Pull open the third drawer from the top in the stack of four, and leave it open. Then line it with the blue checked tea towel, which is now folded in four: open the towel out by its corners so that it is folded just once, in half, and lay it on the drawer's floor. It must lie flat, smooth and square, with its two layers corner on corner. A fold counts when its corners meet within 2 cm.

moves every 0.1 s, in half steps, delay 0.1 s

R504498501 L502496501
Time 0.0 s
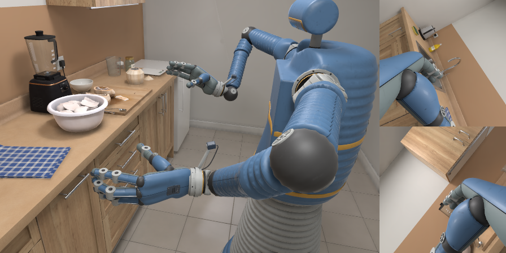C525 R487597612423483438446464576154t526483696i537667699m507668700r478668694e591557698 L447619434417489555555495583154t526517696i537333699m507332700r478331694e549562352

R504502501 L502502501e490502505
R504516501e494518498 L502514501e490514505
R501534503e492536497 L504534501e487530506
R501554503e487552496 L504552499e479540512
R501562503e487560496 L504560499e479550512
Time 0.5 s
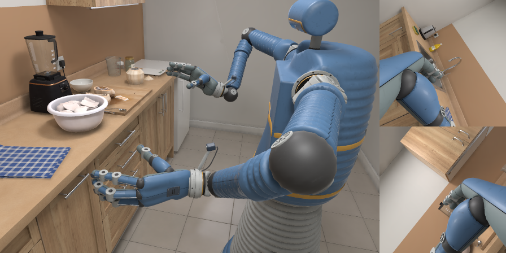C525 R487601612423484438446464576154t526483696i537667699m507668700r478668694e591561698 L447622435417490555555495583154t526517696i537333699m507332700r478331694e548566353

R502560501e489560496 L502558501e482554509
R504550501e492554497 L502548501e489548507
R504546499e494550498 L504544501e492546506
R504544501e500550500 L504542501e499550502
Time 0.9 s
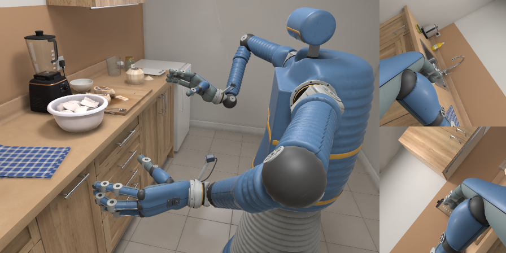C525 R486610612423483438446464576154t526483696i537667699m507668700r478668694e590570698 L447632434417489555555495583154t526517696i537333699m507332700r478331694e547574353

R504538501e504546501 L504534501e507550498
L502520501e505534497
hold
hold
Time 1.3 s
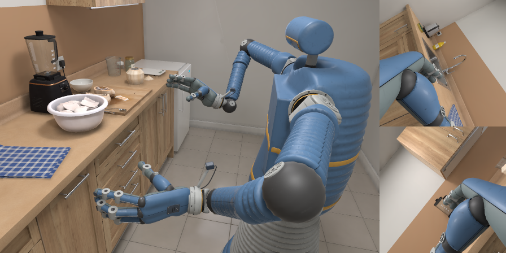C525 R487616612423483438446464576154t526483696i537667699m507668700r478668694e591576698 L447637435417489555555495583154t526517696i537333699m507332700r478331694e549581352

hold
hold
hold
Li498500500m500515500r500506501
Li494500500m500555488r499536498
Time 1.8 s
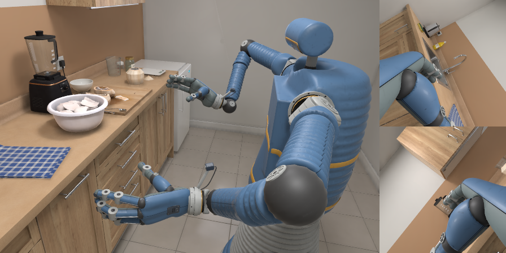C525 R487616612423484438446464576154t526483696i537667699m507668700r478668694e591576698 L447637435417489555555495583154t526517696i537333699m507333700r478332694e549581352

Li492500499m502586453r501589469
Li492500499m503573430r504591429
Lm503535444r505554421
Lm501509474r502513449
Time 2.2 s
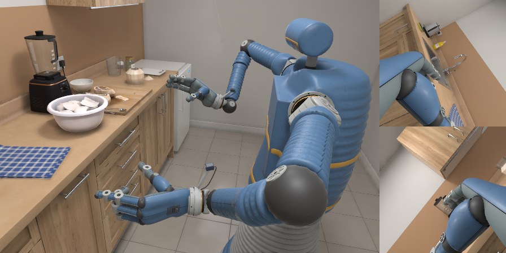C525 R487616612423484438446464576154t526483696i537667699m507668700r478668694e591576698 L447637435417490555556495583110t526517696i528336699m510427639r481432640e549581352

Lm501502490
Lm501500493
R502498501t500505502i500495501m500494500r500494500 Li500497499
R499504502503500499500t500511502i500489501m500488500r500488500 Lm500500498
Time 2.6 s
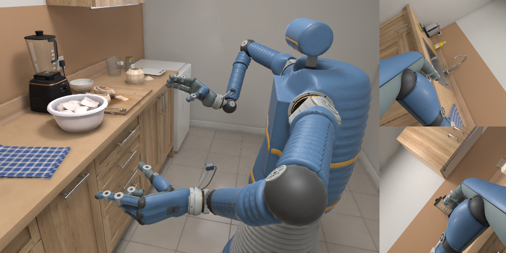C525 R487616612423484438446464576154t526483696i537667699m507668700r478668694e591576698 L447637435417490555555495583109t527518696i527336699m511430621r481436607e549581352

R497512501507502498500t500511501i500487501m500488500r500488500
R491524501512504496500t500512500i500488500m500488500r500488500
R487538500519506494500t500510500i500489500m500488500r500488500
R479552499525508489500t500511500i500489500m500488500r500488500
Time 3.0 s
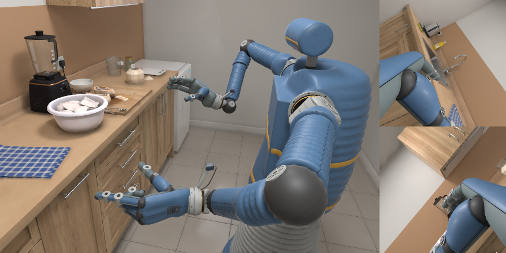C525 R485619612422487438446462575126t527498698i537649700m507651700r478652694e589576698 L447637435417489555555495583109t527518696i527335698m511430620r481436607e549581352

R475566498532510487500t500512500i500489500m500488500r500488500
R469578498537512485500t500511500i500489500m500488500r500488500
R467588497541512484500t500510500i500489500m500488500r500488500
R463594496544514483500t500510500i500489500m500488500r500488500
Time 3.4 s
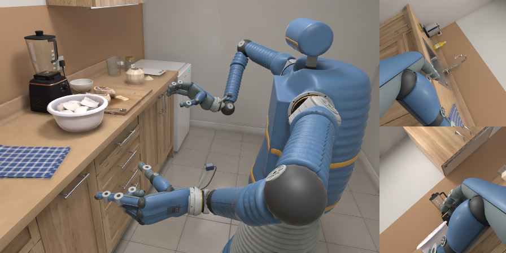C525 R481630612419502442448453571097t527512698i537635700m507635700r478635694e583576695 L447637435417490555555495583109t527518696i527335698m511430620r481436607e549581352

R461596496546514482500t500509500i500488500m500488500r500488500
R461596496546514482500t500510500i500488500m500488500r500488500
R462596494547514480500t500509500i500487500m500488500r500488500
R462596494547514480500t500510500i500487500m500488500r500488500
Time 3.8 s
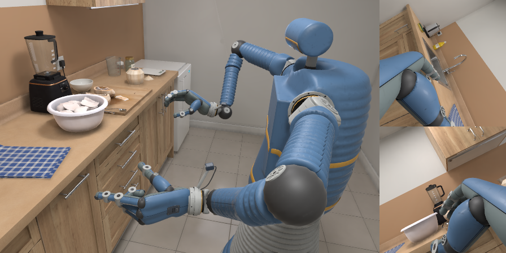C525 R474647612416523451448441562069t527524698i537619700m507619700r478620694e572577689 L447637435417490555555495583109t527518696i527335698m511430620r481436607e549581352

R460596493547514480500t500510500i500488500m500488500r500489500
R460598493546516482500t500510500i500494500m500495500r500495500
R460598493546516482500t500511500i500497500m500496500r500496500
R461598491546514482500t500503499i500496499
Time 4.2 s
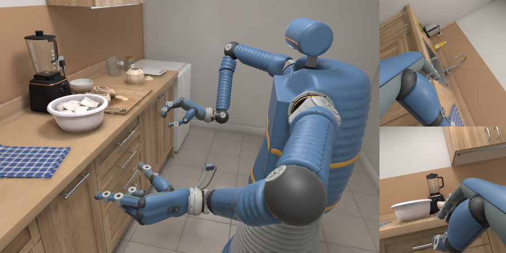C525 R467664612416542465446433550044t527537698i537606700m507607700r478608694e560579681 L447637434417490555555495583109t527518696i527335698m511430620r481436607e549581352

R459598491544514481500t500501500i500499500m500499500r500499500
R459600491544514481500t500503500i500499500m500499500
R459602491542514480500t501513498i500495499m500497499
R457602490540512482500t500504500i500501500m500499500
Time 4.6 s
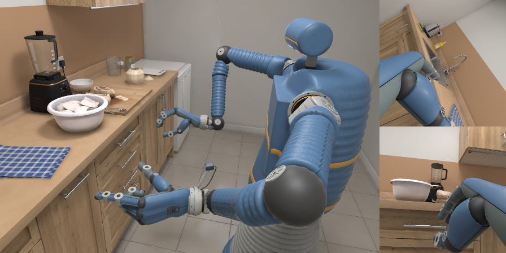C525 R461681611419556484443427538037t527542698i537604700m507606700r478607694e548584670 L447637434417490555555495583109t527518696i527335698m511430620r481436607e549581352

R457602490535508484500m500501500e443554430
R455602489530506487500t499496501
R453604489525502487500i500501500m500501500
R453606489520500490500
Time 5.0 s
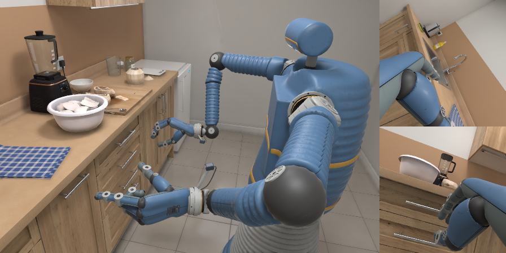C525 R453698610423564499438426527035t527545698i537605700m507606699r478607694e539593659 L447637434417490555555495583109t527518696i527335698m511430620r481436607e548580353

R453606489516498491500
R453606489513498492500
R451606488511498491500
R451604488511496491500
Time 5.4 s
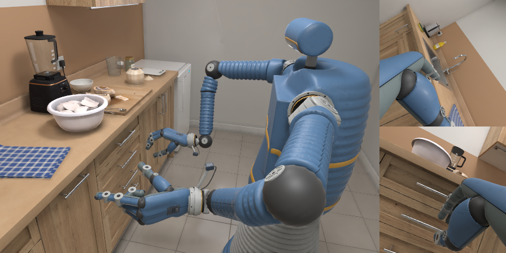C525 R446715609426567504434427519035t527544698i537605700m507606699r478607694e535604650 L447637434417490555555495583109t527518696i527335698m511430620r481436607e549580353

R451602488511496491500
R457596490511496491500e489572446
R461588491509498492500e495572452
R468572494508498494500
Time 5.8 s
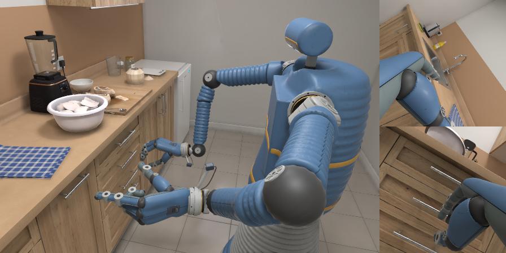C525 R438732607429570507431429513035t527544698i537605700m507606699r478607694e532615641 L447637434417490555555495583109t527518696i527335698m511430620r481436607e549581352

R474556496506498496500
R482540496505498497500
R488526498503500497500
R494512500
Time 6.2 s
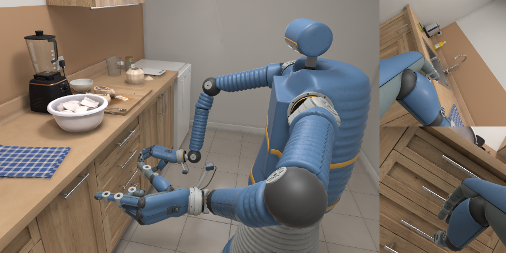C525 R433742606431572509429430510035t527544698i537605700m507606699r478607694e532621636 L447637434417490555555495583109t527518696i527335698m511430620r481436607e549581352

R498504499
hold
hold
hold
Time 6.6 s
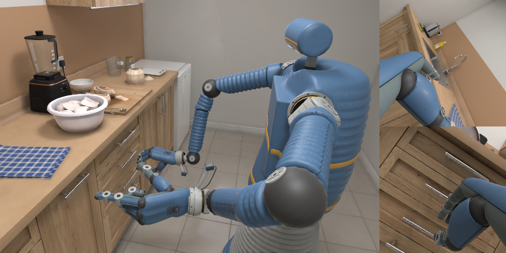C525 R433743606431572509429431510035t527544698i537605700m507606699r478607694e532622636 L447637434417489555555495583109t527518696i527335698m511430620r481436607e549581352

hold
hold
R503496503
R503494503
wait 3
R491508503t500502500i500499500m500499500r500498500
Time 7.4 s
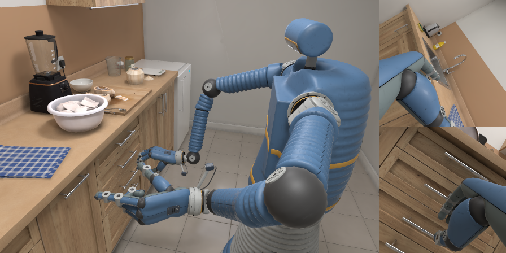C525 R433743606431572509429431510035t527544698i537605700m507606699r478607694e532622636 L447637434417489555555495583109t527518696i527335698m511430620r481436607e549581352

R475520504501498498500t500503500r500497500
R455540508499498497500t500508498i500496499m500498499
R440554509499496496500t500503500i500499500m500499500
R437558511t500506499i500497500m500498500
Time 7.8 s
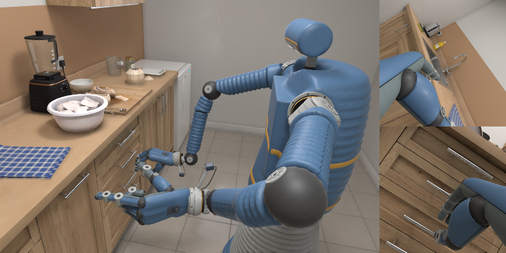C525 R427748607432573508428432509027t527550697i537603699m507604699r478604694e533626633 L447637434417490555555495583109t527518696i527335698m511430620r481436607e549581352

R442556508t500498500i500501500m500501500
R451548507501500498500t500496500m500499500
R458542505i500501500
R469532504t500498501
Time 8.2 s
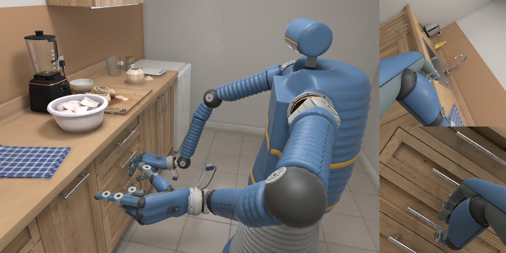C525 R418757608434574507426433508030t527547697i537603699m507603699r478604694e534636626 L447637435417490555555495583109t527518696i527335698m511430620r481436607e549581352

R478524503
R487512502
hold
Rm500502501
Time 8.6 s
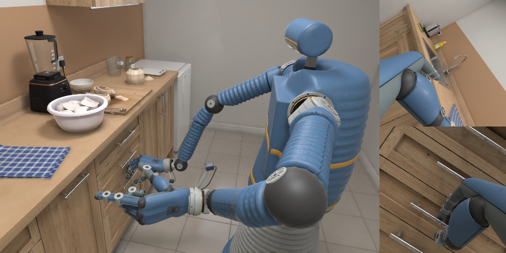C525 R416761608433574508426433508029t527547698i537603699m507600698r478604694e536641622 L447637434417489555555495583109t527518696i527335698m511430620r481436607e549581352

Rm499503501
Rm499504502
Rm499505502
Rt500505500i500497500m500499501r500496500 Lt500496501i500504501
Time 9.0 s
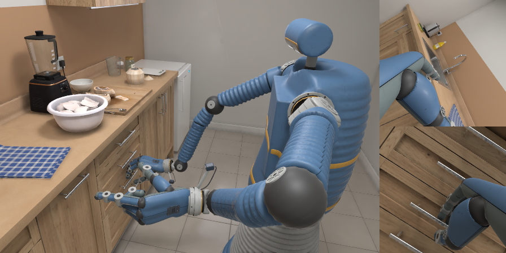C525 R416761608433574508427432508029t527547698i537603699m507601699r478604694e536642622 L447637434417489555555495583109t527518696i527335698m511430620r481436607e549581352

Rm500496501r500495500 Lt500489502i500512502
Rt500505500i500496501r500495500 Lt500489501i500513501
Rt500505500i500496500m500495500r500495500 Lt500486500i500506499
Rt500505500i500495500m500495500r500495500 Lt500489500i500502498
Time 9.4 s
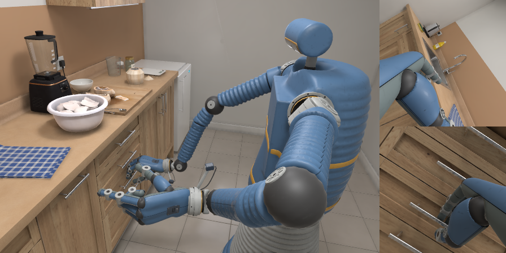C525 R415761608433574508426433508018t527553698i537599700m507596700r478597694e536642622 L447637435417490555555495583087t527504698i527351701m511430620r481436607e549581352

Rt500505500i500494500m500495500r500495500 Lt500488500i500507499
Rt500505500i500498500m500500499r500495500 Lt500487500i500510500
Rt499505500i500501500r500495500 Lt500488500i500511500
Rt499505500m500501500r500495500 Lt500489500i500511500
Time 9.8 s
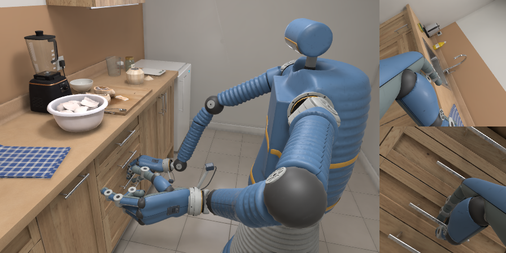C525 R415761608433574508426433508010t527559698i537596700m507594699r478591694e536641622 L447637434417489555555495583066t527487698i527361700m511430620r481436607e549581352

Rt500505500r500499500 Lt500490500i500511500
Rt500501499i500498499r500499499 Lt500491500i500511500
Rt501510496i500491497m500497498r500498499 Lt500495500i500506500m500500498r500500498
Rt502520492i500486496m500494497r500495498 Lt500501500m500500499r500500499
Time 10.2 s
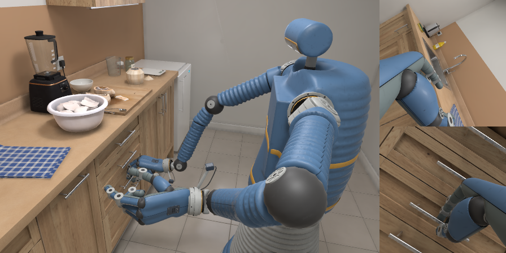C525 R415761608434574508426433508007t527562698i537596700m507594700r478592694e536641622 L447637434417489555555495583049t527477698i527374700m511430620r481436607e549581352

Rt503528489i499482494m501492496r501494498 Lt500498500i500504500
Lt500488499i501514498m500500497r500499497
R504494499 Lt500497500i500503500m500500501r501500500
R506494500 Lt499502500i499495500r500500501
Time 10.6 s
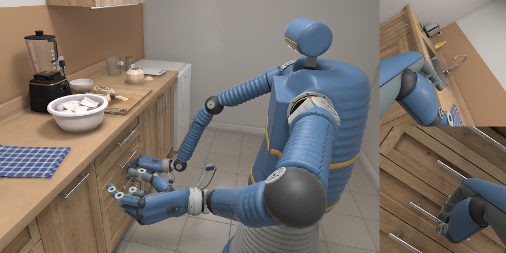C525 R415761609434574508426433508004t527564697i536595699m508593699r478591694e536642622 L447637434417489555555495583037t527470698i527383699m511430617r481435604e549581352

R516494497r500494498 Lr500500502
R532494494 Lt500502500
R559494488
R589494481i500483494m500493497r501496498
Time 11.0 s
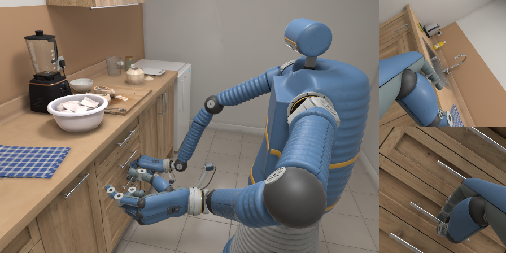C525 R416761608433574508426433508004t527565697i536596700m508594699r477592695e536641623 L447638434417490555555495583046t526475698i526375700m511430620r481435606e549581352

R623494472e501476542
R644494468
R644494468
R641494469
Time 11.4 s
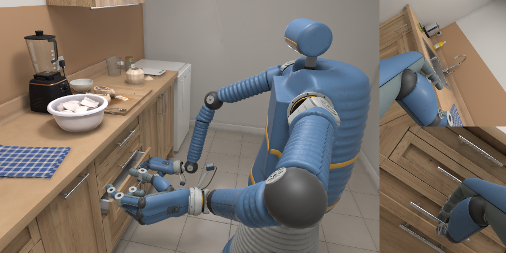C525 R437761604434574509426433508004t527564697i537595700m507593699r478592694e536637630 L448637435417489555556495583047t526475698i526375700m511430620r481435606e549581352

R643496470
R645496468
R648496467
R650496468e517518518
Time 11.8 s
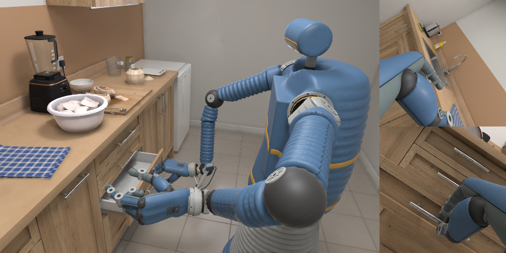C525 R459761599433574508426433508004t527565697i537595700m507593699r478592694e537636633 L447637434417489555555495583047t526475698i526375700m511430620r481435606e549581352

R648496467e520522517
R645494468499498497500
R643494470498496493500
R639494470497494491500
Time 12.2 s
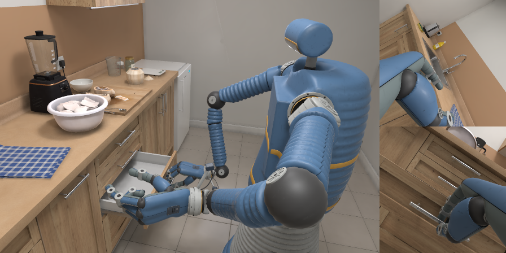C525 R482761593434575508425434508004t527565697i537595700m507593699r478591694e540640636 L447637434417489555556495583047t526475698i526375700m511430620r481435606e549581352

R636494472498492487500
R634494471497492484500
R634494471497492482500e508502513
R634494471498490480500e510504514
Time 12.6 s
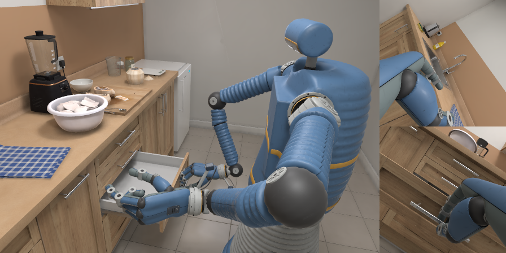C525 R502761589439579505421439505004t527564697i537596700m507592699r478590694e542641637 L447637435417489555555495583047t526475698i526375700m511430620r481435606e549581352

R627494473497490482500e509504511
R618496474497490482500
R595496479497492484500
R575498483499492485500
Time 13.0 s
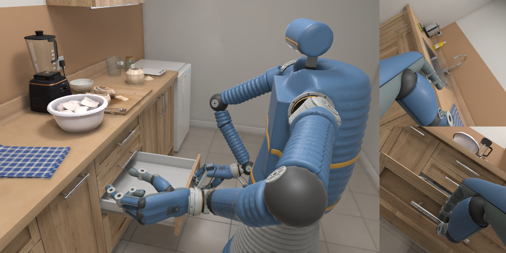C525 R521761585444582503418443503004t528565697i537598700m507592699r478590693e544645637 L447637434417489555555495583047t526475698i526375700m511430620r481435606e549581352

R552498488498494487500
R532500492i500479493r500498499
hold
hold
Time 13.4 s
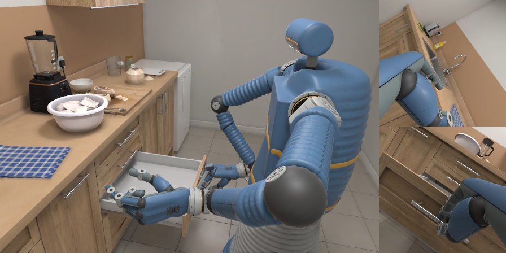C525 R527761584445583503417445502004t528565697i537599701m507593700r478590693e545647637 L447637434417489555555495583047t526475698i526375700m511430620r481435606e549581353

hold
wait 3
L506492502
L506490502
hold
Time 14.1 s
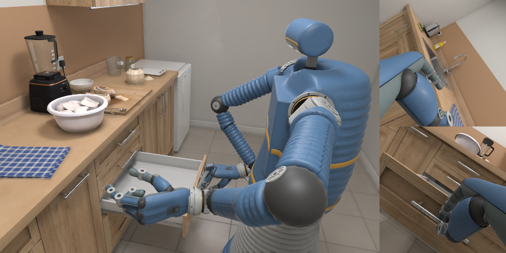C525 R528761584445584503416445502004t528566697i537599701m507593700r478590694e545647637 L447637435417489555555495583047t526475698i526375700m511430620r481435606e549581352

Rt500525490i499478492m501493496r500499500
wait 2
R505500497t500517494i499484495m501495497
R508500496t500505498i500495499m500499499r500499500
R512500496t500499500i500501500m500501500r500501500
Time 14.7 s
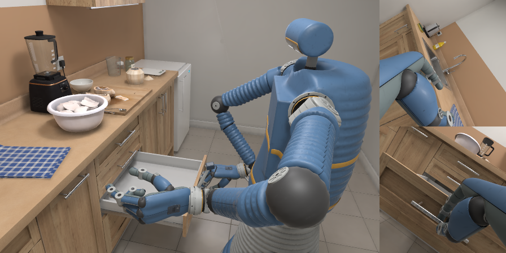C525 R528761583445584503416445502005t528566697i537599701m507593700r478591694e545647637 L448637435417489555555495583047t526475698i526375700m511430620r481435606e550581352

R514498496t500497500i501502500m500502500r500502500
R511492497t500496500i500501499m500503499r500503499 L499494502496502501500
R507484498t500499500i500497499m500498498r500499499 L494494504492502499500
R503464503499498497500t500493501i500500499m501503498r500505499 L485490506485506499500
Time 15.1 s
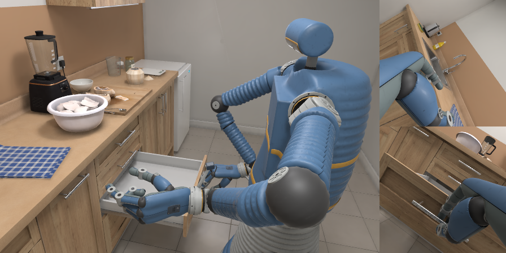C525 R530761583447585501415447502013t528563697i537605702m506599702r478595694e545645637 L447637435417490555556496583047t526475698i526375700m511430620r481435606e550581352

R501442509498498499500t499482501i500508498m501508497r501512500 L477486511479508499500
R501418522495500503500t499474501i500518498m501522499r501522500e488444542 L466482514472512497500
R499400529492502506500t499479500i500512499m500523499r501508499e513442582 L456480519463514496500
R489382540486504510500i500503500m500519500r500509500e539436623 L450476523457516496500
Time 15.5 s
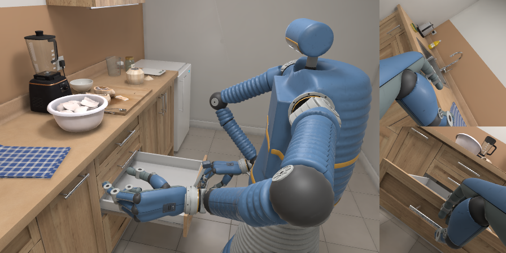C525 R531752584448585500415448502045t527542698i537617699m508609698r479610694e544639643 L443636437420497560560505580047t526475698i526375700m511430620r481435606e551577351

R486372548482506511500t500495500m500507500r499506500e546424629 L446476524453516495500
R480368554475508513500m500496501e541414617 L446474524451516494500
R468364557470510515500i500499500m500494501r500503500e532402599 L444472523451516494500
R455368559463514515500m500495501e532394593 L444472523451516496500
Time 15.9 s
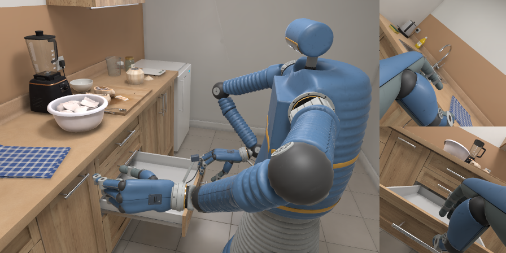C525 R528732591444583494417445510058t527534698i537616700m507620699r478617693e550626661 L435634441426514566567522571047t526475698i526375700m511430620r481435606e547562356

R442372559461516515500e538390589 L443472525451516496500
R436374559460518514500 L442474527451516496500
R432376559458518513500 L444474530451516494500
R432376559458518511500 L444474530451516494500
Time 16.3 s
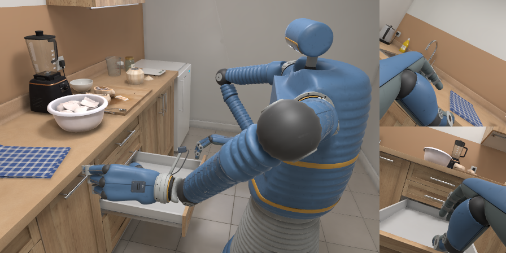C525 R519712599438577482422444528057t527533698i537616700m507616700r478617693e556608675 L425632445433533567574537556047t526475698i526375700m511430620r481435606e542546365

R432378559458518511500 L444472530451516494500
R432376559458518511500 L443474532449516496500
R435378556458518511500 L443474532451516496500
R440388554462516513500 L442474534451516496500
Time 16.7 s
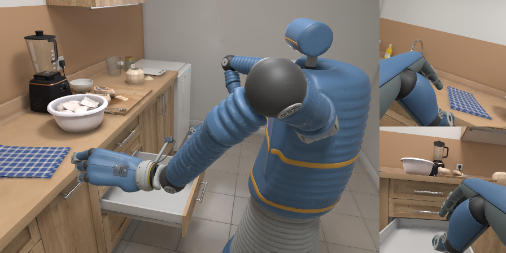C525 R508693607433568472428449547057t527533698i537616700m507616700r478617693e567590686 L417630449441552562580547536047t526475698i526375700m511430620r481435606e537531378

R447400546466516512500 L444474534451516496500
R459422535476512509500 L444476536451518496500
R472444527483510507500 L441476537451518496500
R486466516490506505500 L439480539451516496500
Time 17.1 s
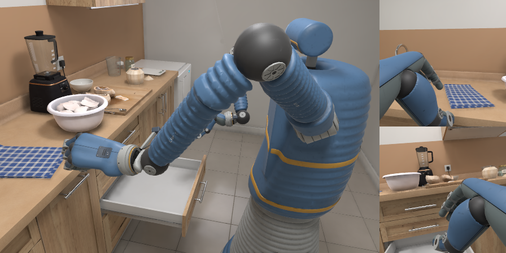C525 R499678614428560466434456561057t527534698i537616700m507616700r478617693e576580692 L408628454449568552584552515047t526475698i526375700m511430620r481435606e533520392

Re513502506 L439484539451516496500
L437490542450516498500
L435496542452516499500
L432498545452518499500
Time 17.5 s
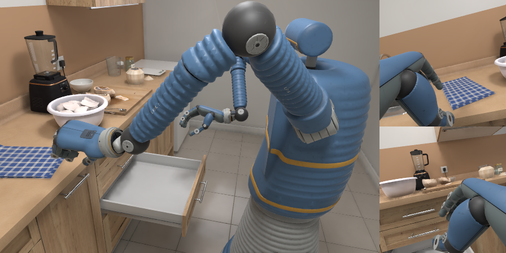C525 R498675615426558465436457564057t527534698i537616700m507616700r478617693e578581693 L398627458455582537586551492047t526475698i526375700m511430620r481435606e527513408

L432500545452518499500
L432504545453518497500
L432504545452516499500
L432506545452516499500
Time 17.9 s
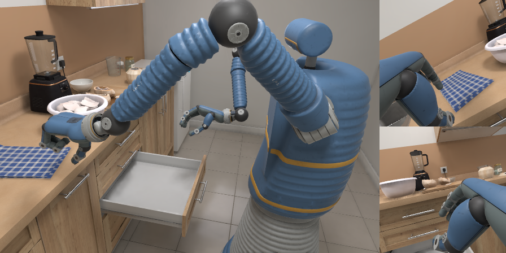C525 R498675615426557465437456564057t527534698i537616700m507616700r478617693e578581693 L387628464460590519585544471047t526475698i526375700m511430620r481435606e521513420

L432506545452518499500
L432506547454518499500
L432508545454518499500
R501496498 L431508542454518499500
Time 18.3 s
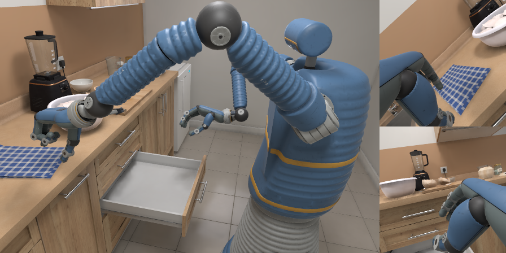C525 R498675615426557465437456564057t527534698i537616700m507616700r478617693e579581693 L376629470464593498582531452047t526475698i526375700m511430620r481435606e514519427

L431508542454518499500
L432508539456518500500
L435508535458518501500
L445510532463516503500
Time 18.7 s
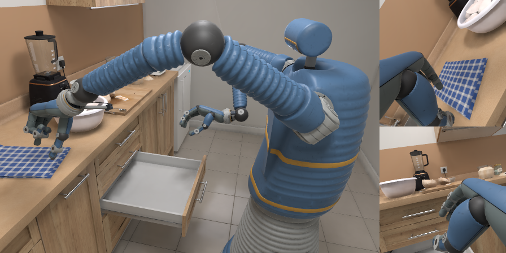C525 R498675615426557465436456564057t527534698i537616700m507616700r478617693e578581693 L365630476465591477577514438047t527475698i526375700m511430620r481435606e504531431

L454508529470514503500
L467508523478512503500
L478504514484508503500
hold
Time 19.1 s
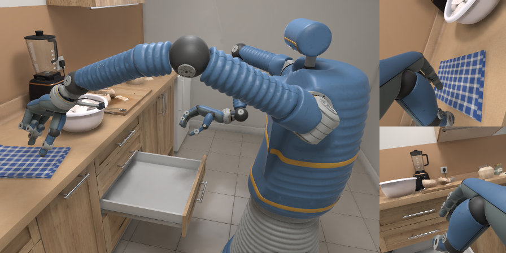C525 R498675615426557465436456564057t527534698i537616700m507616700r478617693e578581693 L357631479463586464573502431047t527475698i526375700m511430620r481435606e499538438

L497502501
L500498500499502502500
hold
hold
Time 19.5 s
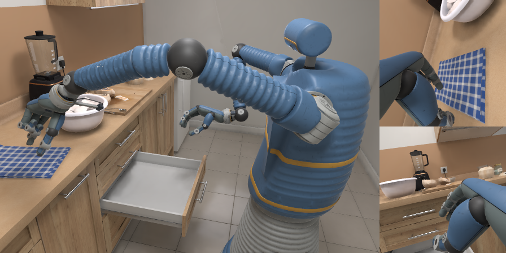C525 R498675615426557465436456564057t527534698i537616700m507616700r478617693e579581693 L356632480462585463572501430047t527475698i526375700m511430620r481435606e498539439

hold
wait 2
R501498496 L503498497
L504498495
hold
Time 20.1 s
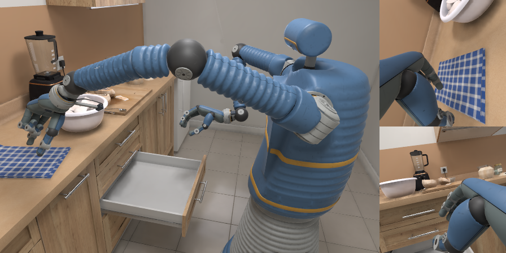C525 R498675615426557465436456564057t527534698i537616700m507616700r478617693e578581693 L356632480462585463571501430047t527475698i526375700m511430620r481435606e498539439

R501496496
hold
hold
Rt500499501i500503501m500498499
Rt500488502i498515503m500484491r500491497
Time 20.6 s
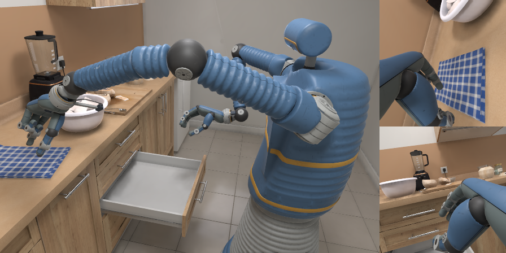C525 R498675615426557465436456564057t527533698i537616700m507616700r478617693e578581693 L356632480462585463571501430047t527475698i526375700m511430620r481435606e498539439

Rt499470502i494533502m501465467r500470480
R503498499t500463500i491537499m503458437r502453450
Rt500465497i492532495m503473440r503460428
Rt501477496i496517495m502491465r503483441
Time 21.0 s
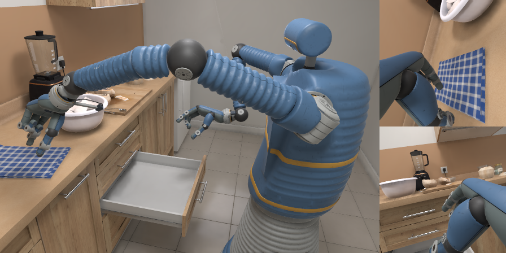C525 R498675615426557465436456564089t526499700i529655701m510572646r480573654e578581693 L356632480462585463571501430047t527475698i526375700m511430620r481435606e498539439

Rm501497488r501497469
Rt500496499m500501493r500501489
Rm500502494
L504504499
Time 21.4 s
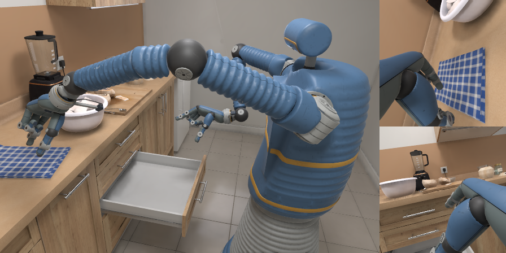C525 R498675615426557465436456564107t527482696i527661699m511569622r481565607e578581693 L356632480462585463571501430047t527475698i526375700m511430620r481435606e498539439

L504516499e485530506
L504536501e482538511
L501556503e478546516
L501570504e475550523
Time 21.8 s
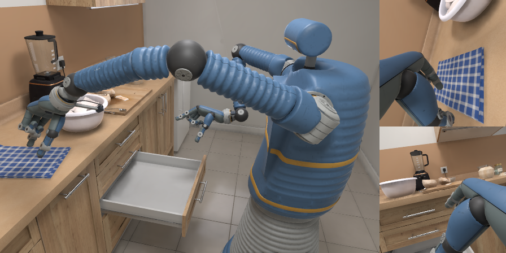C525 R498675615426557465436456564107t527482696i527661699m511570620r481565606e578581693 L356635480462585463571501430047t527475698i526375700m511430620r481435606e497541439

L500574506e475552525
L503570505e474550527
L503560503e480546523
L504546499e484540518
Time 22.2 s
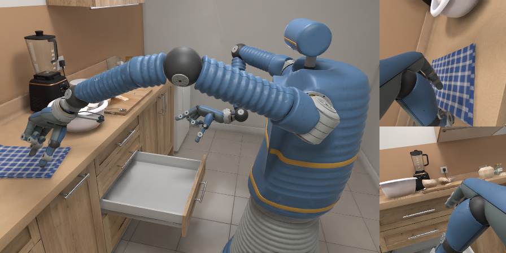C525 R498675615426557465436456564107t527482696i527661699m511570620r481565606e578581693 L356647481462585463572501430047t527475698i526375700m511430620r481435606e495546443

L504534499e483538513
L504524499e486534510
L504516501e487532508
L504512501e490530505
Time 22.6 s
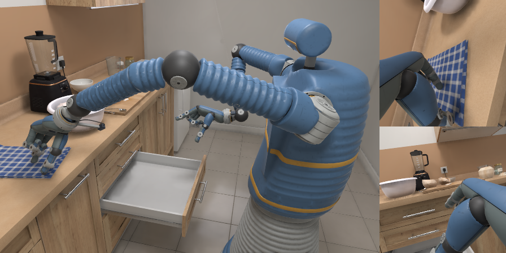C525 R498675615426557465436456564107t527482696i527661699m511570620r481565606e578581693 L355653481462585463571501430047t527475698i526375700m511430620r481435606e494548444

L504510499e490528505
Le491526503
hold
hold
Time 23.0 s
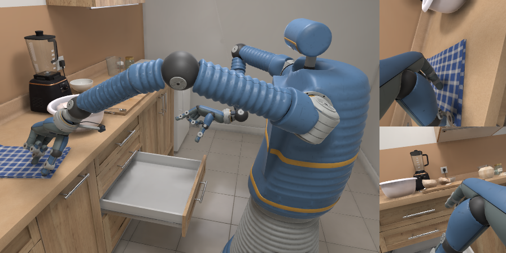C525 R498675615426557465436456564107t527482696i527661699m511570620r481565606e578581693 L355655481462585463571501430047t526475698i526375700m511430620r481435606e494548445

R497494495t500504501i499496500 L505500497t501500500
R494492492498500499500t500511502i499489501 L505498497t501497500i500503500
R487486487494498498500t500514501 L503498499
R481482481492498499500t500514500i500496498 L499498502t501495500i500504500
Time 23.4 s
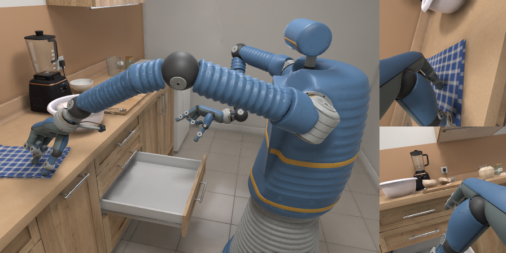C525 R497675614426557464436457564091t527493698i526650701m511570620r481565606e578580693 L356655481462585462571501430044t526474698i526377700m511430620r481435606e494548445

R472476476490496499500t499511500i500494499 L499498504t501495500
R464472469488496498500t499513500i500491499 L498498506t501489499i501509499m500500496r500500496
R455468464486496497500t500513500i500489500 L498498506t501498500i500501500m499500500r500500501
R451464458484496499500t500511500i500489500 L498498506t502489499i501511499m500500499r500500499
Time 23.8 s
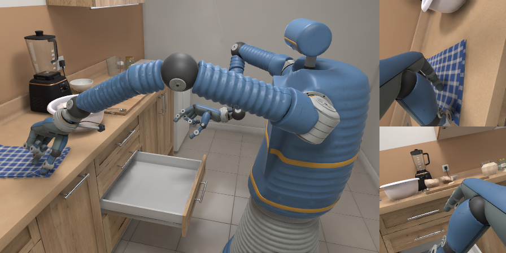C525 R491671610427555459435462565069t526510698i526640700m511570620r481565606e576578691 L355655482462585462571501430035t525467697i527383699m511430617r481435604e493549445

R449460456482496498500t500510500i500488500 L496498505t502478496i502520496m500500496r500499496
R448460455482494498500t500510500i500488500 Lt503469494i504529494r500500495
R448460455482494498500t500510500i500488500 L497498503t503475494i503522495m500500495r500500495
R447460457482494498500t500509500i500488500 L499496504t502488497i502511498m500500495r500499495
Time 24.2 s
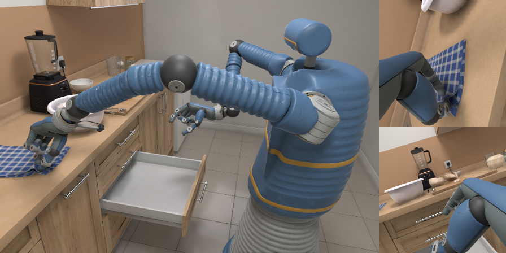C525 R483666603429552452432470567049t526523698i526625700m511570620r481565606e573574689 L354655483462585463571501430000t528439692i531410694m511430613r481435600e493551445

R446458454482494498500t500509500i501488500 L498496506t500498501i500501501m500500495r500499496
R448460455482494498500t500509500i500495500 L498496506t499504503i499496503m500500495r500499496
R448460455482496498500t500510500i500495500 L498496506t499505503i498495503m500500495r500499496
R446460454482496498500t501505499i501492499m500500499r500500499 L498496506t500505502i499495502
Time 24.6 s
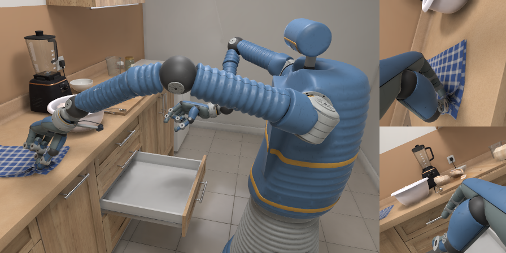C525 R474660595432547444430478568033t526534698i527615700m511570620r481565606e570570687 L353655484462585463571501430000t527441695i530407697m511430606r481433594e492552446

R445460456482496498500t500503500i500497500m499500500r501500500 L498498506t500505502i499495502m500500501r500501501
R445460456482494498500t501507499i501494499m500500499r500500499 L498498506t500507502i499495502m500503506r500502508
R446460454482494498500t501515498i501488498m500500495r500500496 L498498506t500508502i499494502m500500512r500503511
R448462455482494498500t500499500i499502500m500500501r500500501 L498498506t500503502i500498502m500499512r500501510
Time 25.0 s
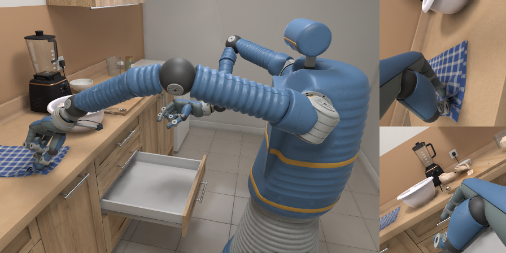C525 R465654588434542438428486567018t527544697i528606699m511570617r482565604e566567684 L352655485462585463571501430005t526448697i529402699m511432612r481436601e492553447

R448460455482496498500t499494501i499506501 L498498506t500497500i500502500m500498507r500500504
R447462457482496498500 L498498506t501487497i501510497m500499498r500499497
R449462458484496499500 L498498506t503478494i503519494m500501495r500500495
R454466461484496499500 L498496506t503476493i504521493m500501495r500500495
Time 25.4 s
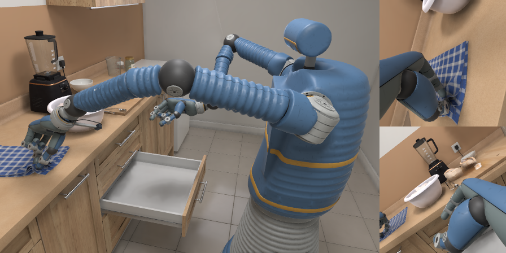C525 R457648581436536432426494567026t526538698i528611700m511570620r482565607e562566680 L351655485462585463571501430000t527437695i530411697m511430615r481435602e492554447

R461470466485496499500 L500494506t503481493i503517493m500500495r500500495
R468476475490498499500 L500494506t502480493i503518493m500500495r500499495
R477482482492498499500 L500494506i503519493m500500495r500499496
R485486487 L498494506t502480493m500500495r500499496
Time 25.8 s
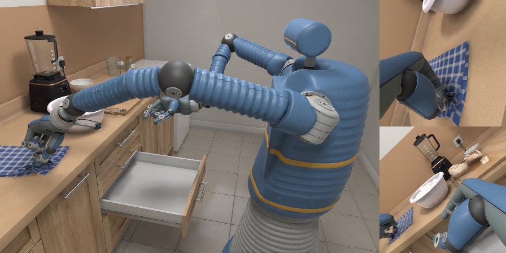C525 R451644576438532429424499565027t526538698i528611700m511570620r482565607e560565678 L350655486462585463571501430000t527436695i531411697m511431609r481435596e491555448

L497494508t502479492i503521492m500500495r500499496
Lm500499496
L500494506t503478492i504521492m500499497r500498497
Lm500498497r500498498
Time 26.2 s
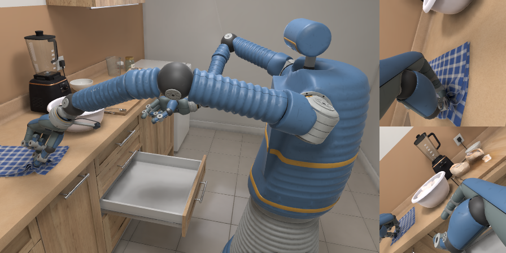C525 R450643575438531428424500565027t526538698i528611700m511570620r482565607e559565677 L349654487462585463571501430000t527436695i530412698m511430603r481433591e491557449

R502496501 L504492501i504522492r500498499
L506486500t502477492i503522491
L506474500i503522491
L508462503i504523491
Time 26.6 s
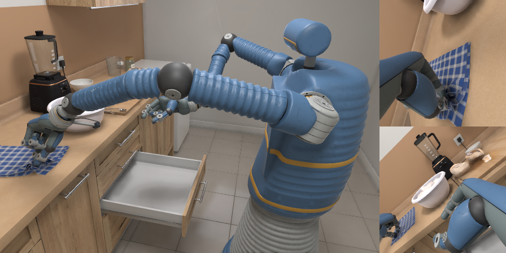C525 R450643575438531428424500565027t526538698i528611700m511570620r482565607e559565678 L349653487462585463571501430000t527436696i530412698m511428601r481431590e491556449

L511446504t503476491
L516434508
L524422510500498500500i504524490e506478500
L532412513
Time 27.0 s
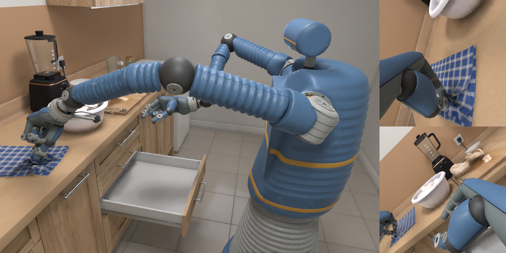C525 R450643575438531428424500565027t526538698i528611700m511570620r482565607e559565678 L350645488462585463571502430000t527436696i530412699m511428601r481431590e493550448

L535408516
L533412515
L528428511
L522448509
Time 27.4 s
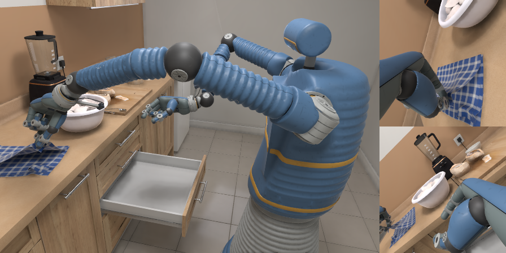C525 R450643575438531428424500565027t526538698i528611700m511570620r482565607e559565678 L355632490462585463572502430000t527436696i530412699m511428601r481431590e497540446

L515468505
hold
hold
hold
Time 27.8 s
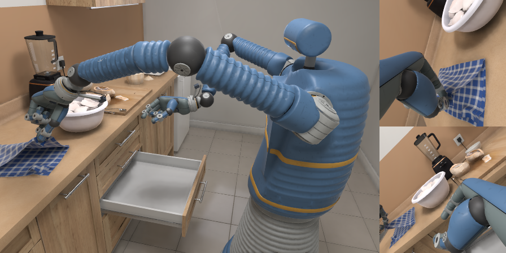C525 R450643575438531428424500565027t526538698i528611700m511570620r482565607e559565678 L356628491462585463572501431000t527436696i530412699m511428601r481431590e498538446

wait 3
L504494501
hold
hold
R504496501 L506496502
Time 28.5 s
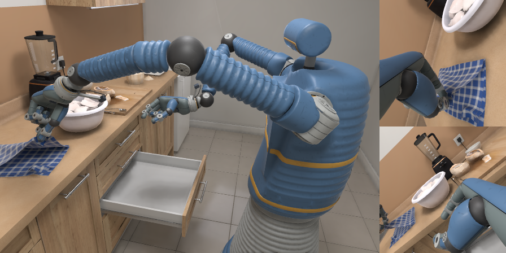C525 R450643575438531428424500565027t526538698i528611700m511570620r482565607e559565677 L356628491462585463572501431000t527436696i530412699m511428601r481431590e498538446

hold
hold
hold
L508490501
L514480503
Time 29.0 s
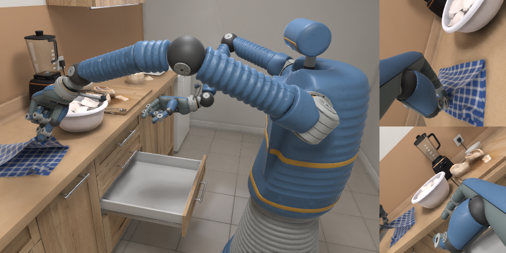C525 R450643575438531428424500565027t526538698i528611700m511570620r482565607e560565678 L356628491462585463572501431000t527436696i530412699m511428601r481431590e498538446

L522464505
L530448510
L541428516
L552414520e523462495
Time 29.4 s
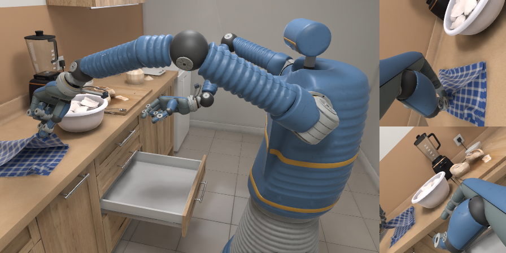C525 R450643575438531428424500565027t526538698i528611700m511570620r482565607e560565678 L360622492462585463572502430000t527436696i530412699m511428601r481431590e501532446

L563396521
R501498498t501502500 L570384523
R497500495498498499500t501505500i500497500m500500498r500500498 L574376525
R492502491497496501500t500501500i499500500m500500499r500499500 L576374525
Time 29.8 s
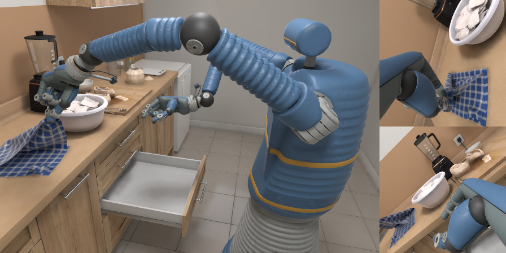C525 R450643575438531428424500565024t527540698i528611700m511570619r482565606e559565678 L369605496461584463572503430000t527436696i530412699m511428601r481431590e510520444

R483504482497492501500i500499500m500500501r500499500 L577376523
R473508474497488503500m500500501r500500501 L578380524e542454495
R462512462495484503500 L580386525
R453516457494480504500 L581390523
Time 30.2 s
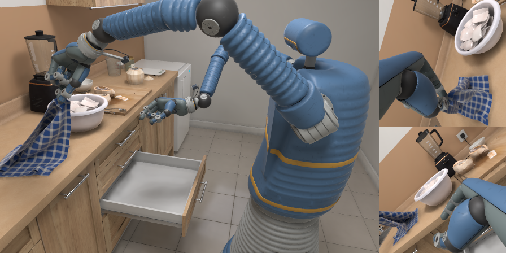C525 R446644571442529424420500560025t526539698i528610700m511570620r482564607e557568677 L381587500461584463572503430000t527436696i530412699m511428601r481431590e520508442

R450518454492478504500 L583396521
R447518451492478504500 L583400521
R447518451492478504500 L585404522
R447518451494478504500 L583406521e539470498
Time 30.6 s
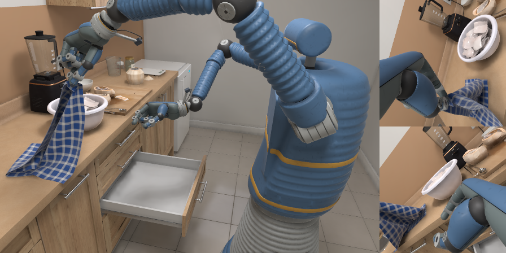C525 R438647563452524415413501549025t526539698i528610700m511570619r482564607e553575674 L393572503461584463572502430000t527436696i530412699m511428601r481431590e530500440

R447520451494478504500 L580412520
R449520451494480504500 L572420518
R452518454494482504500 L563432515
R458516463494484504500 L552444513
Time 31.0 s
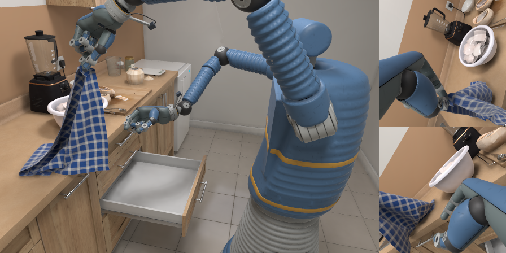C525 R430650555463520409407500537025t526539698i528610700m511570619r482564607e548586670 L405559506461584463572502430000t527436696i530412698m511428601r481431590e538494439

R467510472495488503500e484564480 L539458509
R477508480e487552483 L528470505
Re490534486 L518480502
hold
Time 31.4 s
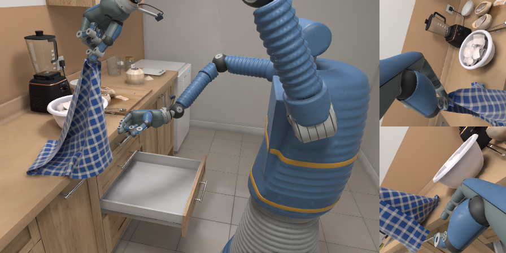C525 R426652550469517407405500531025t526539698i528610700m511570619r482564607e547594668 L410554507462585463572502430000t527436696i530412698m511428601r481431590e542492439

hold
hold
R503498499500500500500 L502498501
hold
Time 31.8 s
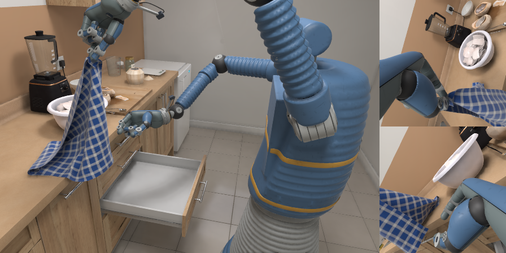C525 R425652550468517407405500532025t526539698i528610700m511570619r482564607e547594668 L410554507462585463572501431000t527436696i530412698m511428601r481431590e542491439

hold
hold
hold
hold
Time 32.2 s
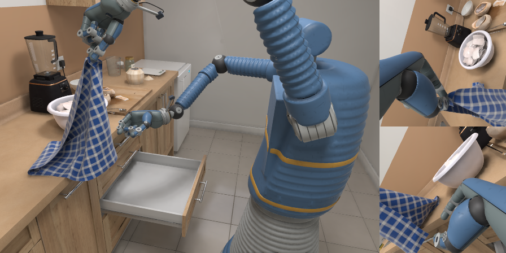C525 R425652550468517407405500532025t526539698i528610700m511570619r482564607e547594668 L410554508462585463572501431000t527436696i530412698m511428601r481431590e542491439

hold
hold
hold
hold
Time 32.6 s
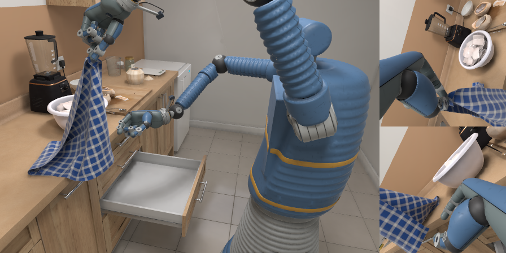C525 R425652550468517407405500532025t526539698i528610700m511570619r482564607e547594668 L410554508462585463572501431000t527436696i530412699m511428601r481431590e542491439

hold
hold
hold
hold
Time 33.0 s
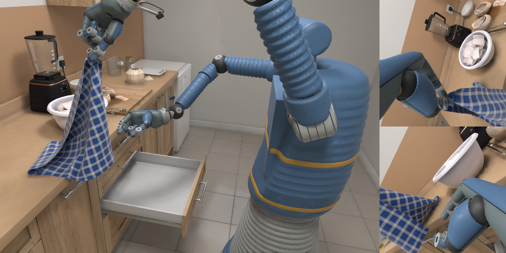C525 R425652550468517407405500532025t526539698i528610700m511570619r482564607e547594668 L410554508462585463572501431000t527436696i530412698m511428601r481431590e542491439

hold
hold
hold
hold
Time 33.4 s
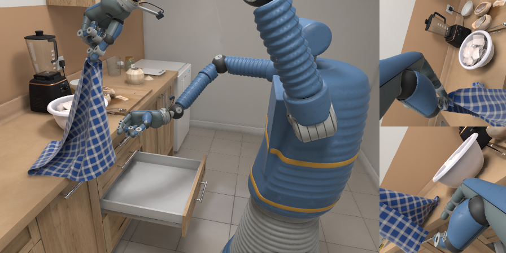C525 R425652550468517407405500532025t526539698i528610700m511570619r482564607e547594668 L410554508462585463572501431000t527436696i530412698m511428601r481431590e542491439

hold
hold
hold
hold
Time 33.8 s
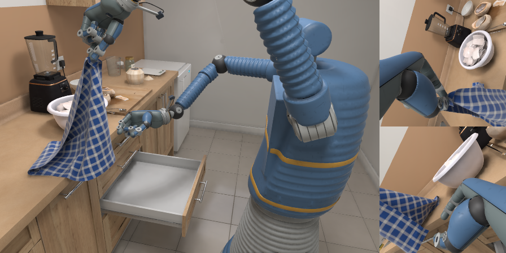C525 R425652550468517407405500532025t526539698i528610700m511570619r482564607e547594668 L410554508462585463572501431000t527436696i530412698m511428601r481431590e542491439

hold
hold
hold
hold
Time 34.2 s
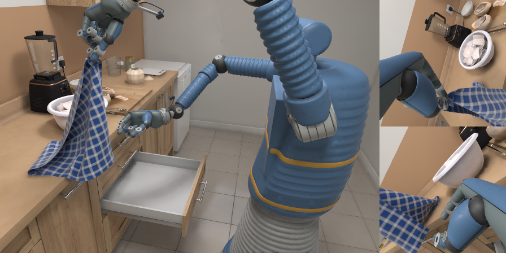C525 R425652550468517407405500532025t526539698i528610700m511570619r482564607e547594668 L410554508462585463572501431000t527436696i530412699m511428601r481431590e542491439

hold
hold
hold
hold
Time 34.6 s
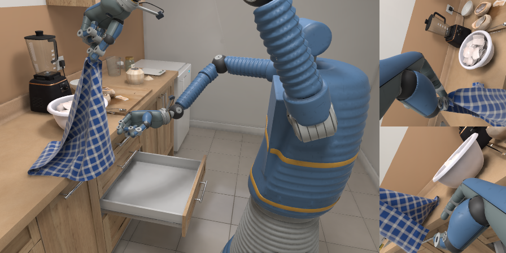C525 R425652550468517407405500532025t526539698i528610700m511570619r482564607e547594668 L410554508462585463572501431000t527436696i530412699m511428601r481431590e542491439

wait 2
L505496497500504500500
L507494498500510500500
L509494497500518500500
L512492496500526500500
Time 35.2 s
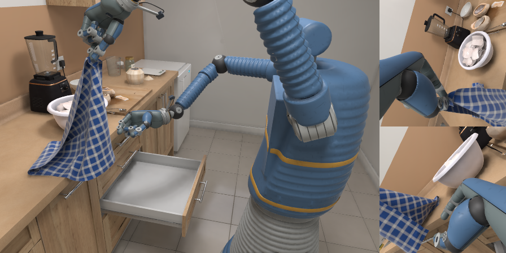C525 R425652550468517407405500532025t526539698i528610700m511570619r482564607e547594668 L410553508461585464569501428000t527436696i530412699m511428601r481431590e541492437

L513492492500534500500
L516490491502542501500
L516490489503546499500e449562411
L516488489503550499500
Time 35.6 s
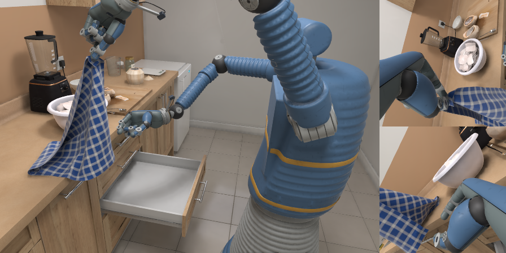C525 R425652550468517407405500532025t526539698i528610700m511570619r482564607e547594668 L412553507454584472553501415000t527436696i530412699m511428601r481431590e539497424

L516488489501550498500
L516488489501550498500
L514488490501544498500
L513490492503540499500
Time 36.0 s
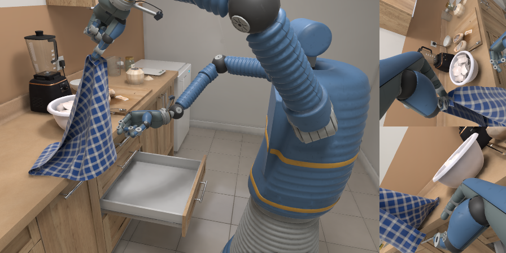C525 R425652550468517407405500532025t526539698i528610700m511570619r482564607e547594668 L413551506448584485528501404000t527436696i530411699m511428601r481431590e533506412

L510492495503530499500
L508494496501522498500
L506494500501512498500
hold
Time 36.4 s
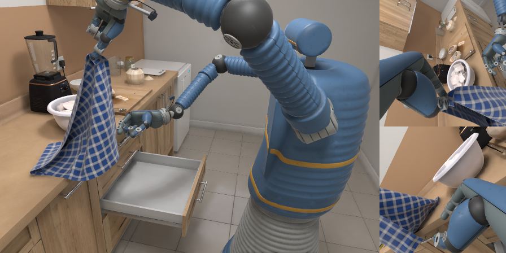C525 R425652550468517407405500532025t526539698i528610700m511570619r482564607e547594668 L414551506447584494514502401000t527436696i530411699m511428601r481431590e529512407

hold
L504496501
hold
hold
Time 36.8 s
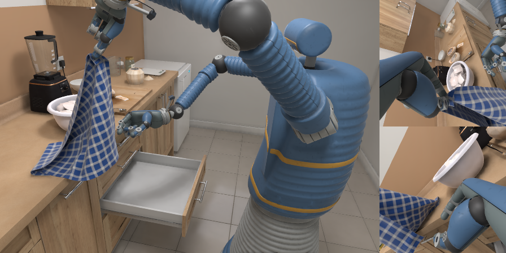C525 R425652550468517407405500532025t526539698i528610700m511570619r482564607e547594668 L414551506447585494514502401000t527436696i530411699m511428601r481431590e529512407

hold
hold
L503496503
hold
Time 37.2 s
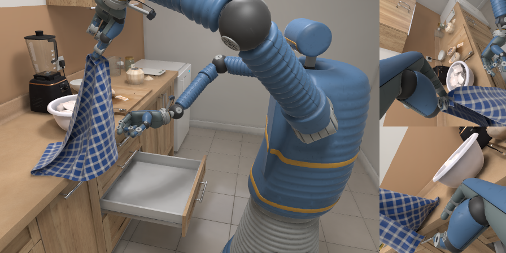C525 R425652550468517407405500532025t526539698i528610700m511570619r482564607e547594668 L414551506447585494514502401000t527436696i530411699m511428601r481431590e529512407

hold
hold
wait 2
R499494491502496501500t500499500i499501500
R492492478502490501500
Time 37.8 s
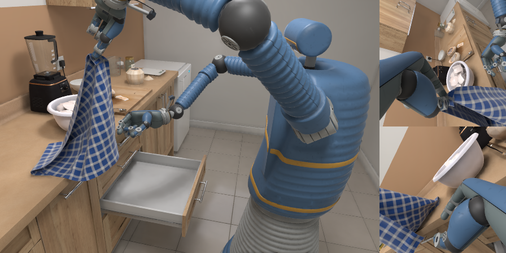C525 R425652550469517407405500532025t526539698i528610700m511570619r482564607e547594668 L414551506447585494514502401000t527436696i530411699m511428601r481431590e529512407

R485490457504484501500
R479488442506478502500t500501500i500499500e471530461
R473488428508474503500t500503500i500498500r500500499e449510437
R471486417508472503500t501506499i501494499m500500497r500500496e432472412
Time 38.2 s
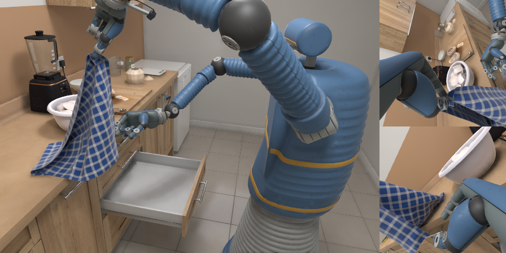C525 R423651542479519404402498521024t526540698i527610700m511570619r482565607e543597664 L414551506447585494514502401000t527436696i530411699m511428601r481431590e529512407

R475488410508474503500t500502500i500497500m500500499r500500499e429462403
R485488411506480502500t500499500i500501500m500500501r500500501e439468410
R495490420
R503494434504496501500
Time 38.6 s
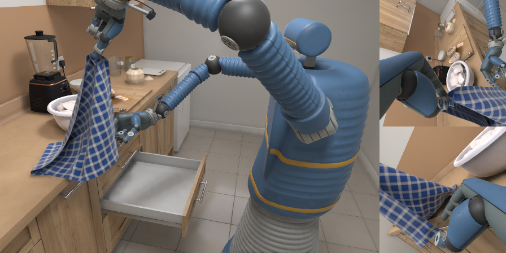C525 R420650528492522403400497507022t527541698i528609700m511570619r482565606e534592651 L414551506447585494514502401000t527436696i530411699m511428601r481431590e529512407

R508494450
R508496463 L505496504
R508496477
hold
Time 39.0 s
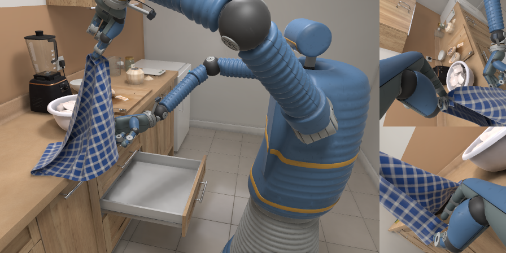C525 R420650521492523403400496507023t526541698i528610700m511570619r482565606e532593648 L414551506447585494514502401000t527436696i530411699m511428601r481431590e529512407

hold
hold
Rt500504500i500496500
hold
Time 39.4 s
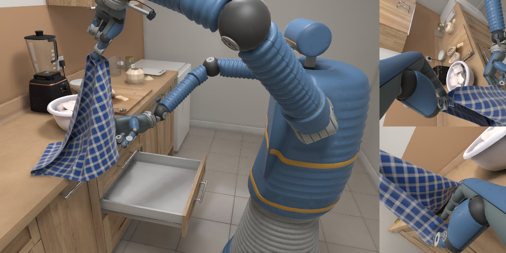C525 R420650520492523403400496507022t527542698i528609700m511570619r482565606e532594648 L414551506447585494514502401000t527436696i530411699m511428601r481431590e529512407

Ri500496500
Rt500503500i500496500
R504496499t500503500i500496500
Rt500503500i501496500
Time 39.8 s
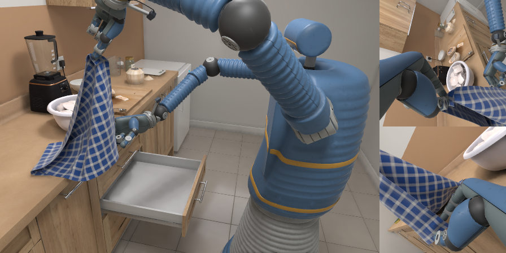C525 R420650520492523403400496507015t527546698i528604700m511570619r482565606e532594648 L414551506447585494514502401000t527436696i530411699m511428601r481431590e529512407

Rt500503500i501496500
Rt499503500i500496500
Rt500503500i500496500 L504496501
Rt500503500i500496500
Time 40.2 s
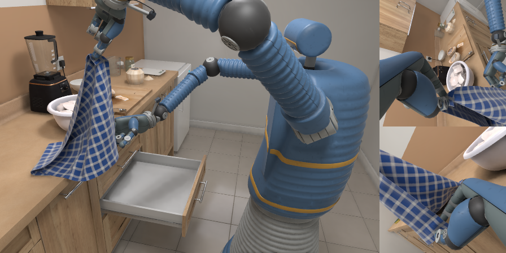C525 R420650520492523403400496507008t527550698i529599700m511570619r482565606e532594648 L414551506447585494514502401000t527436696i530411699m511428601r481431590e529512407

Rt500503500i500496500
Rt500503500i501496500
Rt500503500i501495500
Rt500503500i501495500
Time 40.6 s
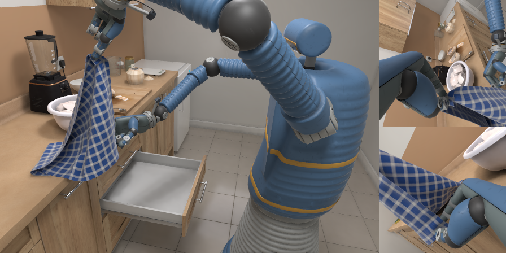C525 R420650520492523403400496507002t527554698i530593700m511570619r482565606e532594648 L414551506447585494514502401000t527436696i530411699m511428601r481431590e529512407

Rt499503500i500495500
Rt499503500i500495500
Rt499504500i500495500
Rt500504500i500496500
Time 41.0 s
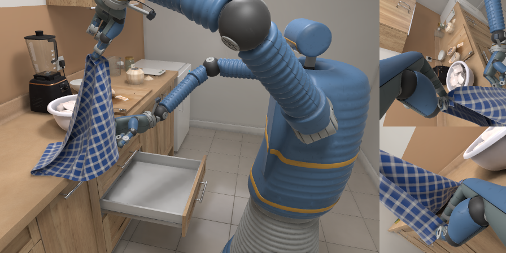C525 R420650520492523403400496507000t526557698i530587700m511570619r482565606e532594648 L414551506447585494514502401000t527436696i530411699m511428601r481431590e529512407

Rt500504500i500497500
Rt501504500i501495499
Rt500505500
Rt500506500
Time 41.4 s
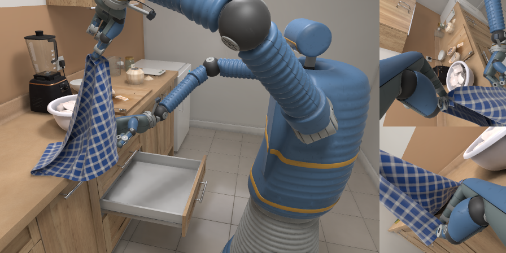C525 R420650520492523403400496507000t526560698i530586701m511570619r482565606e532594648 L414551506447585494514502401000t527436696i530411699m511428601r481431590e529512407

Rt501508497i501491497m500500499r500500499
Rt502520493i503479493m500500495r500501496
Rt504530488i506468487m500499495r500500495
Rt504533488i506467487m500499495r500500495
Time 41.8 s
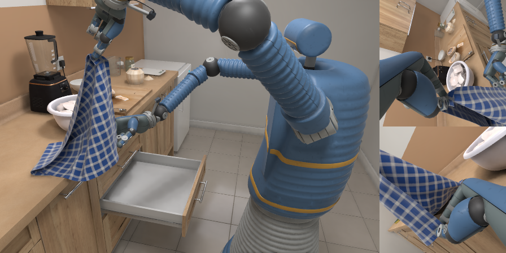C525 R420650520492523403400496507000t526559699i530584700m511570615r482565602e532594648 L414551506447585494514502401000t527436696i530411699m511428601r481431590e529512407

Rm500500495r500500495
Rm500500495r500501495
R506496502t504536487i506469487m500500495r500501496
Rm500500495r500501496
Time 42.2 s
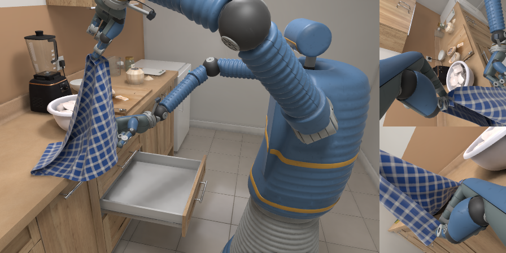C525 R420650520492523403400496507000t526558699i531582700m511569609r482566596e532594648 L414551506447585494514502401000t527436696i530411699m511428601r481431590e529512407

Rm500500495r500501496
R506496500m500501496r500501496
R506496500m500501497r500502497
Rm500502497
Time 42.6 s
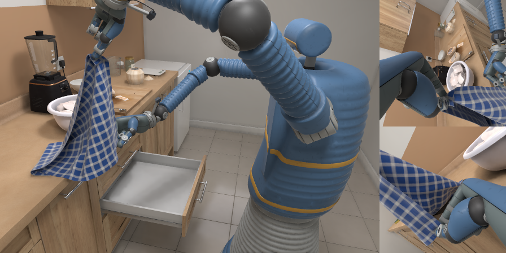C525 R421650520492523403400496507000t526558699i531582700m511570603r482567591e532594648 L414551506447585494514502401000t527436696i530411699m511428601r481431590e529512407

Rm500502498
hold
L504496501
R506492502 L502498494501498498500
R506488502 L501500485503498497500
R506480502502500501500 L497504472508494496500
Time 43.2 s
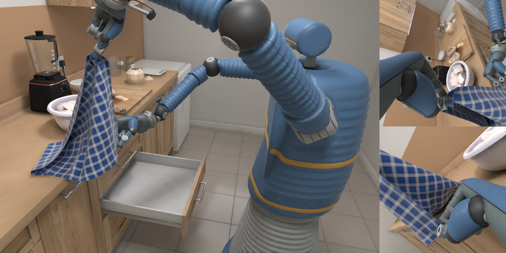C525 R421650520492523403400496507000t526558699i531582700m511572601r482568591e532594648 L414551505448585494514502401000t527436696i530411699m511428601r481431590e529512407

R506472500504500501500 L495508458510492495500
R506460500506502502500e499486502 L490514442515488492500
R506450500508502503500e501480504 L487518426518484489500
R508442503509502503500 L482524410522482484500
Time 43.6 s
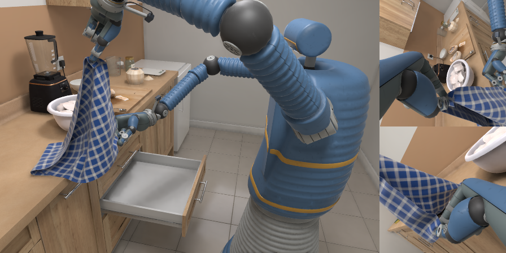C525 R421646520492525403400496508000t526558699i531582700m511572601r482568591e533591650 L413553499451587497519507402000t527436696i530411699m511428601r481431590e530516400

R510434501511500506500 L478528394525478483500
R511426499513500506500 L473532379530476480500e493566432
R510418501513502506500 L473536371532472479500e497570427
R511412499513502504500 L474540369535472478500
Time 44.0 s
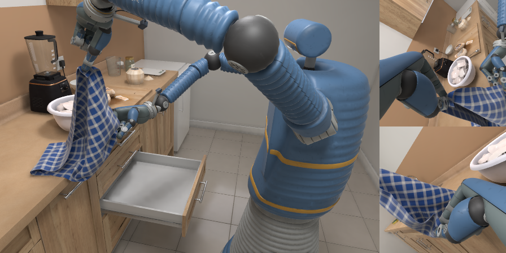C525 R421637521490530405401493508000t526558699i531582700m511572601r482568591e534579651 L409558483459591504531518407000t527436696i530411699m511428601r481431590e531525389

R511410499515502505500 L477544372533470477500
R511406499515500505500 L480550384533470477500
R511404499515500505500 L484552396533470477500
R509398503515500505500 L490558410533470477500
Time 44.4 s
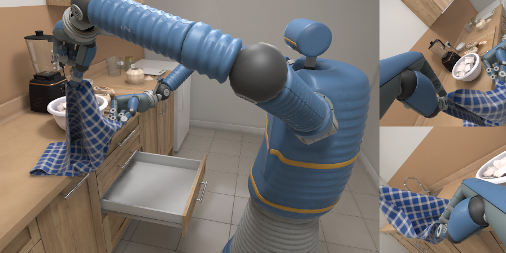C525 R421624522487537408401489510000t526558699i531582700m511572601r482568591e536559647 L405566463469594516548530418000t527436696i530411699m511428601r481431590e534535377

R510396501515500505500 L494562422532470479500
R510392501515502505500 L501566435532470479500
R508388501515502505500 L504570444534470480500
R508386503515502505500 L509574454535470478500
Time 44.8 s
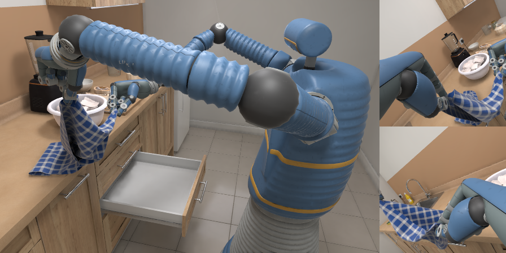C525 R422609522485543411401486510000t526558699i531582700m511572601r482568591e541541643 L404576452477593529565537433000t526435696i530411699m511428601r481431590e538544369

R507386504515502505500 L513578462535470478500
R508384503515500505500 L513578468535470478500
R506386500515502505500 L515578475535470478500e520560465
R504388493515502505500 L518578483535470478500e520558466
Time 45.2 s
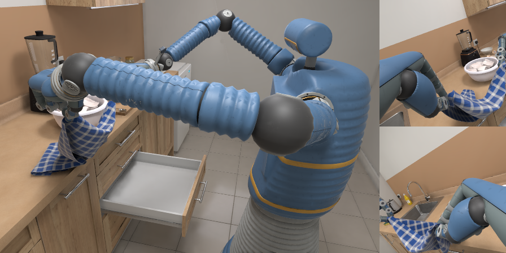C525 R422592523483550415402483510000t526558699i531582700m511572601r482568591e548527640 L406588446482588544579540453000t526435696i530411699m511428601r481431590e544553361

R503390486515502505500 L520580490533470477500
R500394475515502507500 L523580501535470478500
R498398468513502506500 L526580511535470478500
R495402458513502506500 L530582525535472478500
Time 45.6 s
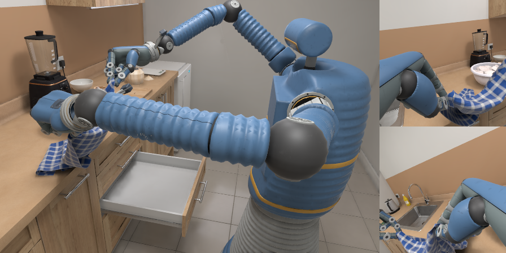C525 R422576521481556420402480509000t526558699i531582700m511572601r482568591e553516633 L408601445484580557590536474000t526435696i530411699m511428601r481431590e549561356

R494404449513504506500 L533582534535472478500
R491408438515504507500 L535582546533472477500
R492410430515504507500 L539582555533470477500
R489412425515504507500e493478401 L539580561533470477500
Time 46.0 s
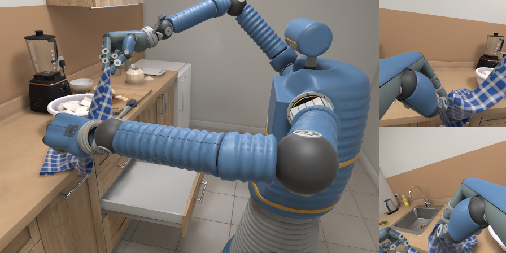C525 R420562513479562424403477508000t526558699i531582700m511572601r482568591e556508622 L412614451484570570596528495000t526435696i530411699m511428601r481431590e552562354

R489416425513504506500 L540578564533470477500
R489420427513504506500 L538576563530472478500
R489426431511504506500 L537570559530476480500
R491432438510502508500 L533562553525478481500
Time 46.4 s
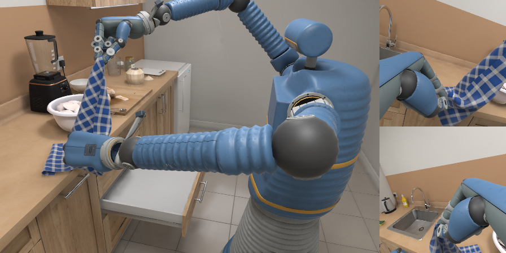C525 R417550501477567430404474507000t526558699i531582700m511572601r482568591e555506609 L417626461479558579598515515000t526435696i530412699m511428601r481431590e548553359

R493440445508502507500 L530556544521482482500
R496450456506502506500 L525544538518486485500
R497460465504502506500 L521536532513490487500
R499470477 L517524525509492491500
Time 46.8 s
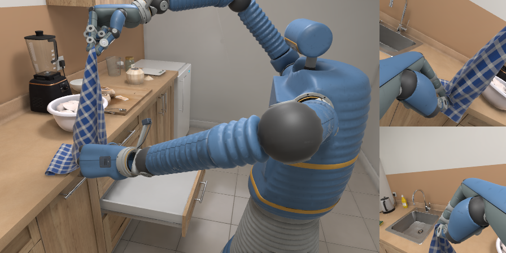C525 R416542492475571434404472507000t526558699i531582700m511572601r482568591e555505599 L421635468475550583596504526000t526435696i530412699m511428601r481431590e543552362

R501478484t504536487 L513516517506494494500t504480493i504521492
R502484494499502502500 Lt503485495i503516494r500500499
R503488499 L506502506502498501500t502487496i502514495
R504490501 Lt502493498i501509497m500500503r500502504
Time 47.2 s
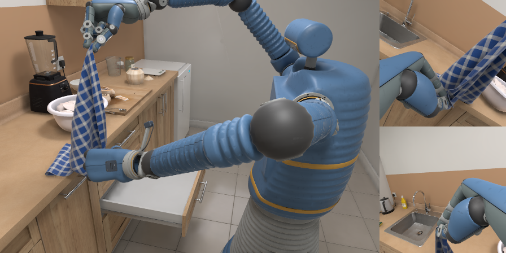C525 R415539490473571435405470507000t525558699i531582700m511572601r482568591e555504596 L422638471474547584595500530000t526435696i531412699m511428601r481431590e541552363

Lt501503500i499500500m499502512r500504510
L504498501500500500500t501509501i499495501m499500512r500502509
L504496501t501509502i499494502m500501507r500501509
Li499494502m500500504r500501508
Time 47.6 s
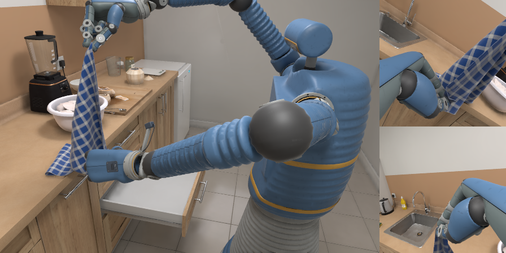C525 R415538489473571435405470507000t524559699i531581700m511572601r482568591e555504596 L422638471473547584595500530000t527441697i530409699m511429613r481434599e541552363

Lt499505501i499495500m500500504
Lt500503500
Lm500500504
Li500499500
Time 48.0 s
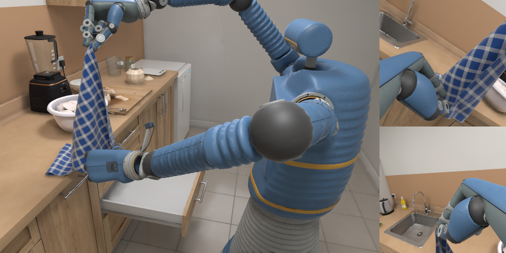C525 R415538489473571435405470507000t524559699i531581700m511572601r482568591e555504596 L422638471473547584595500530005t526447698i529403700m511429617r481436606e541552363

Lt500503500i500496500
hold
Lt500503500
hold
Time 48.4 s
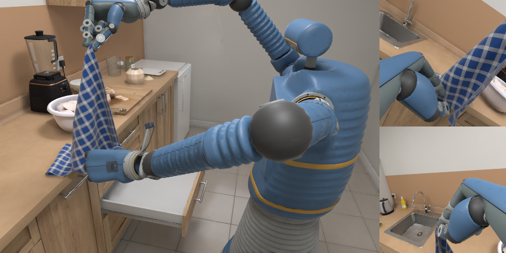C525 R415539489473571435405470507000t524559699i531581700m511572601r482568591e555504596 L422638471473547584595500530009t526450698i529400700m511430619r481436606e541552363

L504496499t500505500i499495500
L507494492t500510500i498490500
L513494479
L522494459i499495500
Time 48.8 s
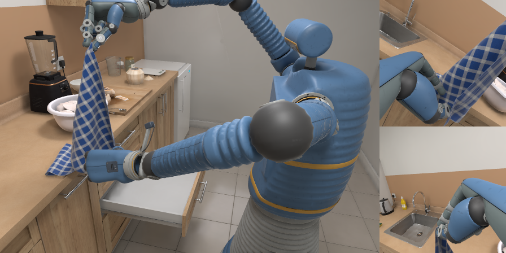C525 R415539489473571435405470507000t524559699i531581700m511572601r482568591e555504596 L422638470473547584595500530021t526458698i528392700m511430619r481436606e543553362

L530496442
L535494432
L538496430e569546451
L534496437e559538461
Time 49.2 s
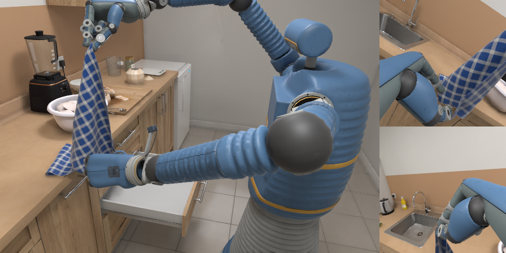C525 R415539489473571435405470507000t524559699i531581700m511572601r482568591e555504596 L426638461473547584595500530025t526461698i528390700m511430619r481436606e553557355

L530496449e547530472
L525498458e539522477
L522498459e527502490
L522498459e511472504
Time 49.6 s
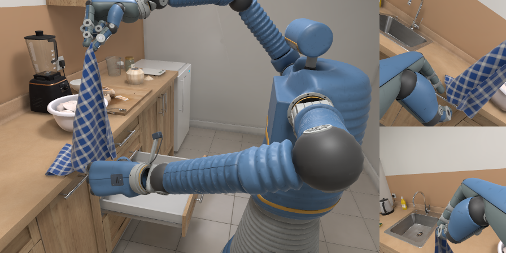C525 R415539490473571435405470507000t524559699i531581700m511572601r482568591e555504597 L431638453473547584595500530025t526461698i528390700m511430619r481436606e561559351

L522496459e501444517
L522496459e491432527
L523496461e491440527
L522496465e492454523
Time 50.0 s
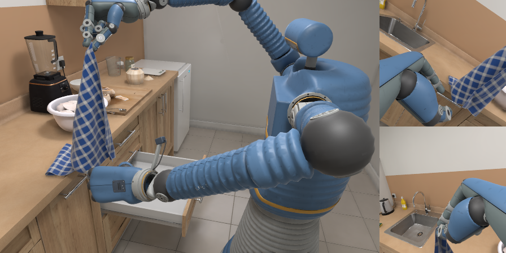C525 R415539489473571435405470507000t524559699i531581700m511572601r482568591e555504596 L433638446473547584595501531025t526461698i528390700m511430619r481436606e561547355

L520496471e494468517
L515494482e495484509
Le492498504
hold
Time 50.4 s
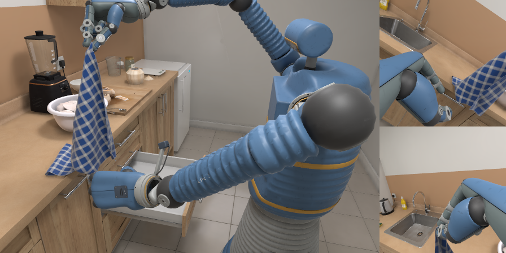C525 R415539489473571435405470507000t524559699i531581700m511572601r482568591e555504596 L436638441473547584595500530025t526461698i528390700m511430619r481436606e561541358

L504496501
hold
hold
L508494509502496501500e489504503
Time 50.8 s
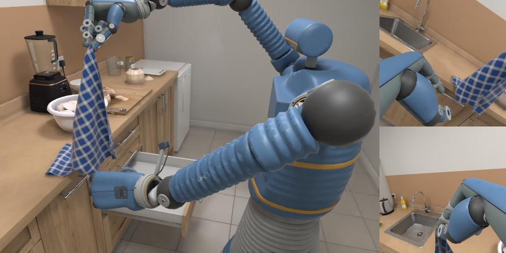C525 R415539489473571435405470507000t524559699i531581700m511572601r482568591e555504596 L436638440473547584595500530025t526461698i528390700m511430619r481436606e561541358

L512492515503490503500e480488515
L521490526507482504500e463464536
L527490532510472508500e443446557
L531490540512464508500e423444571
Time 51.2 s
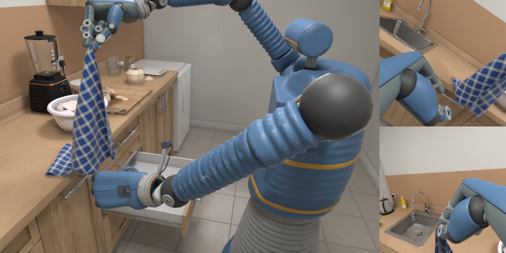C525 R415539489473571435405470507000t524559699i531581700m511572601r482568591e555504596 L437637442468544584593501536025t526461698i528390700m511430619r481436606e558534363

L534490545513460511500e420466564
L535490547515458511500e421496547
L537492548515458511500e423530529
L534492549516458509500e423556516
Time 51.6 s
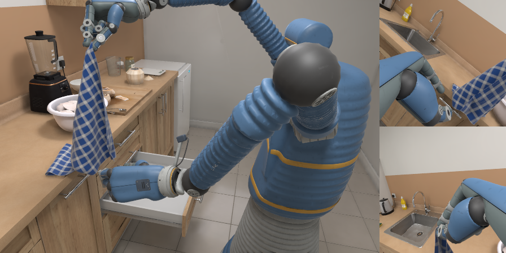C525 R415539490473571435405470507000t524559699i531581700m511572601r482568591e555504596 L441635449447536577583503555025t526461698i528390700m511430619r481436606e546529373

R504496501 L531494552516458509500
L525496552516460509500
L518498552516464509500e396586535
L511498548514470509500e397570550
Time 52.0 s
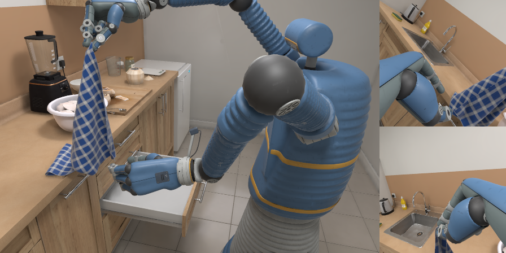C525 R415539489473571435405470507000t524559699i531581700m511572601r482568591e555504596 L444634455429528564567502574025t526461698i528390700m511430619r481436606e532540376

L508498540512478508500
L504498531508486507500
hold
R506496500
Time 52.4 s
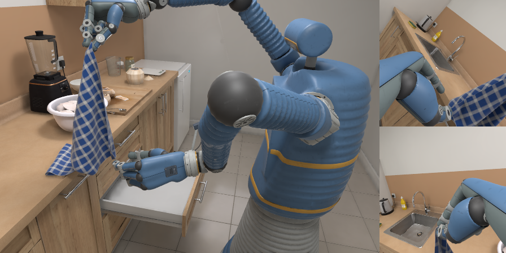C525 R415539490473571435405470507000t524559699i531581700m511572601r482568591e555504596 L444634460419522555556501583025t526461698i527390700m511430619r481436606e520546384

hold
hold
hold
hold
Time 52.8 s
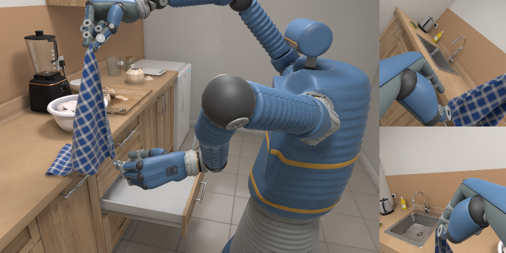C525 R415539489473571435405470507000t524559699i531581700m511572601r482568591e555504596 L444634461419521555556500583025t526461698i527390700m511430619r481436606e520547384

hold
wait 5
L497498508t500497500i500501500
L489500513t500494499i500504499m500500498r500500498
L477504526t500497500i500501500m499500500r500499500
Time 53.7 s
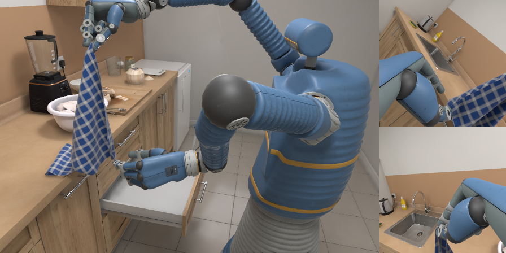C525 R415539489473571435405470507000t524559699i531581700m511572601r482568591e555504596 L444634461419521555557500582023t526459698i528390700m511430619r481436606e519547384

L465508537t500501500m500500501r500500501
L455510546
L453512547
L461510540
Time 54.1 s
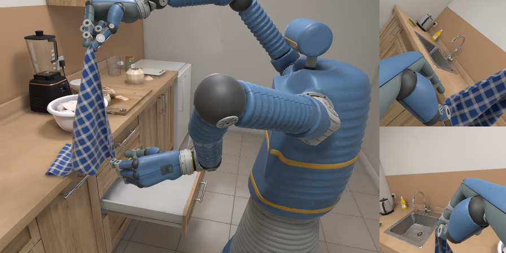C525 R415539489473571435405470507000t524559699i531581700m511572601r482568591e555504596 L438635467419521555557500582022t526458698i528391700m511430620r482436607e513548391

L473506531
L485502518
L495498509500502500500
hold
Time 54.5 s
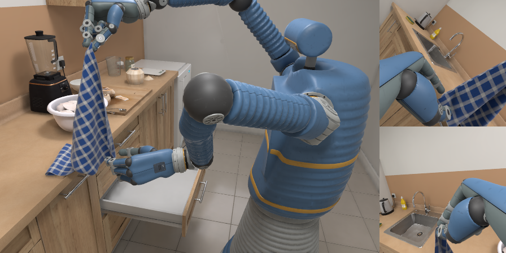C525 R415539489473571435405470507000t524559699i531581700m511572601r482568591e555504596 L433637471419521555556500583022t526459698i528391700m511430620r482436607e510549395

Lt500496500i500504500
hold
Lt500496500i500505500
Lt500496500i500505500
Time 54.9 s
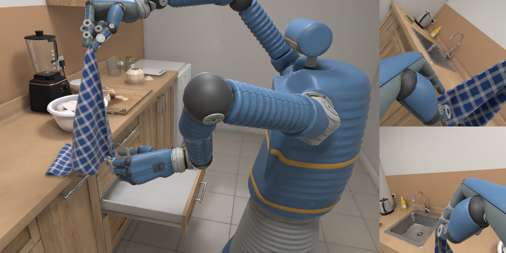C525 R415539489473571435405470507000t524559699i531581700m511572601r482568591e555504596 L433637471420521556557500582017t526455698i528394700m511430620r482436607e511549395

Li500505500
Lt500497500i501505500
Lt500497500i501505500
Lt500496500i501505500
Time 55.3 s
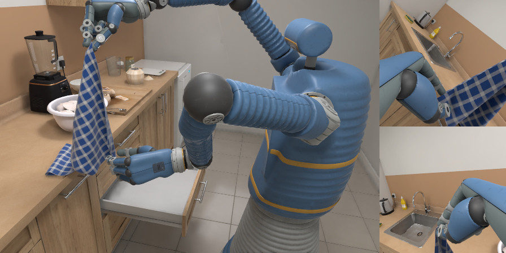C525 R415539489473571435405470507000t524559699i531581700m511572601r482568591e555504596 L433637471420521556557500582011t527452698i529400700m511430620r482436607e511549395

Lt500496500i500505500
Lt500496500i500505500
Lt500496500i501505500
Lt500496500i501505500
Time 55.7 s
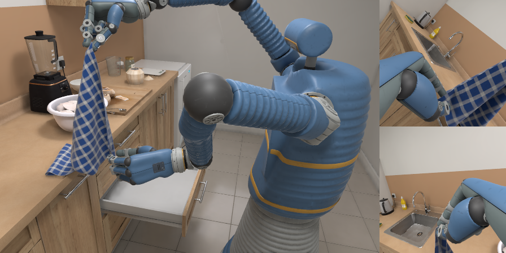C525 R415539489473571435405470507000t524559699i531581700m511572601r482568591e555504596 L433637471420521556557500582002t527447698i529407700m511430620r482436607e511549395

Lt500496500i501505500
Lt499496500i500505500
Lt499496500i500505500
Lt500496500i501505500
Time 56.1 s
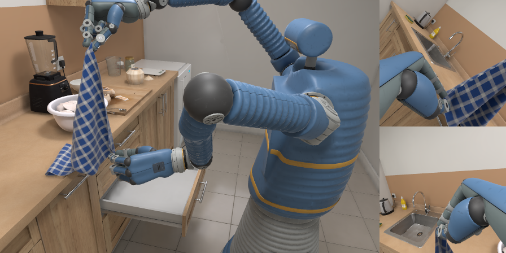C525 R415539489473571435405470507000t524559699i531581700m511572601r482568591e555504596 L433637471420521556557500582000t526442698i530413700m511430620r482436607e511549395

Lt500496500i501505499
Lt500495500i501505499
Lt500494500
Lt501493498i501508498m500500499r500500499
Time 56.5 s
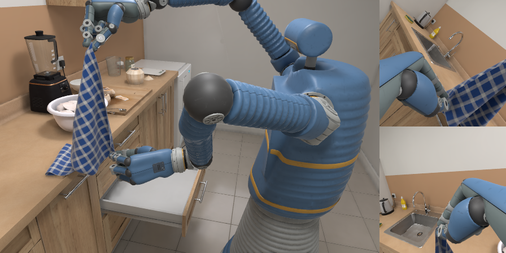C525 R415539489473571435405470507000t524559699i531581700m511572601r482568591e555504596 L433637471420521556557500582000t526439699i531415701m511430620r482436607e511549395

Lt502481494i503521493m500500495r500499496
Lt503471488i505531487m500501495r500500495
Lt503467487i506533486m500501495r500500495
Lm500500495r500500495
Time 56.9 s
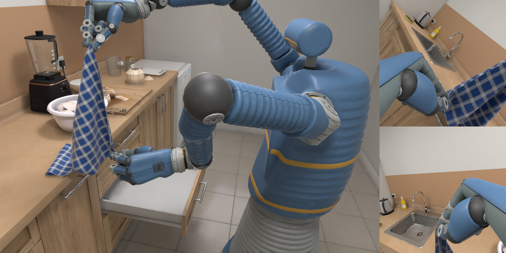C525 R415539489473571435405470507000t524559699i531581700m511572601r482568591e555504596 L433637471420521556557500582000t527438698i532416701m511430615r482435602e511549395

Lt503468488m500500495r500499495
Lm500500495r500499496
Lm500500495r500499496
Lm500500495r500499496
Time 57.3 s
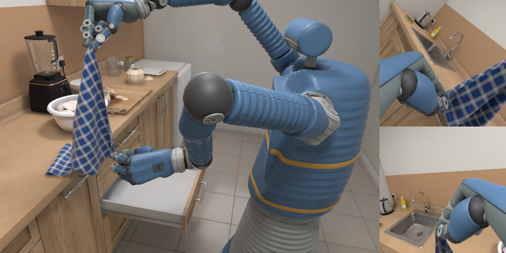C525 R415539489473571435405470507000t524559699i531581700m511572601r482568591e555504596 L433637471420521556557500582000t526438698i531416701m511430608r481434596e511549395

Lm500500495r500499496
Lm500499496r500499497
R505496504 Lm500498497r500498497
R508496507500502500500 L502490501
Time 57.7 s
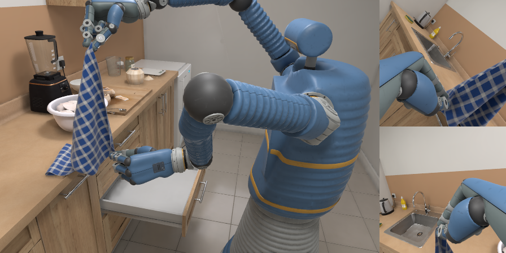C525 R415539489473571435405470507000t524559699i531581700m511572601r482568591e555504596 L433637471420521556557500582000t526438698i531416701m511429602r481433591e511549395

R511494512498504499500 L503480499500502500500
R518492523497506497500 L504466495499506497500
R523490531495510496500 L504450489497508497500
R532490544494514494500 L505434485495512496500
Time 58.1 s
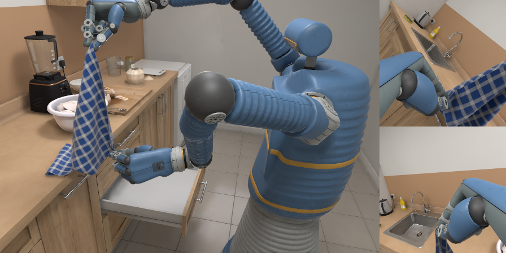C525 R416538491472570435405471510000t524559699i531581700m511572601r482568591e559501596 L433634471421521557558500581000t526438698i531416701m511428601r481431590e514546391

R537488552492516491500e535472508 L504418480493514496500
R542488563491518489500 L503408478491516495500e614454410
R543486567490520486500 L502400475491516495500e631486386
R543486567492520487500 L503400478491516495500e636518377
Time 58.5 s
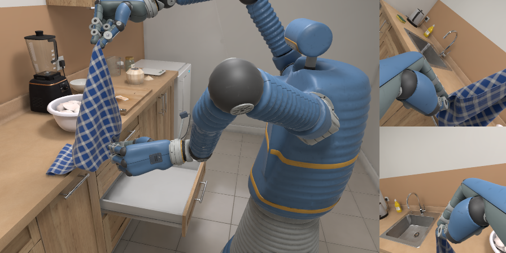C525 R421537499469568433405476519000t524559699i531581700m511572601r482568591e568494598 L433623468426525562565501576000t526438698i531416701m511428601r481431590e531537378

R542488563492520487500 L503404478491516495500e631534386
R541488560494518487500 L503408480493516496500e618540404
R538488557494518487500 L502412482492516497500e604542423
R532490551495514490500 L503424486494512498500e578534444
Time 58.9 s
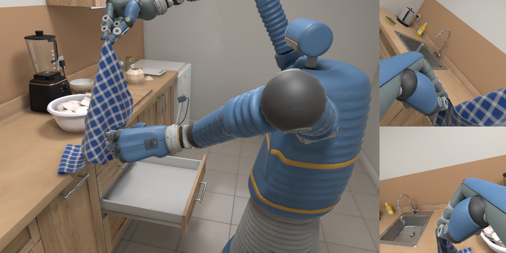C525 R427535508466566433406483531000t524559699i531581700m511572601r482568591e578488599 L433609464433531567571502570000t526438698i531416701m511428601r481431590e552541362

R525492538496510492500 L504442493496508501500e547528465
R518494527497508495500 L505458497497506501500e529524476
R514494522497506495500 L501470503e514566465
R515494520 L501472503499504502500e510624451
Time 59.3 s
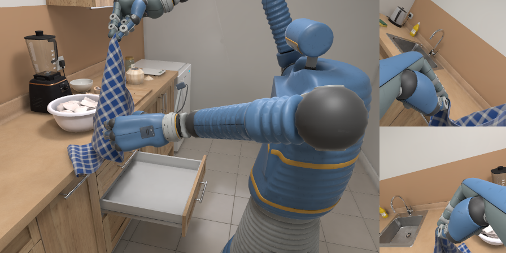C525 R430534515465565433408488537000t524559699i531581700m511572601r482568591e583486599 L434601463437534570575503566000t526438698i531416701m511428601r481431590e560545356

R515494520499504496500 L503470497500504500500e513668441
R516494520499504497500 L505470491500504500500e516654451
R516494520499504497500 L505468491500504500500e512612470
R516492522497504497500 L506470494499506502500
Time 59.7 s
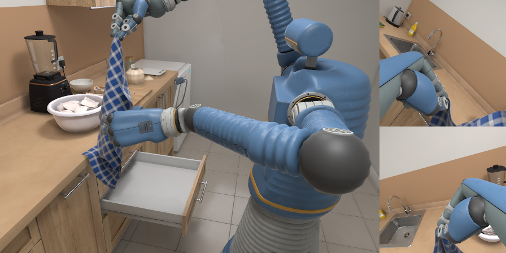C525 R432534517464566434409490539000t524559699i531581700m511572601r482568591e586485600 L433597463439535571576503565000t526438698i531416701m511428601r481431590e562567349

R513492523497506497500 L505470497499506502500
R513494523 L504470499499506502500e509532492
R517494525499506497500 L503464499498506499500e506526494
R530490548496510494500 L504438499496510499500e506530494
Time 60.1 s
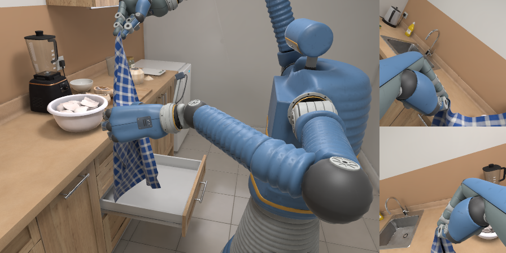C525 R434533520463565433409492542000t524559699i531581700m511572601r482568591e588484601 L434593462441535572578503562000t526437698i531416701m511428601r481431590e564574347

R546486577492514493500 L508402503493516496500e503518497
R560482604490518492500 L513376511491522495500e499494502
R569482622492518493500 L518362523489524494500e491466508
R569482628493514496500 L520364534489524494500e480444516
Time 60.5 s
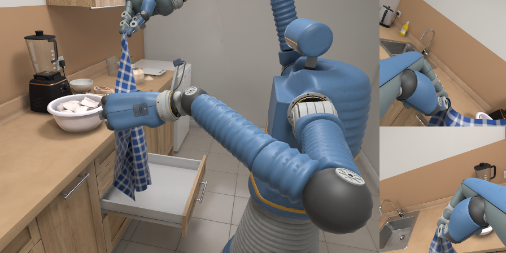C525 R440532531460563434413496549000t524559699i531581700m511572601r482568591e599480606 L435580463448540576583503555000t526437698i531416701m511428601r481431590e564575347

R568484632495512496500e563500589 L520368542489524494500e472434520
R567486634494510498500e551514626 L520372553489524494500e464430526
R566486636496508499500e544532660 L522374562491524497500e456430532
R568484639496506499500e537550679 L523374569491524497500e452428537
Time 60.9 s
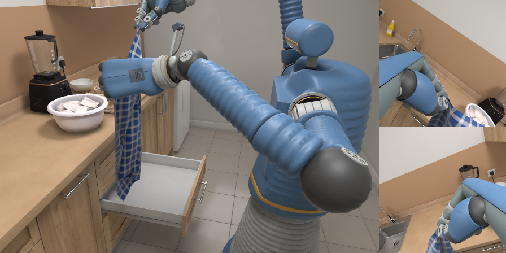C525 R450529552456561434417499555000t524559699i531581700m511572601r482568591e612481622 L438560469460547579590503544000t526437698i531416701m511428601r481431590e560564350

R567484640497506501500e534566682 L525376571491522497500e454420542
R563486639498506499500e532576677 L524384573491522495500e458410549
R558490637e527586667 L522394575491520495500e461404554
R549494637501502498500e511600664 L517408582489520494500e461404561
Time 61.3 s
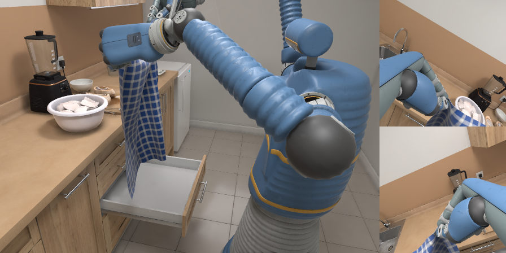C525 R460527573452559435419499559000t524559699i531581700m511572601r482568591e620490648 L442542480472553580595502532000t525437698i531416701m511428601r481431590e553550357

R540498638503500497500e494618663 L511422586489518496500
R530504639506498496500e478632655 L506440597486516497500
R518508641506498494500e466638640 L501458604486514497500
R509512642509496491500e458632619 L497476611486512497500
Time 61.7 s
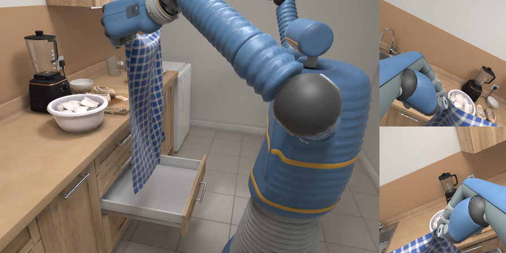C525 R466527594453561437419499559000t524559699i531581700m511572601r482568591e620508672 L444531493481559578597501523000t525437698i531416701m511428601r481431590e547535368

R501516642512494489500e461610590 L493490616486512497500
R496522640515492488500 L489504623484510499500
R489526635516490489500 L486516624484510499500
R482530629516490489500 L482524623483508501500
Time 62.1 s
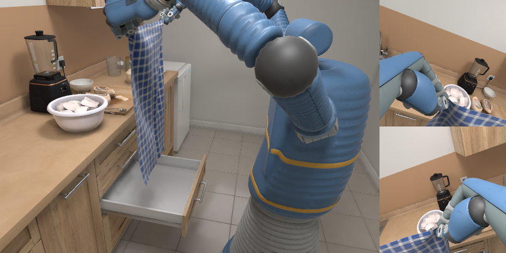C525 R466531616458568440418499557000t524559699i531581700m511572601r482568591e617522684 L442531512488567574599500516000t525436698i531416701m511428601r481431590e540523382

R479532620518490489500 L479532615483508501500
R473536607520492490500e460522508 L473538605481508500500
R468542595521492488500 L468544595481508500500
R463548578520492490500 L463550580479508499500
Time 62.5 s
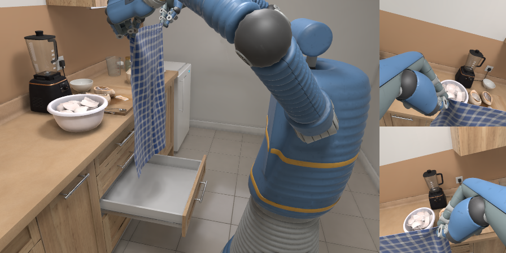C525 R463537635466576444414500552000t524559699i531581700m511572601r482568591e612527686 L439536530492575566599500511000t525436698i531416701m511428601r481431590e532516398

R457554566520492490500 L456556568479508499500e451480602
R451562551522492491500 L452562556478508501500e453488598
R448566542522492491500e436492477 L447566546478508501500e450498593
R444570530524492491500e431490473 L444570536478508503500e448508588
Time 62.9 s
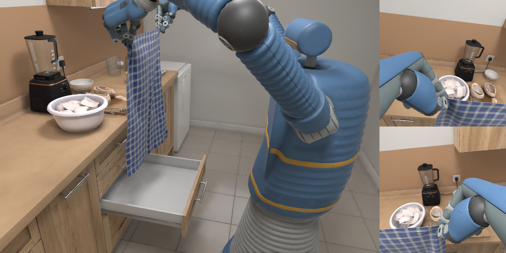C525 R456546646474583451412500547000t524559699i531581700m511572601r482568591e604527685 L432546541497582557600500505000t525436698i531416701m511428601r481431590e525513413

R442574523524492491500 L440576528476508503500
R439576518524492491500 L439580524476508503500
R437576517523492493500 L439580524476508503500
R440574516522492492500 L442576523476508503500
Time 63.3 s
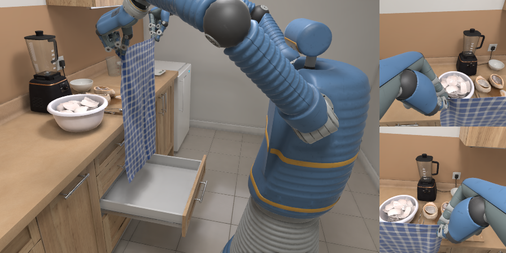C525 R447559651482590461409500542000t524559699i531581700m511572601r482568591e594526680 L423558546500589545600501500000t525436698i531416701m511428601r481431590e518515425

R444568515521494494500 L446570522478508503500
R452560511519494494500i506469486 L452562518480508502500
R459554509516494495500e437516475 L458556513482506503500
R466544508514496496500e442518479 L465544509487504502500
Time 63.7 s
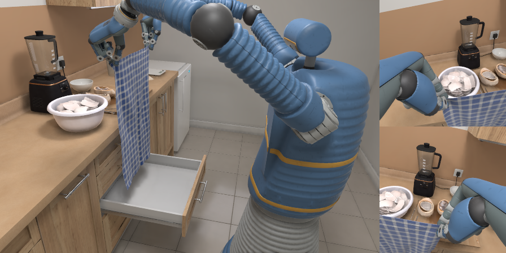C525 R438571655488594470407500538000t524559699i531582700m511572601r482568591e585527676 L414570550502594534600500495000t525436698i531416701m511428601r481431590e512519436

R473534504511496497500e449518483 L472536508489504503500
R482524504509498499500i506468486 L482526504
R489514501 L487518502495502503500
R494508500 L492508497497500503500
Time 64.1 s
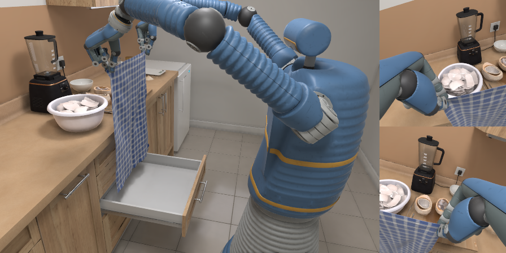C525 R433577656491596475406500535000t524560699i531582700m511572601r482568591e580528675 L410576552502596528600500492000t525436698i531416701m511428601r481431590e509521441

R499502497502500501500
hold
hold
hold
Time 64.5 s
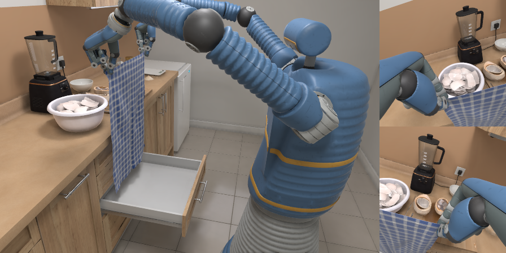C525 R433578656491597476406500535000t524560699i531582700m511572601r482568591e579528674 L409577552501596526600501492000t525436698i531416701m511428601r481431590e509521441

hold
hold
R501494496 L503496492
R502494494
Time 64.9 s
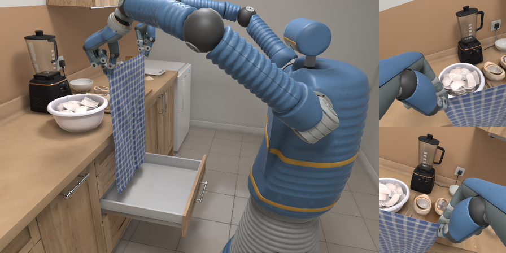C525 R433578656491597476406500535000t524560699i531582700m511572601r482568591e579528674 L409577552501596526600501492000t525436698i531416701m511428601r481431590e509521441

hold
hold
hold
hold
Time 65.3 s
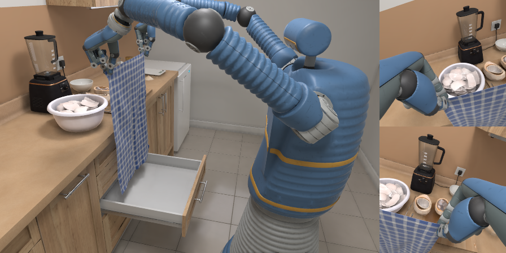C525 R432578656491597476406500535000t524560699i531582700m511572601r482568591e579528674 L409577551501596526600501492000t525436698i531416701m511428601r481431590e509521441

hold
hold
hold
hold
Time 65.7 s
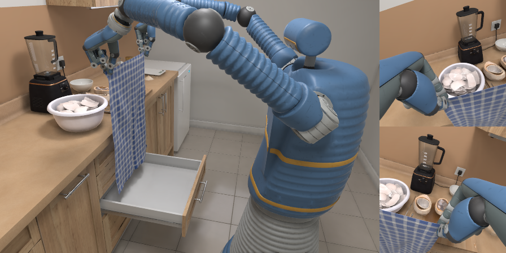C525 R432578656491597476406500535000t524560699i531582700m511572601r482568591e579528674 L409577551501596526600501492000t525436698i531416701m511428601r481431590e509521441

hold
hold
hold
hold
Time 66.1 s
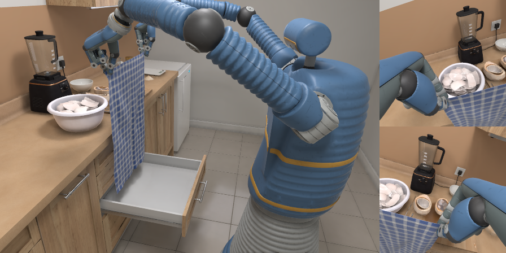C525 R432578656491597476406500535000t524560699i531582700m511572601r482568591e579528674 L409577551501596526600501492000t525436698i531416701m511428601r481431590e509521441

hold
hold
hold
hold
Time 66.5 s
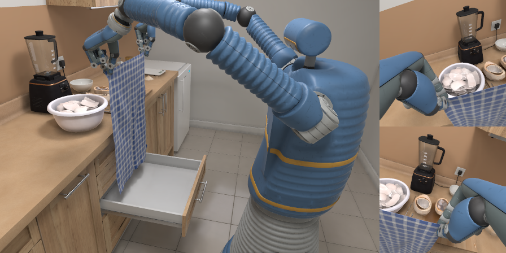C525 R432578656491597476406500535000t524560699i531582700m511572601r482568591e579528674 L409577551501596526600501492000t525436698i531416701m511428601r481431590e509521441

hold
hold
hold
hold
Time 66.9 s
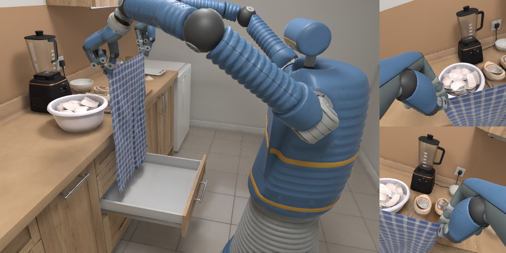C525 R432578656491597476406500535000t524560699i531582700m511572601r482568591e579528674 L409577551501596526600501492000t525436698i531416701m511428601r481431590e509521441

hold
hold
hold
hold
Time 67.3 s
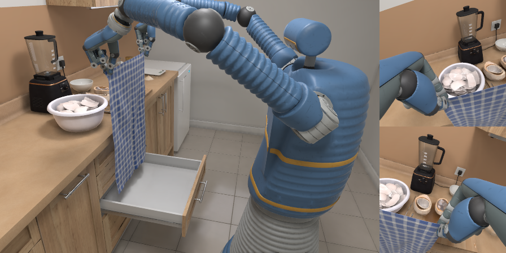C525 R432578656491597476406500535000t524560699i531582700m511572601r482568591e579528674 L409577551501596526600501492000t525436698i531416701m511428601r481431590e509521441

R501500498 L501500496
R501504498 L501506496
R498512499 L499514497
R496520501 L496522499
R493532502 L494534500499500497500
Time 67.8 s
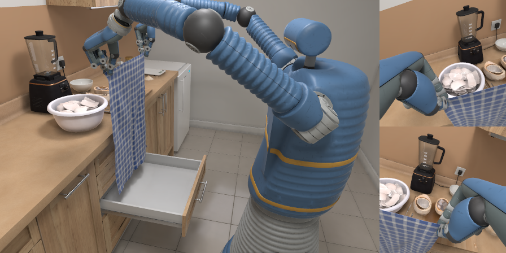C525 R432579656491597476406500535000t524560699i531582700m511572601r482568591e579529674 L408579551501596526600501492000t525436698i531416701m511428601r481431590e509521441

R493542502 L494544500
R493552502 L494554500
R496558501e477532505 L496558499
R503562499e482532509 L501564496500502500500
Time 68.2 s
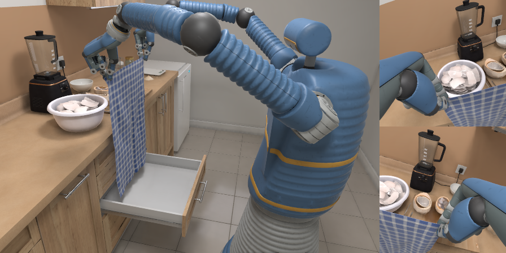C525 R430586657491597476406500535000t524560699i531582700m511572601r482568591e578531675 L407586552502597526600500492000t525436698i531416701m511428601r481431590e507524442

R508564496e487532513 L506566494
R516564495502498501500e493530515 L515564492
R526560492500496500500 L527560490500504500500
R539556490501496498500 L540554488
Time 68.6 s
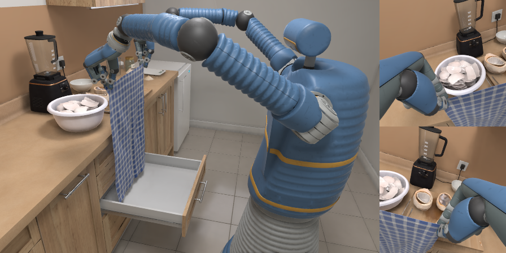C525 R431597657491597476406500535000t524560699i531582700m511572601r482568591e579535678 L408597552503597526600500491000t525436698i531416701m511428601r481431590e505527439

R551546487501494498500 L551548485501506498500
R562538485499494497500 L561538482499508497500
R569534483499492496500 L568532480499508496500
R573530482497492495500 L572528480500508494500
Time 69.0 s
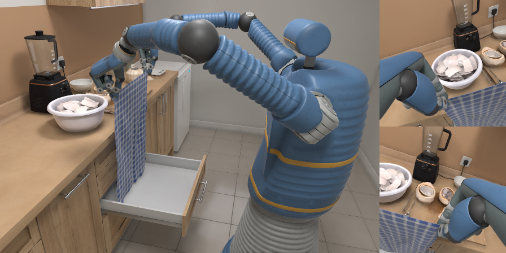C525 R438605655492597476405500532000t524560699i531582700m511572601r482568591e586536683 L415605550503597526599500488000t525436698i531416701m511428601r481431590e507527433

R575528483498492493500e529520527 L574528480498506493500e503502478
R575530483499494491500e529524527 L572530480499506491500e503502480
R571530482499494491500e526524523 L571532482499508491500
R568536485499492491500e521522520 L568536480499508491500
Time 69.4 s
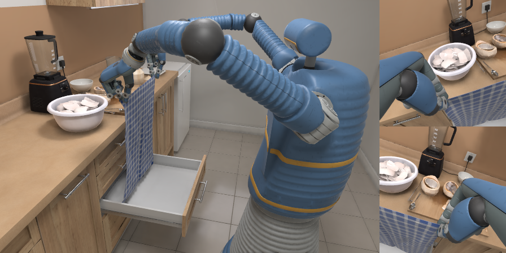C525 R450610653495597475404503529000t524560699i531582700m511572601r482568591e594538688 L427610548507597525599497485000t525436698i531416701m511428601r481431590e509525427

R562538485497492491500e517524518 L561540480499508491500
R553536486e512520515 L552538484499506491500
R544532489498494493500 L542534487498506493500
R532524492 L533526490
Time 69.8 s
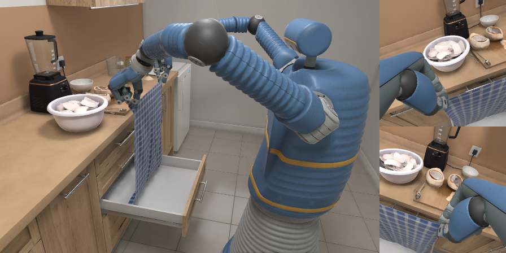C525 R459617651499597474404506526000t524560699i531582700m511572601r482568591e599541691 L436616545511596525598494481000t524436698i531416700m511428601r481431590e510526423

R523516495499496496500 L524518491497504495500
R514508496 L513510494
hold
L504500495
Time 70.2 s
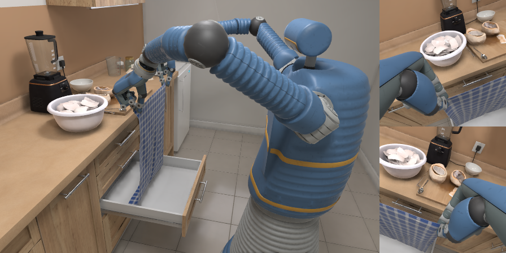C525 R463620650501596473403508524000t524560699i531582700m511572601r482568591e600542692 L440619545513596524598491480000t524436698i531416701m511428601r481431590e509527422

hold
hold
hold
L501496496
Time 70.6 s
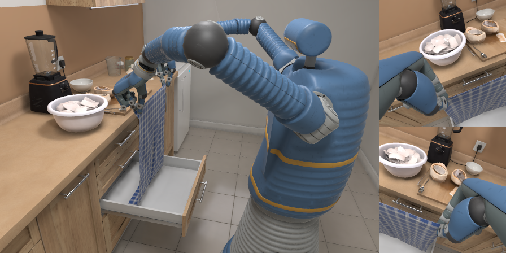C525 R463620650502596473403508524000t524560699i531582700m511572601r482568591e600542692 L440620544514596523597491479000t524436698i531416701m511428601r481431590e509527422

hold
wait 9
R498490499 L496492499
R489486501500502500500 L487486500501498503500
R475476504501504503500 L474476502501496504500
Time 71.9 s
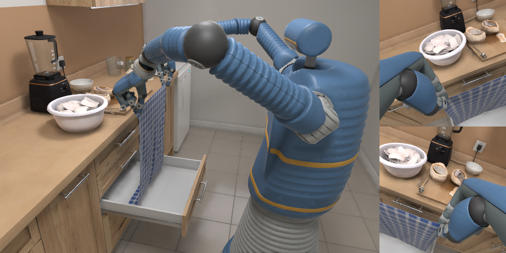C525 R462619650502596473403508524000t524560699i531582700m511572601r482568591e599542692 L439619545514596523597491480000t524436698i531416701m511428601r481431590e509527423

R461466508501504504500 L460466506501494504500
R446454511502506507500 L446454509502494507500
R435448512502508507500 L435446512502492507500
R428442514504510508500e439484467 L428440514501490509500
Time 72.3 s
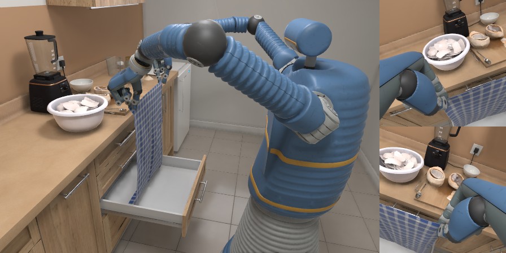C525 R454614652499596474404506526000t524560699i531582700m511572601r482568591e595539688 L431614546511596524598493483000t524436698i531416701m511428601r481431590e509526426

R423442515503510509500 L423438515501490509500
R423442515503510509500 L423440515501490509500
R425446515503510509500 L423446515501490509500
R430452515 L428452514502492507500
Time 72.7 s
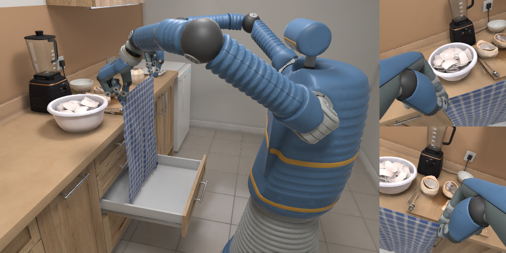C525 R442606655494597475405503531000t524560699i531582700m511572601r482568591e586536683 L419605549506597525599497488000t524436698i531416700m511428601r481431590e507526433

R437460513503508505500 L435460512502492507500
R446470509 L446472509
R458480507 L458480507
R473492504 L473492504
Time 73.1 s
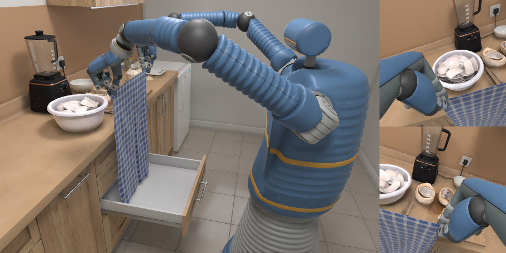C525 R432601657493597475406502534000t524560699i531582700m511572601r482568591e579535678 L409600551504597525600498491000t524436698i531416700m511428601r481431590e505527439

R487500502 L485500499
R503508499 L499510496
R514514496e496518507 L513516494
R526520492 L526520492502502501500
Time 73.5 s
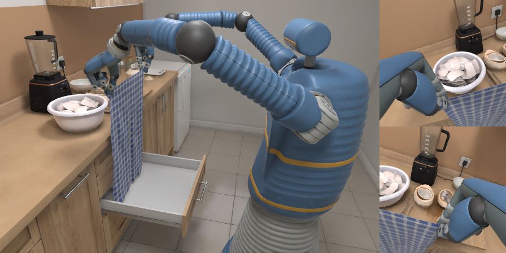C525 R431603657492597476406501534000t524560699i531582700m511572601r482568591e578535678 L407602552503597525600499491000t524436698i531416700m511428601r481431590e504528440

R535522491500498500500 L535522489
R546524488501494498500 L547524486501506498500
R553524486499492497500 L554524484499506496500
R559524486499492496500 L558524484499508496500
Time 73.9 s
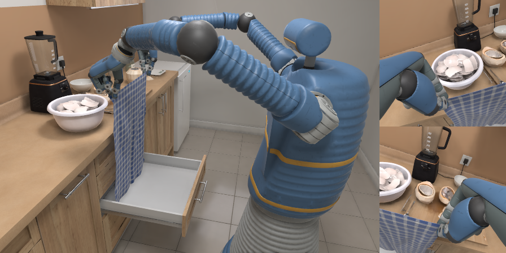C525 R437607656492597476406501533000t524560699i531582700m511572601r482568591e583536682 L414606550504597526599499489000t524436698i531416700m511428601r481431590e506527435

R564524485498492493500 L563524483498508493500
R564526485498492493500e522522522 L565526484498508493500
R565528484498492493500 L563528481498508493500
R562534485499492491500 L561534482499508491500
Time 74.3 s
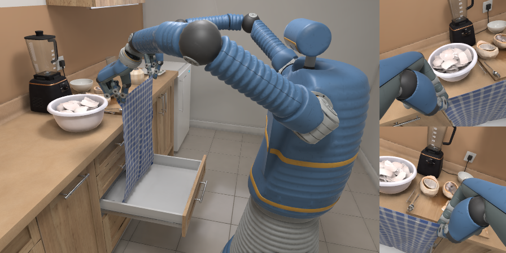C525 R446611654495597475404503529000t524560699i531582700m511572601r482568591e590538686 L423610548507597525599497485000t524436698i531417700m511428601r481431590e507527430

R560538484497492491500 L558538484499508491500
R553538486497492491500 L552540484499508491500
R546536488 L545538485
R536528493497494495500 L535530489
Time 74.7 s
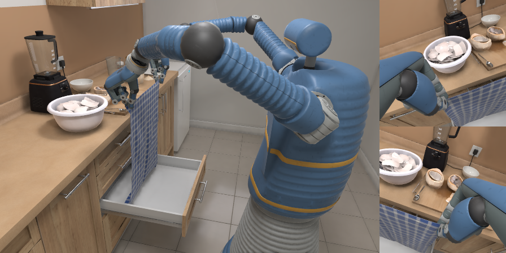C525 R455618651500596474404507525000t524560699i531582700m511572601r482568591e594541689 L432616546511596524598493481000t524436698i531417700m511428601r481431590e508528425

R527520494499496496500 L524520491499504496500
L515510494
R509504497 L508504494
hold
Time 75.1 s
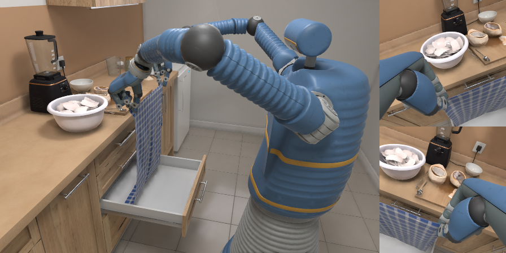C525 R458620651501596473403508524000t524560699i531582700m511572601r482568591e596542690 L435619546513596524598492480000t524436698i531417700m511428601r481431590e507529424

hold
hold
hold
hold
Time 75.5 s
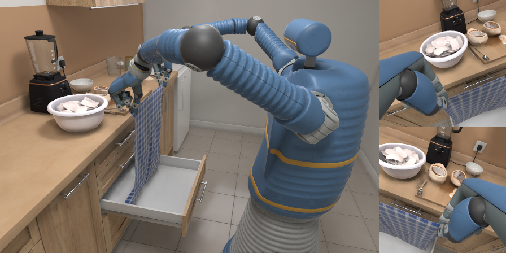C525 R458621651502596473403508524000t524560699i531582700m511572601r482568591e596542690 L435619545514596524597491480000t524436698i531417700m511428601r481431590e507529424

hold
hold
hold
hold
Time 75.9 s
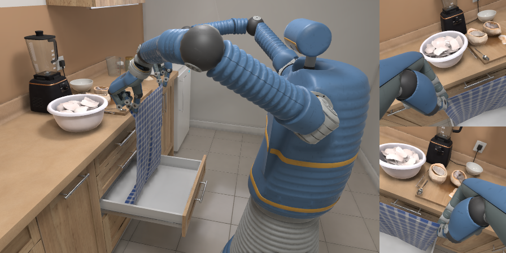C525 R458621651502596473403509524000t524560699i531582700m511572601r482568591e596542690 L435620545514596524597491479000t524436698i531417700m511428601r481431590e507529424

hold
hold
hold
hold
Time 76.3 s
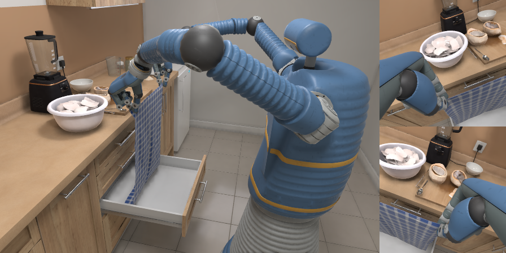C525 R458621651502596473403509524000t524560699i531582700m511572601r482568591e596542690 L435620545514596524597491480000t524436698i531417700m511428601r481431590e507529424

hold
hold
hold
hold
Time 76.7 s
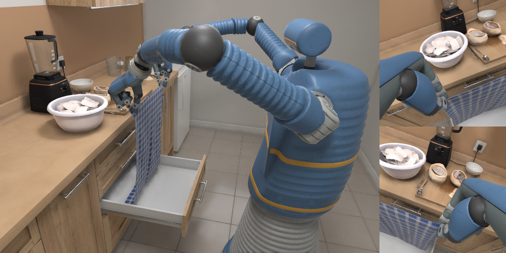C525 R458621651502596473403509524000t524560699i531582700m511572601r482568591e596542690 L435620545514596524597491479000t524436698i531416700m511428601r481431590e507529424

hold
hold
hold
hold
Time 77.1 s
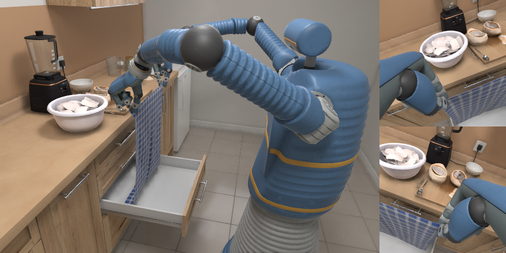C525 R458621651502596473403509524000t524560699i531582700m511572601r482568591e596542690 L435620545514596524597491479000t524436698i531416700m511428601r481431590e507529424

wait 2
R508502496 L506502496
R513508494501498498500 L513510494499500497500
R524522491499498496500 L525524489499502496500
R536534487497496495500e501524511 L537538485500504494500
R550550483498494493500e507530517 L551554479500506494500
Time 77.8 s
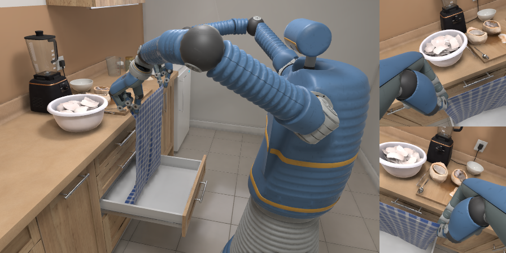C525 R460623650503596473403510523000t524560699i531582700m511572601r482568591e597543691 L437622545515596523597490479000t524436698i531416700m511428601r481431590e507530423

R562564478496494492500 L561566476499506491500
R571574477497494491500 L570574475499506491500
R575580477497494491500 L574580474499506491500
R579584478497494491500 L578586475499506491500
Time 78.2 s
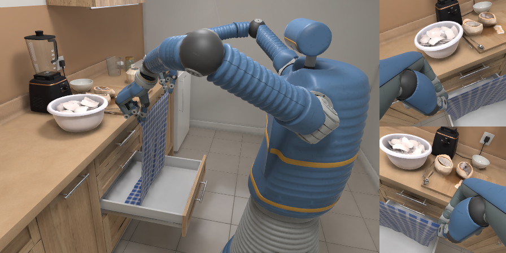C525 R469633647507596472403513520000t524560699i531582700m511572601r482568591e601547694 L446632542519596522596486476000t524436698i531416700m511428601r481431590e507532419

R579586478497494491500e521538520 L580588476499506491500
R580588480497496491500e521542520 L582592477497504489500
R582592481497496491500 L583592477499504489500
R584594482497496491500 L583592477499504491500
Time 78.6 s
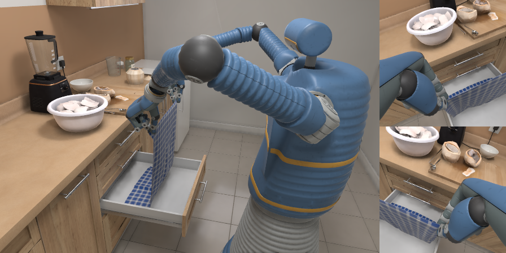C525 R481647644512595471403518517000t524560699i531582700m511572601r482568591e607553698 L459646539524595521595482474000t524436698i531416700m511428601r481431590e506536416

R584594482499496491500 L583592477499504491500
R583592479499496491500 L583592477499504491500
R584592482499496491500e520540515 L583594477497504491500
R582590481497496491500 L582592477499504491500
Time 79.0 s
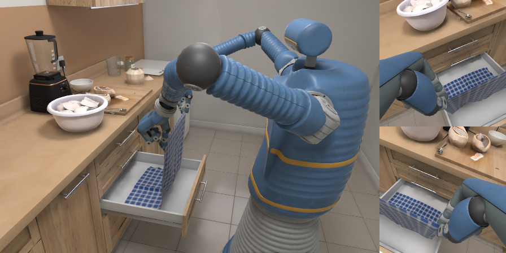C525 R494662641516594470404522515000t524560699i531582700m511572601r482568591e612559701 L471661536528594521594478472000t524436698i531416701m511428601r481431590e504540415

R580588480 L581590478499504491500
R573580482498498493500 L574582480498502493500
R566570486498498493500 L565570484498502493500
R550552489 L549552487
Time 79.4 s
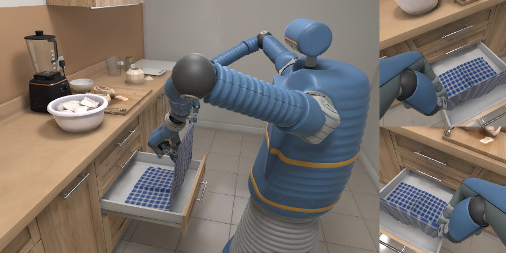C525 R506676638520593469404525514000t524560699i531582700m511572601r482568591e616565703 L484674533532593520592475471000t524436698i531416701m511428601r481431590e501547415

R536536493499498496500 L535538489499502496500
R521520494
R511508497 L511510493
hold
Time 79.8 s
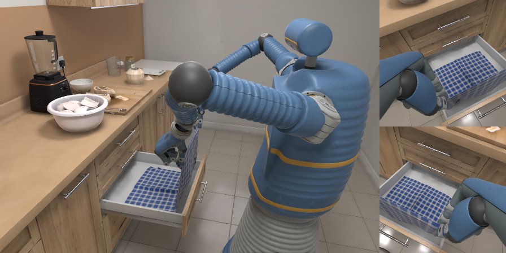C525 R511682637522592469405527513000t524560699i531582700m511572601r482568591e617567703 L489680531534592519592473471000t524436698i531416701m511428601r481431590e500550415

hold
hold
hold
hold
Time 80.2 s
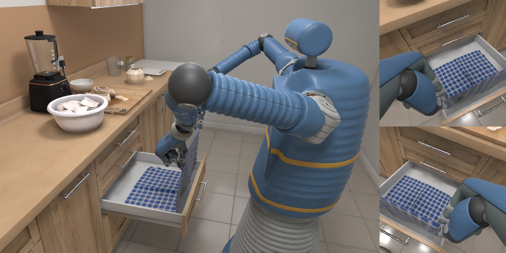C525 R512682637522592469405527513000t524560699i531582700m511572601r482568591e617567703 L489681531534592519591472471000t524436698i531416701m511428601r481431590e500550415

hold
hold
hold
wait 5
R496504501503500499500 L494504498498502499500
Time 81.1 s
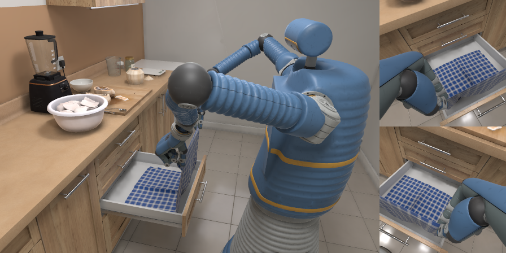C525 R512682637522592469405527513000t524560699i531582700m511572601r482568591e617567703 L489681531534592519591472471000t524436698i531416701m511428601r481431590e500550415

R487512502506498496500 L487514500494502498500
R472528501511496491500 L472530503489504496500
R458544501515494488500e378468468 L458546507485504495500e473510573
R443562500520492484500e345468453 L442564510479506493500e467520592
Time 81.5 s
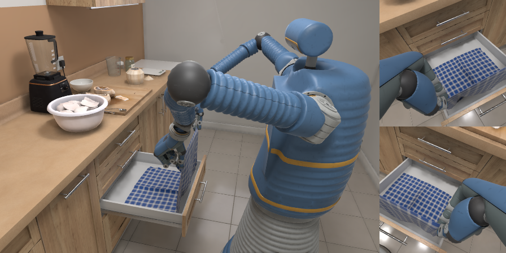C525 R509686637526593473406531512000t524560699i531582700m511572601r482568591e608563701 L486685532536592514590469470000t524436698i531416701m511428601r481431590e498550421

R432574501525490483500 L432576513477508492500e463534606
R426580501528488484500 L425584515474508496500e462544614
R422582501530488487500 L423584516475510498500
R421582503530488493500 L423582516476510503500
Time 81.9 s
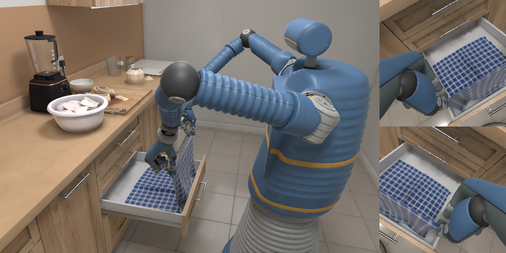C525 R498698639538592486409539511000t524560699i531582700m511572601r482568591e582560691 L476697534541591500587461471000t524436698i531416701m511428601r481431590e492555436

R420580505528488497500 L422582518477510507500
R422580508529488501500e376536423 L420580518479510512500
R421578509528488505500 L420580520480510516500
R420578511529488508500 L420580520479510518500
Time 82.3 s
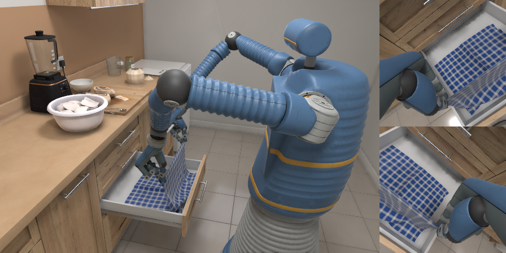C525 R486711640541591502409541511000t524560699i531582700m511572601r482568591e561564679 L463710536539591487586459471000t524436698i531416701m511428601r481431590e489564452

R420578511529488508500 L422580520481510519500
R420578511529488508500 L422582518481510519500
R422578512529488508500e413572418 L422580518481510519500
R424576513526490511500e424578424 L425580515483508520500
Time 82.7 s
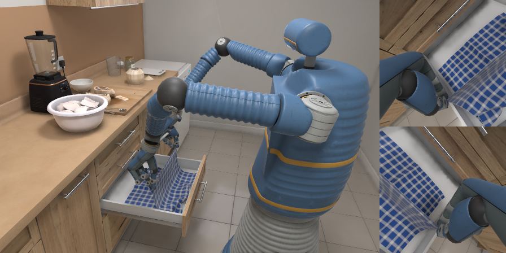C525 R473724643539590517408538511000t524560699i531582700m511572601r482568591e546571666 L451723540531592475588462470000t524436698i531416701m511428601r481431590e488575467

R428574514523492512500 L427576516487508521500
R434572516518494515500 L432572513491506520500
R438568515515494518500 L435570510495504522500
R440566516513496519500 L439568507499504523500
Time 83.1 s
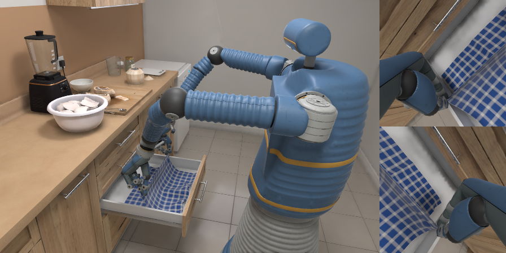C525 R462736645534590527406532511000t524560699i531582700m511572601r482568591e538582657 L440735543523592469589467470000t524436698i531416701m511428601r481431590e489587478

R442566516510496520500 L439566507501502523500
R444564517510496520500e477590463 L441564506501502523500
R446564518508498520500 L441564506501502522500
R449560515508498520500 L448560506501502522500
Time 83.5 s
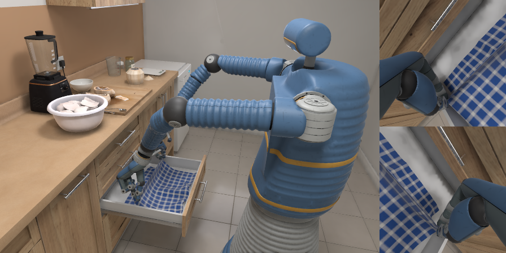C525 R452746647526591531404524511000t524560699i531582700m511572601r482568591e534592651 L430746545514594469592476469000t524436698i531416701m511428601r481431590e491598484

R453554516509498518500 L451556503501502522500
R460546512507498517500 L457546503502500520500
R468536513506498515500 L464536501501500515500
R478526509504498512500 L473526497502500513500
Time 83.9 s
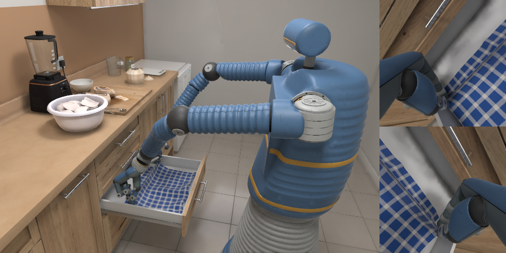C525 R445755648519592533402516512000t524560699i531582700m511572601r482568591e532602647 L423755546507595469593483468000t524436698i531417700m511428601r481431590e494608489

R487516508 L482516496
R494506506504500508500
R498502506
hold
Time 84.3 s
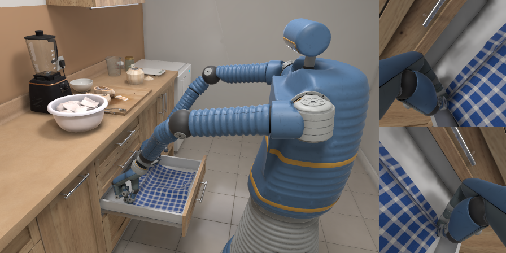C525 R442757649516593534401513512000t524560699i531582700m511572601r482568591e532605646 L420757547503595470594487468000t524436698i531417700m511428601r481431590e495611490

hold
hold
hold
R496504505 L489506494
R489510507 L480514497
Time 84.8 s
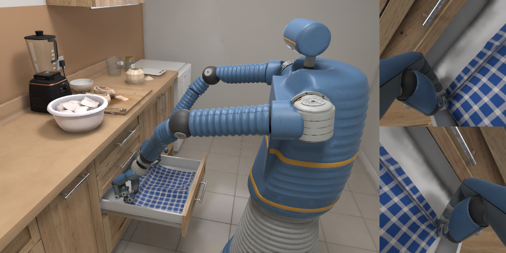C525 R442757649515593535401512512000t524560699i531582700m511572601r482568591e532605646 L420757547503595470594487468000t524436698i531417700m511428601r481431590e495611490

R485516508 L473518499
R485516508 L475518500
R489510507 L480510497
R496506507 L487506496
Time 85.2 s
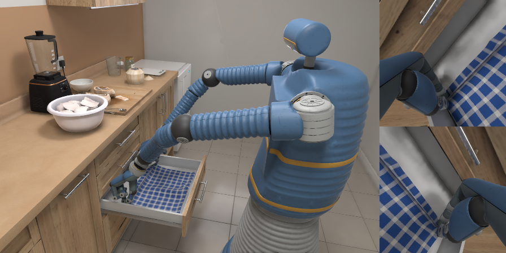C525 R440760650516593534401513512000t524560699i531582700m511572601r482568591e532609643 L417760548504595470594486468000t524436698i531417700m511428601r481431590e498618492

R499500504
hold
hold
hold
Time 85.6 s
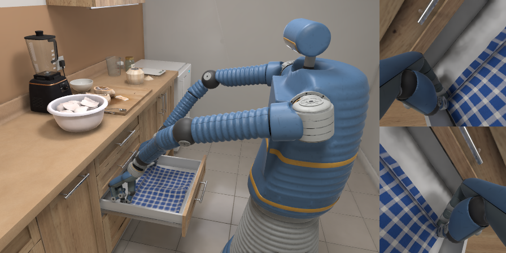C525 R439761650516593535401512512000t524560699i531582700m511572601r482568591e532610642 L415761548503595470594487468000t524436698i531417700m511428601r481431590e499620493

hold
R501496504t506531489i505472488m500500501r500500501 L498494493497500501500t505473490i504529488m500500501r500500501
R497496503t504520494i502485494m500498508r500498506 L496494494t504484495i502515495m500501508r500502507
R494494504t503500498i499507499m500499509r500498508 L495492496t502504499i498491500m500502514r500503512
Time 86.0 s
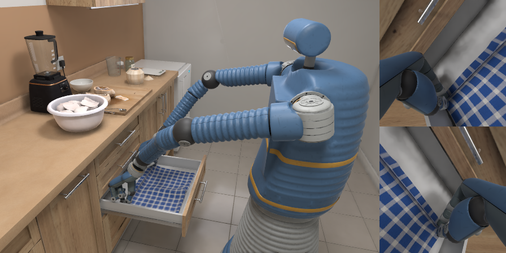C525 R439761650515593535401512512000t523560699i531582700m511572602r482568591e532610642 L415762548503595470594487468000t526436698i534417701m511428602r481431591e499620493

R494492504t503502499i499506500m500498513r500496512 L493490496t501502500i497495500m500498512r500500511
R494490504500500500500t503492500i498514500m500500512r500498510 L493488496t502510500i496485499m500500509r500501509
R494488500t502494500i499510500m500500508r500499507 L496488501t501506501i498493499m500501506r500502505
R492486497t501488500i499513500 L497486503t500511500i498489499r500502503
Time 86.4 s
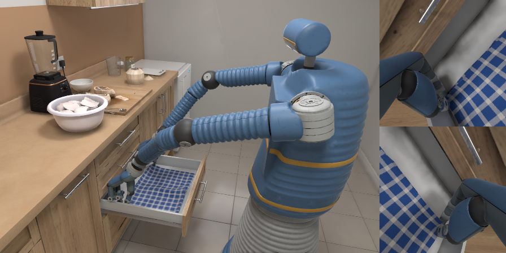C525 R437761651516592535401512512000t526557698i529593700m511570618r482564605e531611641 L413761548503595469594487468000t526443698i529406700m511429618r482434605e500621493

R492482497t500496500i500503500 L496482505t500504500i500497500
R493470496499500497500t500490500i499508500 L496468507501500498500t500510500i499491500
R494452492495500496500t500487500i498511500 L497450509502500494500t500513500i498487500
R500424487487502489500i498511500e505468523 L505422510503500486500t500512500
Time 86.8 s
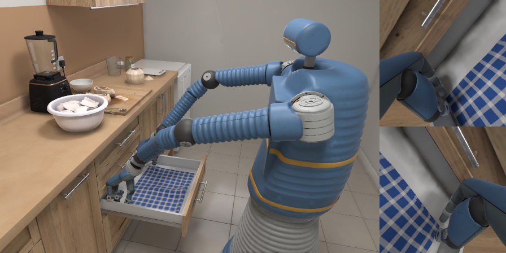C525 R436759650516593534401513511014t527547698i529603700m511570620r482564607e531609641 L412759549503595469594486468013t526453698i529397700m511430620r482435606e499620494

R511400487480504485500t499498500i499502500 L517400506503498480500t500502500i500498500
R527382488472508482500t500494500i499506500 L531380502506496475500t500506500i499495500
R541374491466510482500t500491500i499510500 L544372494511492474500t500510500i499491500
R558374498464514488500i499509500e554428596 L557374481518488477500
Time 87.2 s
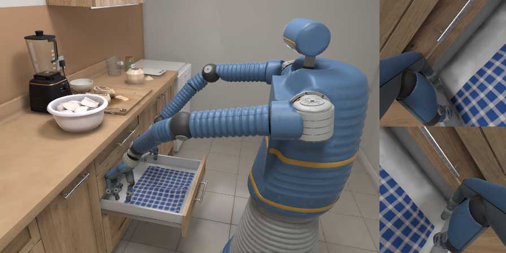C525 R437745649523594524403520512029t526537698i527613700m511570620r482564607e534596651 L414745551513595471593478469028t526462698i527388700m511430620r482435606e493606487

R570380506463518492500e571436608 L565378471526482479500
R582382515461522497500 L573382459532478481500
R590382520458526501500 L579380453535474482500
R597378524455528502500e623450623 L585378446538472481500
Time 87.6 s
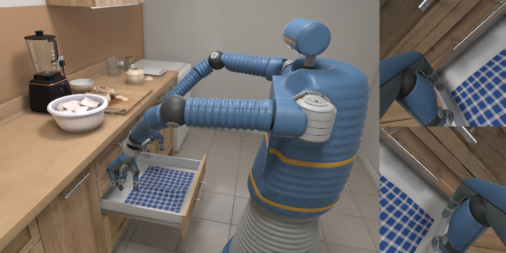C525 R448727649526596504405525516038t526530698i527619700m511570620r482564607e547582669 L425727547522596486593475474039t526470698i527381700m511430620r482435606e487584467

R601378525455530502500e635462619 L590376446540472482500
R599380525455528502500e644478611 L590380446540472482500
R597386524458528501500e646492599 L587386447538472481500
R582404519464524501500e623498575 L574404455531476483500
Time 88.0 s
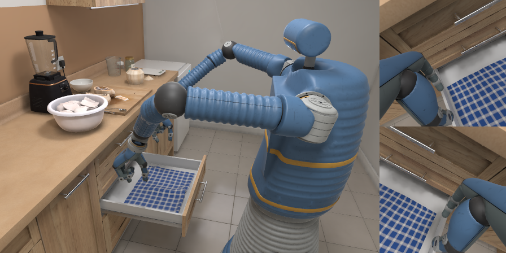C525 R462708651521595478407526525039t526530698i527619700m511570620r482564607e571574688 L438708541528595511595474482039t526470698i527381700m511430620r482435606e489568442

R565426515471518499500e592506552 L558428465524482485500
R542454508e550512527 L539454477515490488500
R522474503489506496500e520510511
R511490499495502496500e499512502
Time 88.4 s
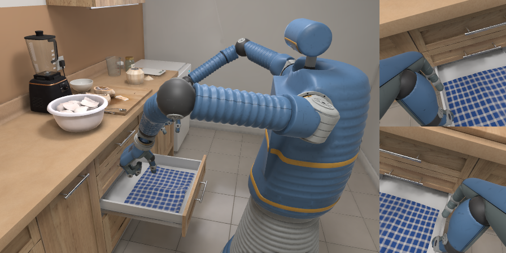C525 R472697653517591463409529529039t526530698i527619700m511570620r482564607e585574695 L447696537532591527595471488039t526470698i527381700m511430620r482435606e492564428

R507496498e491508497
hold
hold
R508508490501498503500 L510510501501500503500
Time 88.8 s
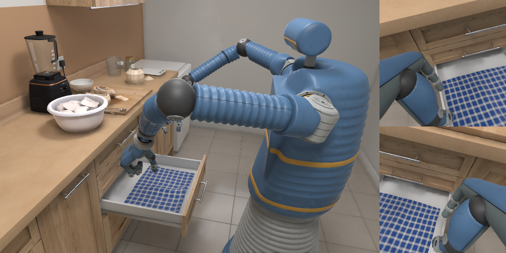C525 R472697653518590461409530530039t526530698i527619700m511570620r482564607e585574696 L448696537534590527594469488039t526470698i527381700m511430620r482435606e492564428

R513526481503498505500 L519528506500502506500
R522558465507496511500 L535560516500504513500
R531582451509496518500 L548586527501504517500
R536592442508494520500 L552596532502506520500
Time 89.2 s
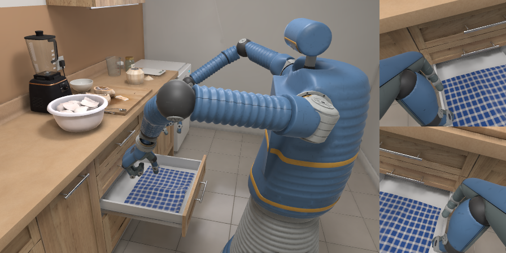C525 R474702650515592463408527529039t526530698i527619700m511570620r482564607e584575695 L450702538531592526595472486039t526470698i527381700m511430620r482435606e490568430

R540592437508494520500 L554594535501506522500e483604526
R537588439506492519500 L552590532501506522500e487610521
R537588439506494519500e500566506 L552590532502504520500e491616520
R537590441506494519500e515610507 L552590532504504520500e496618524
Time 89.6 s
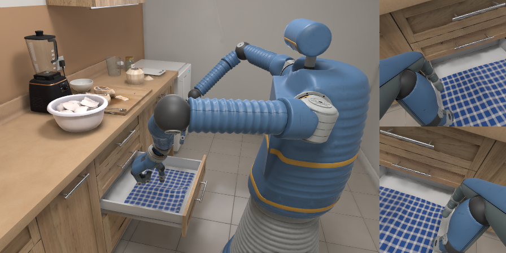C525 R479717642507595469405516527039t526530698i527619700m511570620r482564607e585584696 L457717543521595525597482483039t526470698i527381700m511430620r482435606e488583433

R535588440506494519500 L551590532504504520500e498614525
R535592444506494519500 L549590529502506520500e503616530
R534590448506494519500 L549590529503506518500
R529576457504496518500e532616494 L540578524501504515500
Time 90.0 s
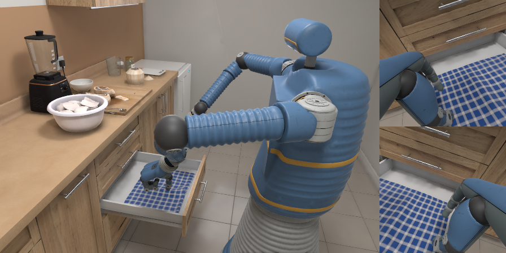C525 R483732634500596473403507524039t526530698i527619700m511570620r482564607e588601697 L464732548512596525598493481039t526470698i527381700m511430620r482435606e488600437

R523564468e540608494 L530566516503502511500
R517550480501498509500e547606492 L522552509
R513542487502500507500e552602490 L517544506503502505500
R511540491e555600487 L514540503
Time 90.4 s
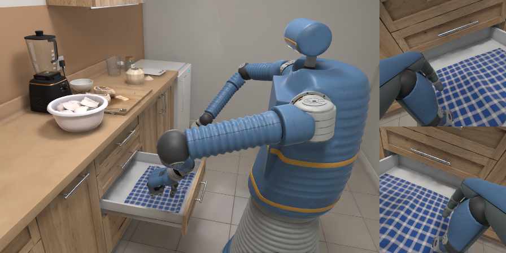C525 R486742629495597475402500522039t526530698i527619700m511570620r482564607e595617696 L469742551507597525598499479039t526470698i527381700m511430620r482435606e490611440

R511542491500500506500e556600483 L512542502
R513550494501500504500e556602477 L515550499501500503500
R512560496e554604470 L515560499
R513566498e552604465 L514566496
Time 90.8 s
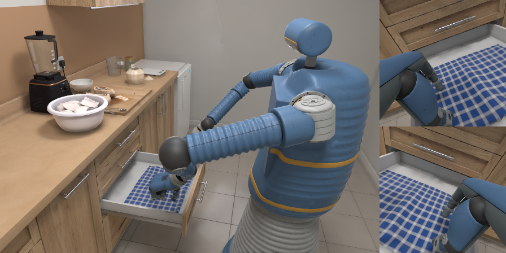C525 R488749627493597475402499521039t526530698i527619700m511570620r482564607e603632693 L471750551506597526598500478039t526470698i527381700m511430620r482435606e491617441

R513566500e546596463 L511564497
R510560501e539584465 L510558495
R506546500e529564470 L508544496
R504534499e519546475 L505532497
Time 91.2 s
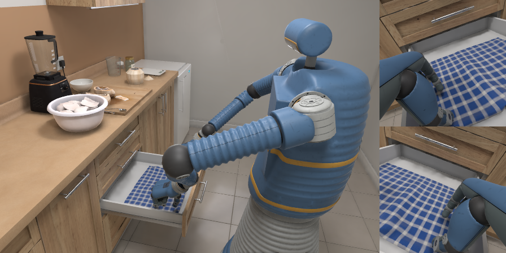C525 R489760627493597475402499521039t526530698i527619700m511570620r482564607e610644688 L472760551505597526598500478039t526470698i527381700m511430620r482435606e493625443

R503520499e510532482 L503520499500500500500
R503512499 L501512498
hold
hold
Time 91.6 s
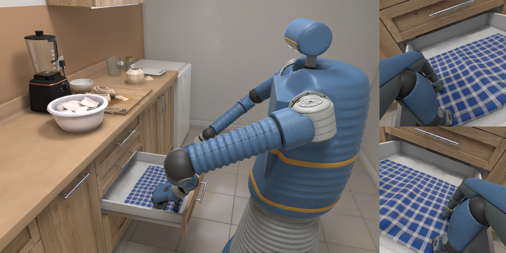C525 R490764627493597475402498522039t526530698i527619700m511570620r482564607e611648686 L473764551505597526598500478039t526470698i527381700m511430620r482435606e494627444

hold
hold
hold
Rt500499501
L499498502
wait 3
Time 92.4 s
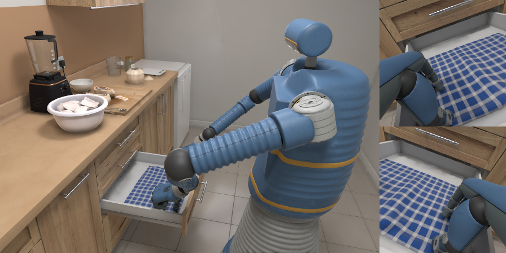C525 R490764627493597475402498522038t527531698i527619700m511570620r482564607e611648686 L472764551506597525598500478039t526470698i527381700m511430620r482435606e494627444

Rt499498500
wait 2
L501500498
Rt500498499 L501504498
R504498501 L499504496t501499500
R503498503 L498504493
R502498507 L499502489t500499500
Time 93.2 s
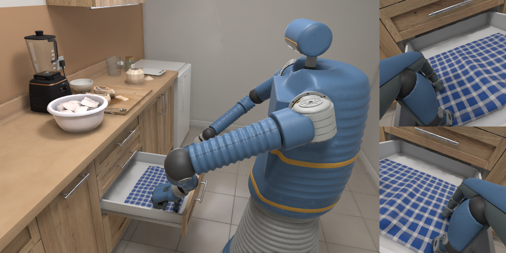C525 R490764627493597475402498522040t527529697i527619700m511570620r482564607e611648686 L472764551506597525598500478039t527471698i527381700m511430620r482435606e494627444

R502496507 L499502489
R502496507 L500502487
R502496507t499500501 L499502489t498499500i499499501
hold
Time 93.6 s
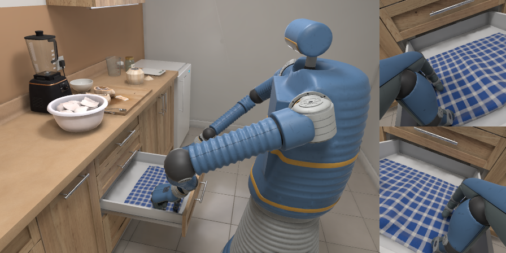C525 R490764629492597475402498522040t527528697i527619700m511570620r482564607e612648687 L472764550506596526598500478039t528470698i527381700m511430620r482435606e494627443

Rt498501501 Li499499500
R502498501t498501500 Lt498499500
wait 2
Lt497500500
Rt499501499
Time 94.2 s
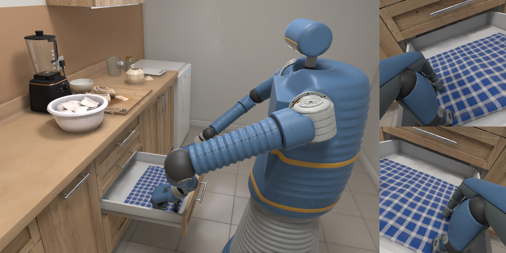C525 R490764629493597475402498522039t526529698i527619700m511570620r482564607e612647687 L472764550506596526598500479039t527470698i526380700m511430620r482435606e494627443

R502498501 L501502492t497500499
R503498503 L499504489
R503496505 Lt497500499
R503496505 L499502489
R501492503t498500500 L499498489
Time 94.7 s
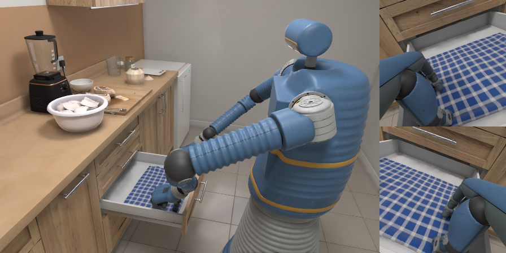C525 R490764630492597475402498522039t526530697i527619700m511570620r482564607e612647687 L472764549505596526598500478038t526470697i526380700m511430620r481435606e494627443

R502486501 L499492491t498501501
R501480498 L501484492
R501470498t501500501 L500474494
R501454498 L498454493t501500500
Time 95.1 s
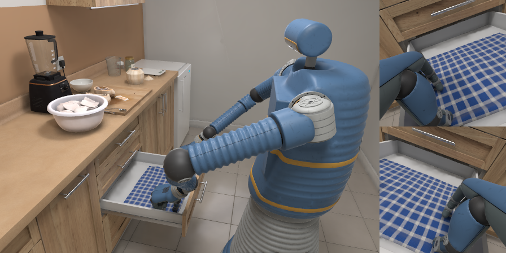C525 R490762631492597475402498522039t525530698i527619700m511570620r482564607e613646688 L472763549505597525598500478040t524471698i526380700m511430620r481435606e493625442

R499434497 L497436495t502500500e489458484
R494410500t501500500 L492410497i500501500e485442482
R489390501 L489392501
R484374503 L484376503
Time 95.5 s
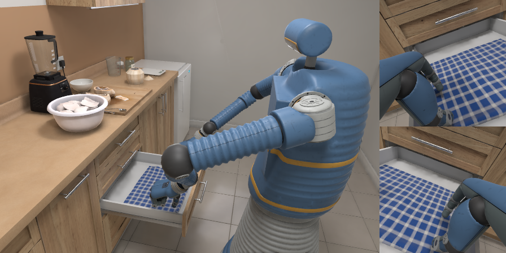C525 R489750630492597476403497522039t526530698i527619700m511570620r482564607e613640692 L471751548505596526598501479039t526471698i526380700m511430620r481435606e491617438

R480368510497500497500 L477368499501500496500e480396483
R476366522493502496500 L469364492503498492500e485390468
R472368535490502492500 L460366482506496489500
R469370549487506489500e487428525 L451368471507494485500
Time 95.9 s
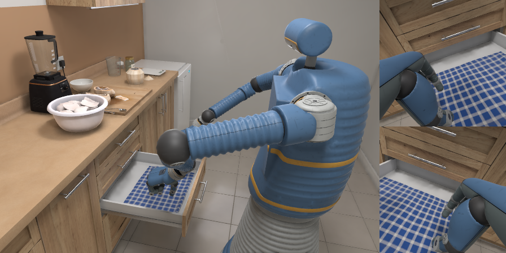C525 R486730634493596474403499523039t526530698i527619700m511570620r482564607e613628697 L466731547506596527598499480039t526471698i526380700m511430620r481435606e489601433

R464372558483506488500e487434521 L444370465510494482500
R463372566482508485500 L440372459511492480500
R463374568480508485500 L440374459513492481500
R463378566481508487500 L442378460513492481500e518390458
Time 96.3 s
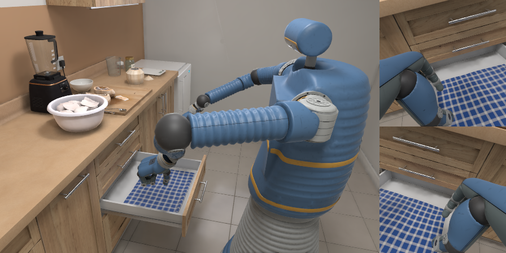C525 R481711643499594465404508527039t526530698i527619700m511570620r482564607e612617700 L457712542514593533598491484039t526471698i526380700m511430620r481435606e490584424

R467386561483508488500 L445386463510492482500e519398468
R473408548486506491500 L456406468509494486500
R480430534490506492500 L468428477505496491500
R489458520 L482456485504498495500
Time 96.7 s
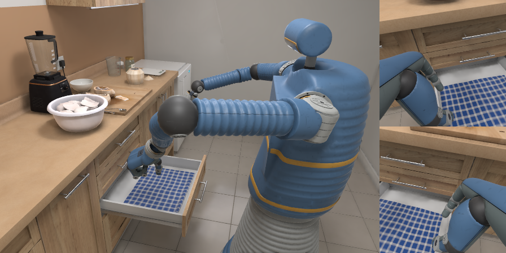C525 R476696651503590457406517529039t526530698i527619700m511570620r482564607e610611701 L450697537521590538598483487039t526471698i526380700m511430620r481435606e494570418

R495478509
hold
hold
hold
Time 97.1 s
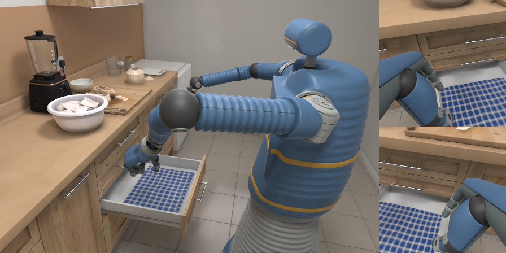C525 R475694652503590456406518530039t526530698i527619700m511570620r482564607e610611702 L449694536521590539598482487039t526471698i526380700m511430620r481435606e494567417

hold
hold
hold
L503498497
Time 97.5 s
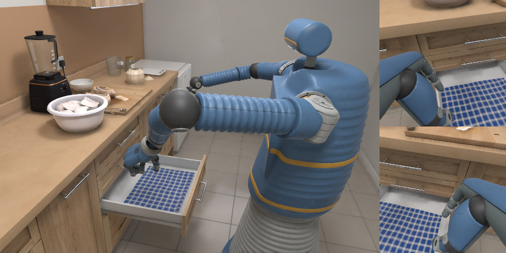C525 R475694652503590456406518530039t526530698i527619700m511570620r482564607e610611702 L449694537521590539598482487039t526471698i526380700m511430620r481435606e494567417

hold
hold
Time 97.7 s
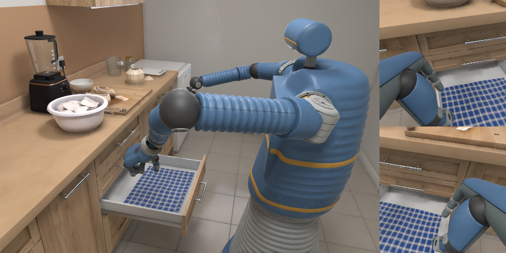C525 R475694652503590456406518530039t526530698i527619700m511570620r482564607e610611702 L449694536521590539598482487039t526471698i526380700m511430620r481435606e494567417

hold
hold
hold
hold
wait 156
done
